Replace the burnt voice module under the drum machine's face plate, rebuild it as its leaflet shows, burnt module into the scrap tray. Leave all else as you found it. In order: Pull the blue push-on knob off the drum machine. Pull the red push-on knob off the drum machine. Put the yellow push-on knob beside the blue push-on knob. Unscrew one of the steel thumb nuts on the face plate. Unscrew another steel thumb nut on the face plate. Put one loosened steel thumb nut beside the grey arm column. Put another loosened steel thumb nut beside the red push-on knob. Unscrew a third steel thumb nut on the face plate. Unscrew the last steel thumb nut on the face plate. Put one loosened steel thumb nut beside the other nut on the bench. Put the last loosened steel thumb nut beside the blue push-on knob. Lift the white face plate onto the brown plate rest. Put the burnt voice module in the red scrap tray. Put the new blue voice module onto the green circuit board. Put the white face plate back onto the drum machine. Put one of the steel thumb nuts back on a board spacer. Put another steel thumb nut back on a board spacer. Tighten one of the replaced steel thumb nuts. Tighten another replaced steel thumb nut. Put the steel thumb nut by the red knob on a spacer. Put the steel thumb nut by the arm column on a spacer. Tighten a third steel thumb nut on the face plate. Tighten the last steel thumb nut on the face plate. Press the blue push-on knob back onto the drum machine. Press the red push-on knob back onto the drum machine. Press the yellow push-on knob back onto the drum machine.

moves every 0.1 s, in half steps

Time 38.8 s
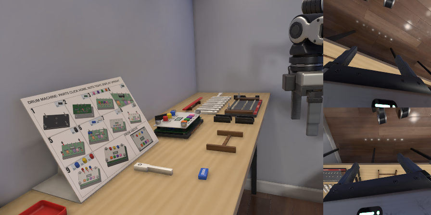C514 R621536446500600500475500403110e680499484 L580556382500600500476500403110e601512314

hold
R500496500 L500496500
R500484500e500484500 L500484500e500484500
R500468500e500466500 L500468500e500466500
R500454500e500456500 L500454500e500456500
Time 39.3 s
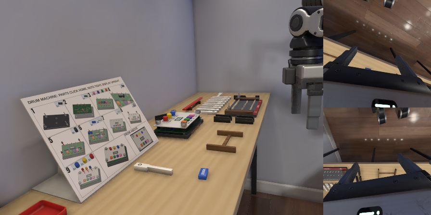C514 R621531446500600500475500403110e680495483 L580551382500600500476500403110e601508314

R500446500e499454498 L500446500e501454502
R500448500e499456498 L500448500e501454502
R500456500e500458500 L502456501e500458500
R500460500e500458500 L500460500e500458500
R500462500e500458500 L500460500e500458500
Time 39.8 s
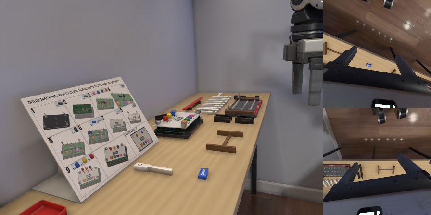C514 R621519446500600500475500403110e680483483 L580539382500600500476500403110e601496314

R500460500e500458500 L500460500e500458500
R500460500e500458500 L500460500e500460500
R500464500e501460502 L500466500e498462499
R500478500e501470504 L500478500e497470497
hold
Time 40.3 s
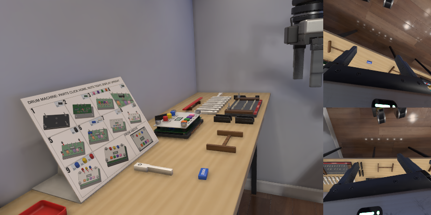C514 R621509446500600500475500403110e680473484 L580529382500600500476500403110e601486314

hold
hold
L500498500
hold
B502500499
B509500495
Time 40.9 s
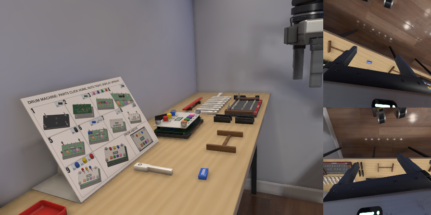C514 R621510446500600500475500403110e680473484 L580530382500600500476500403110e600486314

B520500488
B532499481
B542499476
R499502502 B551499471
B558499466
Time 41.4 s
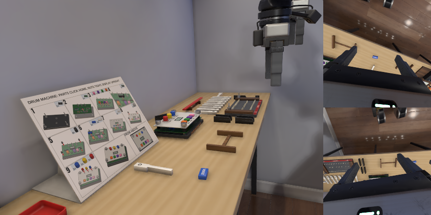C514 R610510456500600500468500405110e671473489 L563529395500600500469500405110e579486326

B563498463
L499502504 B566497462
B567497461
B566498461
B563498463
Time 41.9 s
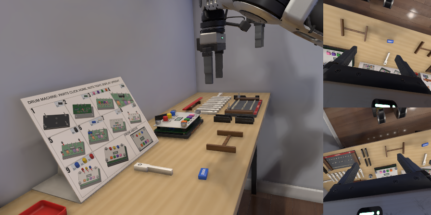C514 R589510478500600500455500411110e654473502 L534530425500600500455500411110e540486354

L501498498 B558498466
B551498470
B543499475
B534499480
B523500486
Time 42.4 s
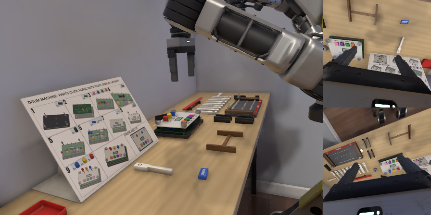C514 R575510496500600500446500416110e643473513 L516530449500600500446500416110e514486377

R501498498 B511500493
hold
hold
hold
hold
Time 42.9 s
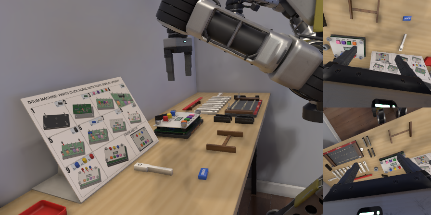C514 R574510497500600500445500417110e642473514 L514529451500600500445500416110e511486380

hold
hold
R468530511500542500460e475506507
R435560523500584500460e450506506
R421576527500600500460e438508507
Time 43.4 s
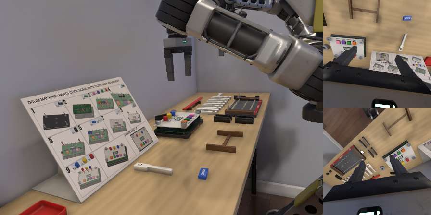C514 R565518501500600500417500444070e637474515 L514530451500600500445500416110e511486380

R421574527500600500462e436510504 L501506504500500500460
R423572528499602502500e433510501 L503542526500500500460
R421574527501602502500e430518503 L503582549500500500460
R421574529502602501500e426530505 L504600559500500500463
R421574527500602500500e425534501 L505602560
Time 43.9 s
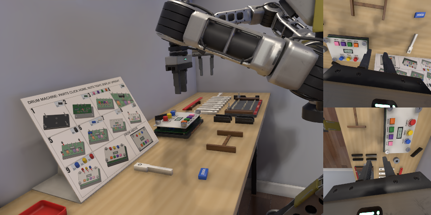C514 R545537508501600500406501534032e618478516 L515546462500600500445500416033e511491388

R421572527499602502500e425538499 L505600560
R421574527501602502500e424542495 L505600560
R421574527501602502500e424548490 L505600560
R421574527502602501500e423558486 L507594556
R421572527500600500500e420558475 L504558537
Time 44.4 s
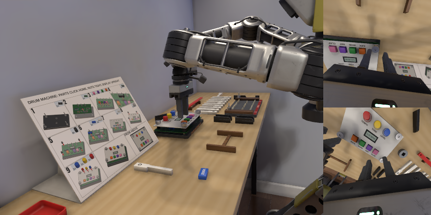C514 R524557515501600500472500596032e597490514 L517572477500600500445500416033e513505405

R421572527501600502500e421568471 L500520513
R426566524501594502500e427572466
R433562522501586502500
R451546517502564501500 L500500500
R477522508502532501500
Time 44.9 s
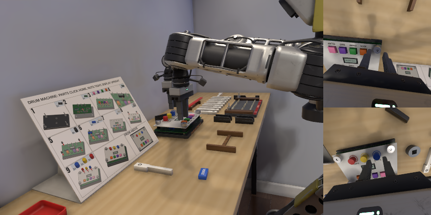C514 R508572520501600500542500591032e578508504 L516573477500600500445500416033e514507406

R493504502
hold
hold
R498514501 L500516500
R498530501 L500530500
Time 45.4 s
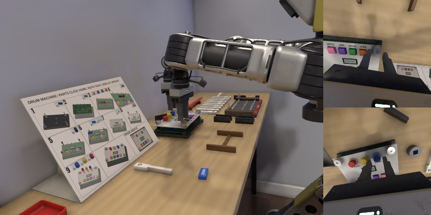C514 R508574521500600501544500590032e577510503 L517575477500600500445500416033e514507406

R498538499 L500536500
R500534500 L500532500
R500520500 L500522500
R500510500 L500510500
hold
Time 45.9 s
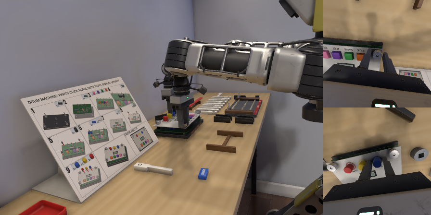C514 R507580521500600500543500590032e576514503 L517581477500600500445500416033e513511407

hold
R500500500500500500468 L500500500500500500467
hold
hold
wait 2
R502500499500498500500 L506500500500498500500
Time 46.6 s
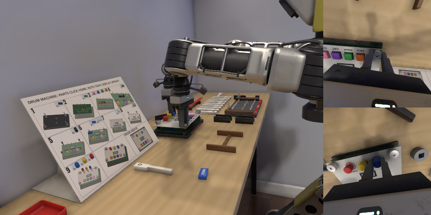C514 R507580521500600501543499590021e576514503 L517581477500600500445500416024e513511407

R506500495500494500500 L513500498500496500500
R511500491498490499500 L527500493501492498500
R517500484498486499500 L540500491501488498500
R522500481500484500500 L547498489498486499500
R526498481501484498500 L551498490498484499500
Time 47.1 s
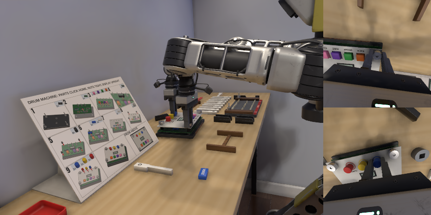C514 R509580518499600501535500594021e580510506 L522581476499600500453500412023e513509406

R526498483499484498500 L548498491501484498500
R522500483498486499500 L542498491501486498500
R518502487499490498500 L535498494499490498500
R515502490499494498500 L526498495499494498500
L518498497
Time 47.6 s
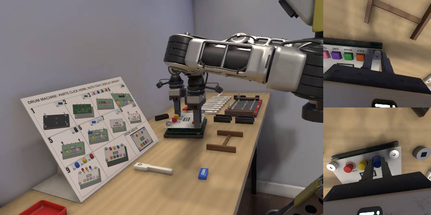C514 R514580515499600500525500597021e584507510 L531581474500600500462500407023e514508406

R507500498
R505498497
R504494499501500498500
R504490499
R505488497
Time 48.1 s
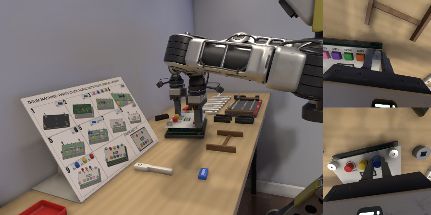C514 R514579515499600500525500597021e584506510 L531581474500600500463500407023e514508406

hold
hold
hold
R504478499 L502498499
R511462497 L500500500500500500510
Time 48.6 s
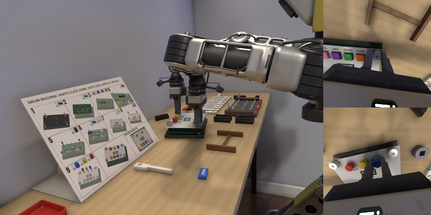C514 R514578515499600500525500597021e584505510 L531581474500600500463500407023e514508406

R546460493
R587476486
R614488481e602464559
R625496478 L500496500
R630500477e613492549 L500476500
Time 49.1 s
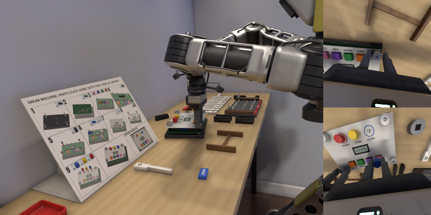C514 R533571511499600500525500597021e605495521 L531581474500600500463500407033e514508406

R630502477e612504543 L497454503
R623516478e607526540 L478454519500496500500
R612536480e595540532 L455466539500492500500
R574576488e552550523 L438484557498488499500
R533604495e506560516 L429498565500488500500
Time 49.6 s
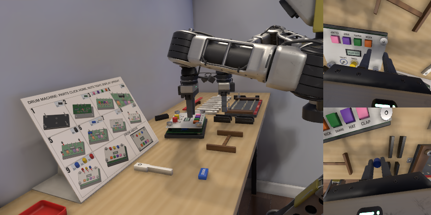C514 R566579505499600500525500597021e630502530 L523571481500600500468500405033e517506410

R509586498e488550511 L436504556500490500500
R500544500e493524504 L448506543500492500500
R500518500 L458502538501492502500
R500514500 L464504531501494502500
R500510500 L478502519
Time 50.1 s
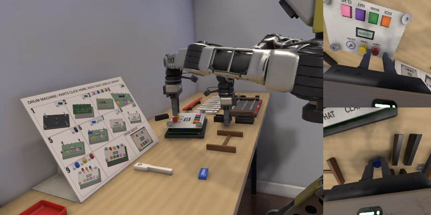C514 R567593505500600500525500597021e627509531 L510572493500600500475500403033e529515424

hold
hold
hold
R500500500500500500511 L499516502
L499530502
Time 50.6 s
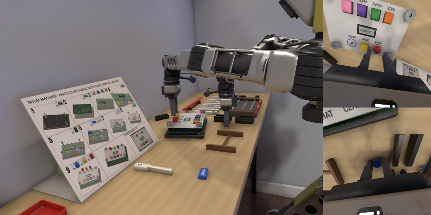C514 R567593505500600500525500597032e627510532 L509573494500600500475500403033e530516425

L500538500
R500496500 L500534500
R500476500 L500522500
R500448500 L502508501500500500467
R500418500
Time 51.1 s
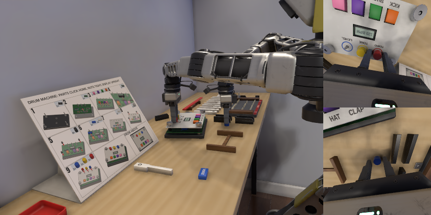C514 R567588505500600500525500597032e629508531 L509580494500600500475500403021e530520425

R492404500
R456422500
R425454499e436472485
R442482498e448480487 L500496500
R480494498 L500492500
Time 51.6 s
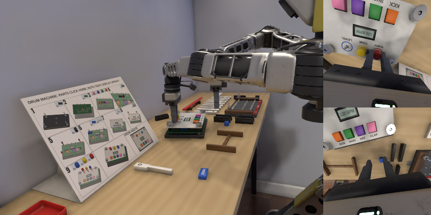C514 R556571505500600500525500597032e622500529 L509580494500600500475500403021e530519425

R500500500 L500488500
L500488500
L500496500
hold
hold
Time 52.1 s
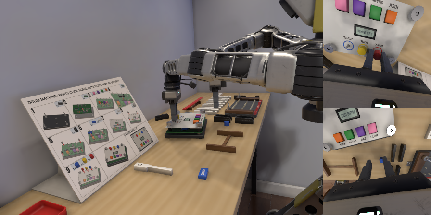C514 R556571505500600500525500597032e622500528 L509578494500600500475500403021e530519425

R480502534 L500480500
R457502561 L501464496500498500500
R441502539 L498466479500486500500
R433502501 L497480453499476498500
R428502483 L496486441501470498500
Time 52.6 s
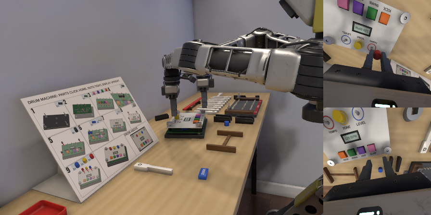C514 R542572512500600500525500597032e613502527 L508572488500600500487500401021e523513419

R414502479 L498492427500462500500e440458420
R397502476 L499496404498452499500
R381504472 L498500387499446498500
R377504471 L497502382501444498500
R411502478 L499500383498444499500
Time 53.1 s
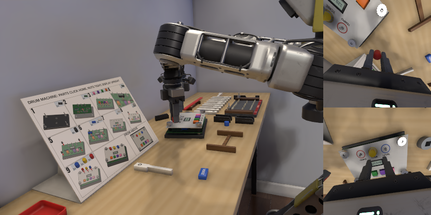C514 R514572505501600500525500597032e587506513 L508571461500600501533501406021e508502393

R459500490 L499500383498444499500e477472393
L498514391498444499500e485482402
L497536401499442498500e489498416
L497568430499446498500e490518449
R500500500 L499596468500456500500e490534493
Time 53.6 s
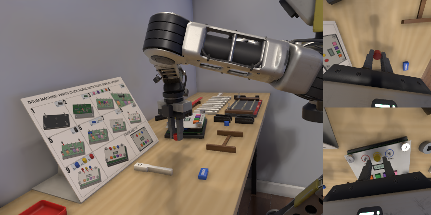C514 R511572505500600500525500597032e582508509 L507582437500600500575500434021e504500369

L500590492499472502500
L500560500
L498530499500498500500
L499512502
hold
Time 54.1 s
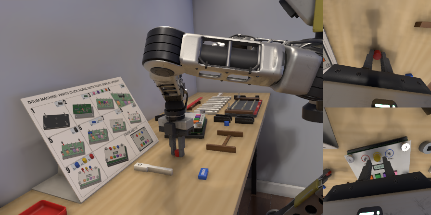C514 R511572505500600500525500597032e583508509 L507593437500600500580500440021e502506372

hold
hold
R500516500 L500502500500500500511
R500532500
R500538500
R500532500 L500494500
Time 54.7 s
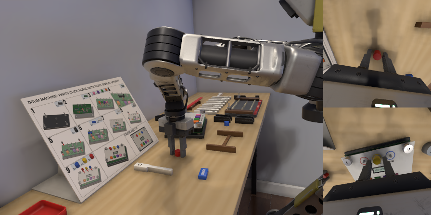C514 R511578505500600500525500597032e582511509 L507593437500600500580500440032e502506372

R500520500 L500474500
R500508500500500500468 L500448500500504500500
L501416502500526500500
R500502500 L505400510500550500500
L519422528500574500500
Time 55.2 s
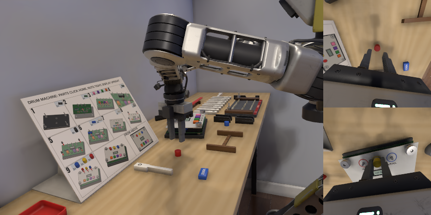C514 R511580505500600500525500597021e582512509 L508577438500600500568500426032e504500369

R500500500 L530458548500592500500e507488542
R500498500 L538488563498600499500e507500562
R500494500 L543500569498600499500e508510571
R500490500 L546504570500600500500e510516572
R500486500 L546502572502602501500e514518573
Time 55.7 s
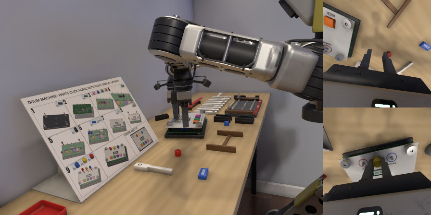C514 R511580505500600500525500597021e582512509 L518572453500600500485500401032e506500384

L546504572500602500500e519520572
L544506571500602500500e523520571
L544504571500600500500
L543502567500594500500
L527502543500560500500
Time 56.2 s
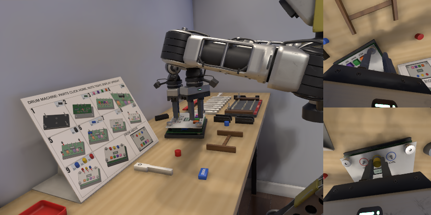C514 R511578505500600500525500597021e582511509 L529573471500600500416500446032e513506404

L508502515502522501500
hold
hold
R500480500 L500500500500496500500
R506462502500498500500 L500500500500494500500
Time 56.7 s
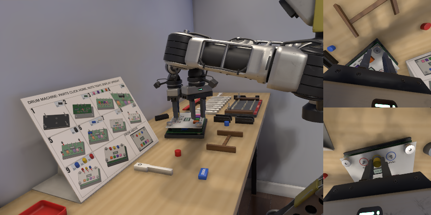C514 R511578505500600500525500597021e582510509 L531573474500600500408500461032e513507405

R540462507500488500500
R577476514500480500500e572460552 L500498500500498500500
R601488519500476500500e592466562
R610496517498474499500
R613500512498472499500
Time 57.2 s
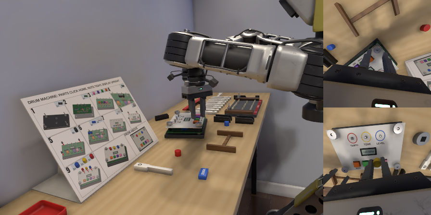C514 R531571508499600500508500600021e601503521 L531573474500600500409500459032e513506405

R615502506499470498500 L500502500
R614500494501470498500
R612500480501472498500
R609500467501472498500e587498515
R604506457499472498500
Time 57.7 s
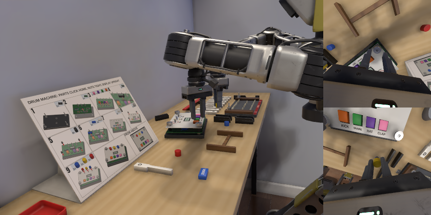C514 R558571506499600500484499599021e627502530 L531573474500600500409500459032e513507405

R594526456499472498500
R580550463499472498500
R547580476500476500500
R517596490500482500500
R502578499498490499500e482524505
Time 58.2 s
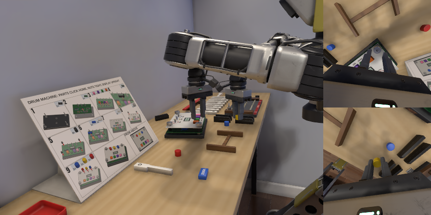C514 R577584497500600500461500592021e636510532 L531573474500600500409500459032e513506405

R500546500500496500500
R500520500
R500510500
hold
hold
R500502500500500500511
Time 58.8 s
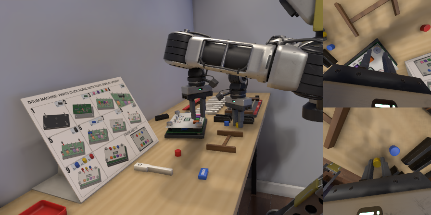C514 R577593497500600500458500591021e634512532 L531573474500600500409500459032e513506405

hold
hold
hold
R500486500
R500462500
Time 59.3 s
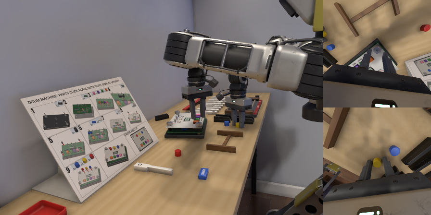C514 R577592497500600500458500591032e634512532 L531573474500600500409500459032e513506405

R498432501500512500500
R493404504500534500500
R478408510500560500500e505460491
R454440522500582500500e478464491
R433474530498594499500e452476492
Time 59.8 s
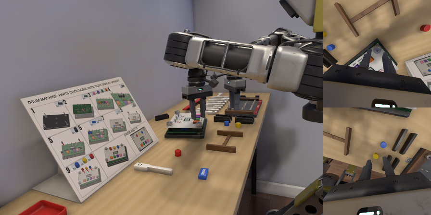C514 R572573499500600500497500600032e636504531 L531573474500600500409500459032e513507405

R419494537498600499500e438484492
R416502538500602500500e431488488
R415502540502602501500e431492486
R414502539502600501500e430496484
R414502539500600500500e429496479
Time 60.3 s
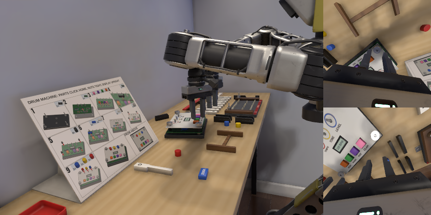C514 R550572510500600500579500561032e617501528 L531573474500600500409500459032e513506405

R413504541500602500500e428500475
R413504541502602501500e427504471
R414504539502600501500
R414502539501600502500
R418502539501596502500
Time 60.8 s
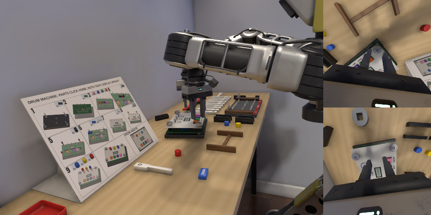C514 R526572521500600500596500472032e597503519 L531573474500600500409500459032e513506405

R425504536500588500500
R435504531500578500500
R461502518502548501500
R488500507
hold
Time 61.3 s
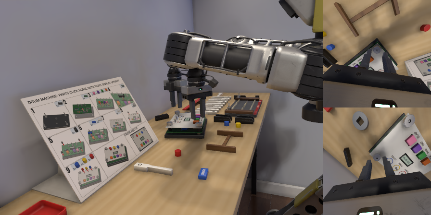C514 R513573527500600500567500426032e583509509 L531573474500600500409500459032e513506405

hold
R499516502500500500500 L500516500
R499532502 L500530500
R500538500 L502538501
R500534500 L500532500
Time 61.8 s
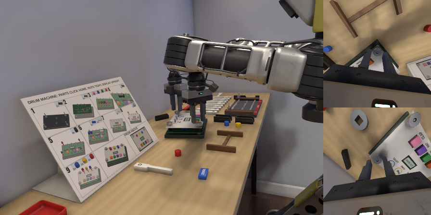C514 R513578527500600500567500426032e582512509 L531578474500600500409500459032e513509406

R500520500 L501522498
R500510500
L500502500
hold
R500500500500500500468 L500500500500500500468
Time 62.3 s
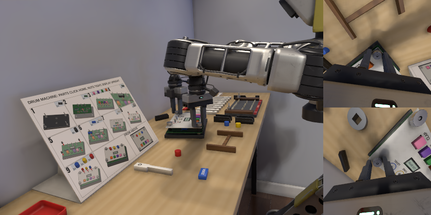C514 R513581527500600500568500426032e582514509 L531581474500600500409500459032e513511406

hold
R499500502
hold
R499500502500494500500 L500500500500492500500
R499500502500458500500 L500500500500456500500
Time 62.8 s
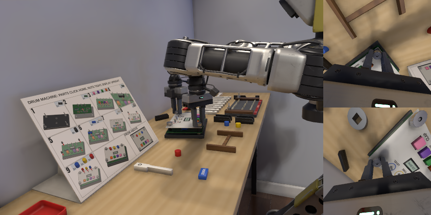C514 R513581527500600500571500430023e582514509 L531581474500600500412500453023e513511406

R499500502499418502500 L500500500501416498500e504484501
R499500502499398502500 L500500500501396498500
R499500502500394500500 L500500500500392500500
R499500502502396501500 L500500500500392500500
R499500502502396501500 L500500500500392500500
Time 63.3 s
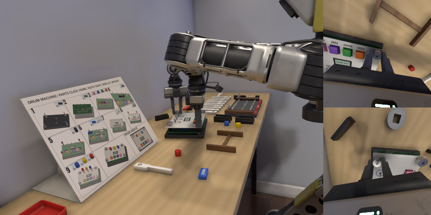C514 R513581527500600500599500515023e582515510 L531581474500600500487500401023e514507407

R499500502500396500500 L500500500500392500500
R499500502500396500500 L500500500500392500500
R499500502499396502500 L500500500500392500500e507484504
R499500502499396502500 L500500500500392500500
R499500502499396502500 L500500500500392500500
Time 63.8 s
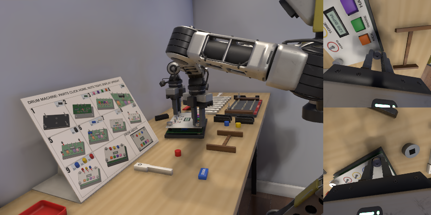C514 R513581527500600500544500590023e583516511 L531581474500600500576500436023e516504407

R499498502500396500500 L500500500500392500500e511478505
R499500502500396500500 L500500500500392500500
R499500502499396502500 L500500500500392500500
R499500502499396502500 L500500500500392500500
R499498502500396500500 L500500500500392500500
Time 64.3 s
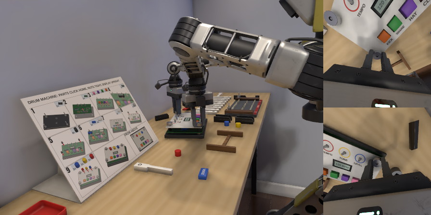C514 R513581527500600500451500587023e583518511 L531581474500600500596500530023e518499408

R499498502500396500500e501496498 L500500500500392500500
R499500502500396500500 L500500500500392500500e519474508
R499500502500396500500 L500500500500392500500
R499498502500396500500 L500500500500392500500
R499498502500396500500 L500500500500392500500
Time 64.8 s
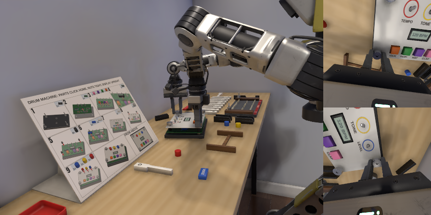C514 R513581527500600500400500510023e583518511 L531581474500600500527500596023e523493410

R499498502500396500500 L500500500500394500500e515486506
R499498502500396500500 L500500500500394500500e509492505
R499498502500396500500 L500500500500392500500e502498501
R499498502500396500500 L500500500500392500500
R499498502500402500500 L500500500500400500500
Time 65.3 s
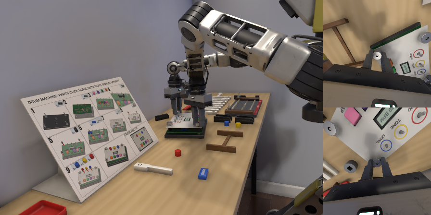C514 R513581527500600500435500424023e583519511 L531581474500600500434500575023e526490412

R499498502499438502500 L500500500500436500500
L500500500500476500500
R499500502500496500500
R499500502500500500500
hold
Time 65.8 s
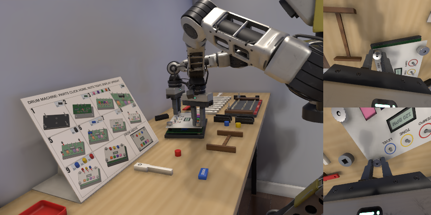C514 R513581527500600500451500413023e583519512 L531581474500600500421500561023e527489412

R499500502500502500510 L500500500500500500510
hold
hold
hold
R501500498500508500500 L500498500500508500500
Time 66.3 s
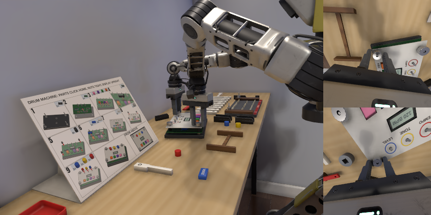C514 R513581527500600500450500413033e583519511 L531581474500600500421500561033e527488412

R501500498500544500500 L500500500500542500500
R500498500500582500500 L500500500500578500500
R498500499500602500500 L500500500500596500500
R500500500500606500500 L500500500500600500500
R500500500500606500500 L500502500500602500500
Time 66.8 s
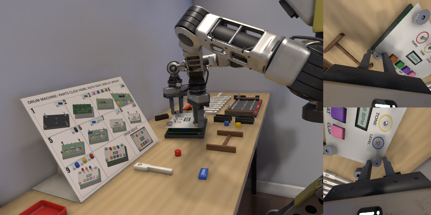C514 R513581527500600500403500476033e583519511 L531581474500600500485500599033e523493410

R500500500500606500500 L499500502500602500500
R500500500500604500500e501490498 L500500500500600500500
R500500500500604500500 L500500500500600500500
R500500500500606500500 L500500500500602500500
R500500500500606500500 L500500500500602500500
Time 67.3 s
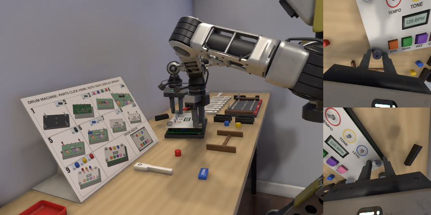C514 R513581527500600500426500567033e583517511 L531581474500600500571500570033e519498409

R500500500500606500500 L500500500500600500500
R500500500500606500500 L500500500500600500500
R500500500500606500500 L500500500500600500500
R500500500500606500500 L500500500500600500500
R500500500500606500500 L500500500500602500500
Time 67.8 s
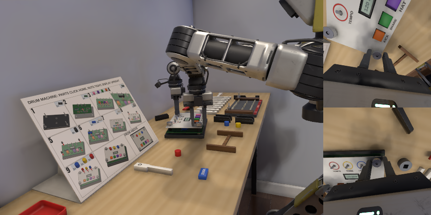C514 R513581527500600500505500600033e583517511 L531581474500600500600500494033e516503407

R500500500500604500500 L500502500500602500500
R500500500500604500500 L500500500500600500500e496510499
R500500500500606500500 L500500500500600500500
R500500500500606500500e497486495 L500500500500602500500
R500500500500606500500 L500502500500602500500
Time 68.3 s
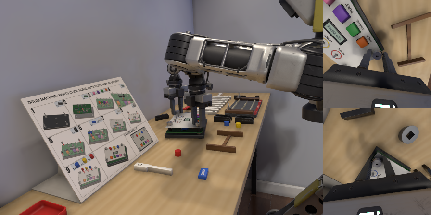C514 R513581527500600500590500544033e583515511 L531581474500600500545500411033e514507407

R500498500500606500500 L500500500500600500500
R501500498500606500500 L500500500500600500500
R500500500500606500500 L500500500500602500500
R500500500500604500500 L500500500500602500500
R500500500500604500500 L500500500500600500500e499506502
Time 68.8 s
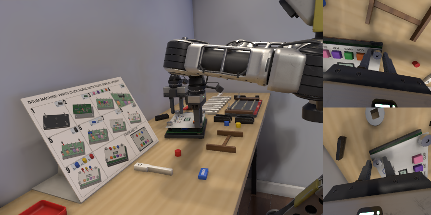C514 R513581527500600500591501458033e583513510 L531581474500600500464500407033e513511406

R500500500498602499500 L500500500500596500500
R500500500498580499500 L500500500500578500500
R500500500500554500500 L500500500498554499500
R500500500500528500500 L500500500500526500500
L500500500500508500500
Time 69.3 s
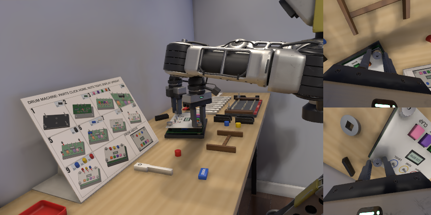C514 R513581527499600500548500412033e582513510 L531581474500600500417500444033e512512406

L500500500
R500500500500498500467 L500500500500500500467
hold
hold
R499500502
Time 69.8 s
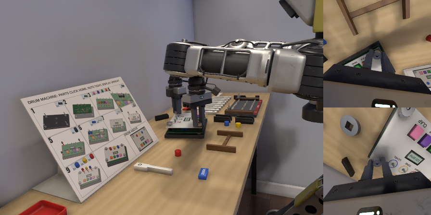C514 R513581527500600500549500413023e582513510 L531581474500600500417500445023e512512406

R499500502500494500500 L500500500500492500500
R499500502500456500500 L500500500500454500500
R499500502502414501500 L500500500500414500500
R499500502502394501500 L500500500500396500500e504484501
R499500502502390501500 L500500500500392500500
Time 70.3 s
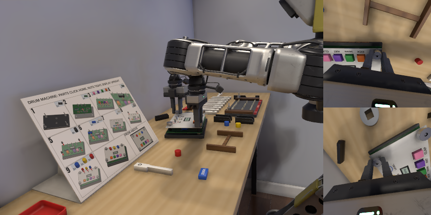C514 R513581527500600500586500449023e582514510 L531581474500600500455500410023e513511406

R499500502500390500500 L500500500500392500500
R499500502500390500500 L500500500500392500500
R499500502499390502500 L500500500500392500500
R499500502499392502500 L500500500500392500500
R499500502502392501500 L500500500500390500500e507482504
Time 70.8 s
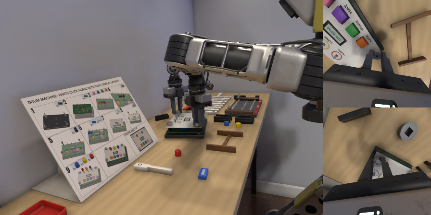C514 R513581527500600499589500546023e583516510 L531581474500600500551500414023e514508406

R499500502502390501500 L500500500500390500500
R499500502499390502500 L500500500500392500500
R499500502500390500500 L500500500500392500500
R499500502500390500500 L500500500500392500500
R499500502500390500500 L500500500500392500500e510478503
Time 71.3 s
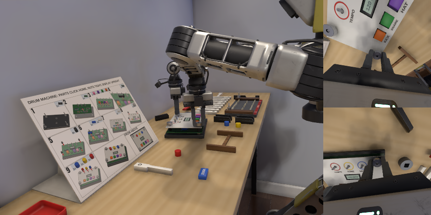C514 R513581527500600500498500600023e583517511 L531581474500600500600500508023e516504407

R499500502500390500500 L500500500500390500500
R499500502499390502500 L500500500500390500500
R499500502499390502500 L500500500500392500500
R499500502500392500500 L500500500500392500500
R499500502500392500500 L500500500500392500500
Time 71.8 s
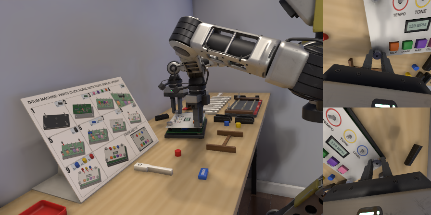C514 R513581527500600500420500560023e583518511 L531581474500600500555500583023e519498409

R499500502500390500500e500496500 L500500500500392500500e517476507
R499500502500390500500 L500500500500392500500
R499500502500390500500 L500500500500390500500
R499500502500390500500 L500500500500390500500
R499500502499390502500 L500500500500392500500
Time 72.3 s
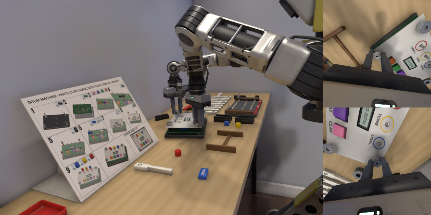C514 R513581527500600500411500454023e583518511 L531581474500600500450500587023e523492411

R499500502499390502500 L500500500500392500500
R499500502502398501500 L500500500500400500500
R499500502502436501500 L500500500500436500500
R499500502500476500500 L500500500500476500500
hold
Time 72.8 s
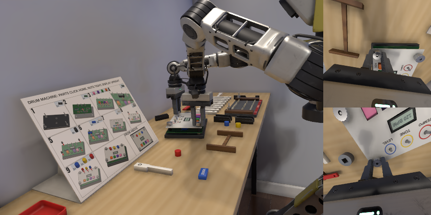C514 R513581527500600500453500412023e583519512 L531581474500600500410500544023e527489412

hold
R499500502500502500510 L500500500500500500510
hold
hold
hold
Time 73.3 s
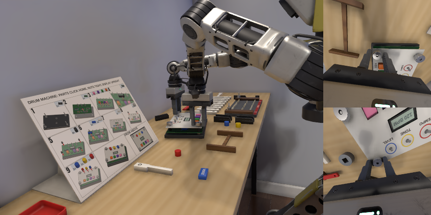C514 R513581527500600500452500412033e583519511 L531581474500600500410500544033e527489412

R499500498500506500500 L500500500500508500500
R500500500500542500500 L500500500500544500500
R500500500500584500500 L500500500500582500500
R500500500500604500500 L500500500500602500500
R500500500500606500500 L500500500500604500500
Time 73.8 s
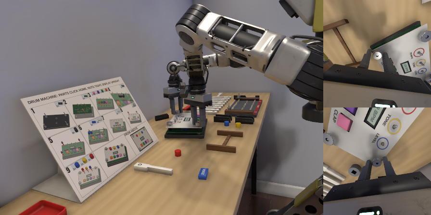C514 R513581527500600500411500455033e583519511 L531581474500600500452500587033e524492411

R500500500500606500500 L500500500500604500500
R500500500500606500500 L500500500500606500500
R500500500500606500500e501490498 L500500500500606500500e487516494
R500500500500606500500 L498500499500606500500
R500500500500606500500 L500500500502606501500
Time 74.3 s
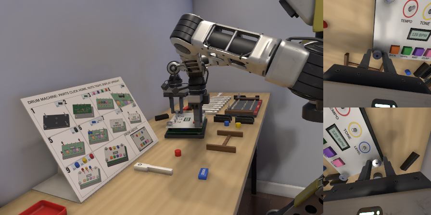C514 R513581527500600500413500550033e583517511 L531580474500600500546500589033e519497409

R500500500500606500500 L500502500500604500500
R500500500500606500500 L500500500500604500500
R500500500500606500500 L500500500500604500500
R500500500500606500500 L500500500500606500500
R500500500500606500500 L500500500500606500500
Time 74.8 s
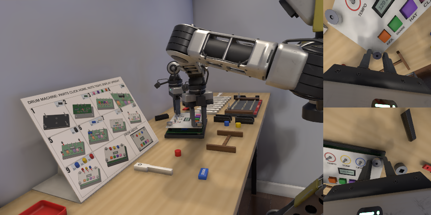C514 R513581527500600500483500599033e583517511 L531581474500600500598500522033e516503407

R500500500500606500500 L500500500500604500500e495512496
R500500500500606500500 L500500500500604500500
R500500500500606500500e495490496 L499500502500606500500
R500498500500606500500 L500500500500606500500
R500498500500606500500 L500500500500606500500
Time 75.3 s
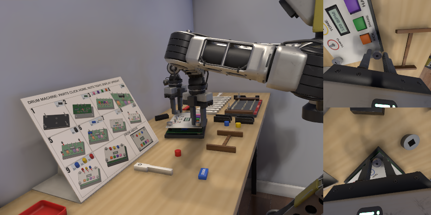C514 R513581527500600500573500568033e583515511 L531581474500600500573500432033e514506407

R501500498500606500500 L500500500500606500500
R500502500500606500500 L500500500500604500500
R500500500500606500500 L500500500500604500500
R500500500500606500500 L500500500500606500500e498506499
R500500500500606500500 L500502500500606500500
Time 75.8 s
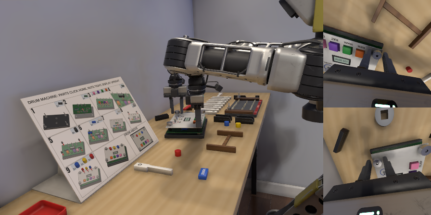C514 R513581527500600500595500468033e583514510 L531580474500600500474500403033e513510406

R500500500498606499500 L500500500500604500500
R500500500498602499500 L500500500500600500500
R500500500500580500500 L500500500500580500500
R500500500500554500500 L500500500500554500500
R500500500500528500500 L500500500500528500500
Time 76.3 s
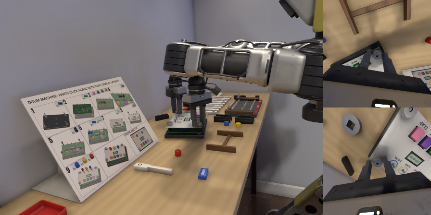C514 R513581527500600500550500413033e582513510 L531580474500600500417500444033e512512405

hold
hold
R500500500500500500467 L500500500500500500467
hold
hold
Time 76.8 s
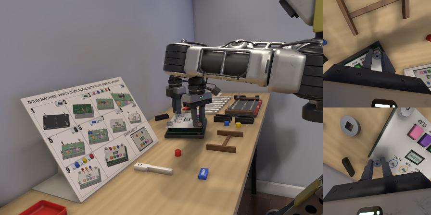C514 R513581527500600500548500412024e582513510 L531581474500600500416501445024e512513405

hold
R499500502500492500500 L500500500500492500500
R499500502500454500500 L500500500500454500500
R499500502500414500500 L500500500500414500500
R499500502500394500500 L500500500500396500500e505482504
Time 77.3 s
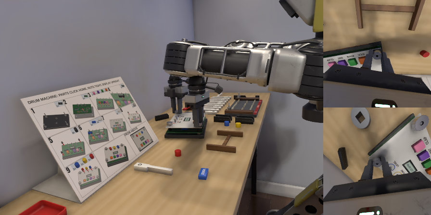C514 R513581527500600500574500432023e582514510 L531581474500600500438500421024e512512406

R499500502500390500500 L500500500500392500500
R499500502500390500500 L500500500498392499500
R499500502500390500500 L500500500498392499500
R499500502500388500500 L500500500500390500500
R499500502500388500500 L500500500500390500500
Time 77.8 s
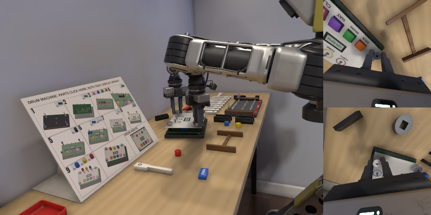C514 R513581527500600500593500536023e583516510 L531581474500600500543500410024e514508406

R499500502500390500500 L500500500500392500500
R499500502499390502500e502496501 L500500500500392500500e507482504
R499500502499390502500 L500500500500392500500
R499500502500388500500 L500500500500392500500
R499500502500388500500 L500500500500390500500
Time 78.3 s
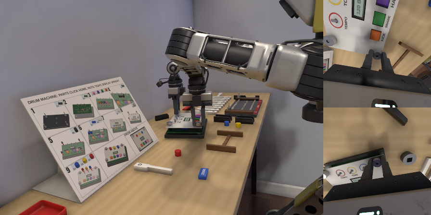C514 R513581527500600500518500598023e583516510 L531581474500600500599500487024e515504407

R499500502499390502500 L500500500500390500500
R499500502499390502500 L500500500500392500500e511478505
R499500502500390500500 L500500500500392500500
R499500502500390500500 L500500500500392500500
R499500502500390500500 L500500500500392500500
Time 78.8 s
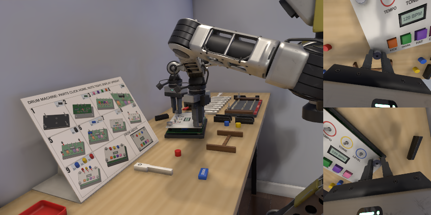C514 R513581527500600500426500567023e583517511 L531580474500600500564500577024e518499408

R499500502500390500500 L500500500500392500500
R499500502500390500500 L500500500500390500500
R499500502499390502500 L500500500500390500500e517474505
R499500502499390502500 L500500500500392500500
R499500502500390500500 L500500500500392500500
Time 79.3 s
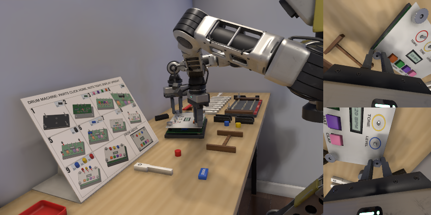C514 R513581527500600500404500473023e583518511 L531580474500600500469500595024e522494410

R499500502500390500500 L500500500500392500500
R499500502500390500500 L500500500500392500500
R499500502499398502500 L500500500500398500500
R499500502499436502500 L500500500500436500500
R499500502500476500500 L500500500500476500500
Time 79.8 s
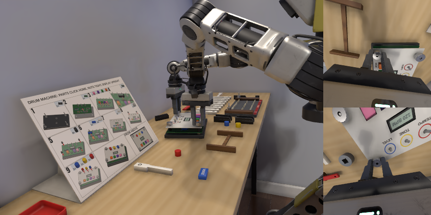C514 R513581527500600500451500413023e583519512 L531580474500600500411500546024e526489412

hold
hold
R499500502500500500510 L500500500500502500510
L500500500500500500509
L500500500500500500500
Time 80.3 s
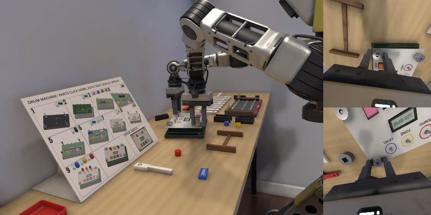C514 R513581527500600500453500412033e583519511 L531580474500600500410500545033e527489412

hold
R500500500500508500500 L500500500500508500500
R500500500500544500500 L500500500500544500500
R500500500500584500500 L500500500500582500500
R500498500500602500500 L500500500500600500500
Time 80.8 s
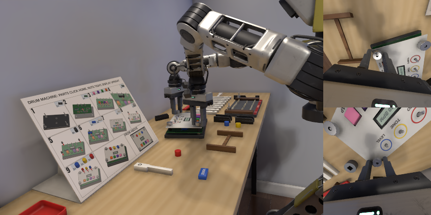C514 R513581527500600500421500438033e583519511 L531580474500600500436500577033e525491411

R500500500500606500500e498492499 L500500500500604500500
R500500500500606500500 L500500500500606500500
R499500498500606500500 L500500500500606500500
R500500500500606500500 L499500502500606500500
R500500500500606500500 L500500500500606500500
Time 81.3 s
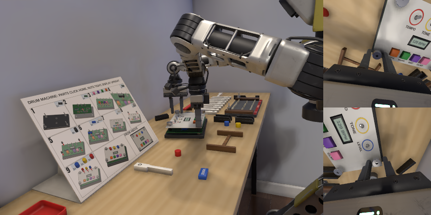C514 R513580527500600500405500531033e583518511 L531580474500600500528500596033e520497409

R500500500500606500500 L500500500500604500500
R500500500500606500500 L500500500500604500500
R500500500500606500500 L500500500500606500500
R500500500500606500500 L500500500500606500500e493514496
R500500500500606500500e497490497 L500500500501604498500
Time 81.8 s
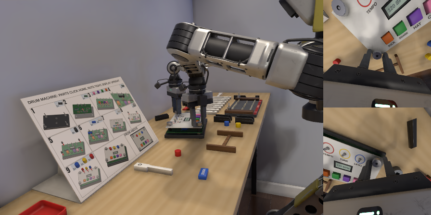C514 R513581527500600500473500596033e583517511 L531580474500600500595500531033e516502408

R500500500500606500500 L500500500501604498500
R500498500500606500500 L500500500500606500500
R500500500500606500500 L500502500500606500500
R500500500500606500500 L500500500500606500500
R500500500500606500500 L500500500500604500500
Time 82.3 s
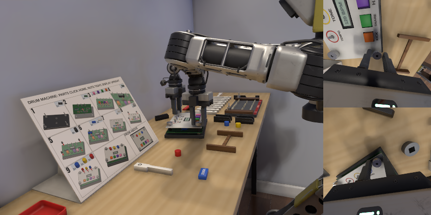C514 R513580527500600500565500576033e583516511 L531580474500600500579500438033e514506407

R500500500500606500500 L500500500500604500500e498506499
R500500500500606500500 L500500500500606500500
R501500498500606500500 L500500500500606500500
R500500500500606500500 L500500500500606500500
R500500500500608500500 L500500500500606500500
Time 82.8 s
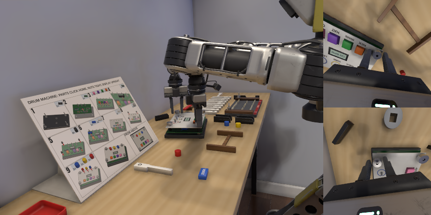C514 R513580527500600500600500497033e583514511 L531580474500600500503500400033e513509406

R500500500498608499500 L500502500500604500500
R500500500498606499500 L500500500500604500500
R500500500500602500500 L500500500500602500500
R500500500500580500500e497488495 L500500500500580500500
R500500500500554500500 L500500500500554500500
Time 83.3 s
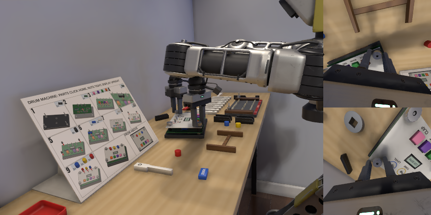C514 R513580527500600500555500417033e582513510 L531580474500600500421500439033e512513405

R500500500500526500500 L500500500500528500500
R500500500500508500500
hold
R500500500500500500466 L500500500500498500467
hold
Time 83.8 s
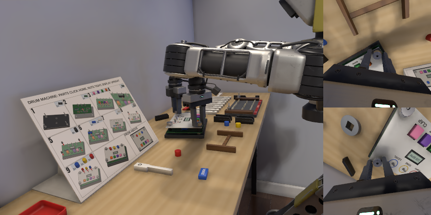C514 R513580527499600500549500413028e582512509 L531580474500600500416500446031e512513405

hold
hold
R499500502500492500500 L500500500500494500500
R499500502500454500500 L500500500500456500500e502490501
R499500502500414500500 L500500500500414500500
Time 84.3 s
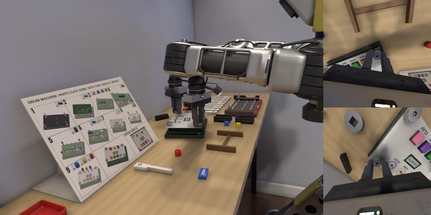C514 R513580527500600500567500426023e582513509 L531580474500600500430500428023e512512406

R499500502500394500500 L500500500500396500500
R499500502502390501500 L500500500500392500500
R499500502500390500500 L500500500500392500500
R499500502500390500500 L500500500500392500500e504486501
R499500502502390501500 L500500500500390500500
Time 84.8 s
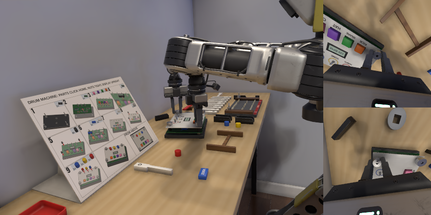C514 R513580527500600500599500517023e582514510 L531580474500600500522500403023e513509406

R499500502502390501500 L500500500500390500500
R499500502499390502500 L500500500500392500500e506482502
R499500502499390502500 L500500500500392500500
R499500502500390500500 L500500500500392500500
R499500502500390500500 L500500500500392500500
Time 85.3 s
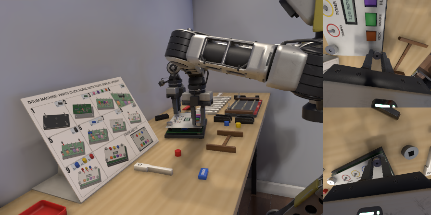C514 R513580527500600500538500593023e583516511 L531580474500600500594500467023e515505407

R499500502499390502500 L500500500500390500500
R499500502499390502500 L500500500500390500500e510480503
R499500502499390502500 L500500500500392500500
R499500502500390500500 L500500500500392500500
R499500502500390500500 L500500500500392500500
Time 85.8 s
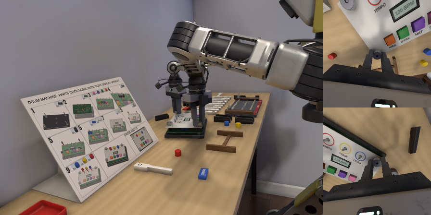C514 R513580527500600500449500586023e583517511 L531580474500600500584500554023e517501408

R499500502500390500500 L500500500500392500500
R499500502500390500500 L500500500500392500500
R499500502499392502500 L500500500500390500500e515476506
R499500502500392500500 L500500500500390500500
R499500502500390500500 L500500500500392500500
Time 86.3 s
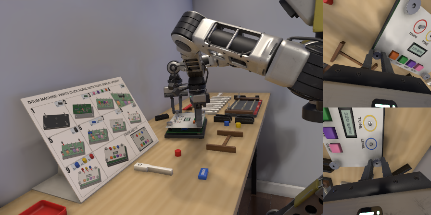C514 R513580527500600500400500493023e583518511 L531580474500600500489500599023e520496409

R499500502500390500500 L500500500500392500500
R499500502500390500500 L500500500500392500500
R499500502500390500500e501496498 L500500500500392500500
R499500502500398500500 L500500500500398500500
R499500502500436500500 L500500500500436500500
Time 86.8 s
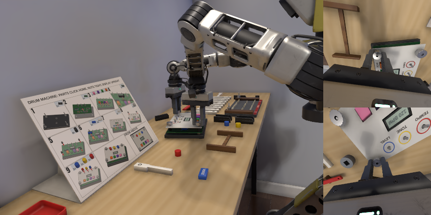C514 R513580527500600500449500414023e583519511 L531580474500600500413500549023e525490411

R499500502500476500500 L500500500500476500500
hold
hold
R499500502500502500510 L500500500500500500510
hold
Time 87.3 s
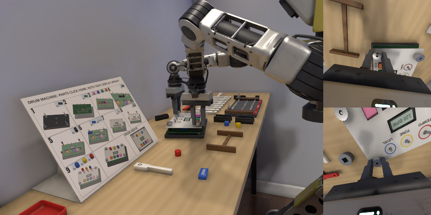C514 R513580527500600500453500412033e583519511 L531580474500600500411500545034e526489412

hold
R501500498500500500500
R501500498500506500500 L500500500500508500500
R500500500500544500500 L500500500500544500500
R500500500500584500500 L500500500500584500500
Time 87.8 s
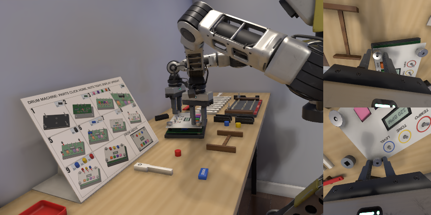C514 R513580527500600500435500424033e583519511 L531580474500600500423500564033e525490411

R500500500500602500500 L500500500500602500500
R500500500500606500500 L500500500500604500500
R500500500500606500500 L499500502500604500500
R500500500500606500500 L500500500500606500500
R500500500500606500500 L500500500500606500500
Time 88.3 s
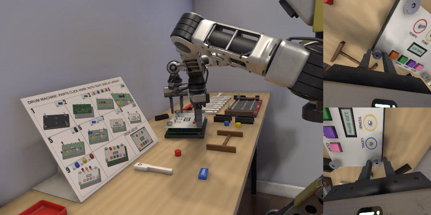C514 R513580527500600500401500512033e583518511 L531580474500600500509500600033e520496409

R500500500500606500500 L500500500502606501500e489514495
R500500500500606500500 L500502500502604501500
R501500498500606500500 L500500500500604500500
R498500499500606500500 L500500500500606500500
R500500500500606500500e499488498 L500500500500606500500
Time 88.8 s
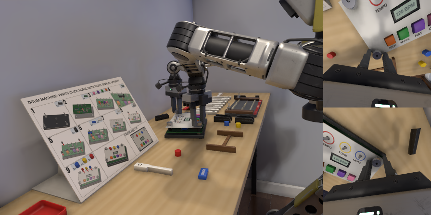C514 R513580527500600500446500584033e583518511 L531580474500600500583500556033e517501408

R500500500500606500500 L500502500500606500500
R500498500500608500500 L500500500500606500500
R500500500500608500500 L500500500500604500500
R500500500500606500500 L500500500500604500500
R500500500500606500500 L500500500500606500500e495512496
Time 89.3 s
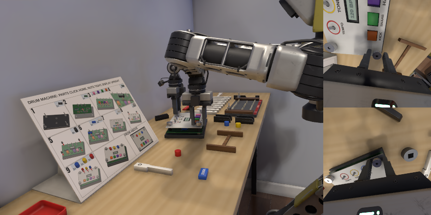C514 R513580527500600500550500587033e583516511 L531580474500600500589500454033e514506407

R500500500500606500500 L500500500500606500500
R500500500500606500500 L500500500500606500500
R500500500500606500500 L500500500500606500500
R500500500500606500500 L500500500500604500500
R500500500500606500500 L500500500500604500500e498506499
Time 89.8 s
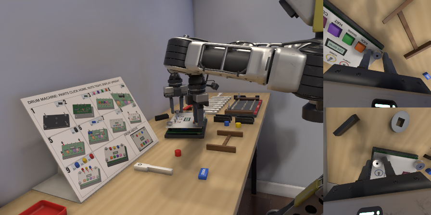C514 R513580527499600500599500516033e583515511 L531580474500600500521500402033e513510406

R500500500498606499500 L500502500500606500500
R500500500498606499500 L500500500500606500500
R500500500501606498500 L500500500500606500500
R500500500501602498500 L500500500500602500500
R501500498500580500500 L500500500500580500500
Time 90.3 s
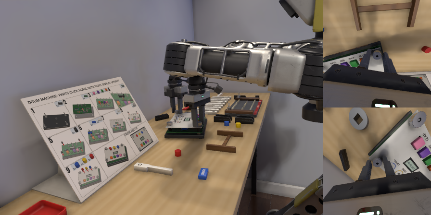C514 R513580527500600500569500428033e582514510 L531580474500600500431500427033e512512406

R500500500500554500500 L500500500500554500500
R502500501500528500500 L500500500500526500500
R500500500 L500500500500508500500
hold
R500500500500500500467 L500500500500500500467
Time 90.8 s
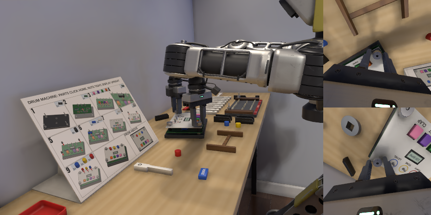C514 R513580527500600500548500412033e582513510 L531580474500600500415500447033e512513405

hold
hold
hold
hold
hold
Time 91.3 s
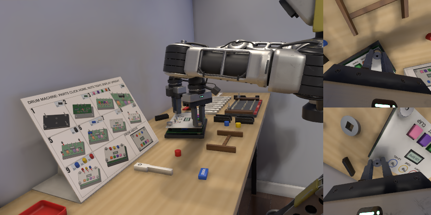C514 R513580527500600500548500412024e582513510 L531580474500600500415500447023e512513405

R499500502500492500500 L500500500500492500500
R499500502500454500500 L500500500500454500500
R499500502500414500500 L500500500500414500500e504484501
R499500502500394500500e501498498 L500500500500396500500
R499500502500390500500 L500500500500392500500
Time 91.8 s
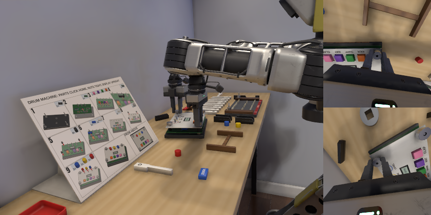C514 R513580527500600500590500457024e582514510 L531580474500600500462500407023e513511406

R499500502500390500500 L500500500500392500500
R499500502499390502500 L500498500500392500500
R499498502499390502500 L500498500500392500500
R499498502500390500500 L500498500500392500500
R499498502502390501500 L500498500500392500500
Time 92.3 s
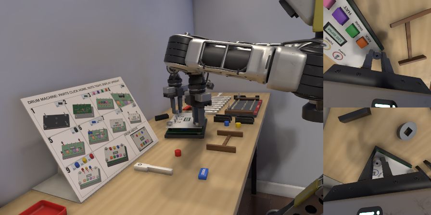C514 R513580527500600500584500554024e583515510 L531580474500600500558500418023e514508406

R499498502501390502500 L500498500500390500500e506484502
R499498502499390502500 L500498500500390500500
R499498502500390500500 L500498500500392500500
R499498502500390500500 L500498500500392500500
R499498502499390502500 L500498500500392500500e508478500
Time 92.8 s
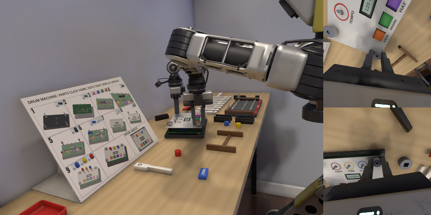C514 R513580527500600500498500600024e583516511 L531580474500600500600500505023e515505407

R499498502499390502500 L500498500500390500500
R499496502500390500500 L500498500500390500500
R499496502500390500500 L500496500500392500500
R499496502500390500500 L500496500500392500500
R499496502500390500500 L500496500500392500500
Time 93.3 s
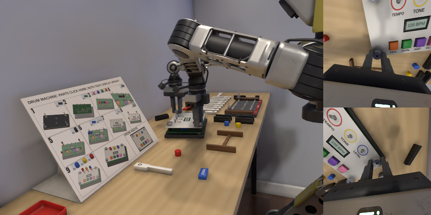C514 R513580527500600500414500551024e583518511 L531580474500600500549500587023e518500408

R499496502499390502500 L500496500500392500500e517472507
R499496502499392502500 L500496500500390500500
R499496502500392500500 L500496500500390500500
R499496502500390500500 L500496500500392500500
R499496502500390500500 L501496498500392500500
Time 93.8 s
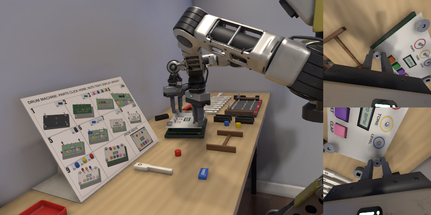C514 R513580527500600500407500463024e583519512 L531579474500600500461500592023e522493410

R500498500500390500500 L500500500500392500500
R500500500502398501500e502492501 L500500500498400499500
R500500500500436500500 L500500500500436500500
R500498500500476500500 L500500500500476500500
hold
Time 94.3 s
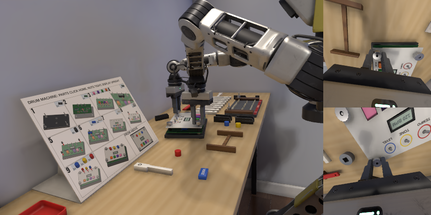C514 R513579527500600500452500412024e583518511 L531579474500600500411500546023e526489411

hold
R500500500
hold
R500488500 L500488500
R500468500 L500468500
R511458505500522500500 L495458490500524500500
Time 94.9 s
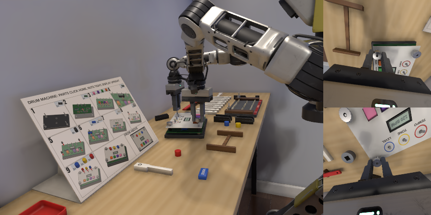C514 R513576527500600500452500412024e584516512 L531576474500600500412500547023e526488410

R529466515500560500500 L484464475500566500500
R543480525500588500500 L476478462500596500500
R552490530500596500500 L471492456500608500500
R554496530498598499500 L468500453500610500500
R556500531498600499500 L468500453500608500500
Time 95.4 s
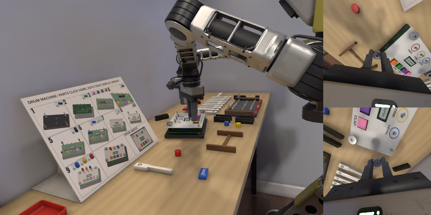C514 R524571533500600500405500468024e595512520 L525571465500600500474500597023e517489398

R556500531500602500500 L472504454500608500500
R556500531500600500500 L474510459500608500500
R554502530498600499500 L477524466499610502500e476524468
R550506529498600499500 L481542474499610502500
R543520525500600500500e535496514 L487564482500608500500
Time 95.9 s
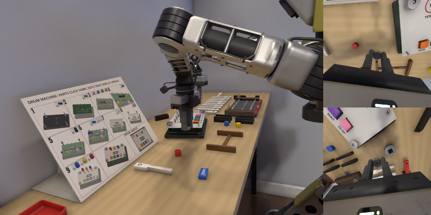C514 R539572541500600500418500557023e609510527 L518576454500600500568500573023e509495388

R534540518501600498500 L494582492500608500500
R523562513501600498500 L499578498500584500500
R512586508500600500500 L502554501500542500500
R504584501499578502500 L502528501
R500558500500538500500 L500512500
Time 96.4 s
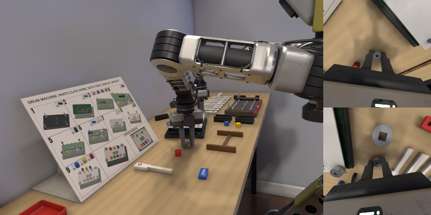C514 R544589544500600500490500600023e612516529 L517593453500600500597500523023e506507389

R500530500 L500504500
R500512500 L498502499500500500500
R500504500
hold
R500502500500500500500
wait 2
R498502499500500500510 L500502500500500500510
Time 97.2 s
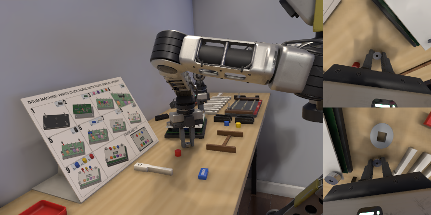C514 R544593545500600500494500600023e612518529 L517593453500600500597500523023e506507389

hold
hold
hold
R500486500 L500486500
R500462500 L500462500
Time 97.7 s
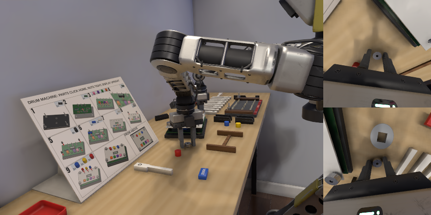C514 R544593544500600500494500600033e612517529 L517592453500600500597500523033e506506389

R501434498500524500500 L499432502500520500500
R501410496500564500500e511452497 L496406505500556500500
R501414490500594500500e510448495 L494410513500584500500
R500442479500604500500 L489440524500596500500
R498472470498604499500 L483474537500600500500
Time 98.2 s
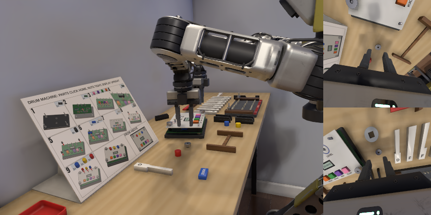C514 R544573542499600500552500586033e614507528 L516573456500600500595500470033e507500387

R498488464498604499500 L479494544500602500500e506518535
R499496460500606500500 L478500546500602500500e509520540
R498502458500606500500 L478502548500600500500e511524543
R496504457498604499500 L476504547500600500500
R496504455498604499500 L475504549499600502500
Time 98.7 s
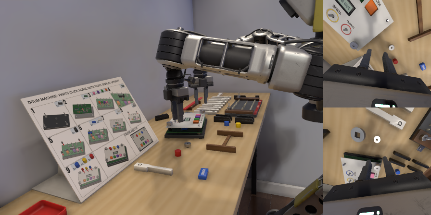C514 R543572531499600500600501506033e614503527 L510572468501600500533499405033e509506397

R498504456501604498500e490480491 L477504550501602502500
R498504456500606500500e491476489 L477504550502602501500
R497502466500582500500 L476502547500600500500
R499502483498540499500 L478502548500600500500
L483502539500580500500
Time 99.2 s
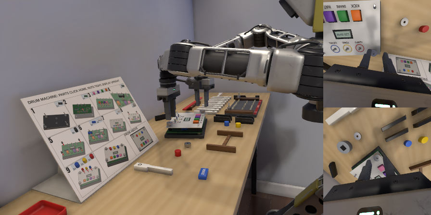C514 R543573522500600500577500436033e612499525 L504573482501600500444500417033e516513411

R500500500500502500500 L491502518502540501500
R500498500500500500500 L497500503
hold
hold
R501516502 L500516500
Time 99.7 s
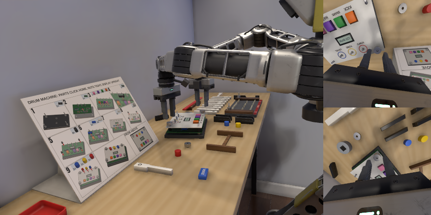C514 R543573522500600500576500435033e612499525 L503573484501600500430501429033e518514413

R500532500 L498530499
R500538500 L498536499
R500532500 L500532500
R500520500 L502520501
R500510500 L500510500
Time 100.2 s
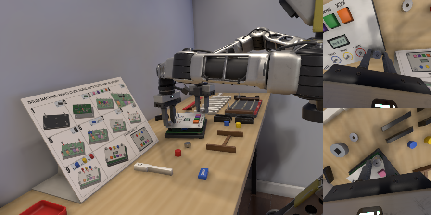C514 R543581522500600500576500435033e611502526 L503580484501600500430501428033e518518414

hold
hold
R500500500500500500467 L500500500500500500467
hold
hold
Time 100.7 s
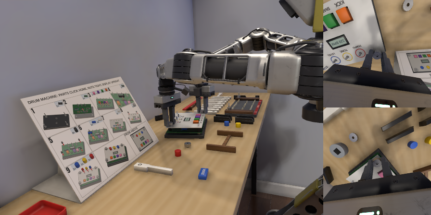C514 R543581522500600500576500435023e611502526 L502581484500600500430500428024e518519414

hold
R499500502500492500500 L500500500500492500500
R500500500500456500500 L500500500500456500500
R500498500500416500500 L500500500500414500500
R500498500500396500500 L500500500500394500500
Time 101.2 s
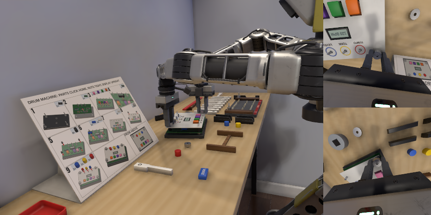C514 R543581522500600500593500462023e611503526 L502581484500600500456500410024e518518413

R499498502500392500500 L500500500500390500500
R499498502500392500500e503508503 L500500500498390499500
R499498502500392500500 L499500502498390499500
R499498502500392500500 L499500502500390500500e504488501
R500498500500392500500 L499500502500390500500
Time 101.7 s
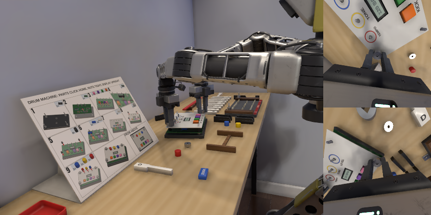C514 R543581522500600500587500549023e612506527 L502581484500600500545500411024e518517414

R500498500500392500500 L499500502500390500500
R500498500499394502500e501506502 L499500502500390500500
R500498500499392502500 L499500502500390500500
R500498500500392500500 L499500502500390500500
R500498500500392500500 L499500502500390500500
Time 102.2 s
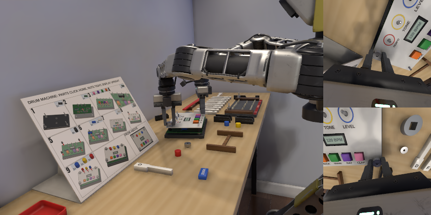C514 R543581522500600500506500600023e613509528 L503581484500600500600500491024e518515414

R500498500500392500500e500502500 L499500502500390500500
R500498500500392500500 L499500502500390500500
R500498500500392500500 L499500502500390500500
R500498500500392500500 L499500502500390500500
R500498500500392500500 L499500502500390500500
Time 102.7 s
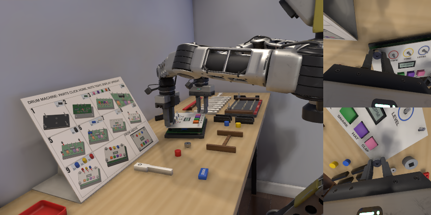C514 R543581522500600500414500551023e613511529 L503581484500600500551500586024e519514414

R500498500500392500500e500502500 L499500502500390500500e507486506
R500498500500392500500 L499500502500390500500
R500498500500392500500 L499500502500390500500
R500498500500392500500 L499500502500390500500
R500498500500392500500 L499500502500390500500
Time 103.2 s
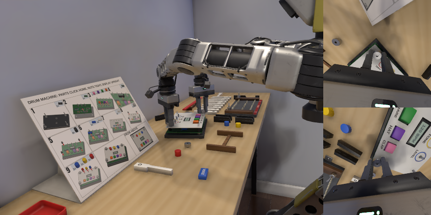C514 R543581522500600500407500464023e613513529 L503581484500600500463500593024e520511415

R500498500500394500500e500500500 L499500502500390500500
R500498500500394500500 L500500500500390500500
R500498500500400500500 L500500500500396500500
R500498500500436500500 L500500500500434500500
R500498500500476500500
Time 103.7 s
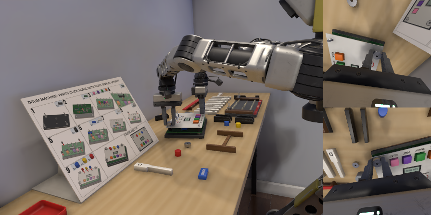C514 R543581522500600500476500403023e614514529 L503581484500600500402500520024e521509416

hold
hold
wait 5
R500496500500500500510 L500500500500500500510
hold
hold
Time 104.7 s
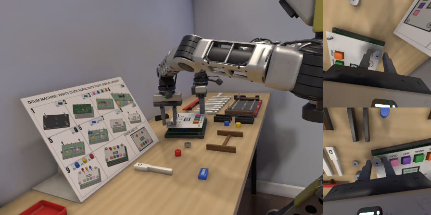C514 R543580522500600500478500403033e614513529 L503581484500600500402500519034e521509416

hold
R500502500500522500500 L500500500500522500500
R500502500500564500500 L500500500500564500500
R500502500500594500500e501488498 L500500500500592500500
R500500500500602500500 L500500500500602500500
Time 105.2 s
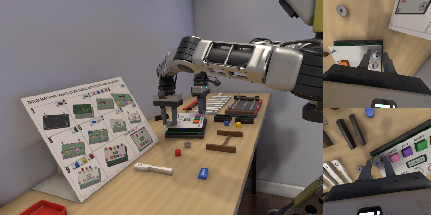C514 R543581522500600500441500419033e613513529 L503581484500600500417500555034e520510416

R500498500500604500500 L500500500500604500500
R500500500500604500500 L500500500500604500500
R500500500500604500500 L500500500500604500500
R500500500500604500500 L500500500500604500500
R500500500500604500500e501490498 L500500500500602500500
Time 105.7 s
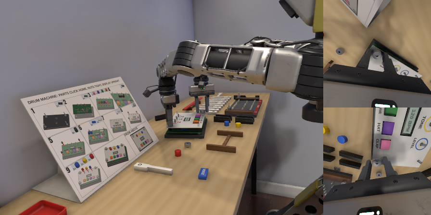C514 R543581522500600500400500492033e613512529 L503581484500600500489500599034e519513415

R500500500500604500500 L500500500500602500500
R500500500500604500500 L500500500500604500500
R500500500500604500500 L500500500500604500500
R500500500500604500500e501490498 L500500500502604501500
R501500498500604500500 L500500500502604501500
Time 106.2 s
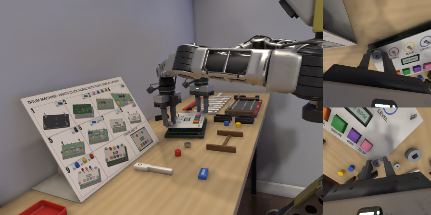C514 R543581522500600500445500583033e613509528 L503581484500600500581500559034e519515414

R500500500500604500500 L498500499500604500500
R500500500500604500500 L499500502500604500500
R500500500500604500500 L499500502500602500500
R500500500500604500500e497488497 L500500500500602500500
R500500500500604500500 L501500498500604500500
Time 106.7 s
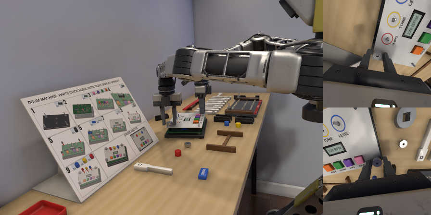C514 R543581522500600500537500593033e612508528 L502581484500600500595500468034e518516414

R500500500500604500500 L502500501500604500500
R500500500500604500500 L502502501500604500500
R500500500500604500500e497486495 L500500500500604500500
R500500500500604500500 L500500500500604500500
R500500500500604500500 L500500500500602500500e501498498
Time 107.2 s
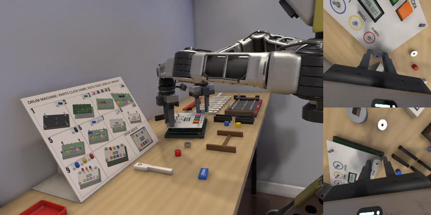C514 R543581522500600500597500522033e612505527 L503581484500600500528500404034e518518414

R500500500500604500500 L500500500500602500500
R500500500500604500500 L500500500500604500500
R500500500500590500500 L500500500500590500500
R500500500500566500500 L500500500500566500500
R500500500500540500500 L500500500500540500500
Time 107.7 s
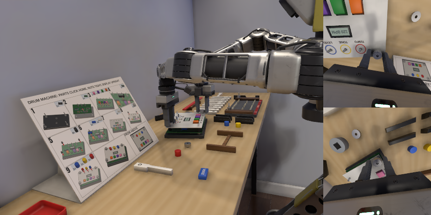C514 R543581522499600500584501446033e611503526 L503581484500600500452500412034e518518414

R500500500500518500500 L500500500500518500500
hold
hold
R500500500500498500466 L498500499500498500466
hold
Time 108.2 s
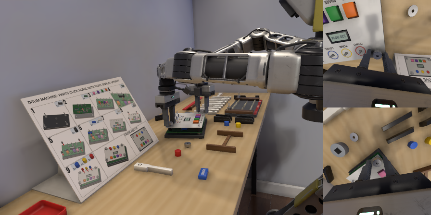C514 R543581522499600500577501436033e611502526 L503581484500600500441500419034e518518414

hold
R500500500
R500500500500476500500 L500500500500476500500
R500500500500434500500 L500500500500434500500
R500500500500404500500 L502500501500404500500
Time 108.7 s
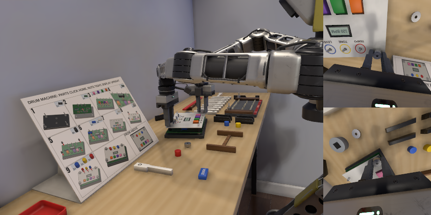C514 R543581522499600500585501447023e612503527 L502581484500600500452500412024e518518414

R500500500500392500500e499508502 L502500501500394500500
R500500500500390500500 L502500501500392500500
R500500500500392500500 L502500501500392500500
R500500500500392500500 L501500502500392500500
R500500500500392500500 L501500502500392500500e505488504
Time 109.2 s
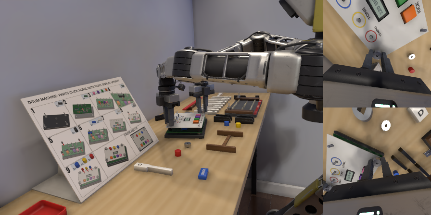C514 R543581522500600500586500551023e612506528 L502581484500600500555500417024e518517414

R500500500500392500500 L501500502500392500500
R500500500500390500500e502502501 L501500502500392500500
R500500500502390501500 L499500502500392500500
R500500500502392501500 L499500502500392500500
R500500500500392500500 L499500502500392500500
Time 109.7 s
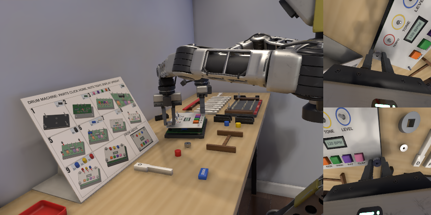C514 R543581522500600500503500600023e613508528 L503581484500600500600500502024e519515414

R500500500500390500500 L499500502500392500500
R500500500500390500500 L499500502500392500500
R500500500500392500500e500500500 L499500502500392500500
R500500500500392500500 L499500502500390500500
R500500500500392500500 L499500502500390500500
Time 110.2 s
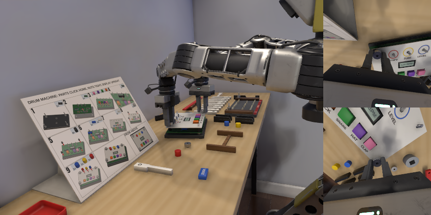C514 R543581522500600500417500556023e613510528 L503580484501600500552500585024e519514415

R500500500500392500500 L499500502500392500500
R500500500500390500500 L499500502499392502500
R500500500500390500500 L499500502499392502500
R500500500500392500500e502502501 L499500502500392500500
R500500500500392500500 L499500502500392500500e507488504
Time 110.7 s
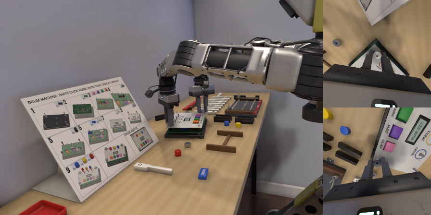C514 R543580522500600500405500469023e613512529 L503580484500600500466500594024e520512415

R500500500500392500500 L500500500500392500500
R500500500500390500500 L500500500500392500500
R500500500500390500500 L500500500500392500500
R500500500500416500500 L500500500500416500500
R500500500500458500500 L500500500500458500500
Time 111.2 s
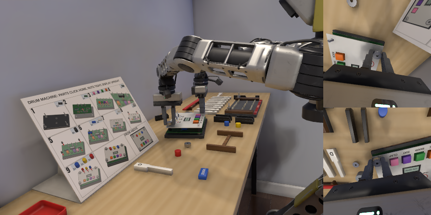C514 R543580522500600500478500402023e614514529 L503580484500600500402500518024e521510416

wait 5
R500502500
hold
hold
R500502500500500500510 L500500500500500500510
L500500500500500500509
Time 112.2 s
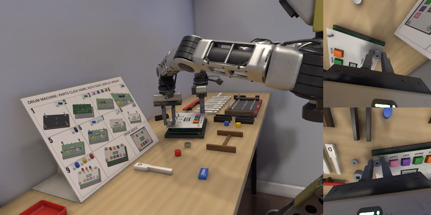C514 R543580522500600500483500401028e614514529 L503580484500600500401500513029e521510416

hold
hold
R500500500500524500500 L500500500500522500500
R500500500500566500500e501488498 L500500500500564500500
R500500500500594500500 L500500500500594500500
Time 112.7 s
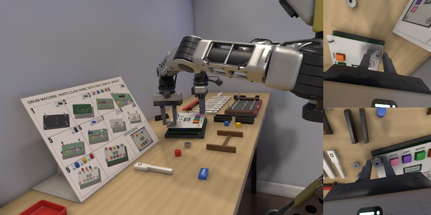C514 R543581522500600500471500404033e613513529 L503580484500600500403500526033e521510416

R498498499500604500500 L498500499500604500500
R500498500500606500500 L500502500500604500500
R500500500500606500500 L500500500500604500500
R502500501500604500500 L500500500500606500500
R500500500500604500500e501490498 L500500500500606500500
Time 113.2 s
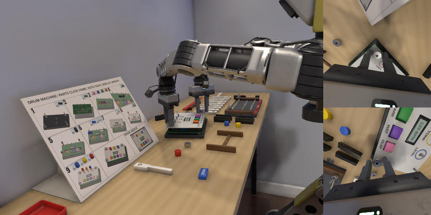C514 R543581522500600500405500469033e613512529 L503580484500600500465500594033e520512415

R500500500500606500500 L500500500500604500500
R500500500500606500500 L500500500500604500500
R500500500500606500500 L500500500500604500500
R500500500500606500500 L500500500500604500500
R500500500500604500500e499488498 L500500500500604500500e500498500
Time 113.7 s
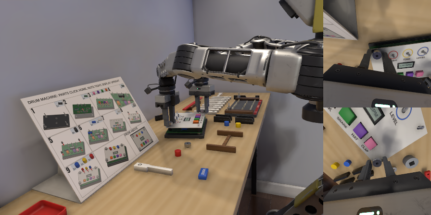C514 R543581522500600500428500569033e613511529 L503580484500600500565500576033e519514415

R500500500500604500500 L500502500500606500500
R500498500502606501500 L499500502502606501500
R500500500500606500500 L500500500501604498500
R500500500500604500500 L500500500500604500500
R500500500500604500500e497490497 L500500500500604500500
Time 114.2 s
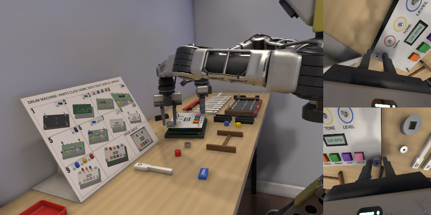C514 R543581522500600500517500599033e613509528 L503581484500600500599500489033e519515414

R500500500500606500500 L500500500500604500500
R498500499500606500500 L500500500500604500500
R500500500500606500500 L500500500500606500500
R500500500500606500500e499484496 L500500500500606500500
R500500500500604500500 L500500500500604500500
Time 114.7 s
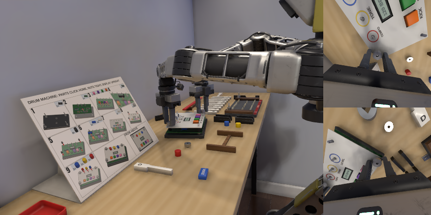C514 R543581522500600500587500550033e612506527 L503580484500600500555500416033e518517414

R500500500500604500500 L500500500500604500500
R500500500500606500500 L500500500500604500500
R500500500500606500500 L500500500500606500500
R500500500500592500500 L500500500500592500500
R500500500500566500500 L500500500500566500500
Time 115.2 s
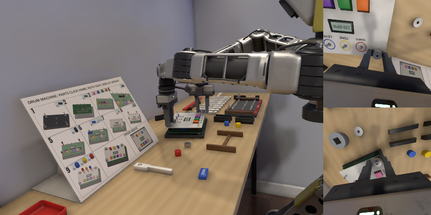C514 R543581522500600500590500457033e612503527 L503580484500600500463500407033e518518414

R500500500498540499500 L500500500500540500500
hold
R500500500500504500500
hold
R500500500500500500467 L500500500500500500467
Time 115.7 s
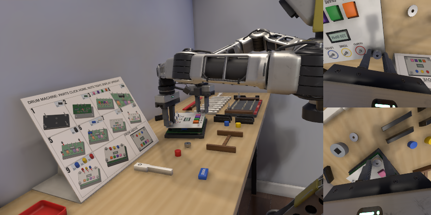C514 R543581522500600500577500436033e611503526 L502580484500600500441500419033e518518414

hold
hold
hold
R500500500500476500500e501494498 L500500500500476500500
R500500500500432500500 L500500500500434500500
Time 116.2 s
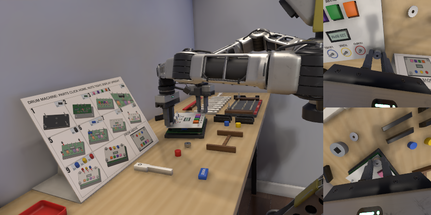C514 R543581522500600500581500441023e611503526 L502580484500600500446500416023e518518414

R500500500500402500500 L500500500500402500500
R500500500500392500500 L500500500500392500500
R500500500500392500500 L502500501500392500500e503490505
R500500500500392500500 L502500501500392500500
R500500500500392500500 L501500502500392500500
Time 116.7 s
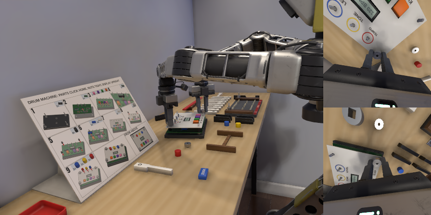C514 R543581522500600500595500532023e612506527 L502580484500600500538500408023e518517414

R500500500500390500500e502502501 L501500502500392500500
R500500500500390500500 L501500502500392500500
R500500500500392500500 L499500502500392500500
R500500500499392502500 L499500502500392500500
R500500500499392502500 L499500502502392501500
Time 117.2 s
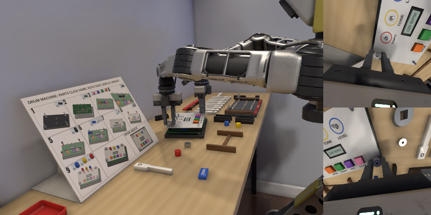C514 R543581522500600500524500597023e613508528 L502580484500600499598500482023e519516414

R500500500500390500500 L499500502502392501500
R500500500500390500500e499506502 L499500502500392500500
R500500500500392500500 L499500502500392500500
R500500500500392500500 L499500502500392500500
R500500500500392500500 L499500502502392501500
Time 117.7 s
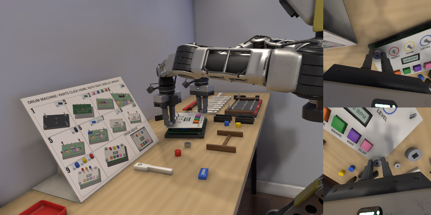C514 R543581522500600500430500572023e613510529 L503580484501600500568500573023e519514415

R500500500500390500500e500502500 L499500502499392502500e506488502
R500500500500390500500 L499500502500392500500
R500500500500392500500 L499500502500392500500
R500500500500392500500 L499500502500392500500
R500500500500392500500 L499500502500392500500
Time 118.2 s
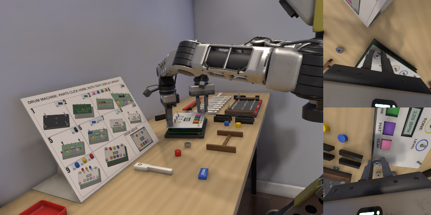C514 R543581522500600500401500490023e613512529 L503580484500600500485500599023e520512415

R500500500500392500500e500500500 L499500502500392500500
R500500500500390500500 L500500500500392500500
R500500500500390500500 L500500500500392500500
R500500500500392500500 L500500500500392500500
R500500500500416500500 L500500500500416500500
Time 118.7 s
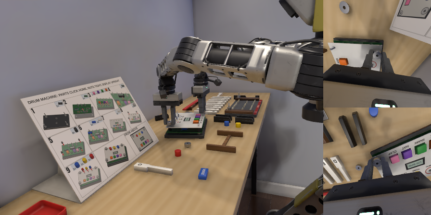C514 R543580522500600500465500406023e614513529 L503580484500600500405500532023e520510415

R500500500500458500500 L500500500500458500500
hold
hold
R500500500500500500510 L500500500500500500510
hold
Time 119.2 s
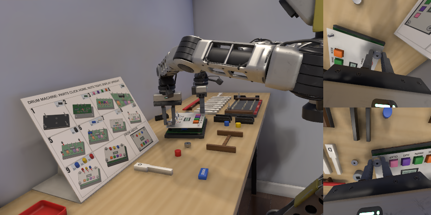C514 R543580522500600500483500401023e614514529 L503580484500600500401500514023e521510416

hold
hold
R500500500500508500500 L500500500500508500500
R500500500500544500500 L500500500500544500500
R500500500500582500500e501488498 L500500500500582500500
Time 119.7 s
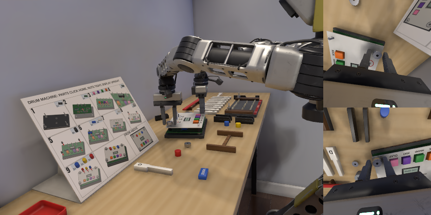C514 R543580522500600500470500405033e614514529 L503580484500600500404500527033e520510415

R500500500500600500500 L498502499500600500500
R500498500500604500500 L500502500500604500500
R500500500500606500500 L500500500500604500500
R500500500500606500500 L500498500499604502500e500500500
R500500500500606500500 L500500500500604500500
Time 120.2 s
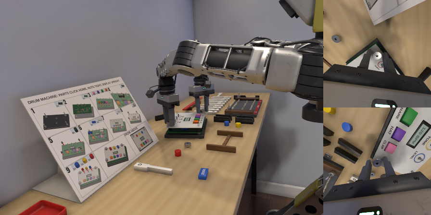C514 R543580522500600500405500469033e613512529 L502580484500600500465500594033e520512415

R500500500500606500500 L502500501500606500500
R500500500500604500500e499490498 L500502500500606500500
R500500500500604500500 L500500500500604500500
R500500500500606500500 L498500499500604500500
R500500500500606500500 L498500499500604500500
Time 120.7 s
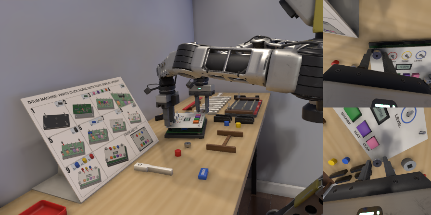C514 R543581522500600500421500562033e613510529 L503580484500600500558500581033e519514415

R500500500500604500500e499488498 L500500500500606500500
R500500500500604500500 L500500500500606500500
R500500500500606500500 L500500500500604500500
R500500500500606500500 L500500500500604500500
R500500500500604500500 L500500500501604498500
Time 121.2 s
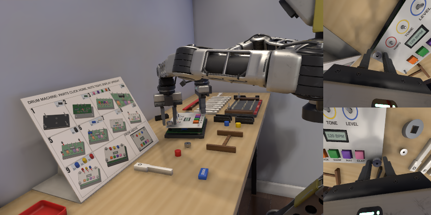C514 R543581522500600500498500600033e613508528 L502580484500600500600500508033e519516414

R500500500500604500500 L500500500501604498500
R500500500500606500500e495488496 L500500500500606500500
R500500500500606500500 L502500501500606500500
R500500500500606500500 L500500500500604500500
R500500500500606500500 L500500500500604500500
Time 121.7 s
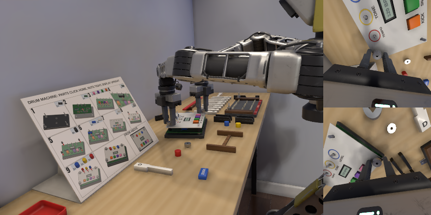C514 R543580522500600500581501558033e613506528 L503580484500600500562500422033e518517414

R500500500501604498500 L500500500500606500500
R500500500501604498500e493486494 L500500500500606500500
R500500500500606500500 L499500502500604500500
R500498500500602500500 L500500500500600500500
R500500500500580500500 L500500500500580500500
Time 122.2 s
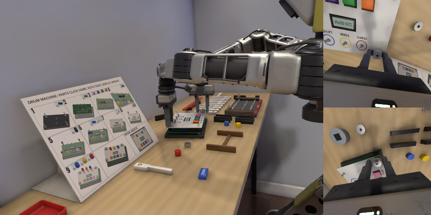C514 R543580522500600500594500465033e612503527 L502580484500600500471500404033e518518414

R498500499500554500500 L500500500500554500500
R500500500500526500500 L500500500500526500500
R502500501500508500500 L500500500500508500500
hold
R500500500500500500466 L500500500500500500467
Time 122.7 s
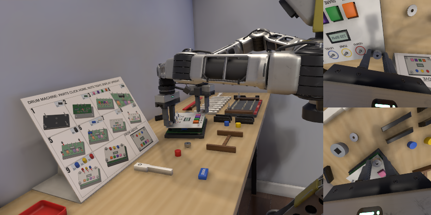C514 R543580522500600500577500436033e611503526 L502580484500600500440500420033e518519414

hold
hold
hold
R500500500500492500500 L500500500500492500500
R500500500500454500500 L500500500500456500500e502492501
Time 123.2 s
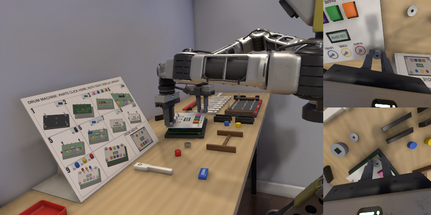C514 R543580522500600500577500436023e611503526 L502580484500600500441500419023e518519414

R500500500500414500500 L500500500500416500500
R500500500500396500500e501506502 L500500500500396500500
R500500500500392500500 L500500500500392500500
R500500500500392500500 L500500500500392500500
R500500500500392500500 L500500500500392500500
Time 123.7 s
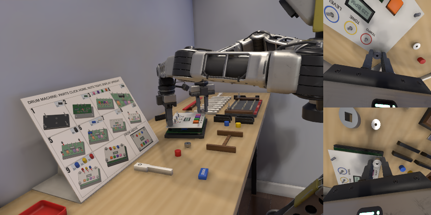C514 R543580522500600500597500523023e612505527 L502580484500600500527500404023e518517414

R500500500500392500500 L500500500500392500500
R500500500500390500500e504502501 L501500502500392500500
R500500500500390500500 L499500502500392500500
R500500500500392500500 L499500502500392500500
R500500500500392500500 L499500502500390500500
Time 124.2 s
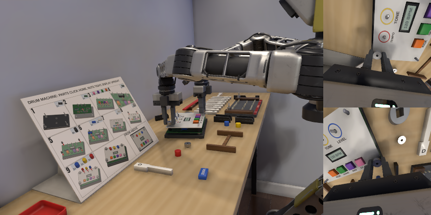C514 R543580522500600500533500594023e613508528 L502580484500600500596500471023e518516414

R500500500500392500500 L499500502500390500500
R500500500500392500500 L499500502500392500500
R500500500500390500500e502504501 L499500502500392500500e504486501
R500500500500390500500 L499500502499392502500
R500500500500392500500 L499500502499392502500
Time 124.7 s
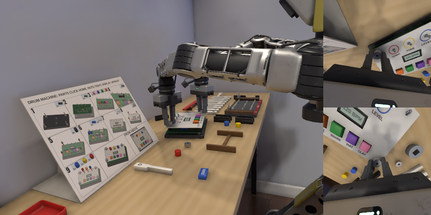C514 R543580522500600500438500578023e613510528 L503580484500600500576500565023e519514415

R500500500500392500500 L499500502502392501500
R500500500500390500500 L499500502502392501500
R500500500500390500500e502502501 L499500502500392500500
R500500500500392500500 L499500502500392500500
R500500500500392500500 L499500502500392500500
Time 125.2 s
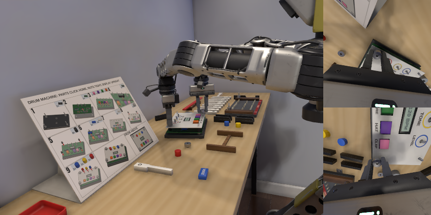C514 R543580522500600500401500489023e613512529 L503580484500600500486500599023e520512415

R500500500500392500500 L499500502500392500500
R500500500500392500500e502500501 L499500502500392500500
R500500500500390500500 L500500500500392500500
R500500500500390500500 L500500500500392500500
R500500500500398500500 L500500500500398500500
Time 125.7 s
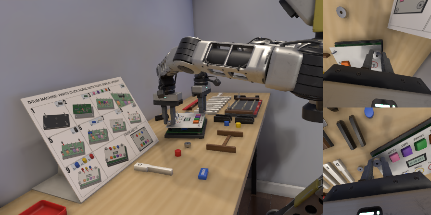C514 R543580522500600500447500415023e614513529 L503580484500600500414500550023e520510415

R500500500500436500500 L500500500500436500500
L500500500500476500500
hold
R500500500500500500500
R500500500500500500510 L500500500500500500510
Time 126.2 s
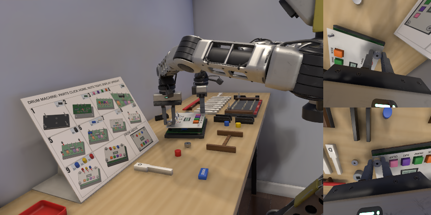C514 R543580522500600500483500401023e614514529 L503580484500600500401500514023e521510416

hold
hold
hold
R498500499500506500500 L500500500500508500500
R500500500500542500500 L500500500500544500500
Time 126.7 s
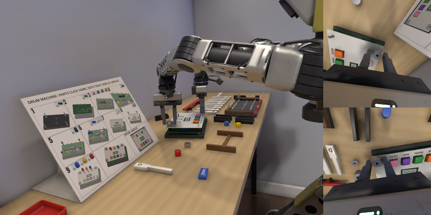C514 R543580522500600500478500402033e614514529 L503580484500600500402500520033e521510416

R500500500500582500500e501490498 L500500500500582500500
R499500502500602500500 L500500500500600500500
R498498499500606500500 L500502500500604500500
R500500500500606500500 L500502500500606500500
R500500500500604500500 L500500500500606500500e499502502
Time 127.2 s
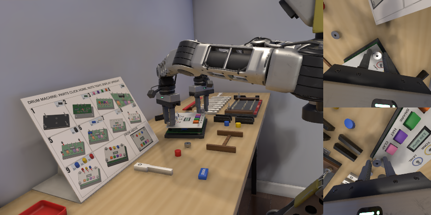C514 R543580522500600500408500460033e613512529 L503580484501600500457500590033e520512415

R500500500500604500500 L500498500500604500500
R500500500500606500500 L499500502500604500500
R502500501500606500500e501488498 L500502500500606500500
R500500500500606500500 L500500500500606500500
R500500500499604502500 L500498500502604501500
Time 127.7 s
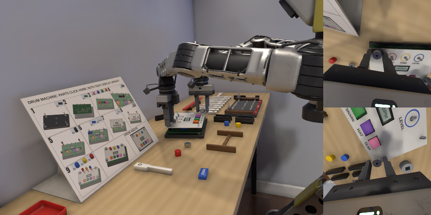C514 R543580522500600500416500554033e613510529 L503580484500600500551500586033e519513415

R500500500500604500500 L500500500502604501500
R500500500500606500500 L500500500500604500500
R500500500500606500500 L500500500500604500500
R500500500500604500500e499488498 L500502500500606500500
R500500500500604500500 L500502500500606500500
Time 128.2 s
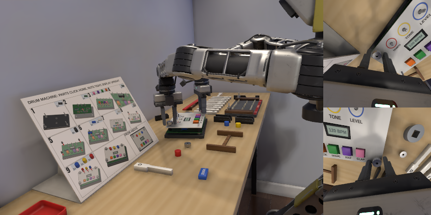C514 R543580522500600500497500600033e613509528 L503580484500600500600500507033e519515414

R498500499500606500500 L500500500500604500500
R500500500500606500500 L500500500500604500500
R500500500500606500500 L500500500500604500500
R500500500500604500500e497490497 L500500500500604500500
R500500500500604500500 L500500500500606500500
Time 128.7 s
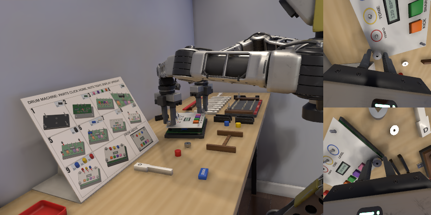C514 R543580522500600500581500559033e612507528 L503580484500600500562500422033e518517414

R500500500500606500500 L500500500500606500500
R502500501500606500500e499486496 L500500500500604500500
R502500501500606500500 L500500500500604500500
R500500500500604500500 L500500500500606500500
R499500498498600499500 L500500500500602500500
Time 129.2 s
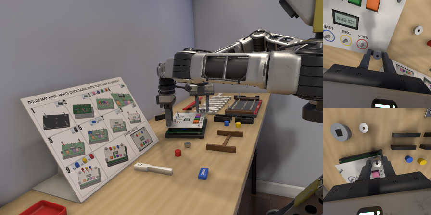C514 R543580522500600500597501475033e612504527 L503580484500600500479500402033e518518414

R500500500500580500500 L500500500500578500500
R500500500500554500500 L500500500500552500500
R500500500500528500500 L500500500500528500500
hold
hold
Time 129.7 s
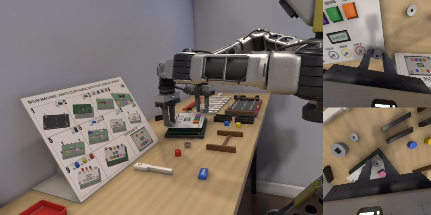C514 R543580522500600500577500436033e612503526 L503580484500600500440500420033e518519414

R500500500500498500466 L500500500500498500467
hold
hold
hold
R500500500500492500500 L500500500500494500500
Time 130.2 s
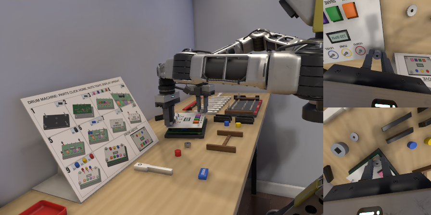C514 R543580522500600500577500437023e612503526 L502580484500600500440500420024e518519414

R500500500500456500500 L500500500500456500500
R500500500500416500500e499504502 L500500500500416500500e503490503
R500500500500396500500 L500498500500396500500
R500498500500392500500 L500498500500392500500
R500498500500392500500 L500498500500392500500
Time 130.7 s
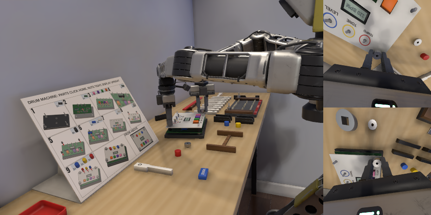C514 R543580522500600500599500513023e612505527 L502580484500600500517500402024e518517414

R500498500500390500500 L500498500500392500500
R500498500500390500500 L500498500500392500500
R500498500500392500500e502502501 L499498502500392500500
R500498500500392500500 L499498502500392500500
R500498500500392500500 L499498502500392500500
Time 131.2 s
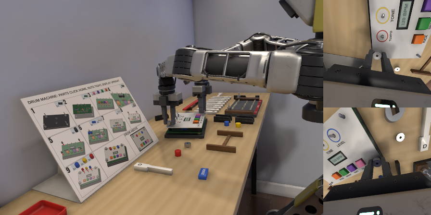C514 R543580522500600500542500591023e613507528 L502580484500600500592500461024e518516414

R500498500500392500500 L499498502500392500500
R500498500500390500500 L499498502502392501500
R500496500500390500500e502500501 L499498502502390501500
R500496500500392500500 L499496502500390500500
R500496500500392500500 L499496502500392500500e506486502
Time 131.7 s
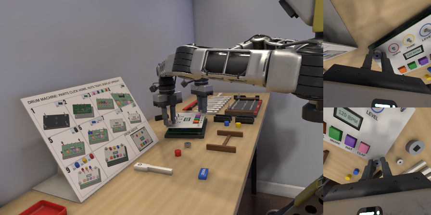C514 R543580522500600500446500584023e613509528 L503580484500600500582500557024e519515414

R500496500499392502500 L499496502500392500500
R500496500499390502500 L499496502500392500500
R500496500500390500500 L499496502499392502500
R500496500500392500500 L499496502499392502500
R500496500500392500500e502502501 L499496502499392502500
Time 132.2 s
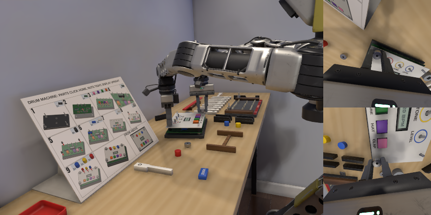C514 R543580522500600500400500499023e613512529 L503580484501600500496500600024e519513415

R500496500500392500500 L499496502499392502500
R500496500500390500500 L500496500500392500500
R500494500499390502500 L500496500500392500500
R500494500499392502500e502498501 L500494500500392500500
R500500500500392500500 L500498500500392500500
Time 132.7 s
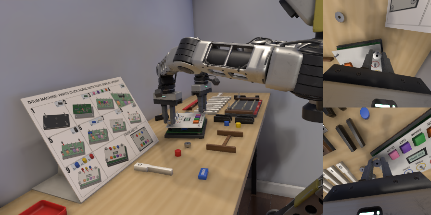C514 R543579522499600500447499415023e614513529 L503579484500600500414500551024e520511415

R500502500501398498500 L500500500500400500500
R500502500500436500500 L500500500500436500500
R500500500500476500500 L500500500500476500500
L500500500
hold
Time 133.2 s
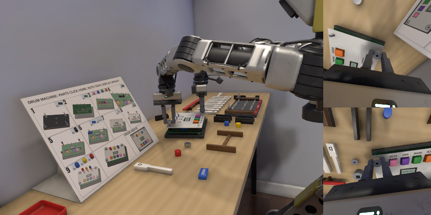C514 R543579522500600500484500401023e614513529 L503579484500600500401500514024e521510416

R500496500 L500496500
R500480500 L500478500
R503462497500506500500 L500460494500506500500
R517460478500538500500 L501460469500536500500
R531470457500570500500e524476503 L502472442498572499500e467454441
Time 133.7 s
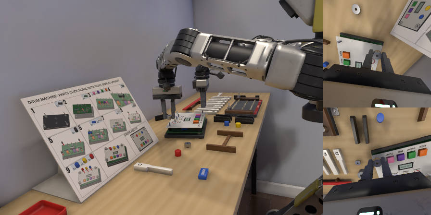C514 R545573519500600500466500406023e615511529 L503572480500600500405500532024e519505412

R538486447500588500500e528480504 L501486423500590500500
R541502445500594500500e524486503 L501496417500594500500
R537526450498596499500 L502500415498596499500
R528548460498596499500 L501504417498598499500
R517576476498592499500 L502524428498598499500
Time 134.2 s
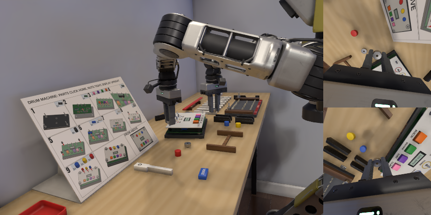C514 R554577507500600500410500457023e621509530 L503572460500600500457500590024e508498390

R507594490500582500500 L502546444500596500500
R501578498500550500500 L501578467500590500500
R500546500500518500500 L500596485498578499500
R499520502 L501580496498546499500
R500508500 L499546502500516500500
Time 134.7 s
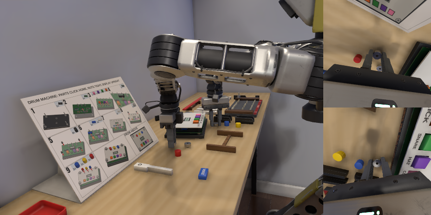C514 R555593506500600500400500495023e619516531 L503591452500600499528500596024e504509385

L499520502
R500502500500500500500 L500508500
hold
L501502498500500500500
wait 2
R500502500500500500510 L500502500500500500510
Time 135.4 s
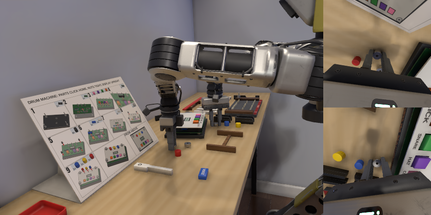C514 R555593506500600500400500495023e618516531 L503593452500600500529500596024e504510385

hold
hold
hold
R500486500 L500486500
R500462500 L500462500
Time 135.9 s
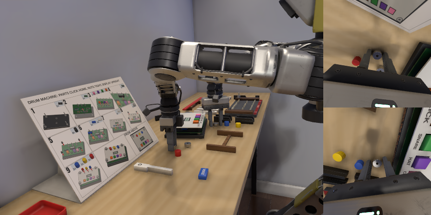C514 R555593506500600500400500495033e619516531 L503593452500600500529500596034e504510385

R499430502500502500500e511464499 L501428502500518500500e507460492
R496402505500506500500 L505398510500552500500
R478408525500512500500 L512404522500580500500
R451440554500520500500 L521442535500598500500
R430474577500524500540 L529478550498606499540
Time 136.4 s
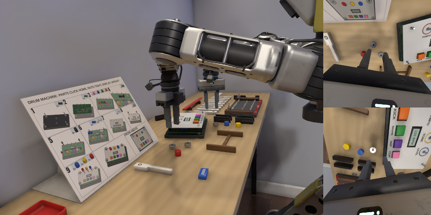C514 R550572512499600500400499504033e619507530 L506572456500600500573500568034e506502385

R420492587500524500540 L535496558498610499540
R421504585500524500540 L537506561500610500540
R427518579500522500531 L534518556500610500533
R448522558500516500500 L524518540500584500500
R475514528502508501500 L511510518502542501500
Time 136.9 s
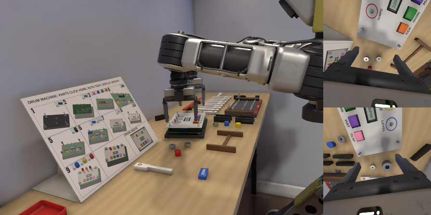C514 R531574532500600499403501524100e602512524 L514574470500600499598500480100e510508399

Le501496502
hold
hold
hold
R500518500e498500499 L498518499
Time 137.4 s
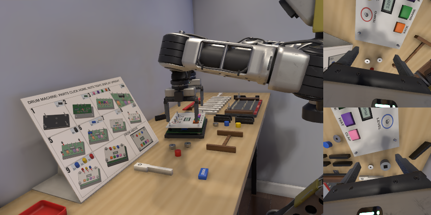C514 R530574533500600500403500525100e601512524 L515574471500600500597500475100e510507399

R500536500 L499536502
R501544498 L499544502
R501540498 L499540502
R500526500 L500526500
R498512499 L500512500
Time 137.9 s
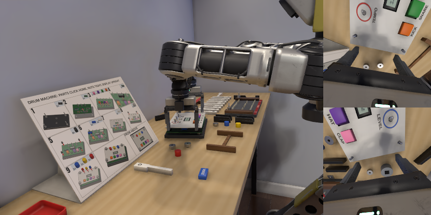C514 R530583533500600500403500525100e601515524 L514583471500600500597500476100e510512401

R499504496 L503502505
R499500489 L504500509
R497500489 L503500511
R497500489 L503500511
R498500491 L502500509
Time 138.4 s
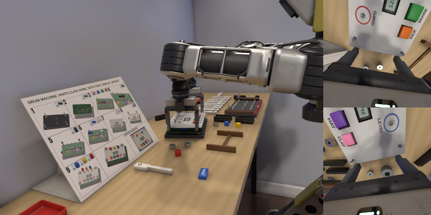C514 R530584531500600501403500525100e600515524 L515584472500600499597500475100e511513403

hold
R496494491 L504494509
R496488491 L504488509
R496484491 L504482509
R496480491 L504478509
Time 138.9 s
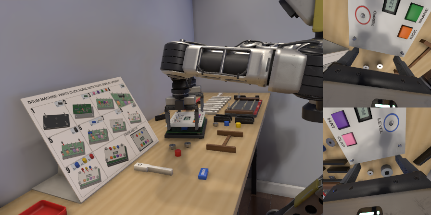C514 R530582532500600501403500525100e600514524 L515582472500600499597500475100e511512403

R496470491 L504468509
R496460491 L502458509
R498470491 L504466509
R499486489
hold
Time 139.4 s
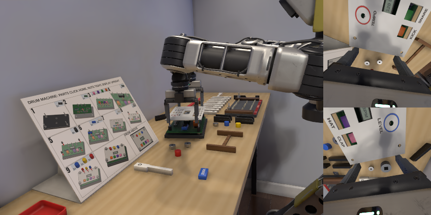C514 R530576532500600501403500525100e601512524 L515576473499600499597500475100e511509402

hold
R521498456498504501500 L519496476502502499500
R545498424498508501500 L534498447502508499500
R558496409498510501500 L542496433504510499500
R557496410498510501500e544478513 L544496436504510499500
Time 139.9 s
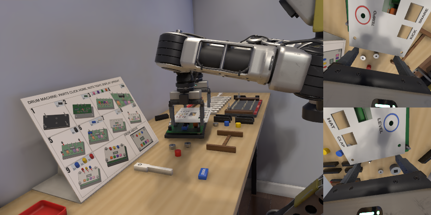C514 R538576521500600502405500530100e609509527 L520576462499600499596500470100e507506394

R557498410496510501500 L544496436502510499500
R558498409496510501500 L544496434502510499500e488480447
R560498409496510501500 L544496434502510499500
R559498411496510501500 L546496436503510497500
R557498410496510501500 L544496436503510497500
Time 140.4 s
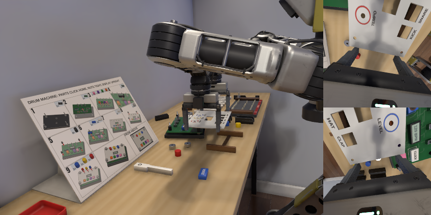C514 R554576499500600502408500539100e618506529 L531576443499600499592500461100e504503380

R555500412496510501500 L543500438502510499500
R548516422496510501500 L538514447502508499500
R537534438496508501500 L530532461503506497500
R520552460e484514499 L518550480503504497500
R504558478 L509558496
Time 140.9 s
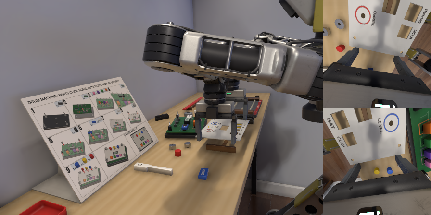C514 R566583483501600501411500546100e617507529 L538583429499600499589500455100e502505372

R499548489 L507548506
R496530493 L504530509e499512512
R496514493 L504514509
R496506493 L504504509
L504502509
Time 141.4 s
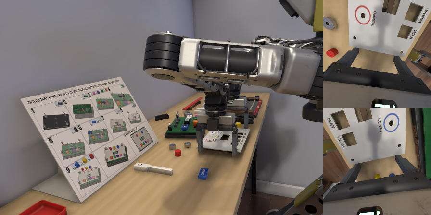C514 R566590483501600501411500546100e615510529 L539590429499600498589500455100e502509374

hold
hold
R499504498 L501502502
R501504502 L499502498
R504502507 L496502493
R505496510 L495496488
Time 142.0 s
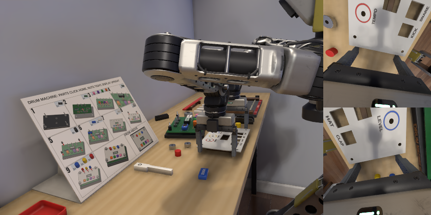C514 R567591484500600500411500546100e616511530 L538590428500600500589500455100e501509372

R504474507 L496474493
R501448504500502500500 L498448499
R495422503499514498500 L498422508504498499500
R486410506495528490500 L494410521507494498500
R456434516490546485500e479470488 L482434555510492495500e507474504
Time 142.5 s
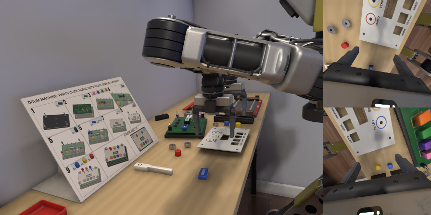C514 R565573486504600497419505558100e620505529 L537573431501600504590501457100e503502367

R426470526484560483460 L469470591515490492460e503494532
R408492531482566482460 L462494608517490492460
R401498534479566486460 L462500610516490494460
R399500533478568489460 L462500610516488494470
R396500534478568491460 L461500612518488495500
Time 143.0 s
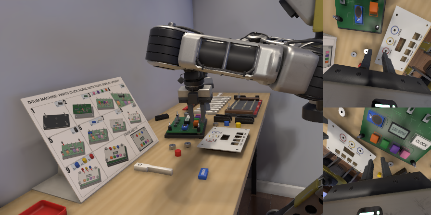C514 R542571493510597476463526589022e606507525 L528571456507598517594500465029e504504379

R392500533476568495478 L459502611518488495500
R394504534476568497500 L460504607518490495500
R410522530477564500500 L465518598518490497500
R429538523480556503500 L472530581518490497500
R461532514489534503500 L484524547
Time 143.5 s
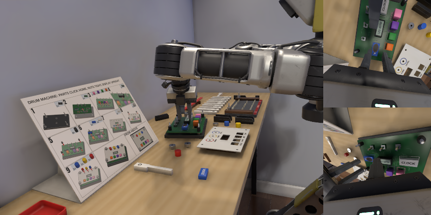C514 R517575502492589454518546587000e593516520 L519574483509594532597499475030e506513394

L493510517
R498502499501502502500
R500500500
hold
hold
hold
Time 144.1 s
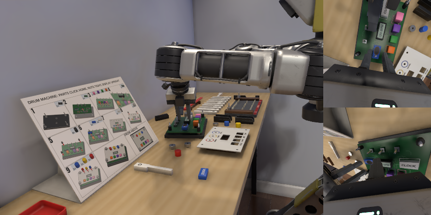C514 R516576502488588454522548585000e593518520 L518575485509594534597500475030e507514395

R500518500
R500534500 L500504500
R500542500 L500518500
R500540500 L501536498
R500530500 L501542498
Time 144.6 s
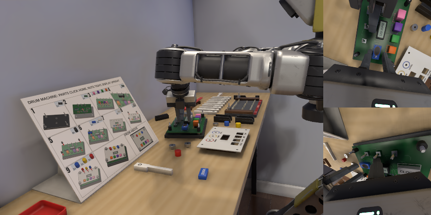C514 R516583502488588454522548585000e593522519 L518578485509594534597500475030e506516395

R500520500e496504499 L500540500e500514500
R500516500e499500496 L500526500502498501500e501506504
R500518500 L500512500
L498504499500500500500
hold
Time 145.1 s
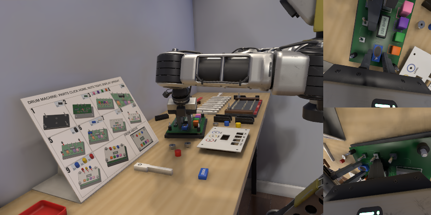C514 R516586502487588454522548585000e592522519 L518585484508594534597500476030e506518395

L499500502
L499500502500500500470
hold
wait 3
L499496502
L499492502
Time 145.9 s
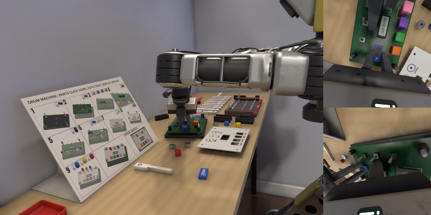C514 R516586502488588453522548585000e592522519 L518585484508594534597500476021e506518396

L499486502
L499482502
L499482502
R500512500 L500486500
R501490498 L498468499
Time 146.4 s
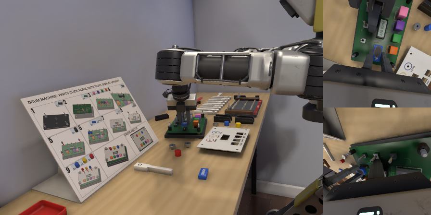C514 R516586502488588454522548585000e592522519 L518580484508594534597500476021e506516395

R501466498 L498452499
R500466500 L500464500
R500484500 L501486498
hold
hold
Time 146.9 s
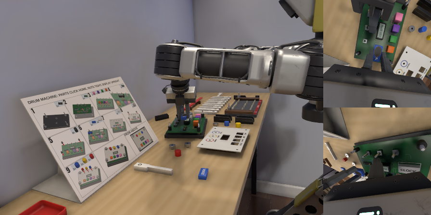C514 R516581502488588454522548585000e593519519 L518574484508594534597500476021e506513394

R514460496504484499500 L500486500
R531428492511466499500 L495474494500498500500
R564442481519450499500 L474476455500490500500
R594480471525438499540 L450492415500480500500
R608500465527434502540 L435502394500476500500
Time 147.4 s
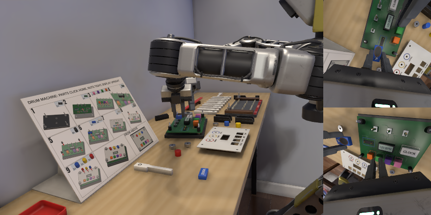C514 R528571498503593464491536593009e598510522 L512570475505593535599500483021e504510385

R608502465524432505540e558466523 L436502390500476500500
R608502465522432509540e557466519 L438502390498476499500
R608502465522432511540 L436502392498476499500e501496396
R606504464521432512521 L436502392498476499500e509498398
R597510466518432516500 L436500392498474499500
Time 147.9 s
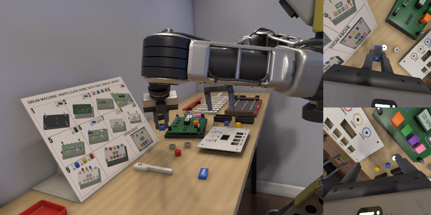C514 R559572487507599493430510570099e615503527 L493570443497593535600500508021e502509355

R569542476514438517500 L436500392498474499500
R537570486509448513500 L436502392500476500500
R517554492505470506500 L436502392500476500500
R505520497501490502500 L436502392500476500500
L436500392500476500500e537508431
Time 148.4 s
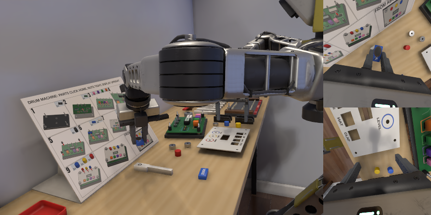C514 R567582485500600500411500546099e620507530 L478570417490593534596500529021e509514331

L433502393498474499500
L428500398498474499500
L423502400498474499500
L415502405499476502500
L412502410499476502500
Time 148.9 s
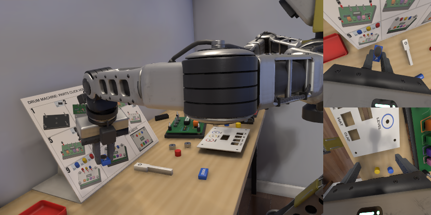C514 R567582485500600500411500546099e620507530 L458571389483594531586500550021e516517320

L406500414500474500500
L403500418500474500500
L402500422499476502500e476490533
L405508426498476501500e471496544
L424540445498476501500e473512542
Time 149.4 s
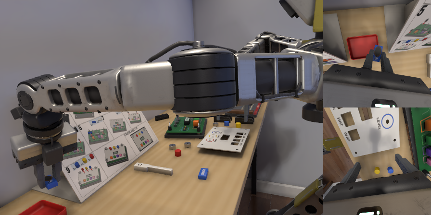C514 R567582485500600500411500546099e620507530 L430572366476594525571499570021e512516326

L454574466499480502500e478522531
L477558485499488502500
hold
L499502502
hold
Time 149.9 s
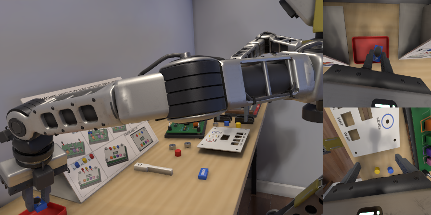C514 R567582485500600500411500546099e620507530 L426582363474594523566500575021e509520330

L500504500
L498518499
L496536499
L498546501
L499542502
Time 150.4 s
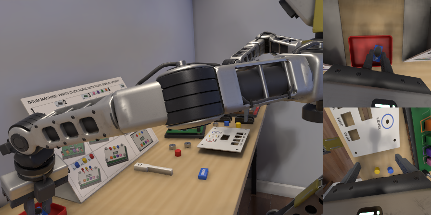C514 R567582485500600500411500546099e620507530 L425589363474594523566500575021e508522332

L500526500
hold
L500502500
hold
hold
L500502500500500500511
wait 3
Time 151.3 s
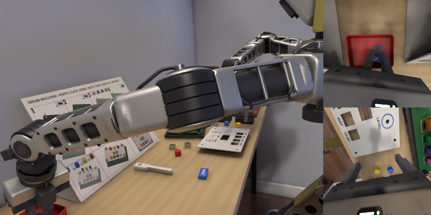C514 R567582485500600500411500546099e620507530 L425591363473594523566500575021e508523332

hold
hold
L500486500
L500462500
L502432501500494500500
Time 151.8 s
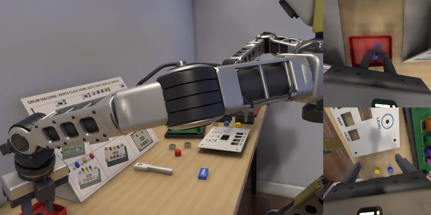C514 R567582485500600500411500546099e620507530 L425586362473594523565500576032e508522332

L508406502499484498500
L531412509497470495500
L562448522496458493500
L572480525496456493500
L545492517497472495500
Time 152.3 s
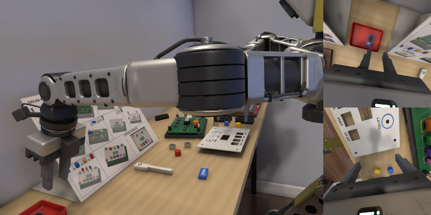C514 R567582485500600500411500546099e620507530 L437571367472595512540500592032e514515323

Le504514493
hold
Le498522499
Le498524499
Le498524499
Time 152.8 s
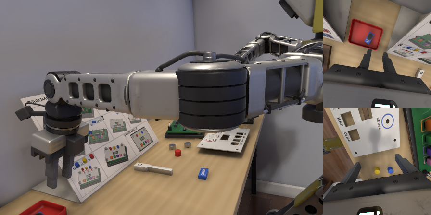C514 R567582485500600500411500546099e620507530 L438571367473595511538500592032e514520322

Re498502499 Le500520500
Re498502499 Le499522502
hold
Re500500500 L500502500e499520502
L502500501500500500506e499528504
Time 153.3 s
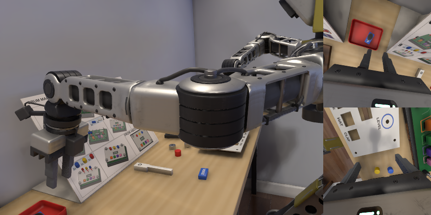C514 R567582485500600500411500546099e620507530 L438571367472595512538500592032e514525323

L534502512499484498500
L577500531498460493500
L603498540498448491500
L611502543499444489500
L611504543500442487500
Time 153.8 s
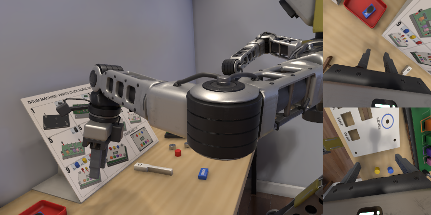C514 R567582485500600500411500546099e620507530 L457571374476597501505500600038e517527319

L612502543501442488500
L614500546501444488500e494496505
L614502546503444488500
L611502547506444487500
L614502546506444487500
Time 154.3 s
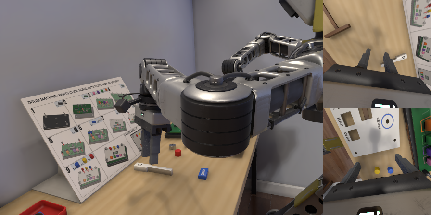C514 R567582485500600500411500546099e620507530 L490571387488599494450499586038e515527321

L613500548505442489500
L613500548507442490500
L611506547509442490500
L609514546509440490500
L579518536507454492500
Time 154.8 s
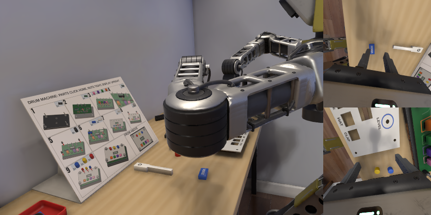C514 R567582485500600500411500546099e620507530 L519573399497600497413499549038e510530329

L537522517504476495500
L511524505503488497500
L504524501502492499500
L504522501501494498500
L504522501501494498500
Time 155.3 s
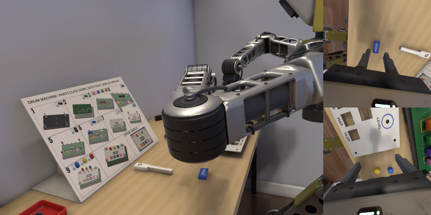C514 R567582485500600500411500546099e620507530 L522578400499600499408500540038e510533331

L501522502502492501500
L503522503502494501500e506530502
L505522506502496501500e512566510
L503524503501494498500e522592511
L501516498501492498500e523570507
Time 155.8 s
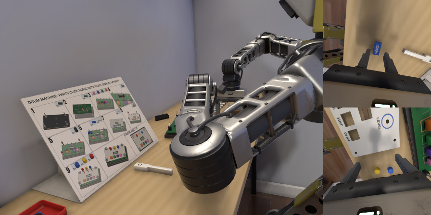C514 R567582485500600500411500546099e620507530 L523584401500600500406500535038e512546332

Le512530501
hold
hold
L502516501
L502532499
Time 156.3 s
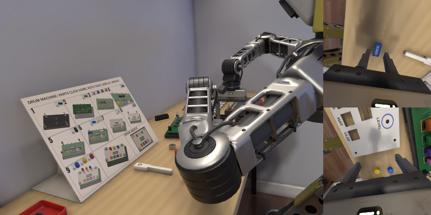C514 R567582485500600500411500546099e620507530 L523587401500600500406500533038e514550332

L501538498
L501534498
L500520500
L500508500500502500462
hold
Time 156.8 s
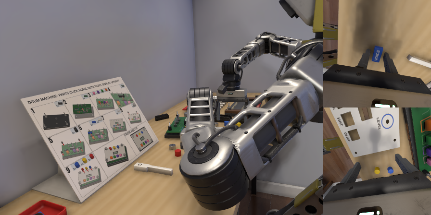C514 R567582485500600500411500546099e620507530 L523593401500600500406500533038e516552330

hold
L500500500
L500496500
L500478500
L500452500500502500500
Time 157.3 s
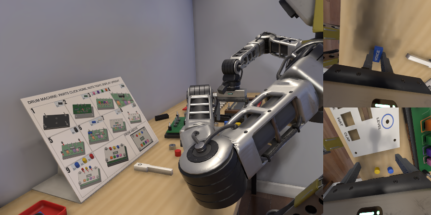C514 R567582485500600500411500546099e620507530 L523592401500600500406500534021e516551330

L501420504500518500500e474462519
L500400513500540500500e459432526
L498420541500564500500e451426553
L496454572500584500500e452432578
L493480596500596500500e458442594
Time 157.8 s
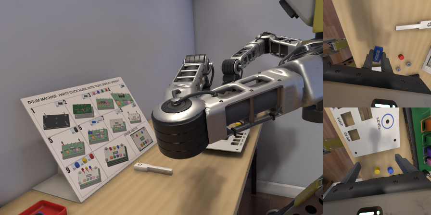C514 R567582485500600500411500546099e620507530 L523572409500600500430500571021e505536342

L492492606500598500500e468454603
L493498610500600500500e479476608
L492500612502600501500e490490607
L492502612504600501500
L494502613502600501500
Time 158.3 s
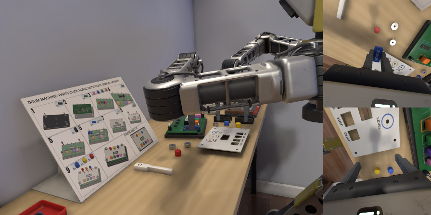C514 R567582485500600500411500546099e620507530 L521571438500600499515501599021e501529371

L494500613502600501500
L494500613502600501500
L493500610502600501500
L493502610502600501500
L493504610502600499500
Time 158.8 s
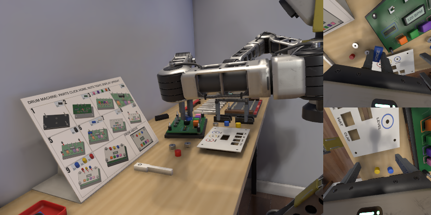C514 R567582485500600500411500546099e620507530 L519571468500600499588501547021e508526398

L495512603502600499500
L497548574504592501500
L497578541504576501500
L497562516502546501500
hold
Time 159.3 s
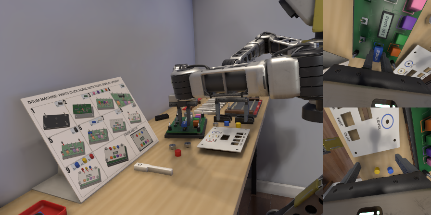C514 R567582485500600500411500546099e620507530 L518583485500600500597500476021e517529412

hold
hold
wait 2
L499504502
L499506502
L500510500
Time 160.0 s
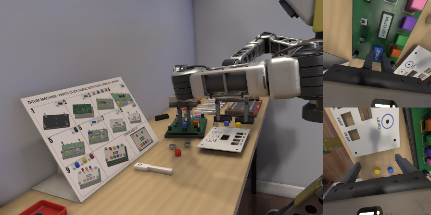C514 R567582485500600500411500546099e620507530 L518583485500600500597500476021e517530413

L500512500
L500514500
R500500500 L500520500
L500526500
L500530500
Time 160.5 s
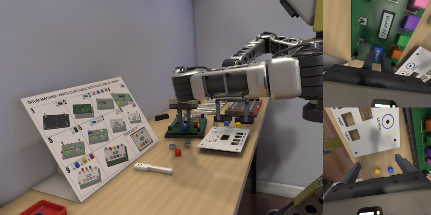C514 R567582485500600500411500546099e620507530 L518586485499600500597501476021e517531412

L500524500
hold
L500516500
L500510500
L500502500
L500496500
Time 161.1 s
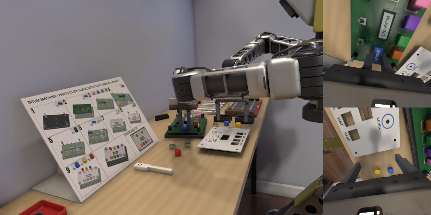C514 R567582485500600500411500546099e620507530 L518586485499600500597501476021e517531413

L500494500
hold
hold
hold
L500502500
L500504500501502498510
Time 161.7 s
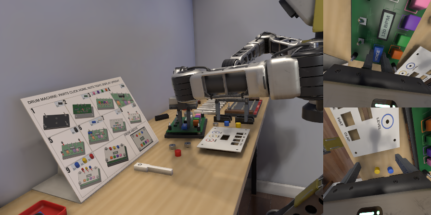C514 R567582485500600500411500546099e620507530 L518585485499600500597500476021e517531413

L500504500501502498507
L500502500500500500500
hold
L500496500
L500476500
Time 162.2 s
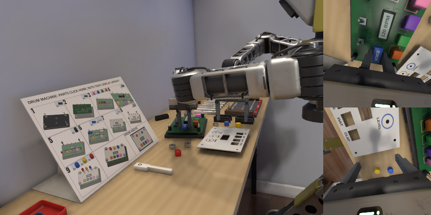C514 R567582485500600500411500546099e620507530 L518586485500600500597500475028e517531412

L501452496
L501434475500504500500
L501432448500506500500
L500456415500508500500
L503486390498510499540
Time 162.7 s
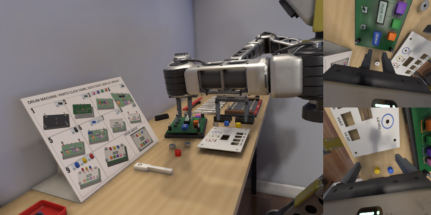C514 R567582485500600500411500546099e620507530 L518572477500600501596501472028e510525403

L510500380498510499540
L518502380498510499540
L534502383499512498540
L549502389499512498540
L566502396498510499539
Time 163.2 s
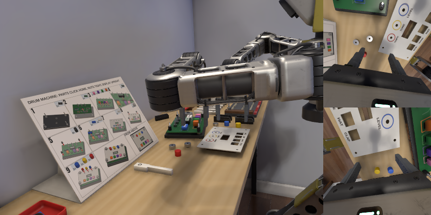C514 R567582485500600500411500546099e620507530 L525571444500600501592501462070e501527376

L573508407498510499500
L558542429498510499500
L538572457499508498500
L519556478499506498500
hold
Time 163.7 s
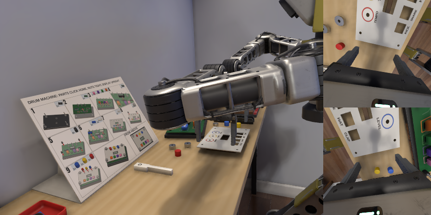C514 R567582485500600500411500546099e620507530 L538581428500600501589500455100e501533366

L502502499
hold
R500502500 L500502500
R500514500 L500514500
R499526498 L501528502
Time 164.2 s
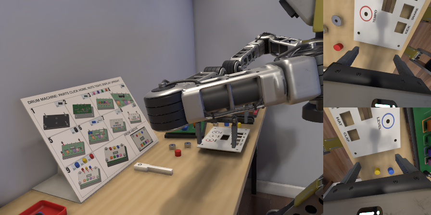C514 R567583485500600500411500546099e619507530 L538583427500600500589500454100e501534366

R498536499 L501536502
R500538500 L500536500
R502526501 L500526500
R498510499 L500512500
R497502495 L503504505
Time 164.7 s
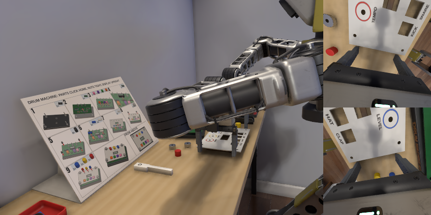C514 R567590485500600500411500546099e617511530 L538590428500600500589500454100e502538365

R495502490 L505500510
R495500488 L507500512
R495500490e485492494 L505500510
R495498490 L504500509
L504498509
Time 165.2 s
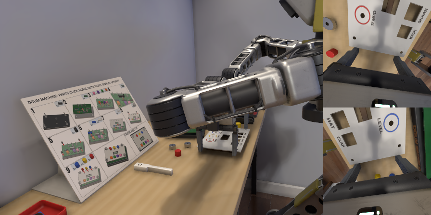C514 R566590483501600501411500546099e615510529 L539590429499600499589500454100e502538368

R495494490 L504494509502500499500
R496488491 L505488510
R496484491 L505484510
R496480491 L505480510
R496466491 L504466509
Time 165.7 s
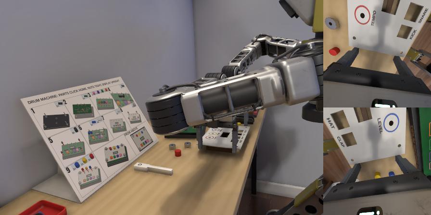C514 R566587483501600501411500546099e615509529 L539587429499600498589500454100e502537368

R496452491 L505450510
R496444491 L505444510
R495446490 L504446509
R495466490 L504466509
L505486510
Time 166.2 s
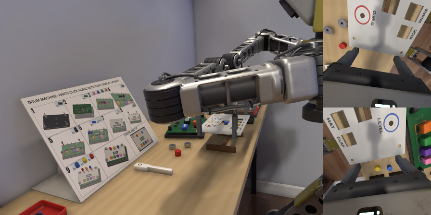C514 R566576483501600501411500546099e618504529 L539576429499600498589500454100e501531370

R496496491 L505496510
hold
R493496496 L502496513
R474498524498496501500 L491496537505496497500
R455498554498492501500 L481496565505490497500
R447500568497490503500e505508504 L477498579504488499500
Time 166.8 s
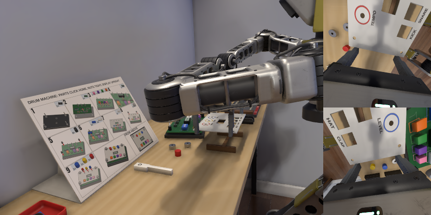C514 R562576490501600502410501543099e619505529 L536576435500600498590500457100e501531374

R447500568495490503500e501506502 L475498578504488499500
R447498566497490503500e492508500 L475496578504490499500
R447498568498490501500e486508498 L475496580504490499500
R447498568497490503500e480508496 L477496581504488499500
R447498566497490503500e476508495 L477496579506488500500
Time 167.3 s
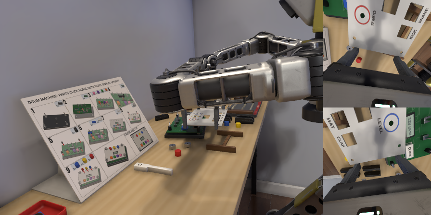C514 R549576511501600501406501534099e617507529 L529576453500600497594499466100e504530388

R446498565498490501500 L475496578506488500500
R448498564498490501500 L475498578504490499500
R455506556498492501500 L479504571504490499500
R463510541497492503500 L485508558506492500500
R476508518 L491504537
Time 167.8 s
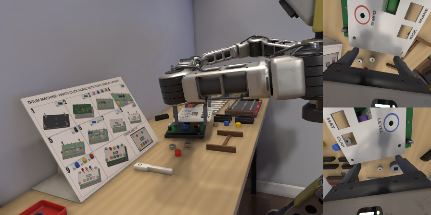C514 R538577529501600501403501526100e608510527 L522577470500600498597499474100e509529400

hold
hold
hold
hold
R484496491 L492496512504498499500
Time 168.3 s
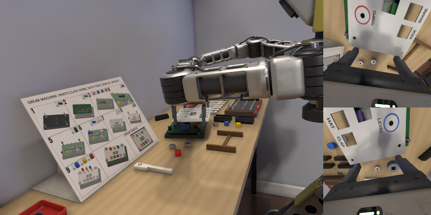C514 R537578530500600501403500526100e608511527 L522578471500600498597500475100e509529401

R471496494498498501500 L482496513
R464498496 L475498516
R468500495 L477498514504498499500
R477500493 L486496513
R486500490 L495498511
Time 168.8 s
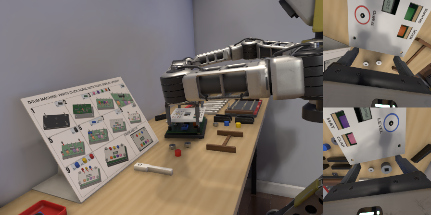C514 R530578531500600501403500525100e601512524 L516578472500600498597500476100e509528401

R493502490 L501502511
R495506488 L504506509
R495510488 L504508509
R495514488 L504512509
R497516489 L504514509
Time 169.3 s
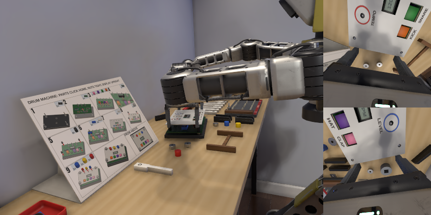C514 R530581532500600502403500525100e600513524 L515581472500600498597500476100e510530401

R497516489 L504512509
R497512489 L504510507
R495510488 L504508507
R497508489 L504506507
R497508489 L505504510
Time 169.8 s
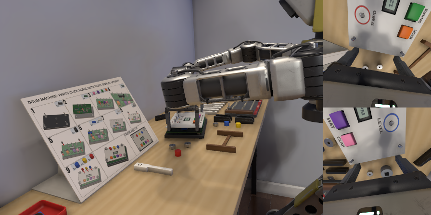C514 R530584531500600502403500525099e600515524 L515584472499600499597500476100e510531401

L505502510
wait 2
R498504493 L503502503
R500504500 L502502499
R500504506 L500502492
R503496511 L497496489
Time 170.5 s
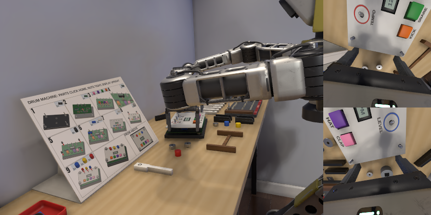C514 R530584532500600500403500524099e600516524 L515584472500600500597500476100e509532400

R504474507 L498474491
R504450499500500500500 L497452495500494500500
R521440477500498500500 L490440485500472500500
R543442454500496500500e546456515 L480446467500446500500
R563464433500496500500 L467466449500426500500
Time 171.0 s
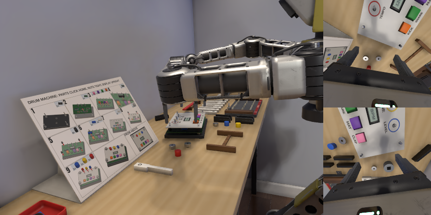C514 R535573528500600500403500523099e606509526 L513573467500600500600500497100e506527396

R576488418500496500460 L458490436498414499460
R584506412501496498460 L459510434499410498460
R581518415499496498460 L465526442500412500460
R557558441499496498473 L478558462500420500466
R528590469e502530507 L490580483500432500500
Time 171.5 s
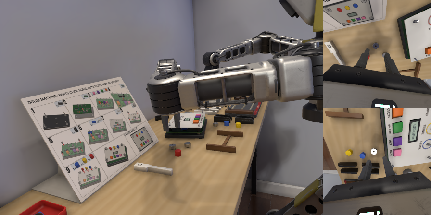C514 R553576508500600501402499519032e620508530 L504577452500600501573500569033e502530380

R510570488e493520502 L497562495498458499500
R503526497 L498522499
hold
hold
hold
hold
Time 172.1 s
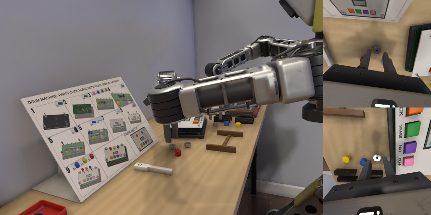C514 R555585506500600500402500519032e619511530 L503585452500600500559500581033e502534380

R501514498 L500514500
R501530498 L499530502
R500536500 L499538502
R499532502499500502500 L500532500
R500522500 L500520500
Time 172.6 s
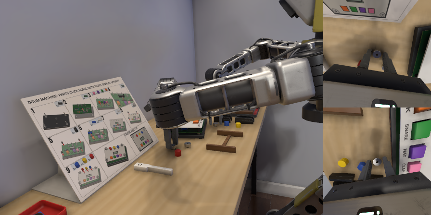C514 R555592506500600500402500519032e618514531 L503592452500600500559500581033e503537380

R500510500500500500467 L500508500500500500467
L500502500
hold
hold
R500496500 L500496500
R500476500 L500478500
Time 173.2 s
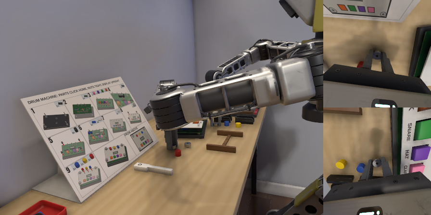C514 R555593506500600500402500519023e618514531 L503593452500600500559500581023e503538380

R500452500500496500500 L500452500502496501500
R499424502500476500500 L499422502502478501500
R496408505500452500500 L500408506500458500500
R487420517500432500500e506468495 L500422527498438499500
R476446533500422500500e493480494 L499448548498424499500
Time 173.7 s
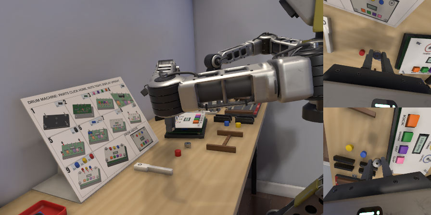C514 R554576507500600500400500495023e621507530 L503576453500600501540500592023e502530383

R466472544500414500500e485496496 L497472566500416500500
R462488551500410500500e478506496 L499488575500412500500
R461496555500410500500e474506495 L500496579500410500500
R464498552502416501500e473506494 L498498579499410502500
R477498531502446501500e482508497 L497498580501410502500
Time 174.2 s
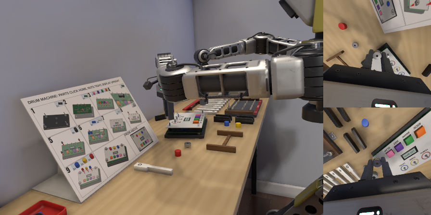C514 R544570521500600499439499420023e615508529 L503570474501600499455501589023e510526403

Re496502499 L499498575501416502500
R499500502 L499498546501448502500
L497498516502482501500
hold
L500500500500500500500
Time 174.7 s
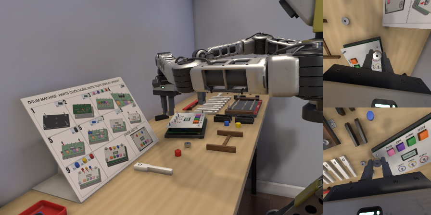C514 R543570522500600500447500415023e614508529 L502570484500600500423500564023e518524414

hold
hold
R500522500 L500524500
R501544498 L500544500
R502540499 L500540500
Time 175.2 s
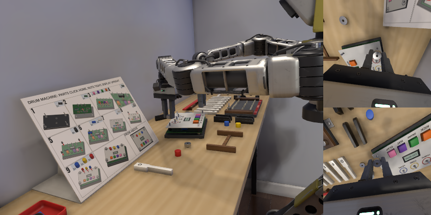C514 R543575522500600500446500416023e614510529 L503575484500600500423500564023e518526414

R500520500 L498520499
R500512500 L500512500
R500512500 L500512500
R500508500 L500508500
L500502500
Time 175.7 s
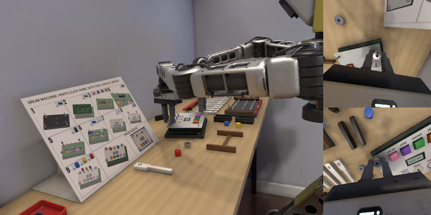C514 R543579522500600500446500416023e614512529 L502579484500600500423500564023e518528414

hold
hold
R500506500 L500506500
R500510500500506500500 L500510500500506500500
R500508500500544500500 L500508500500544500500
R500502500500586500500 L500504500502584501500
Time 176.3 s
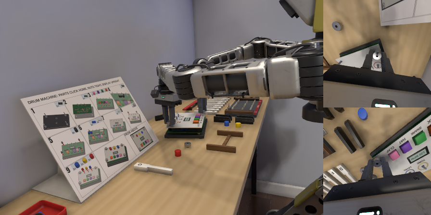C514 R543580522500600500429500429023e614512529 L502580484500600500439500579023e518529414

R500502500500604500500 L500504500500602500500
R500502500500606500500e499490498 L500504500500606500500
R500502500500608500500 L500504500500606500500
R500502500500608500500 L500504500500606500500
R500502500500608500500 L500504500500606500500
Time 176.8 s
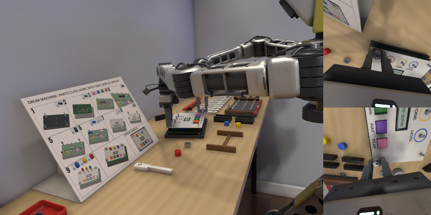C514 R543580522500600500401500511023e613511529 L502580484500600500521500598023e518528413

R500502500500608500500 L500504500500608500500
R500502500500608500500e499488498 L500504500500608500500
R500502500500608500500 L500504500500606500500
R500502500500608500500 L500504500500606500500
R500502500500608500500 L500504500500606500500
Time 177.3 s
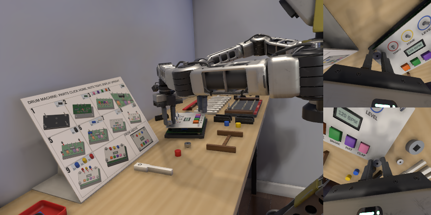C514 R543580522500600500455500589023e613509528 L502580484500600500593500537023e517527413

R500502500500610500500 L500504500500608500500
R500502500500610500500 L500504500500608500500
R500502500500608500500e497490497 L500504500500606500500
R500502500500608500500 L500504500500606500500
R500502500500608500500 L500504500500606500500
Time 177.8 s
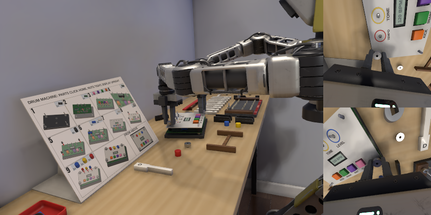C514 R543580522500600500560500580023e612507528 L503580484500600500576500435023e517526413

R500502500500608500500e497490497 L500504500500606500500
R500502500500608500500 L500504500500608500500
R500502500500608500500 L500504500500608500500
R500502500500608500500e497488495 L500504500500606500500
R500502500500608500500 L500504500500606500500
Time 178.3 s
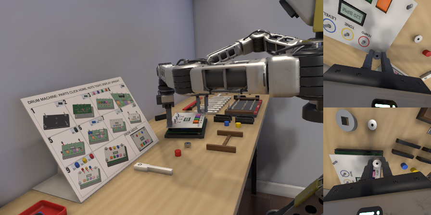C514 R543580522500600500600500493023e612504527 L503580484500600500489500401023e517526413

R500502500500608500500 L500504500500606500500
R500502500500608500500 L500504500500608500500
R500502500500608500500 L500504500500608500500
R500502500500602500500e495486494 L500504500500600500500
R500502500500564500500 L499504502500562500500
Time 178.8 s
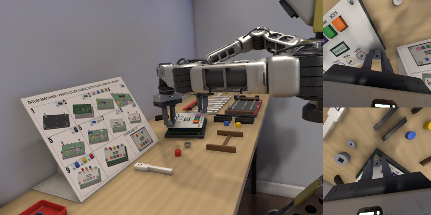C514 R543580522500600500552500415023e611501526 L503580484500600500414500449023e517525413

R500502500500524500500 L499504502500524500500
hold
hold
R500502500500498500510 L500504500500500500510
hold
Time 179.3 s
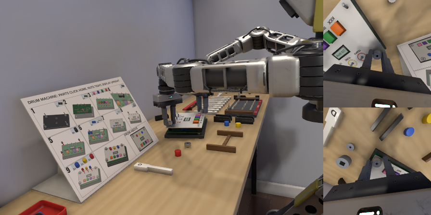C514 R543580522500600500549500413034e611501525 L503580484500600500412500453025e517525413

hold
hold
R500500500500494500500 L500500500500492500500
R500500500500456500500 L500500500500456500500
R500500500500416500500 L500500500500414500500
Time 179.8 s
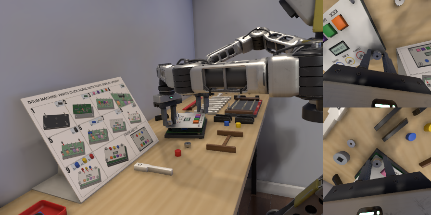C514 R543581522500600500560500420033e611501526 L503581484500600500419500442033e517525413

R500500500500396500500 L500500500500394500500
R500500500500394500500 L498500499500392500500
R500500500500394500500e503506503 L500500500500392500500
R500500500500392500500 L500500500500392500500
R500500500500392500500 L500500500500392500500
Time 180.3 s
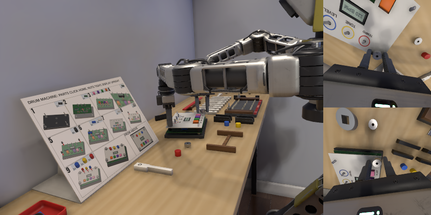C514 R543580522500600500600500505033e612504527 L503580484500600500504500400033e517526413

R500500500500392500500 L500500500500390500500
R500498500499392502500 L500500500500390500500e500510500
R500500500500394500500 L500500500500392500500
R500500500500394500500e502502501 L500500500500392500500
R498500499500392500500 L500498500499392502500
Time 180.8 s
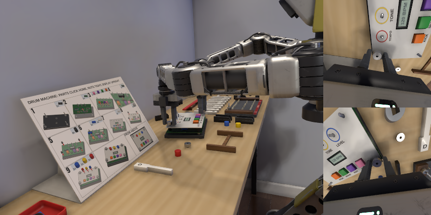C514 R543580522500600500541500591033e613507528 L502580484500600500591500459033e517527413

R500500500500392500500 L500500500500390500500
R499500502500394500500 L500500500500390500500
R500500500500394500500 L500500500500392500500
R500500500500392500500 L500500500500392500500
R500500500500392500500e502502501 L500500500500392500500
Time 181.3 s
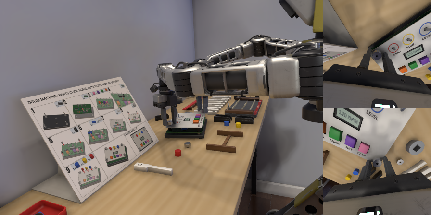C514 R543580522500600500446500584033e613510528 L503580484500600500583500556033e517527413

R500500500500392500500 L500500500500390500500
R500500500500392500500 L500500500500390500500
R502500501500392500500 L500500500500392500500
R500500500500394500500 L500500500500392500500
R500500500500394500500e502500501 L500500500500392500500
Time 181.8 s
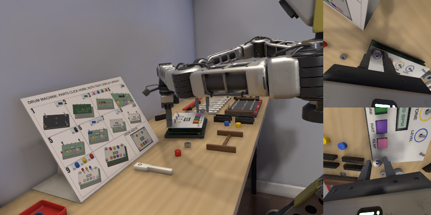C514 R543580522500600500401500511033e614511529 L503580484500600500507500600033e517528413

R500500500500392500500 L500500500500392500500
R500498500500392500500 L500500500500390500500
R500500500500392500500 L500500500500390500500
R500500500500398500500 L500500500500396500500
R500500500500420500500 L500500500500418500500
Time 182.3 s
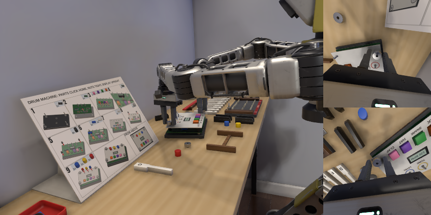C514 R543580522500600500436500423033e614513529 L502580484500600500420500560033e518529413

R500502500500446500500 L500500500500446500500
R500500500500472500500 L500500500500472500500
hold
hold
R498500499500500500466 L500500500500502500467
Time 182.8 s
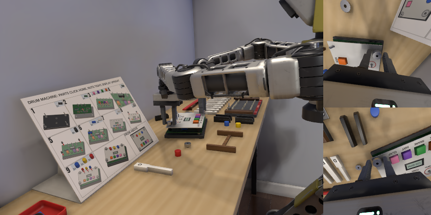C514 R543580522500600500458500409033e614514529 L502580484500600500407500538033e518529413

hold
hold
hold
R500500500500508500500e496494499 L500500500500508500500
R500500500500546500500e499488498 L500500500500546500500
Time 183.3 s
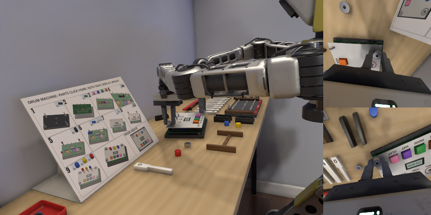C514 R543580522500600500452500412023e614513529 L503580484500600500410500544024e518529413

R500500500500588500500 L500500500500588500500
R500500500500608500500 L500500500500608500500
R500500500500612500500 L500500500500612500500
R500500500500612500500 L500500500500612500500
R500500500500612500500 L500500500500612500500
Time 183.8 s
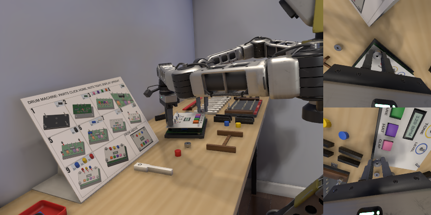C514 R543580522500600500402500482023e614512529 L503580484500600500477500597024e517528413

R500500500500612500500e501488498 L500500500500612500500
R500500500500612500500 L500500500500612500500
R500500500500610500500 L500500500500612500500
R500500500500612500500 L500500500499612502500
R500500500500612500500e499490498 L500500500499612502500
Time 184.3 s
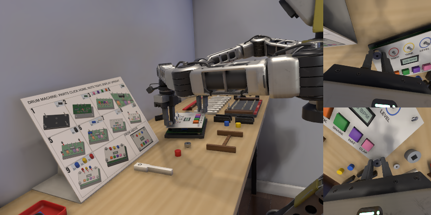C514 R543580522500600500442500582023e613510529 L503580484500600500579500561024e517527413

R500500500500612500500 L500500500500614500500
R500500500500612500500 L500500500500614500500
R500500500500612500500 L500500500500612500500
R500500500500612500500e499490498 L500500500500612500500
R500500500500612500500 L500500500499612502500
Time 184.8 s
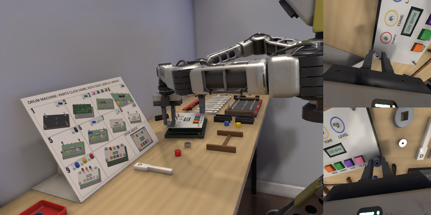C514 R543580522500600500541500591023e613508528 L503580484500600500593500462024e517526413

R500500500500612500500 L500500500500612500500
R500500500500612500500e497490497 L500500500500612500500
R500500500500612500500 L500500500500612500500
R500500500500612500500 L500500500500612500500
R500500500500610500500e497486495 L500500500500614500500
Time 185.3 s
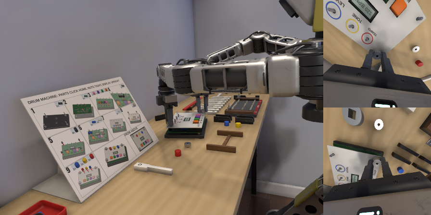C514 R543580522500600500599500512023e612505527 L502580484500600500515500401024e517526413

R500500500500610500500 L500500500500614500500
R500500500500612500500 L500500500500612500500
R500500500500612500500 L500500500500612500500
R500500500500612500500 L500500500500612500500
R500502500500604500500e496482493 L500500500500604500500
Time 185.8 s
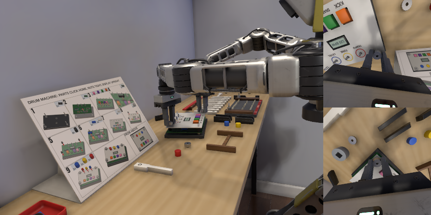C514 R543580522500600500562500421023e611502526 L502580484500600500422500437024e517525413

R500500500500566500500 L500500500500566500500
R500500500500526500500 L500500500500526500500
hold
hold
R500500500500498500510 L500500500500498500510
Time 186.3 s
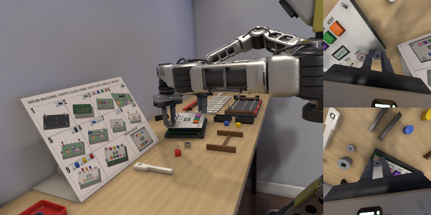C514 R543580522500600500544500410023e611500525 L502580484500600500411500454024e517525413

hold
hold
hold
R500502500500494500500 L500500500500494500500
R500502500500456500500 L500500500500456500500
R500500500500416500500 L500500500500414500500
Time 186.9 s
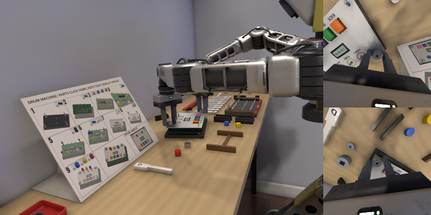C514 R543581522500600500556500417033e611501526 L502580484500600500418500442034e517525413

R500498500500396500500 L500500500500394500500
R500500500500392500500 L500500500500392500500
R500500500500392500500 L500500500500392500500
R500500500500392500500 L500500500500392500500e501508498
R500500500500390500500 L500500500500390500500
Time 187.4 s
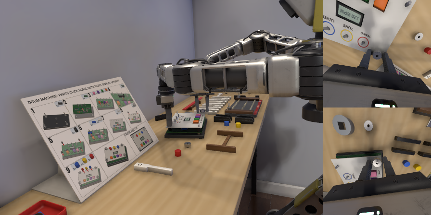C514 R543580522500600500600500501033e612505527 L503580484500600500504500400034e517526413

R500500500499390502500e503506503 L500500500500390500500
R500500500500392500500 L500500500500392500500
R500500500500392500500 L500500500500392500500
R500500500500392500500 L500500500500390500500
R500500500500392500500 L500500500500390500500
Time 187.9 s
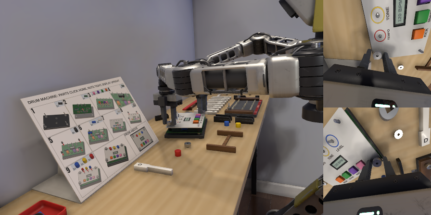C514 R543580522500600500552500585033e613507528 L502580484500600500587500450034e518526414

R500500500500392500500e504502501 L500500500500392500500
R500500500500392500500 L500500500500392500500
R500500500500392500500 L500500500499392502500
R500502500500392500500 L500500500499390502500
R500500500500392500500 L500500500500390500500
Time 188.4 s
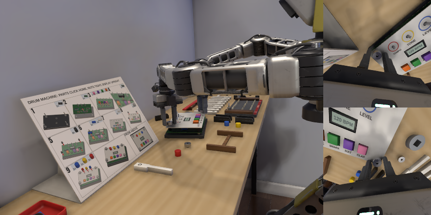C514 R543581522500600500456500590033e613509528 L502580484500600500588500547034e518527413

R500500500500392500500 L500500500500392500500
R500500500500392500500e502502501 L500500500500392500500
R500500500500392500500 L500500500500392500500
R500500500500392500500 L500500500500390500500
R500500500500392500500 L500500500500390500500
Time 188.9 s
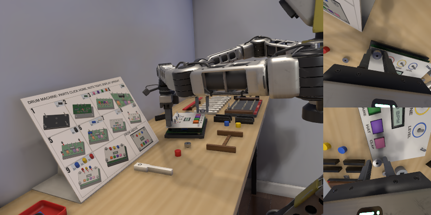C514 R543580522500600500401500512033e614511529 L502580484500600500507500600034e518527413

R500500500500392500500 L500500500500392500500
R500500500500392500500e500500500 L500500500500392500500
R500500500500392500500 L500500500500390500500e502510501
R500500500500396500500 L500500500500396500500
R500500500500418500500 L500502500500418500500
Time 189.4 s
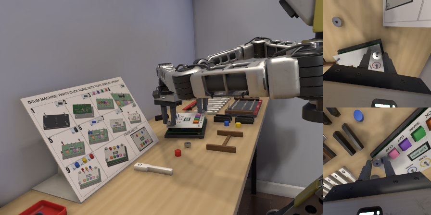C514 R543580522500600500436500423033e614512529 L502580484500600500420500560034e518529414

R500500500500446500500 L500500500500446500500
R500500500500472500500 L500500500500472500500
hold
hold
R500500500501500498467 L500500500500502500466
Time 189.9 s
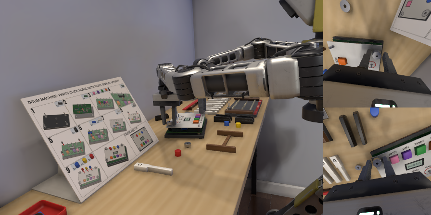C514 R543580522500600500458500409033e614513529 L502580484500600500407500538034e518529414

hold
L500500500500500500500
L500500500
R500500500500508500500 L500500500500508500500
R500500500500546500500 L500500500500546500500
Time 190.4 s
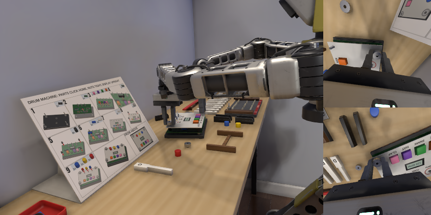C514 R543580522500600500456500410023e614513529 L502580484500600500408500540024e518529413

R500500500500588500500 L500500500500588500500
R500500500500608500500e501490498 L500500500500608500500
R500500500500612500500 L500500500500612500500
R500500500500612500500 L500500500500612500500
R500500500500612500500 L500500500500612500500
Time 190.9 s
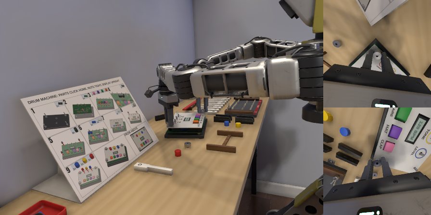C514 R543580522500600500402500482023e614512529 L502580484500600500477500597024e518528413

R500500500500612500500 L500500500500612500500
R500500500500612500500e501488498 L500500500500612500500
R500500500500612500500 L500500500500612500500
R500500500500612500500 L500500500500612500500
R500500500500612500500 L500500500500612500500
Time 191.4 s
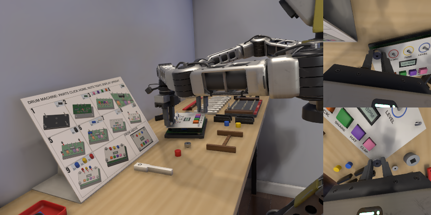C514 R543581522500600500434500575023e613510529 L502581484500600500572500569024e518527413

R500500500500612500500 L500500500500614500500
R500500500500610500500e497488497 L500500500500614500500
R500500500500610500500 L500500500500612500500
R500500500500612500500 L500500500500612500500
R500500500500612500500 L500500500500612500500
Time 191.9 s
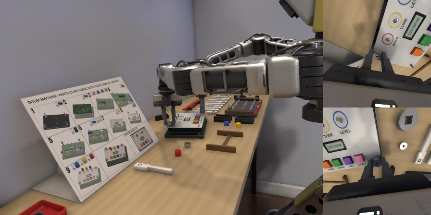C514 R543581522500600500521500598023e613508528 L502581484500600500598500482024e517527413

R500500500500612500500 L500500500500612500500
R500500500500612500500e497484495 L500500500500612500500
R500500500500612500500 L500500500500612500500
R500500500500612500500 L500500500500612500500
R500500500500612500500 L500500500500612500500
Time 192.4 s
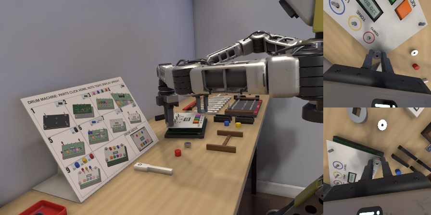C514 R543581522500600500595500532023e612505527 L502581484500600500535500406024e517526413

R500500500500612500500 L500500500500614500500
R500500500500612500500 L500500500500614500500
R500500500500612500500e497486495 L500500500500612500500
R500500500500612500500 L500500500500612500500
R500500500500604500500 L500500500500604500500
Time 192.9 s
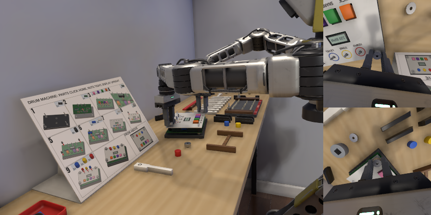C514 R543581522500600500569500427023e611502526 L502581484500600500429500430024e517525413

R500500500500566500500 L500500500500566500500
hold
R500500500500504500500
hold
hold
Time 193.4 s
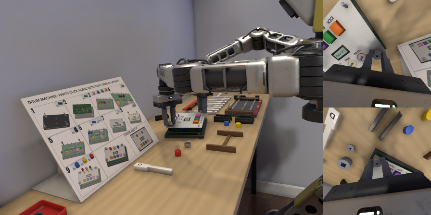C514 R543581522500600500544500410023e611502526 L502581484500600500412500453024e517525413

R500500500500500500510 L500500500500500500510
hold
hold
hold
R500500500500492500500 L500500500500492500500
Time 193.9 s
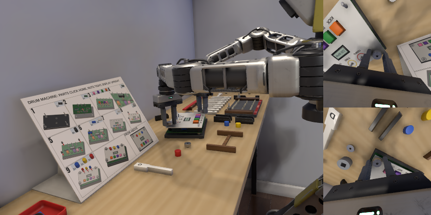C514 R543581522500600500545500411033e611502526 L502581484500600500412500453034e517525413

R500500500500454500500 L500500500500456500500
R500500500500416500500e503506503 L500500500500416500500
R500502500500396500500 L500500500500396500500
R500500500500392500500 L500500500500390500500
R500500500500392500500 L500500500500390500500
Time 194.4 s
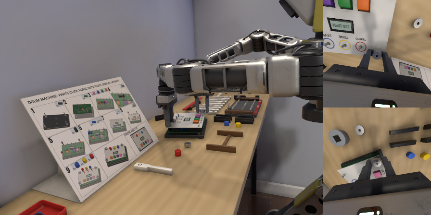C514 R543581522500600500596500472033e611504527 L502581484500600500475500403034e517525413

R500500500499392502500 L500500500500392500500
R500500500500392500500e501508502 L500500500500392500500
R500500500500392500500 L500500500500390500500
R500500500500392500500 L500500500500390500500e501510502
R502500501500392500500 L500500500500392500500
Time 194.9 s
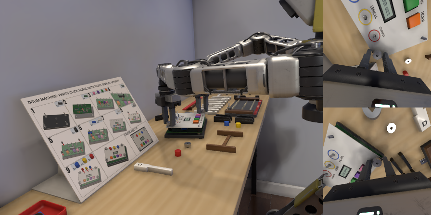C514 R543581522500600500582500558033e612507528 L502580484500600500561500420034e518526413

R500500500500390500500 L500502500500392500500
R500500500500390500500e504502501 L500500500500392500500
R500502500500392500500 L500500500500392500500
R498500499500392500500 L500500500500392500500
R500500500500392500500 L500500500500390500500
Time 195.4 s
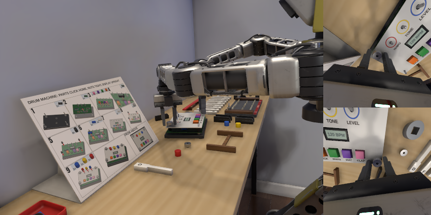C514 R543581522500600500495500600033e613509528 L502581484500600500600500508034e518527413

R500500500500392500500 L500500500500390500500
R500500500500392500500e504502501 L500500500499392502500
R500500500500392500500 L500500500499392502500
R500498500500392500500 L500500500500392500500
R500500500500392500500 L500500500500392500500
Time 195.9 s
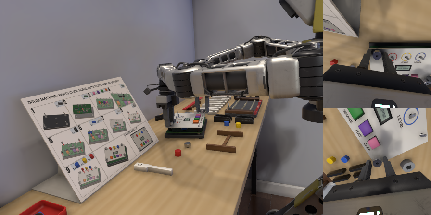C514 R543581522500600500409500541033e613511529 L502581484500600500537500593034e518528413

R500500500500392500500 L500500500500390500500
R500502500500392500500e502502501 L502500501500390500500
R500500500500392500500 L500500500500392500500
R500500500500390500500 L500500500500392500500
R500500500500390500500 L500500500500392500500
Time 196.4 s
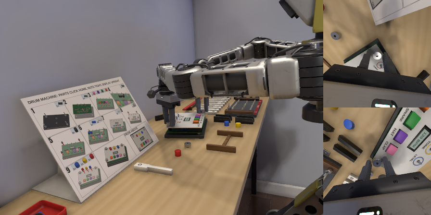C514 R543581522500600500412500453033e614512529 L502581484500600500450500586034e518528414

R500500500500396500500 L500500500500396500500
R500500500500420500500 L500500500500418500500
R500502500501446498500e496498499 L500500500500444500500
R500500500500472500500 L500500500500472500500
hold
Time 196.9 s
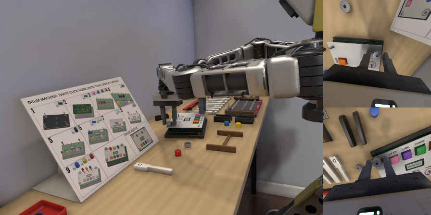C514 R543581522500600500458500409033e614513529 L502581484500600500408500538034e518529414

hold
R500500500500500500466 L500500500500500500466
hold
hold
hold
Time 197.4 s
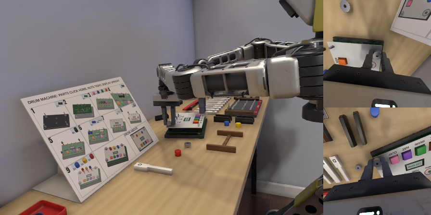C514 R543581522500600500458500409023e614513529 L503581484500600500408500538023e518529414

R500500500500508500500 L500500500500508500500
R500500500500546500500 L500500500500546500500
R500500500500588500500 L500500500500588500500
R500500500500608500500 L500500500500608500500
R500500500500612500500e499488498 L500500500500612500500
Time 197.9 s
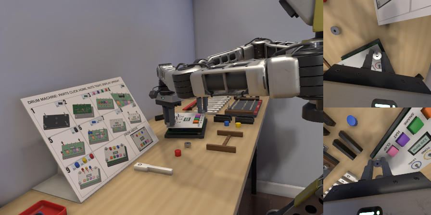C514 R543581522499600500417500444023e614513529 L503581484500600500440500580023e518528414

R500500500500612500500 L500500500500614500500
R500500500498612499500 L500500500500612500500
R500500500498612499500 L500500500500612500500
R500500500500612500500 L500500500500612500500
R500500500500612500500e497488497 L500500500500612500500
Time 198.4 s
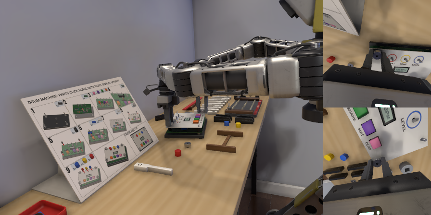C514 R543581522500600500414500551023e613511529 L503581484500600500548500588023e517527413

R500500500500612500500 L500500500500612500500
R502500501500612500500 L500500500500614500500
R502500501500610500500 L500500500500614500500
R502500501500610500500 L500500500500612500500
R502500501498612499500e497488497 L500500500500612500500
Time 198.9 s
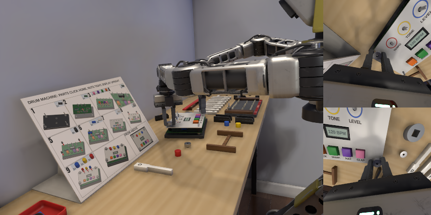C514 R543581522499600500500500600023e613509528 L502581484500600500600500503023e517527413

R502500501498612499500 L500500500500612500500
R502500501501612498500 L500500500500612500500
R502500501501612498500 L500500500500612500500
R502500501500612500500 L500500500500612500500
R500500500500612500500 L500500500500612500500
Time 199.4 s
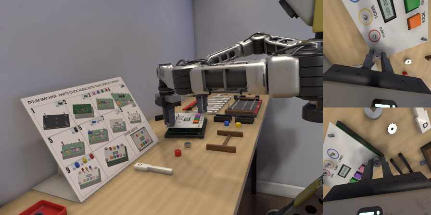C514 R543581522500600500586500551023e613507528 L502581484500600500553500415023e517526413

R500500500500612500500e497484495 L500500500500614500500
R500500500500612500500 L500500500500614500500
R500500500500612500500 L500500500500612500500
R500500500498612499500 L500500500500612500500
R500500500500612500500 L500500500500612500500
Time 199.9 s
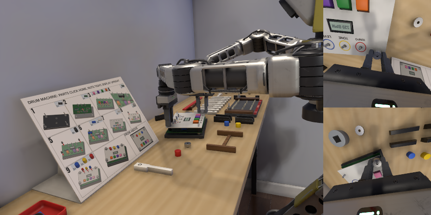C514 R543581522500600500588500452023e612504527 L502581484500600500453500411023e517526413

R500500500500612500500e495486494 L500500500500612500500
R500500500500604500500 L500500500500604500500
R500500500500566500500 L500500500500566500500
R500500500500524500500 L500500500500526500500
hold
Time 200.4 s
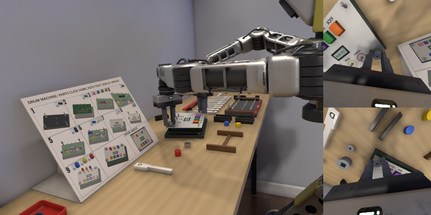C514 R543581522500600500545500411023e611502526 L502581484500600500411500454023e517525413

hold
R500500500500500500510 L500500500500498500510
hold
L500500500500500500500
hold
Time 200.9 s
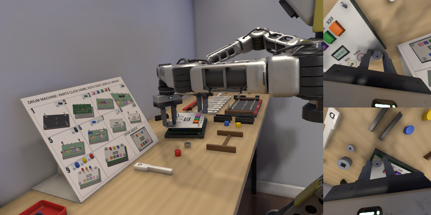C514 R543581522500600500545500411033e611502526 L502581484500600500411500454033e517525413

R500500500500492500500 L500500500500492500500
R500500500500456500500 L500500500500454500500
R500500500500416500500 L500500500500416500500
R500500500500396500500 L500500500500396500500
R500500500500392500500e503508503 L500500500500392500500
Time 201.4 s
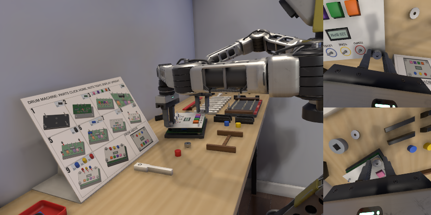C514 R543581522500600500588500453033e612504527 L502581484500600500455500411033e517525413

R500500500500392500500 L500500500500390500500
R500500500500392500500 L500500500500390500500
R500500500500392500500 L500500500500390500500
R500500500500390500500 L500500500500392500500e501510502
R500500500500390500500 L500500500500392500500
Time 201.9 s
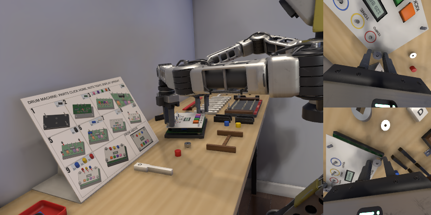C514 R543581522500600500587500550033e612506528 L502581484500600500551500414033e518526413

R500500500500392500500 L500502500500390500500
R500500500500392500500e502504501 L500500500500390500500
R500502500500392500500 L502500501500392500500
R500500500499392502500 L500498500500392500500
R502500501499392502500 L500498500500392500500
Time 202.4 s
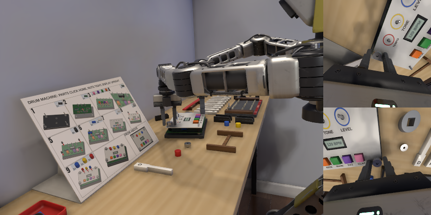C514 R543581522500600500505500600033e613509528 L502581484500600500600500498033e518527414

R500500500500392500500 L500500500500390500500
R498500499500392500500e500500500 L500502500500390500500
R500500500500392500500 L500502500499392502500
R500500500500392500500 L500500500499392502500
R500502500500392500500 L500500500500390500500
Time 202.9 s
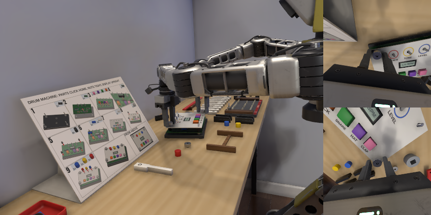C514 R543581522500600500425500566033e613510529 L503581484500600500563500578033e518528414

R500500500500392500500 L500500500500390500500
R500500500500390500500 L500500500500390500500
R500500500500390500500e500502500 L500500500500392500500
R499500502500392500500 L500500500500392500500
R500498500500392500500 L500500500500392500500
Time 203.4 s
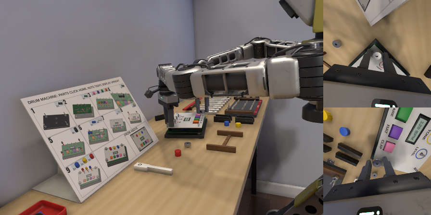C514 R543581522500600500404500471033e613512529 L502581484500600500468500595033e518528414

R500500500500392500500 L500500500500390500500
R500500500500396500500 L500500500500394500500
R500500500500418500500e500498500 L500500500500418500500
R500500500500446500500 L500500500500446500500
R500500500500474500500 L500500500500472500500
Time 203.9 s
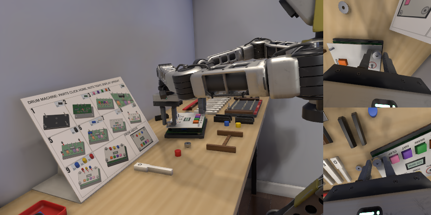C514 R543581522500600500457500410033e614513529 L502581484500600500408500539033e518529414

R500502500500492500500
hold
R500500500500500500467 L500500500500502500467
hold
L500500500
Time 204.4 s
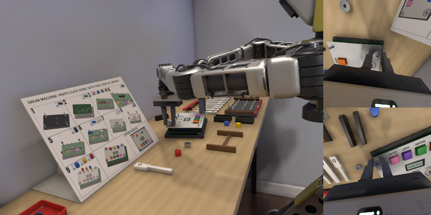C514 R543581522500600500458500409023e614513529 L502581484500600500407500538024e518529414

hold
R500500500500508500500 L500500500500508500500
R500500500500546500500 L500500500500546500500
R500500500500588500500 L500500500500588500500
R500500500500608500500 L500500500500608500500
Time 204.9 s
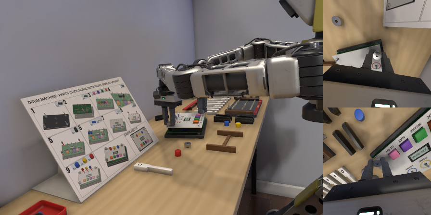C514 R543581522500600500424500435023e614513529 L502581484500600500432500573024e518529414

R500500500500610500500e501488498 L500500500500612500500
R500500500500612500500 L500500500500612500500
R500500500500612500500 L500500500500612500500
R500500500500612500500 L500500500500612500500
R500500500500612500500 L500500500500612500500
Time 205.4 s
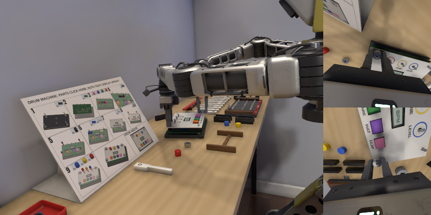C514 R543581522500600500405500532023e613511529 L502581484500600500528500596024e518528413

R500500500500612500500 L500500500500612500500
R500500500500612500500e499488498 L500500500500612500500
R500500500500612500500 L500500500500612500500
R500500500500612500500 L500500500500612500500
R500500500500612500500 L500500500500614500500
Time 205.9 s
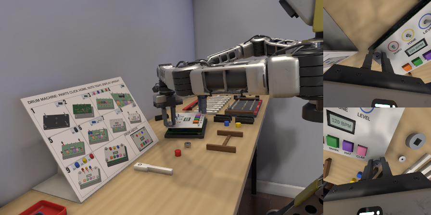C514 R543581522500600500470500595023e613510528 L502581484500600500594500534024e517527413

R500500500500612500500e499490498 L500500500500614500500
R500500500500612500500 L500500500500612500500
R500500500500610500500 L500500500500612500500
R500500500500612500500 L500500500500612500500
R500500500500612500500e499486496 L500500500500612500500
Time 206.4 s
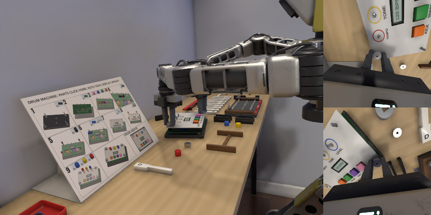C514 R543581522500600500574500567023e612508528 L502581484500600500570500428024e517526413

R500500500500612500500 L500500500500612500500
R500500500500612500500 L500500500500612500500
R500500500500612500500 L500500500500614500500
R500500500500612500500 L500500500500614500500
R500500500500614500500e497484495 L500500500500614500500
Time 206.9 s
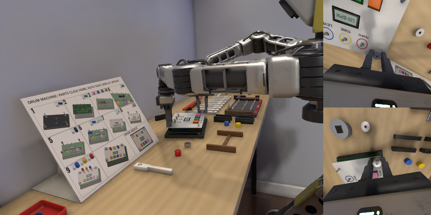C514 R543581522500600500596500472024e612505527 L502581484500600500474500403023e517526413

R500500500500614500500 L500500500500614500500
R500500500500614500500 L500500500500614500500
R500500500500606500500 L500500500500608500500
R502500501500568500500 L501500498500570500500
R500500500500528500500
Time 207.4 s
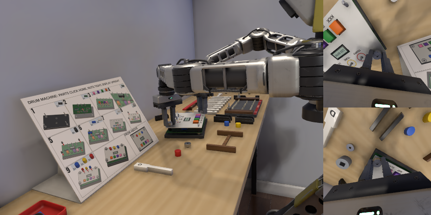C514 R543581522500600500548500412024e611502526 L502581484500600500413500451024e517525413

L500500500499506502500
hold
R500500500500500500510 L500500500500500500510
R500500500500500500509
hold
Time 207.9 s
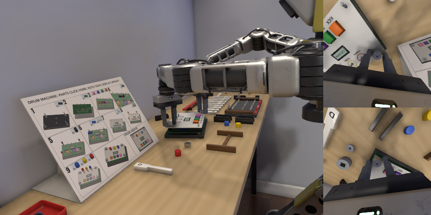C514 R543581522500600500545500411034e611502526 L502581484500600500411500453033e517525413

hold
R500496500 L500496500
R500474500 L500474500
R501452502500494500500 L501452496500494500500
R502452515500460500500 L510452480500462500500
R502466530500422500500 L519466462500426500500
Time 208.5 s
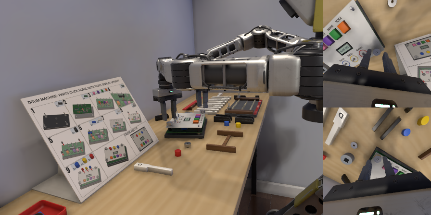C514 R543574523500600500550500413033e613500526 L503574483500600500414500449033e515522411

R502484542500404500500 L525484449500408500500e460504443
R501494546500400500500 L529494442500402500500
R503500549500400500500e501512504 L531500438501400498500
R503500549500400500500 L529500437501400498500
R501504546502400501500 L529502437499400498500
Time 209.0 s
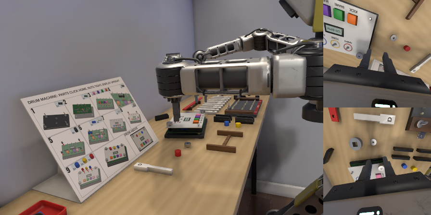C514 R544571536500600499600500493033e614503527 L511571467499600501492501400033e506523395

R502508544502400501500 L530504440499400498500
R501520538500400500500 L528512446498400499500
R502536528500400500500 L524526455498400499500
R501558517502400501500 L515558471501402498500
R500568508502406501500 L506580485501408498500
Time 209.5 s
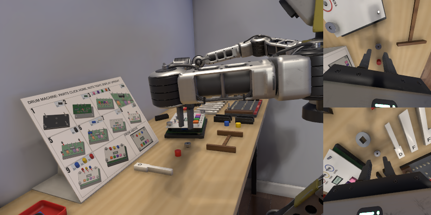C514 R545577544500600500573500569033e613511529 L517575455500600500568500427033e502528383

R499548502500440500500 L502560494500442500500
L501522498500478500500
hold
hold
R500516500e496500499 L499516502
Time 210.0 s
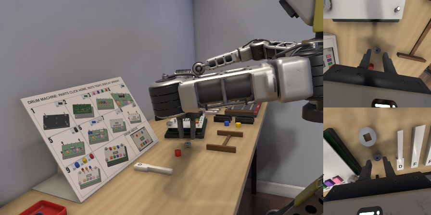C514 R544585544500600500544500590033e613514529 L517585453500600500589500455033e503532382

R500530500 L499530502
R500536500 L502536501
R500532500 L502532501
R500522500 L500520500
R500510500500500500467 L499510502500500500467
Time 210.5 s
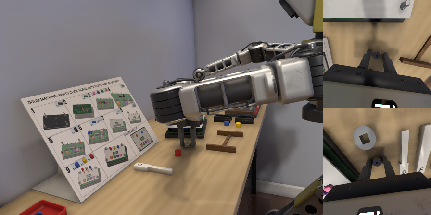C514 R544593544500600500544500590033e611517529 L517593453500600500589500455033e503535383

L500502500
hold
R500500500
R500496500 L500496500
R500476500 L500478500
R500450500500492500500 L500452500500494500500
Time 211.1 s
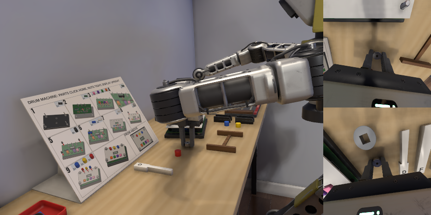C514 R544591544500600500544500590023e612516529 L517591453500600500589500455023e503535383

R494416498499458502500 L499424502500460500500
R489398495500420500500 L501412504500424500500
R481420488500400500500 L509426511500408500500
R470456481500394500500 L515450519498404499500
R459484478500392500500e461494484 L517472526498402499500
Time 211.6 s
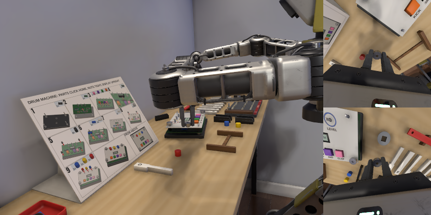C514 R540572542500600500476500597023e611510528 L519573456500600500599500517023e503527386

R453494476500390500500 L519486528500402500500
R452496473502392501500 L518494530500404500500
R452498473502392501500 L522496533500404500500
R452500473500392500500 L523498536500404500500
R452498473500392500500 L523498536502404501500
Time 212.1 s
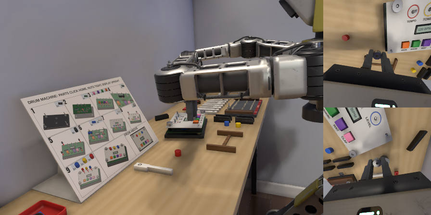C514 R529571536500600500409500541023e598511522 L524571463500600500556500583023e506526395

R452498471500392500500 L523498534502402501500
R452498471500390500500 L523498534500402500500
R452500473500390500500 L521498535500404500500
R453498476502400501500 L520498533500410500500
R472498483502436501500 L513498518500442500500
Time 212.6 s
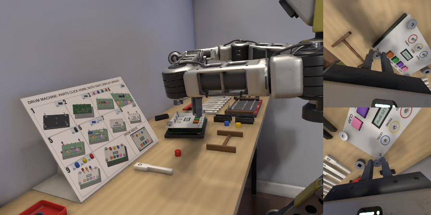C514 R516570529500600500416500446023e585514512 L530570473500600500470500595023e511526405

L507498506
hold
L500500500500500500500
hold
R500504500 L498504499
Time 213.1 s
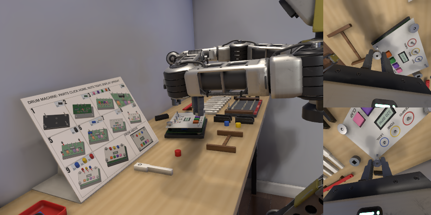C514 R513570527500600500428500431023e584514511 L531570474500600500454500589023e512526406

R500524500 L498524499
R501542498 L498544499
R500538500 L498538499
R500520500 L500520500
R500510500 L500512500
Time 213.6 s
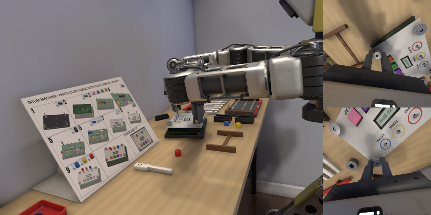C514 R513577527500600501428500431023e584518512 L531577474500600500454500589023e512529405

R500512500500498500500 L500512500
L500508500
hold
hold
R500506500 L500506500
R500510500500508500500 L500510500500508500500
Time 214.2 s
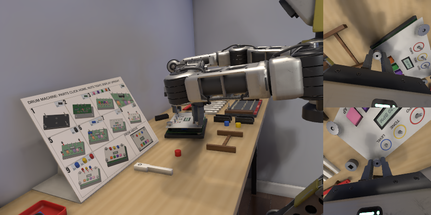C514 R513579527500600500428500430023e584519512 L531579474500600500454500589023e512530405

R500508500500546500500 L500508500500544500500
R498504499500586500500 L500504500500584500500
R498504499500606500500e497494497 L500504500500604500500
R500504500500608500500 L500504500500608500500
R500504500500610500500 L500504500500608500500
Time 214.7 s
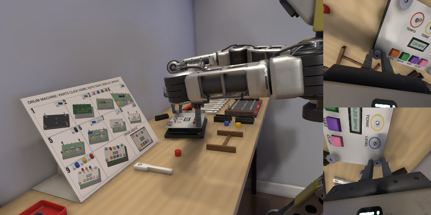C514 R513580527500600500400500496023e583518511 L531580474500600500523500597023e512529405

R500504500500610500500 L500504500500610500500
R500504500500610500500 L500504500500610500500
R500504500500610500500 L500504500500608500500
R500504500500610500500 L500504500500608500500
R500504500500610500500 L500504500500610500500
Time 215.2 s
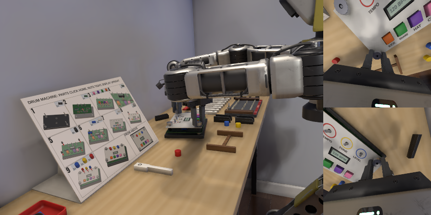C514 R513580527500600500444500583023e583518511 L531580474500600500594500534023e511528405

R500504500500608500500 L500504500500610500500
R500504500500608500500 L500504500500608500500
R500504500500610500500e497490497 L500504500500608500500
R500504500500610500500 L498504499500610500500
R500504500500610500500 L498504499500610500500
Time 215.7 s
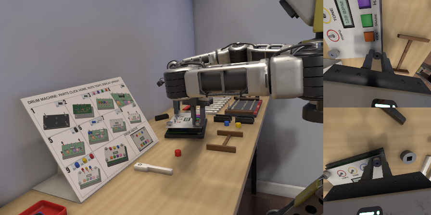C514 R513580527500600500531500595023e583516511 L531580474500600500585500448023e511527405

R500504500500610500500 L498504499500608500500
R500504500500610500500 L498504499500608500500
R500504500500610500500 L498504499500610500500
R500504500500610500500 L498504499500610500500
R500504500500610500500 L498504499500608500500
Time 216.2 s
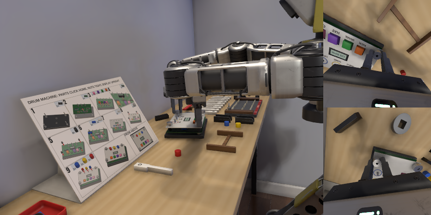C514 R513580527500600500599500513023e583515511 L531580474500600500492500400023e511526405

R500504500500610500500 L498504499500608500500
R500504500500608500500 L498504499500610500500
R500504500500608500500 L498504499500610500500
R500504500500610500500 L498504499500608500500
R500504500500610500500 L500504500500608500500
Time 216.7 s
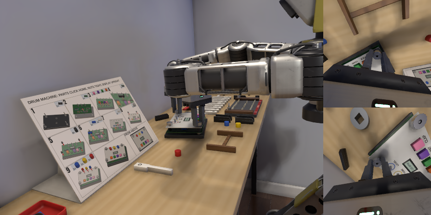C514 R513580527500600500563500423023e583514510 L531580474500600500412500453023e511525405

R500504500500602500500 L500504500500602500500
R498504499500564500500 L500504500500566500500
R498504499500524500500
hold
hold
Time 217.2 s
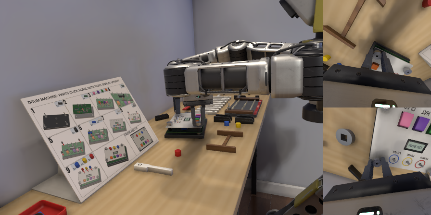C514 R513580527500600500519500402023e582514510 L531580474500600500400500499023e511525405

R500504500500498500510 L500504500500500500510
hold
hold
R500498500500500500500
R500498500500492500500 L500500500500494500500
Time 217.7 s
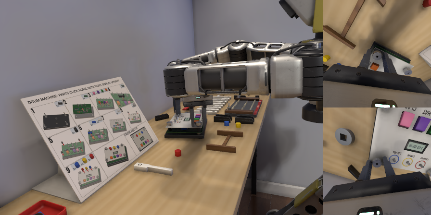C514 R513581527500600500519500402033e582514510 L531581474500600500400500499033e511525405

R500500500500456500500 L499500502500456500500
R500500500500416500500 L500500500500416500500
R500500500500396500500 L500498500500396500500
R499500502500394500500e502498499 L500500500500392500500
R500500500500394500500 L500500500500392500500
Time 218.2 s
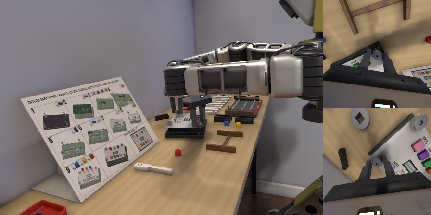C514 R513581527500600500579500438033e583514510 L531581474500600500425500434033e511525405

R498500499500392500500 L500500500500392500500
R500500500500392500500 L500500500500392500500
R500500500500392500500 L500500500500392500500
R500500500500392500500 L500500500500392500500
R500500500500392500500 L500500500500392500500
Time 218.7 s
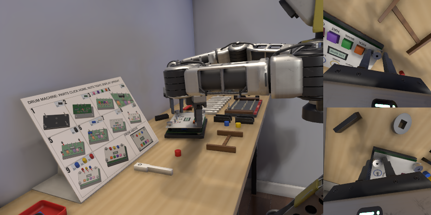C514 R513580527500600500597500523033e583516511 L531580474500600500505500400033e511526405

R500500500500394500500 L500500500500392500500
R500500500500394500500 L500500500500392500500
R500500500500392500500 L500500500500392500500
R500500500500392500500 L500500500500390500500
R500500500500392500500 L500500500500390500500
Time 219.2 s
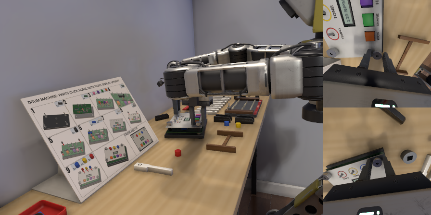C514 R513580527500600500524500597033e583517511 L531580474500600500592500460033e511526405

R500500500500394500500 L500500500500392500500e501508502
R500500500500394500500 L500500500500392500500
R500500500500392500500 L500500500500392500500
R500500500500392500500 L500500500500392500500
R500500500500392500500 L500500500500392500500
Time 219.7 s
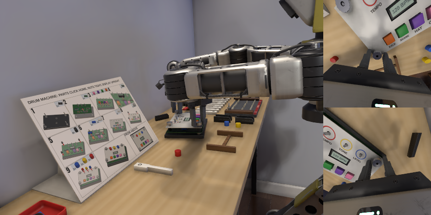C514 R513580527500600500432500573033e583518512 L531580474500600500583500556033e511528405

R500500500500392500500 L500500500500392500500
R500500500500394500500 L500500500500392500500
R500500500500394500500 L500500500500392500500
R500500500500392500500e498496499 L500500500500392500500
R500500500500392500500 L500500500498392499500e503512503
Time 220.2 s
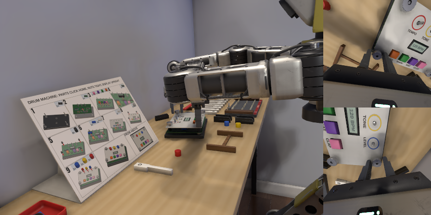C514 R513580527500600500400500492033e584519512 L531580474500600500508500600033e511529405

R498500499500398500500 L500500500498396499500
R500500500500420500500 L500500500500418500500
R500500500500446500500 L500498500500446500500
R500500500500472500500 L500500500500472500500
R500500500
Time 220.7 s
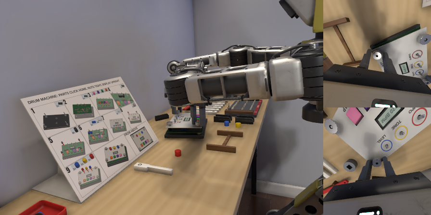C514 R513580527500600500431500427033e584519512 L531580474500600500438500579033e512531405

hold
R500500500500500500467 L501500498500502500467
hold
R500500500
hold
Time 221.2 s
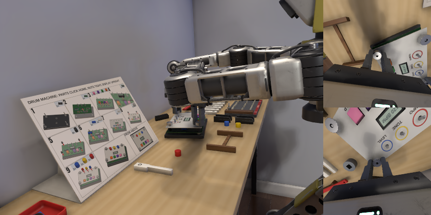C514 R513580527500600500432500427024e584519512 L531580474500600500438500579024e512531405

R500500500500508500500 L500500500500508500500
R500500500500546500500 L500500500500546500500
R500500500500588500500 L500500500500586500500
R500500500500608500500 L500500500500606500500
R500500500500610500500 L500500500500612500500
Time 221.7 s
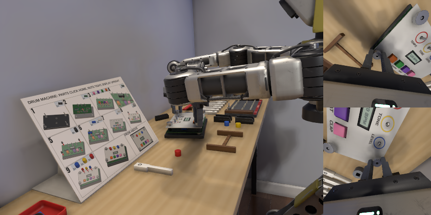C514 R513580527500600500407500462024e584519512 L531580474500600500476500597024e512530405

R500500500500610500500 L500500500500612500500
R498500499500612500500 L500500500500612500500
R498500499498612499500 L500500500500612500500
R498500499498612499500e495492494 L500500500500612500500
R498500499500612500500 L500500500500612500500
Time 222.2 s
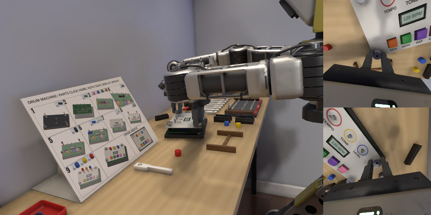C514 R513580527500600500427500568024e583518511 L531580474500600500578500562024e511528405

R498500499500612500500 L500500500500612500500
R498500499500610500500 L500500500500612500500
R498500499500610500500 L500500500500612500500
R498500499500612500500 L500500500500612500500
R498500499500612500500 L500500500500612500500
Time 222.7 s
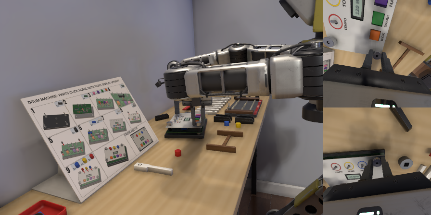C514 R513580527500600500520500598024e583517511 L531580474500600500593500464024e511527405

R498500499500612500500 L500500500500612500500
R498500499500612500500 L500500500500612500500
R498500499500610500500 L500500500500612500500
R498500499500610500500 L500500500500612500500
R499500502500612500500 L500500500500612500500
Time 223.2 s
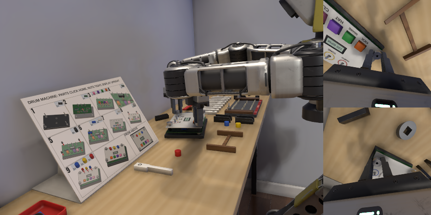C514 R513580527500600500594500533024e583516511 L531580474500600500517500401024e511526405

R499500502500612500500e495488494 L500500500500612500500
R499500502500612500500 L500500500500612500500
R500500500500612500500 L500500500500612500500
R500500500500612500500 L500500500500612500500
R500500500500612500500 L500500500500612500500
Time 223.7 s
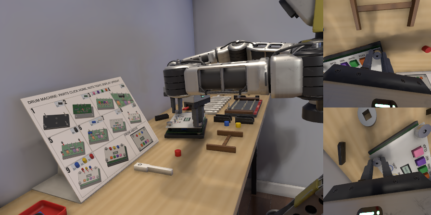C514 R513580527500600500577500436024e583514510 L531580474500600500424500435024e511525405

R500500500500612500500 L500500500500612500500
R500500500500604500500 L500500500500604500500
R500500500500564500500 L500500500500566500500
R500500500500524500500 L500500500500526500500
hold
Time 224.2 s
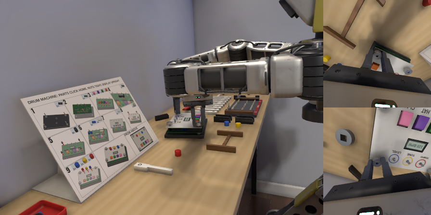C514 R513580527500600500517500402024e582513510 L531580474500600500400500500024e511525405

hold
R500500500500500500510 L500500500500498500510
R500500500500500500509
hold
hold
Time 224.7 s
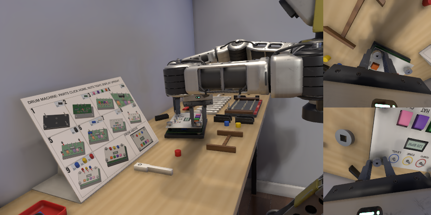C514 R513580527500600500516500401033e582513510 L531580474500600500400500500034e511525405

R500502500500492500500 L500500500500494500500
R500502500500454500500 L500500500500456500500
R500500500500416500500 L500500500500416500500
R500498500500396500500 L500500500500396500500
R500500500500392500500 L500500500500392500500
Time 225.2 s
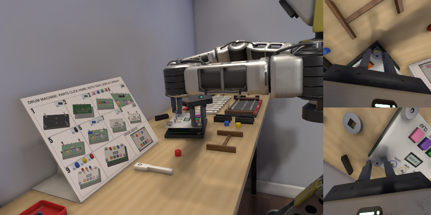C514 R513580527500600500555500417033e582514510 L531580474500600500408500460034e511525405

R500500500500392500500 L500500500500390500500
R499500502500392500500 L500500500500390500500
R500500500500392500500 L500500500500392500500
R501502498500392500500 L500500500500392500500
R501500498500392500500 L500500500500392500500
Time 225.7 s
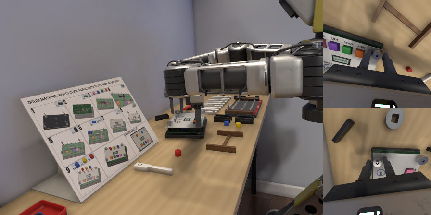C514 R513580527500600500599500511033e583516511 L531580474500600500495500400034e511525405

R500500500500392500500 L500500500500392500500
R499500502500392500500 L500500500500390500500
R499500502500392500500 L500500500500390500500
R500500500499394502500 L500500500500392500500
R500500500500394500500 L500500500500392500500e499512496
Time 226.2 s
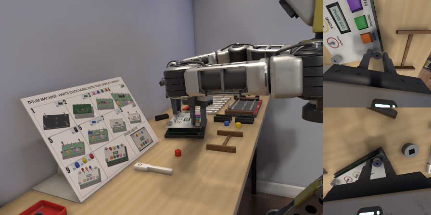C514 R513580527500600500544500590033e583517511 L531580474500600500582500442034e511526405

R500500500500392500500 L500500500500392500500
R501500498500392500500 L500502500500392500500
R500500500500392500500 L500500500500392500500
R499500502500392500500e501498498 L500500500500392500500
R500500500500392500500 L500500500499390502500
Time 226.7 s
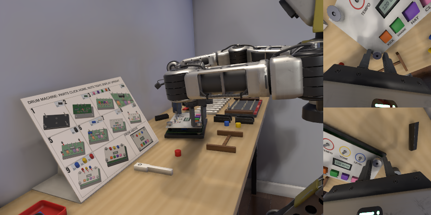C514 R513580527500600500457500590033e583518511 L531580474501600500596500528034e511528405

R500498500499392502500 L500500500499390502500
R500500500500392500500 L500500500500392500500
R500500500500392500500 L500500500500392500500
R498500499500392500500 L500500500500392500500
R500500500500392500500 L500500500500392500500
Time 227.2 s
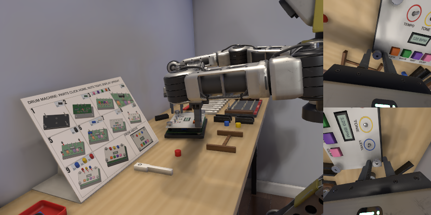C514 R513580527500600500400500503033e583519512 L531580474500600500517500598034e512529405

R500502500500392500500 L500500500500392500500
R500500500500396500500 L500500500500396500500
R500500500500420500500 L500500500500418500500
R500500500500446500500 L500500500500444500500
R500500500500472500500 L500500500500472500500
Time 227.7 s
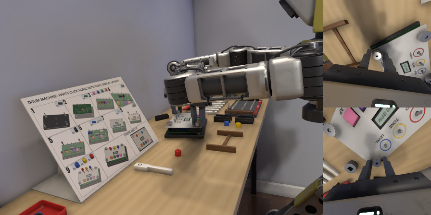C514 R513580527500600500429500430033e584520512 L531580474500600500440500580034e512531405

hold
hold
R500500500500500500467 L500500500500500500466
hold
hold
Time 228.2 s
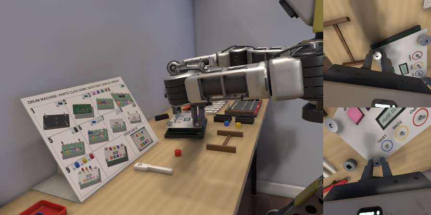C514 R513580527500600500432500427023e584520512 L531580474500600500437500578023e512531405

hold
R500500500500508500500 L500500500500508500500
R500500500500546500500 L500500500500546500500
R500500500500588500500 L500500500500588500500
R500500500500608500500 L500500500500608500500
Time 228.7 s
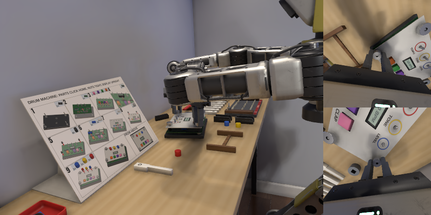C514 R513580527500600500417500445023e584519512 L531580474500600500457500590023e512530405

R501500498500610500500e498490499 L500500500500612500500
R501500498500612500500 L500500500500612500500
R499500498500612500500 L500500500500612500500
R498500499500610500500 L500500500500612500500
R498500499500610500500 L500500500500612500500
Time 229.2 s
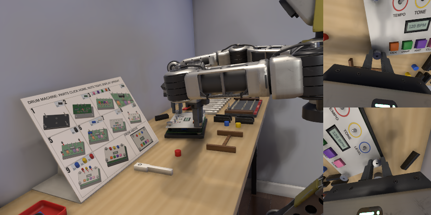C514 R513580527500600500414500551023e583518512 L531580474500600500564500577023e511528405

R498500499500612500500 L500500500500612500500
R498500499500612500500 L500500500500612500500
R498500499500612500500 L500500500500612500500
R498500499500612500500 L500500500500612500500
R498500499500612500500 L500500500500612500500
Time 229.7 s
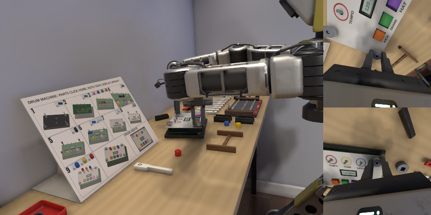C514 R514581527500600500490500600023e583517511 L531580474500600500600500495023e511527405

R498500499500612500500 L498500499500612500500
R498500499499610502500e498490499 L498500499500612500500
R498500501499610502500 L498500499500612500500
R498500501500612500500 L498500499500612500500
R498500501500612500500 L498500499500612500500
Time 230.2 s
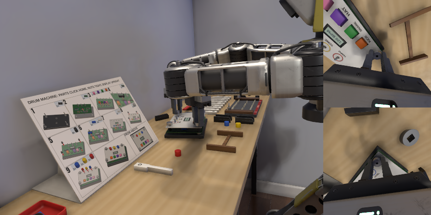C514 R513581527500600500586500551023e583516511 L531581474500600500537500407023e511526405

R498500501500612500500 L498500499500612500500
R499500502500612500500 L498500499500612500500
R499500502500612500500 L498500499500612500500
R499500502500612500500 L498500499500612500500
R499500502500612500500 L498500499500612500500
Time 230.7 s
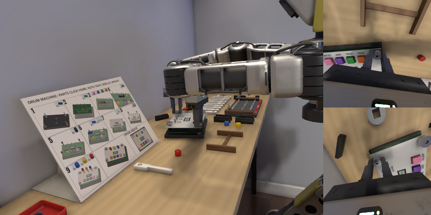C514 R513581527500600500592500462023e583515510 L531581474500600500447500415023e511525405

R499500502500610500500 L498500499500610500500
R500500500500610500500 L498500499500610500500
R500500500500604500500 L499500502500604500500
R500500500500566500500 L499500502500566500500
R500500500500524500500 L499500502500526500500
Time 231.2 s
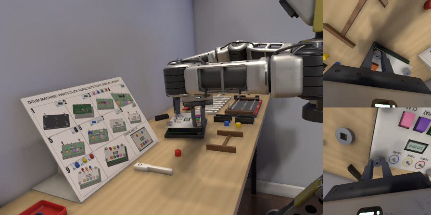C514 R513581527500600500518500402023e582514510 L531581474500600500400500498023e511525405

R500500500500504500500
hold
R500500500500500500510 L500500500500498500510
hold
hold
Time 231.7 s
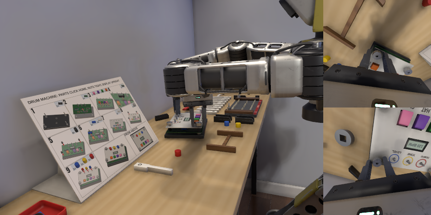C514 R513581527500600500516500401033e582514510 L531581474500600500400500500033e511525405

hold
R500500500500492500500 L500500500500492500500
R500500500500456500500 L500500500500456500500
R500500500500416500500e501496498 L500500500500416500500
R502500501500396500500 L500500500500396500500
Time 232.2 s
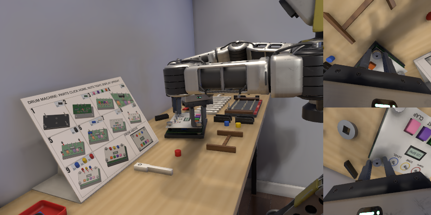C514 R513581527500600500546500411033e582514510 L531581474500600500405500469033e511525405

R500500500500392500500 L500500500500392500500
R500502500500392500500 L502500501500390500500
R500500500500392500500 L502502501500392500500
R500500500500392500500 L500500500500392500500
R500500500500392500500 L500500500500392500500
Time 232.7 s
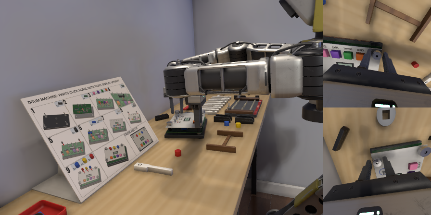C514 R513580527500600500598500481033e583515510 L531581474500600500466500406033e511525405

R500500500500392500500 L500500500500392500500
R500500500500392500500 L500500500500392500500
R500500500499392502500 L500500500500390500500
R500500500499392502500 L500500500500390500500
R499500502502392501500 L500500500500392500500e501510502
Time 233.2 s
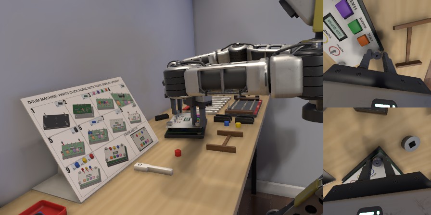C514 R513581527500600500569500573033e583517511 L531581474500600500561500421033e511526405

R500500500500392500500 L500500500500392500500
R500500500500392500500 L500500500500392500500
R500500500500392500500 L500500500499392502500
R500500500500392500500 L500500500499392502500
R500500500500392500500 L500500500500392500500
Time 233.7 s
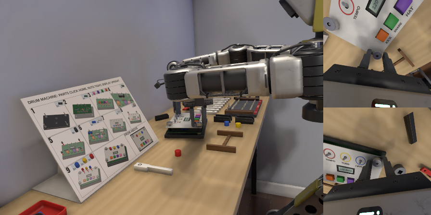C514 R513581527500600500476500597033e583518511 L531581474500600499600500509033e511528405

R500500500500394500500 L500500500500392500500
R500500500500392500500 L500500500500390500500
R500500500500392500500 L500500500500390500500
R500502500500392500500 L500500500500392500500
R500502500500392500500 L500500500500392500500
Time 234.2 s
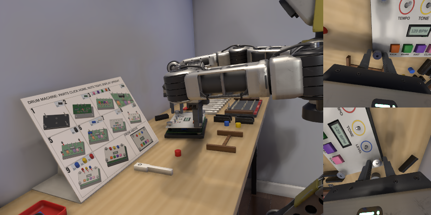C514 R513581527500600500403500523033e583519512 L531581474500600500536500593033e511529405

R500500500500392500500 L500500500500392500500
R500498500500392500500 L500500500500392500500
R500500500500396500500e498498499 L500500500499396502500
R500500500500420500500 L500500500500418500500
R498498499500446500500 L500500500500446500500
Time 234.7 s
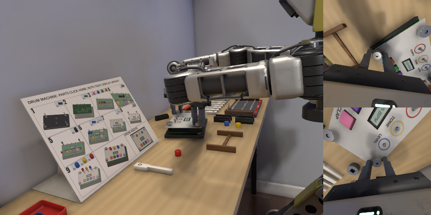C514 R513581527500600500420500440033e584519512 L531581474500600500452500588033e512530405

R500500500500472500500 L500502500500472500500
hold
hold
R500500500500500500467 L500498500500500500467
hold
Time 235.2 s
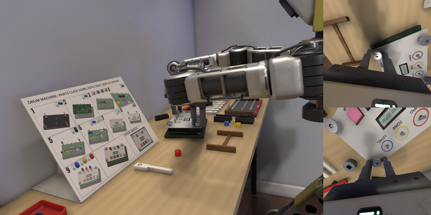C514 R513581527500600500432500427033e584519512 L531581474500600500437500578033e512530405

hold
hold
R500500500500508500500 L500500500500508500500
R500500500500546500500 L500500500500546500500
R500500500500588500500 L500500500500588500500
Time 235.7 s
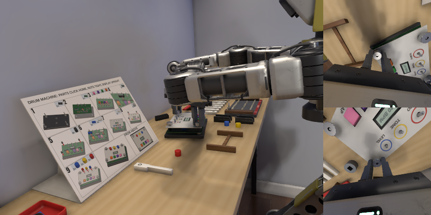C514 R513581527500600500422500437024e584519512 L531581474500600500448500586024e512530405

R500500500500608500500 L500500500500608500500
R500500500500610500500 L500500500500612500500
R500500500500612500500 L500500500500612500500
R500500500500612500500 L500500500500612500500
R498500499500612500500 L500500500500612500500
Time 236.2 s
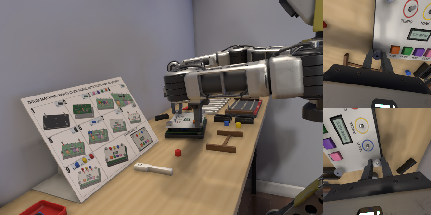C514 R513581527500600500406500533024e584519512 L531581474500600500546500589024e511528405

R498500499500612500500e495490494 L500500500500612500500
R498500499500610500500 L500500500500612500500
R500500500500610500500 L500500500500612500500
R500500500500612500500 L500500500500612500500
R498500499500612500500 L500500500500612500500
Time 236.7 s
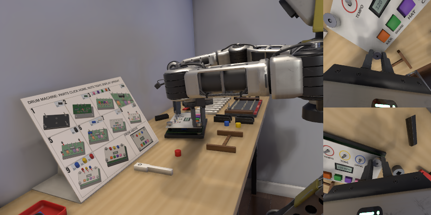C514 R513581527500600500470500595024e583517511 L531581474500600500599500516024e511527405

R498500499500612500500 L500500500500612500500
R498500499499612502500 L500500500500612500500
R498500499499610502500 L500500500500612500500
R498500499500610500500 L500500500500612500500
R498500499500612500500 L500500500500612500500
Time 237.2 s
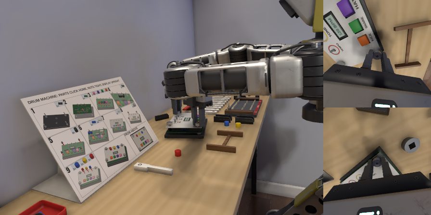C514 R513581527500600500573500568024e583517511 L531581474500600500556500417024e511526405

R500500500500612500500 L500500500500612500500
R500500500500612500500 L500500500500612500500
R500500500500612500500 L500500500500612500500
R500500500500612500500 L498500499500612500500
R500500500500610500500e495486494 L498500499500612500500
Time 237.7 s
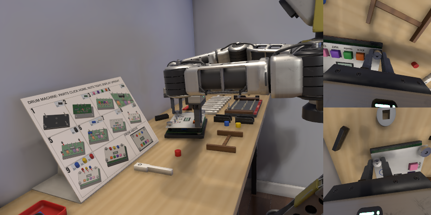C514 R513581527500600500596500471024e583516511 L531581474500600500457500410024e511525405

R500500500500610500500 L500500500500612500500
R500500500500612500500 L500500500500612500500
R500500500500612500500 L500500500500612500500
R500500500500604500500 L500500500500604500500
R500500500500566500500 L500500500500566500500
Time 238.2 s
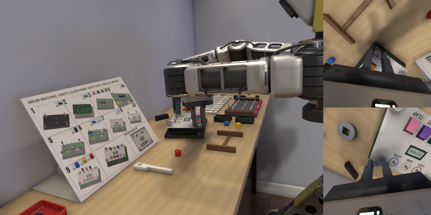C514 R513581527500600500535500406024e582513510 L531581474500600500402500480024e511525405

hold
L500500500500504500500
R500500500500500500500
hold
R500500500500500500510 L500500500500500500510
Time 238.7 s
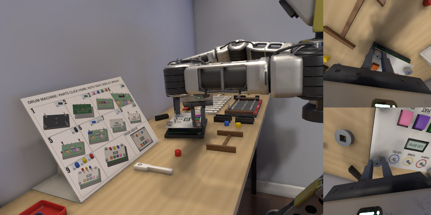C514 R513581527500600500517500401024e582513510 L531581474500600500400500500024e511525405

R500500500500500500509 L500500500500500500509
hold
hold
R500500500500492500500 L500500500500492500500
R500500500500456500500 L500500500500456500500
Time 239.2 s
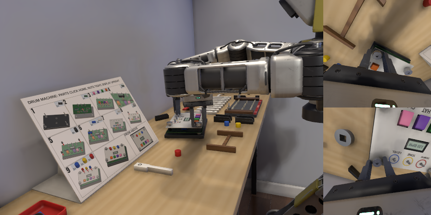C514 R513581527500600500519500402033e582513510 L531581474500600500400500498033e511525405

R500500500500416500500 L500500500500416500500
R500500500500396500500 L500500500500396500500
R500500500500392500500 L500500500500392500500
R500500500500392500500 L500500500500390500500
R500500500500392500500 L500500500500390500500
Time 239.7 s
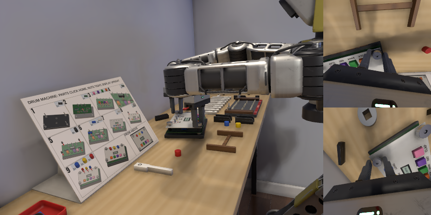C514 R513581527500600500583500445033e582515510 L531581474500600500432500427033e511525405

R500500500500392500500 L500500500500392500500
R500500500500392500500 L500500500500392500500
R500500500500394500500 L500500500500392500500
R500500500500394500500 L500500500500392500500
R500500500499392502500 L500500500500392500500
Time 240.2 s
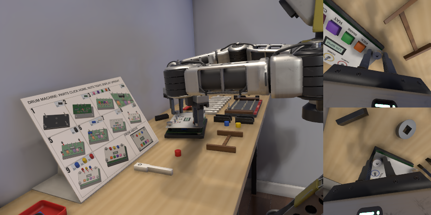C514 R513581527500600500592500539033e583516511 L531581474500600500525500403033e511526405

R500500500499392502500 L500500500500392500500e499510496
R500500500500392500500 L500500500500392500500
R500500500500392500500 L500500500500392500500
R500500500500392500500 L500500500499392502500
R499500502500392500500 L500500500499392502500
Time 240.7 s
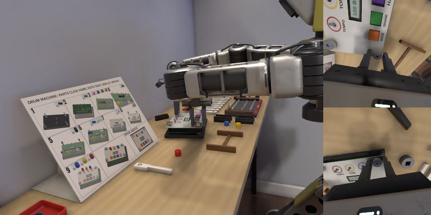C514 R513581527500600500506500600033e583517511 L531581474500600500598500479033e511527405

R500500500500392500500 L500500500500392500500
R500500500500392500500 L500500500502392501500
R500500500500392500500 L500500500500392500500
R500500500500394500500 L500500500500392500500
R500500500500394500500 L500500500500390500500
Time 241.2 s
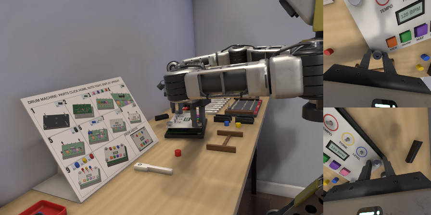C514 R513581527500600500426500567033e583519511 L531581474500600500577500564033e511529405

R500502500500392500500 L500500500500390500500
R500500500500392500500 L500500500500392500500
R500500500500392500500 L500500500500392500500
R500500500500392500500 L500500500500392500500
R500500500500396500500 L500500500500396500500
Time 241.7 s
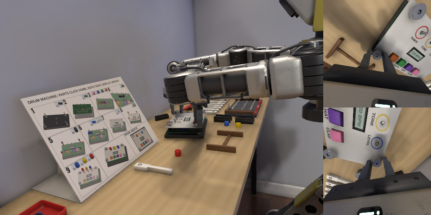C514 R513581527500600500407500465033e583520512 L531581474500600500478500597033e512530405

R500500500500418500500 L500500500500418500500
R500500500500446500500 L500500500500446500500
R500500500500474500500 L500500500500474500500
R500500500500492500500 L500500500500492500500
hold
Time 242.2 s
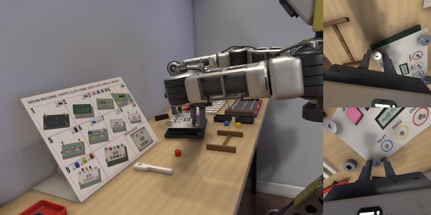C514 R513581527500600500431500428033e584520512 L531581474500600500438500578033e512531405

R500500500500500500467 L500500500500500500467
hold
hold
hold
R500500500500508500500 L500500500500508500500
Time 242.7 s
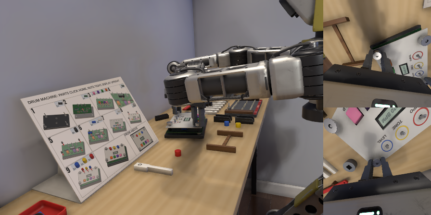C514 R513581527500600500431500428023e584520512 L531581474500600500438500578023e512531405

R500500500500546500500e499490498 L500500500500546500500
R500500500500588500500 L500500500500588500500
R500500500500608500500 L500500500500608500500
R500500500500610500500 L500500500500610500500
R500500500500610500500 L500500500500612500500
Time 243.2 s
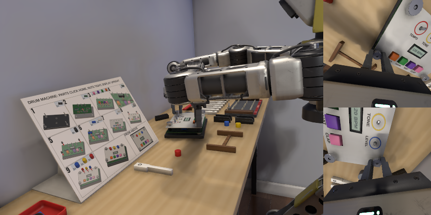C514 R513581527500600500400500493023e583518512 L531581474500600500507500600023e511530405

R498500499500612500500 L500500500500612500500
R498500499500612500500 L500500500500612500500
R498500499500612500500 L500500500500612500500
R498500499500610500500 L500500500500612500500
R498500499499610502500 L500500500500612500500
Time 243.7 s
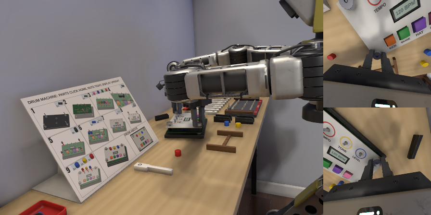C514 R514581527500600500435500576023e583518511 L531581474500600500584500554023e511528405

R498500499499612502500 L501500498500612500500
R498500499500612500500 L501500498500612500500
R498500499500612500500 L500500500500612500500
R498500499500612500500 L498500499500612500500
R498500499500612500500 L498500499500612500500
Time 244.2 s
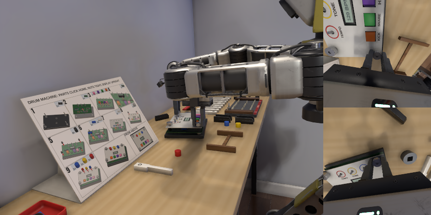C514 R514581527500600500541500591023e583517511 L531581474500600500584500446023e511527405

R498500499500610500500e499488496 L498500499500612500500
R498500499500610500500 L498500499500612500500
R498500501500612500500 L498500499500612500500
R499500502500612500500 L498500499500612500500
R499500502500612500500 L498500499500612500500
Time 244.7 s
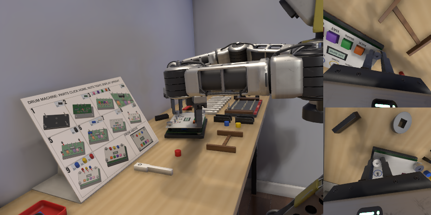C514 R513581527500600500599500512023e583516511 L531581474500600500496500400023e511526405

R499500502500612500500 L498500499500612500500
R500500500500612500500 L498500499500612500500
R500500500500612500500 L498500499500612500500
R500500500500612500500 L500500500500614500500
R500500500501614498500 L501500498499616502500
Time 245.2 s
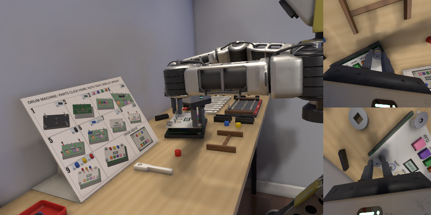C514 R513581527499600500562500422024e583514511 L531581474501600500413500451024e511525405

R500500500501608498500 L501500498499608502500
R498500499500568500500 L500500500500568500500
R500500500500526500500 L500500500500526500500
L500500500
R500500500500504500500 L500500500500504500500
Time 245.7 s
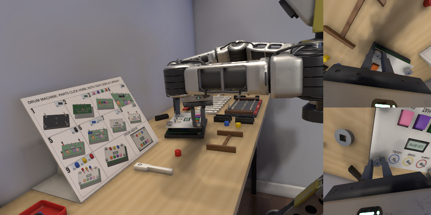C514 R513581527500600500517500401023e582514510 L531581474500600500400500499023e511525405

hold
hold
R500500500500502500510 L500500500500502500510
hold
hold
hold
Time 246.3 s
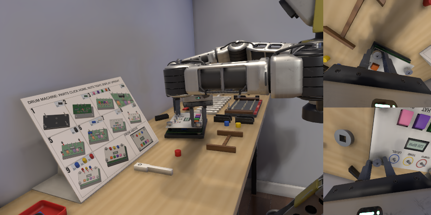C514 R513581527500600500516500401033e582514510 L531581474500600500400500500033e511525405

R500496500 L500496500
R500474500 L500474500
R505454497500494500500 L499454498500496500500
R528454489500468500500 L490456483500470500500
R554468480500438500500 L480468469500442500500
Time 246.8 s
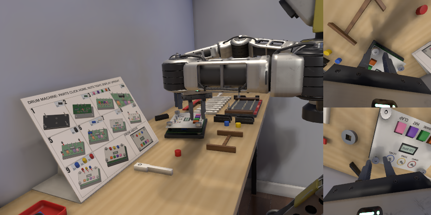C514 R517573526500600500531500405033e586509512 L529573472500600500401500485033e510521403

R575482470500414500500 L472480454500422500500
R590492462500400500500e589464551 L466490446500410500500
R600498458498394499500 L462498439500404500500
R604500457499392498500 L462502439500404500500
R604500457499392498500 L462502439500404500500
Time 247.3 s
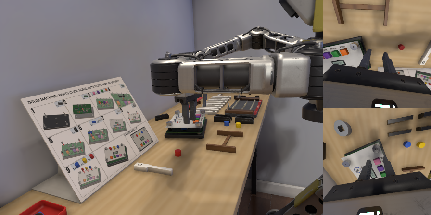C514 R542571515500600500595500469033e610501525 L520571457500600500445500416033e504520388

R602500457500392500500 L462500439500404500500
R599504460500392500500 L462500437499402498500
R597510461499392498500e577510516 L462500439499402498500
R575538470499396498500e551518511 L462506443500404500500
R545582482501406498500 L468516447500404500500
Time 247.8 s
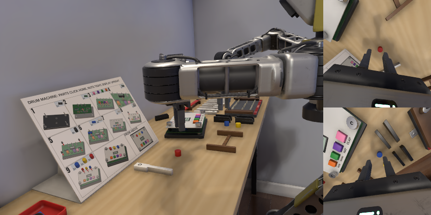C514 R565577505499600500579501562033e630504531 L510572441500600501531501405033e500521371

R519582493501436498500 L476544462498404499500
R507542498499472498500 L485578479498406499500
L495572490500430500500
R500500500500500500500 L499536496500468500500
hold
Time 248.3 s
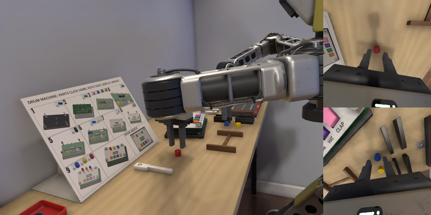C514 R567585505500600500564500577033e630508532 L507585436500600500579500438033e500527364

hold
R500502500 L499502502
R499514502 L499516502
R501530502 L501530504
R501536502 L501536502
R500532500 L499532502
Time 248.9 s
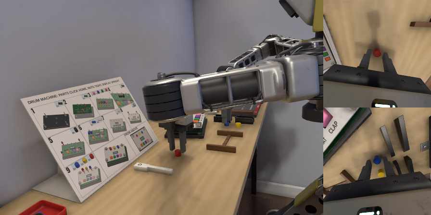C514 R567590505500600500564500577033e629511532 L507590437500600500578499438033e500530365

R500520500 L500520500
R500508500500500500467 L500508500500500500467
hold
hold
hold
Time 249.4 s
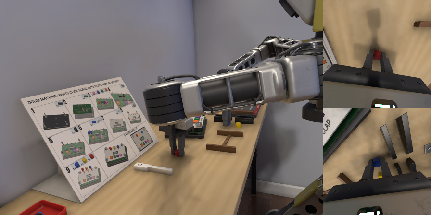C514 R567593505500600500564500577021e628512532 L507593437500600500578499438021e501531366

R500496500 L500496500
R500478500 L500476500
R500452500 L500452500501502502500
R498424501500496500500 L501422502502516501500
R489408503500492500500e509460492 L501404511500534500500
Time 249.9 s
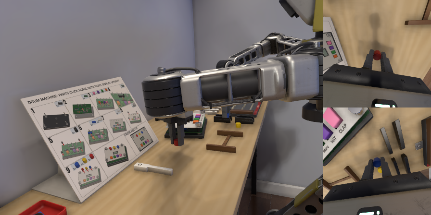C514 R567583505500600500563500577020e631509532 L507583437500600501575501434021e500527365

R460422507500486500500 L501420540498556499500
R425450514500480500500 L502452573498576499500
R403478518498476499500 L503480599498588499500
R394494519500476500500 L502494609500590500500
R392500519502478501500 L502500613502592501500
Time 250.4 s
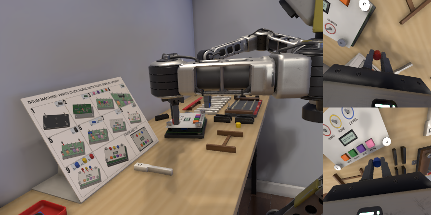C514 R544571510501600500547500588020e615503528 L508571460501600499508499400021e503521385

R392502519502478501500 L503502605502586501500
R392502519499478502500 L502502565501554502500
R394504519499478502500 L500500523501520502500
R404518516501478502500 L497500503
R421532514501480502500
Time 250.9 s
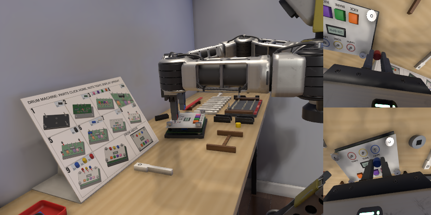C514 R517573514501600499528501596020e591509516 L508571471500600500476500403021e508521400

R455526510 L500502500
R486512506502496501500
R499502504
hold
hold
R502506501
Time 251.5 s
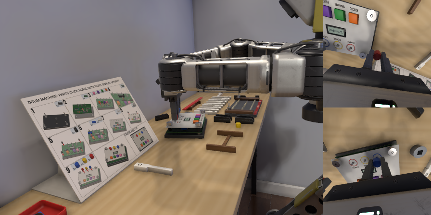C514 R514576515500600500524500597020e585512512 L508571471500600500476500403021e508521399

R502510501
R502512501
R502512501
R500512500
R500512500
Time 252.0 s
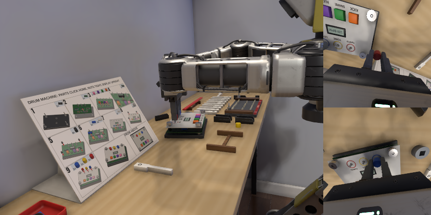C514 R514579515500600500525500597020e585514513 L508571471500600500476500403021e508521399

R500508500
hold
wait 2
R500506500
R500514500
R500518500
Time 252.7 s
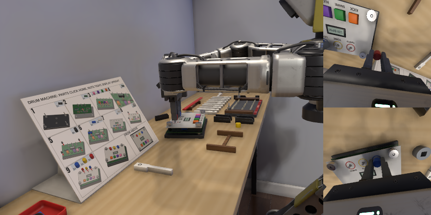C514 R514580515500600500525500597020e585515513 L508571471500600500476500403021e508521399

R500522500
R500522500500500500500
hold
R500516500
R500510500
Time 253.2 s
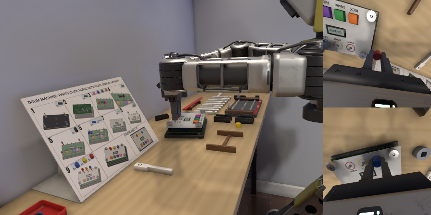C514 R514580515500600500525500597020e585515513 L508571471500600500476500403021e508521399

R500504500
R500498500
hold
R500496500
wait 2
R500496500500500500511
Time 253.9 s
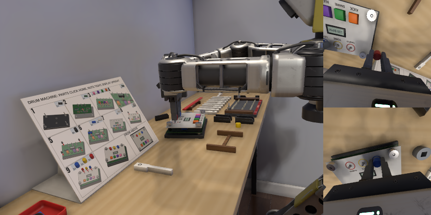C514 R514580515500600500525500597020e585515513 L508571471500600500476499403021e508521399

hold
hold
hold
R500488500 L492500483
R500464500e501474496 L481500451
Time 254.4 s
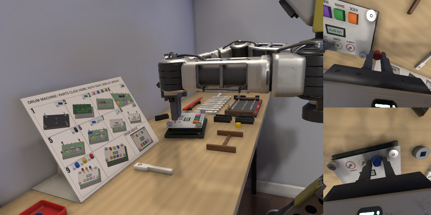C514 R514579515500600500525500597031e585514513 L508571470500600499476499403021e508521398

R523454492e523464515 L482500470
R564464481e561462543 L498500537
R598482477e588466557 L512500595
R615494471e597472553 L516500611
R614500466 L513508600502500501500
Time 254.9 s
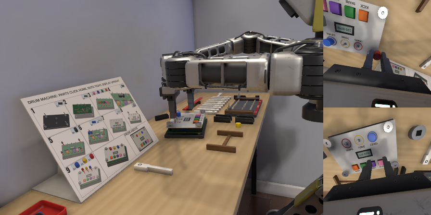C514 R532571510499600500525500597031e602505523 L507571481500600499476499403021e514520410

R607500469 L509520582
R602500471 L506528564
R607502469 L504520537
R616502467
R618506466e596508515
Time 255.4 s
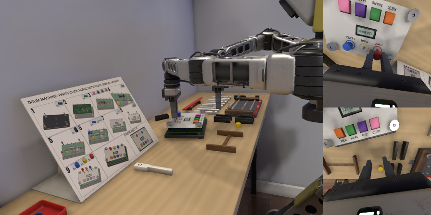C514 R561571502499600500525500597031e626504530 L509576494500600500476500403021e530522425

R609520469e583512508
R573560478
R537588488
R514564496
hold
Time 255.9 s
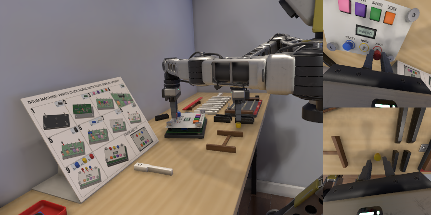C514 R577584497500600500525500597031e637510532 L509576494500600500476500403021e530522425

hold
hold
L502504501
L502508501
L500512500
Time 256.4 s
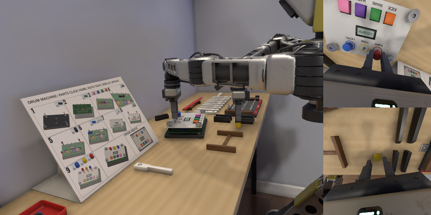C514 R577585497500600500525500597031e637510532 L509576494500600500476500403021e530522425

L498512499
L500512500
L500512500
L500508500
hold
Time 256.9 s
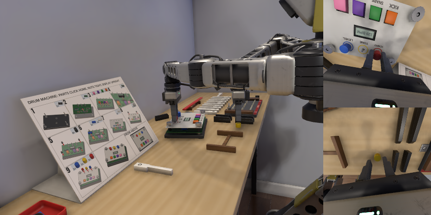C514 R577585497500600500525500597031e637510532 L509579494500600500476500403021e530524425

hold
R500516500 L500508500
R499532502 L500514500
R499538502 L500518500
R499532502 L500520500
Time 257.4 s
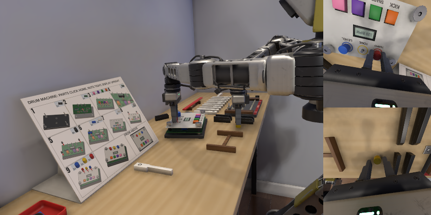C514 R577589497500600500525500597031e635512532 L509580494500600500476500403021e530524425

R500520500
R499510502500500500468
L500514500
L500508500
L500502500
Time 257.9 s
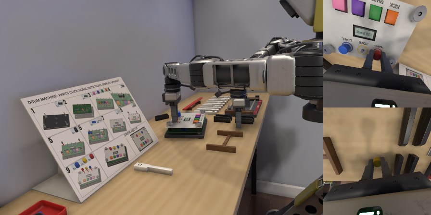C514 R577593497500600500524500597021e635513533 L509581494500600500476500403021e530524426

R500498500 L500496500
R500478500
R500454500
R500438500e514472496
R500432500e510468493
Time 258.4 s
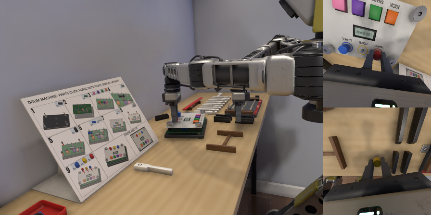C514 R577585497500600500525500597021e637510532 L509581494500600500476500403021e530524425

R500428500
R500432500
R500458500
R500486500
hold
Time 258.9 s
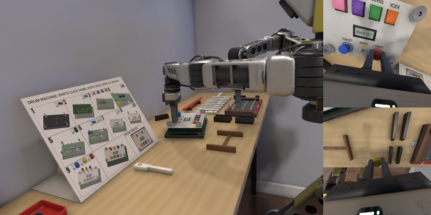C514 R577571497500600500524500597021e640505531 L509581494500600500476500403021e530524425

hold
L500498500
L500500500500500500511
hold
L502496501
L502476501
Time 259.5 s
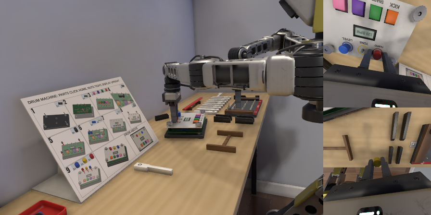C514 R577571497500600500525500597021e640505531 L509580494500600500476500403032e530524426

R492500500 L502450499
R446500505 L506424485
R400500513 L513412470
R390500512 L518434451
R405500510e419490485 L529464437
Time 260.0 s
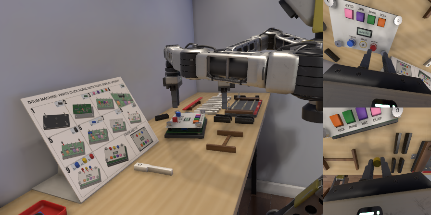C514 R561571499501600500525500597021e624503530 L511562489500600500476500403032e522515418

R414500510e426490481 L535480429500500500540
R399500510 L541480416500500500540
R382500513 L545476403499500498540
R371500514 L547474395499500498538
R373502515 L549474397
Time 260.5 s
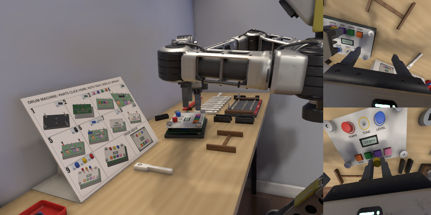C514 R535571502501600500525500597021e600504521 L521557468499600501475501403090e507513396

R384516512 L533484430
R401530511 L514494473
R439526509
R476510503
hold
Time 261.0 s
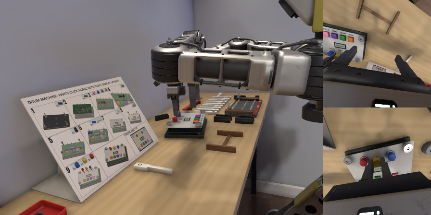C514 R511576505501600500525500597021e583511510 L526554457500600500476500403110e505513389

hold
R501504502
R501506502
R502510501
R500512500
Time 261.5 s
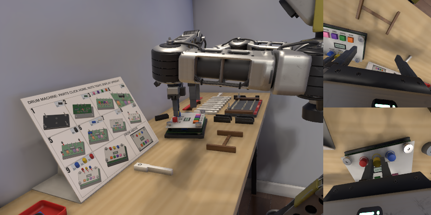C514 R511577505500600500524500597021e583512510 L527554457500600500475500403110e505513390

R500514500
R500512500
R501508498
hold
hold
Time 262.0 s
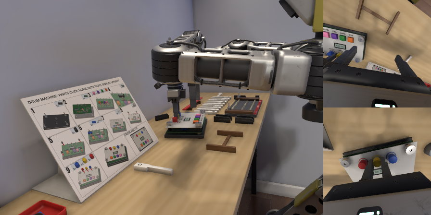C514 R511579505500600500525500597021e583513510 L527554457500600500475500403110e505513390

R502508501
R502514501
R502518501
R502524501
hold
hold
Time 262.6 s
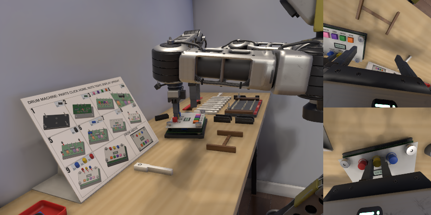C514 R511580505499600500525500597021e582513510 L527554457500600500475500403110e505513390

R502518501
R502512501
R502504501
R502500499
R502498499
hold
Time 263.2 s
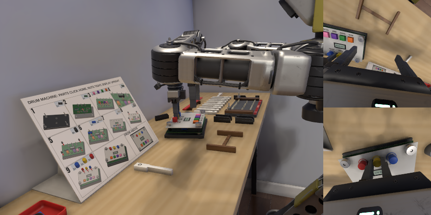C514 R511580505500600500524500597021e583513510 L527554457500600500475500403110e505513390

hold
R502498501500500500511
hold
hold
hold
R500486500
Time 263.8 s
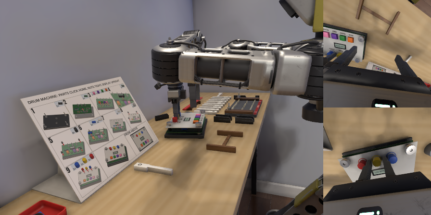C514 R512580505500600500525500597032e583513510 L527554457500600500475500403110e505513390

R500462500
R505436504
R515418513
R534424533
R557450556e555468539
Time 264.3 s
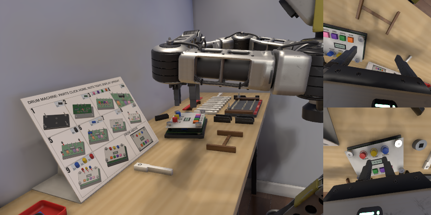C514 R515564508499600501525500597032e587505513 L527554457500600500475500403110e505513390

R573472571499500498540e570474545
R578480577499500498540e576484545 L500500500
R576480574500500500540
R576480574500500500538
R578478577
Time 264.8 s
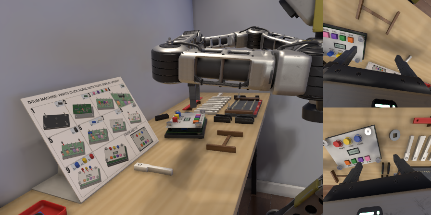C514 R533558526499600500525500597089e608501524 L527554457500600500475500403110e505513389

R578478577
R560484557
R528492527
R505498506
hold
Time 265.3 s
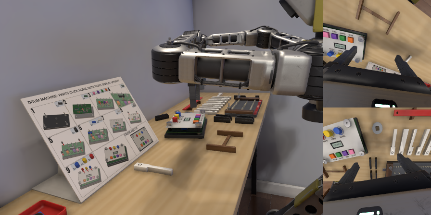C514 R548554539500600500524500597110e619501528 L527554457500600500475500403110e505513389

hold
hold
hold
hold
hold
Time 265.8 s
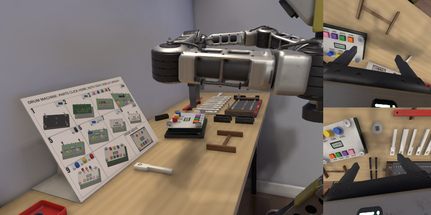C514 R548554539500600500524500597110e619501528 L527554457500600500475500403110e505513389

hold
hold
hold
hold
hold
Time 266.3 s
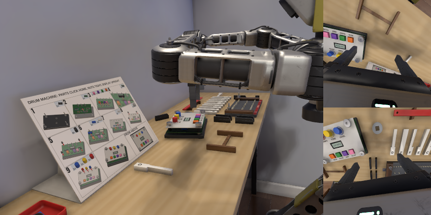C514 R548554539500600500525500597110e619501528 L527554457500600500475500403110e505513389

done
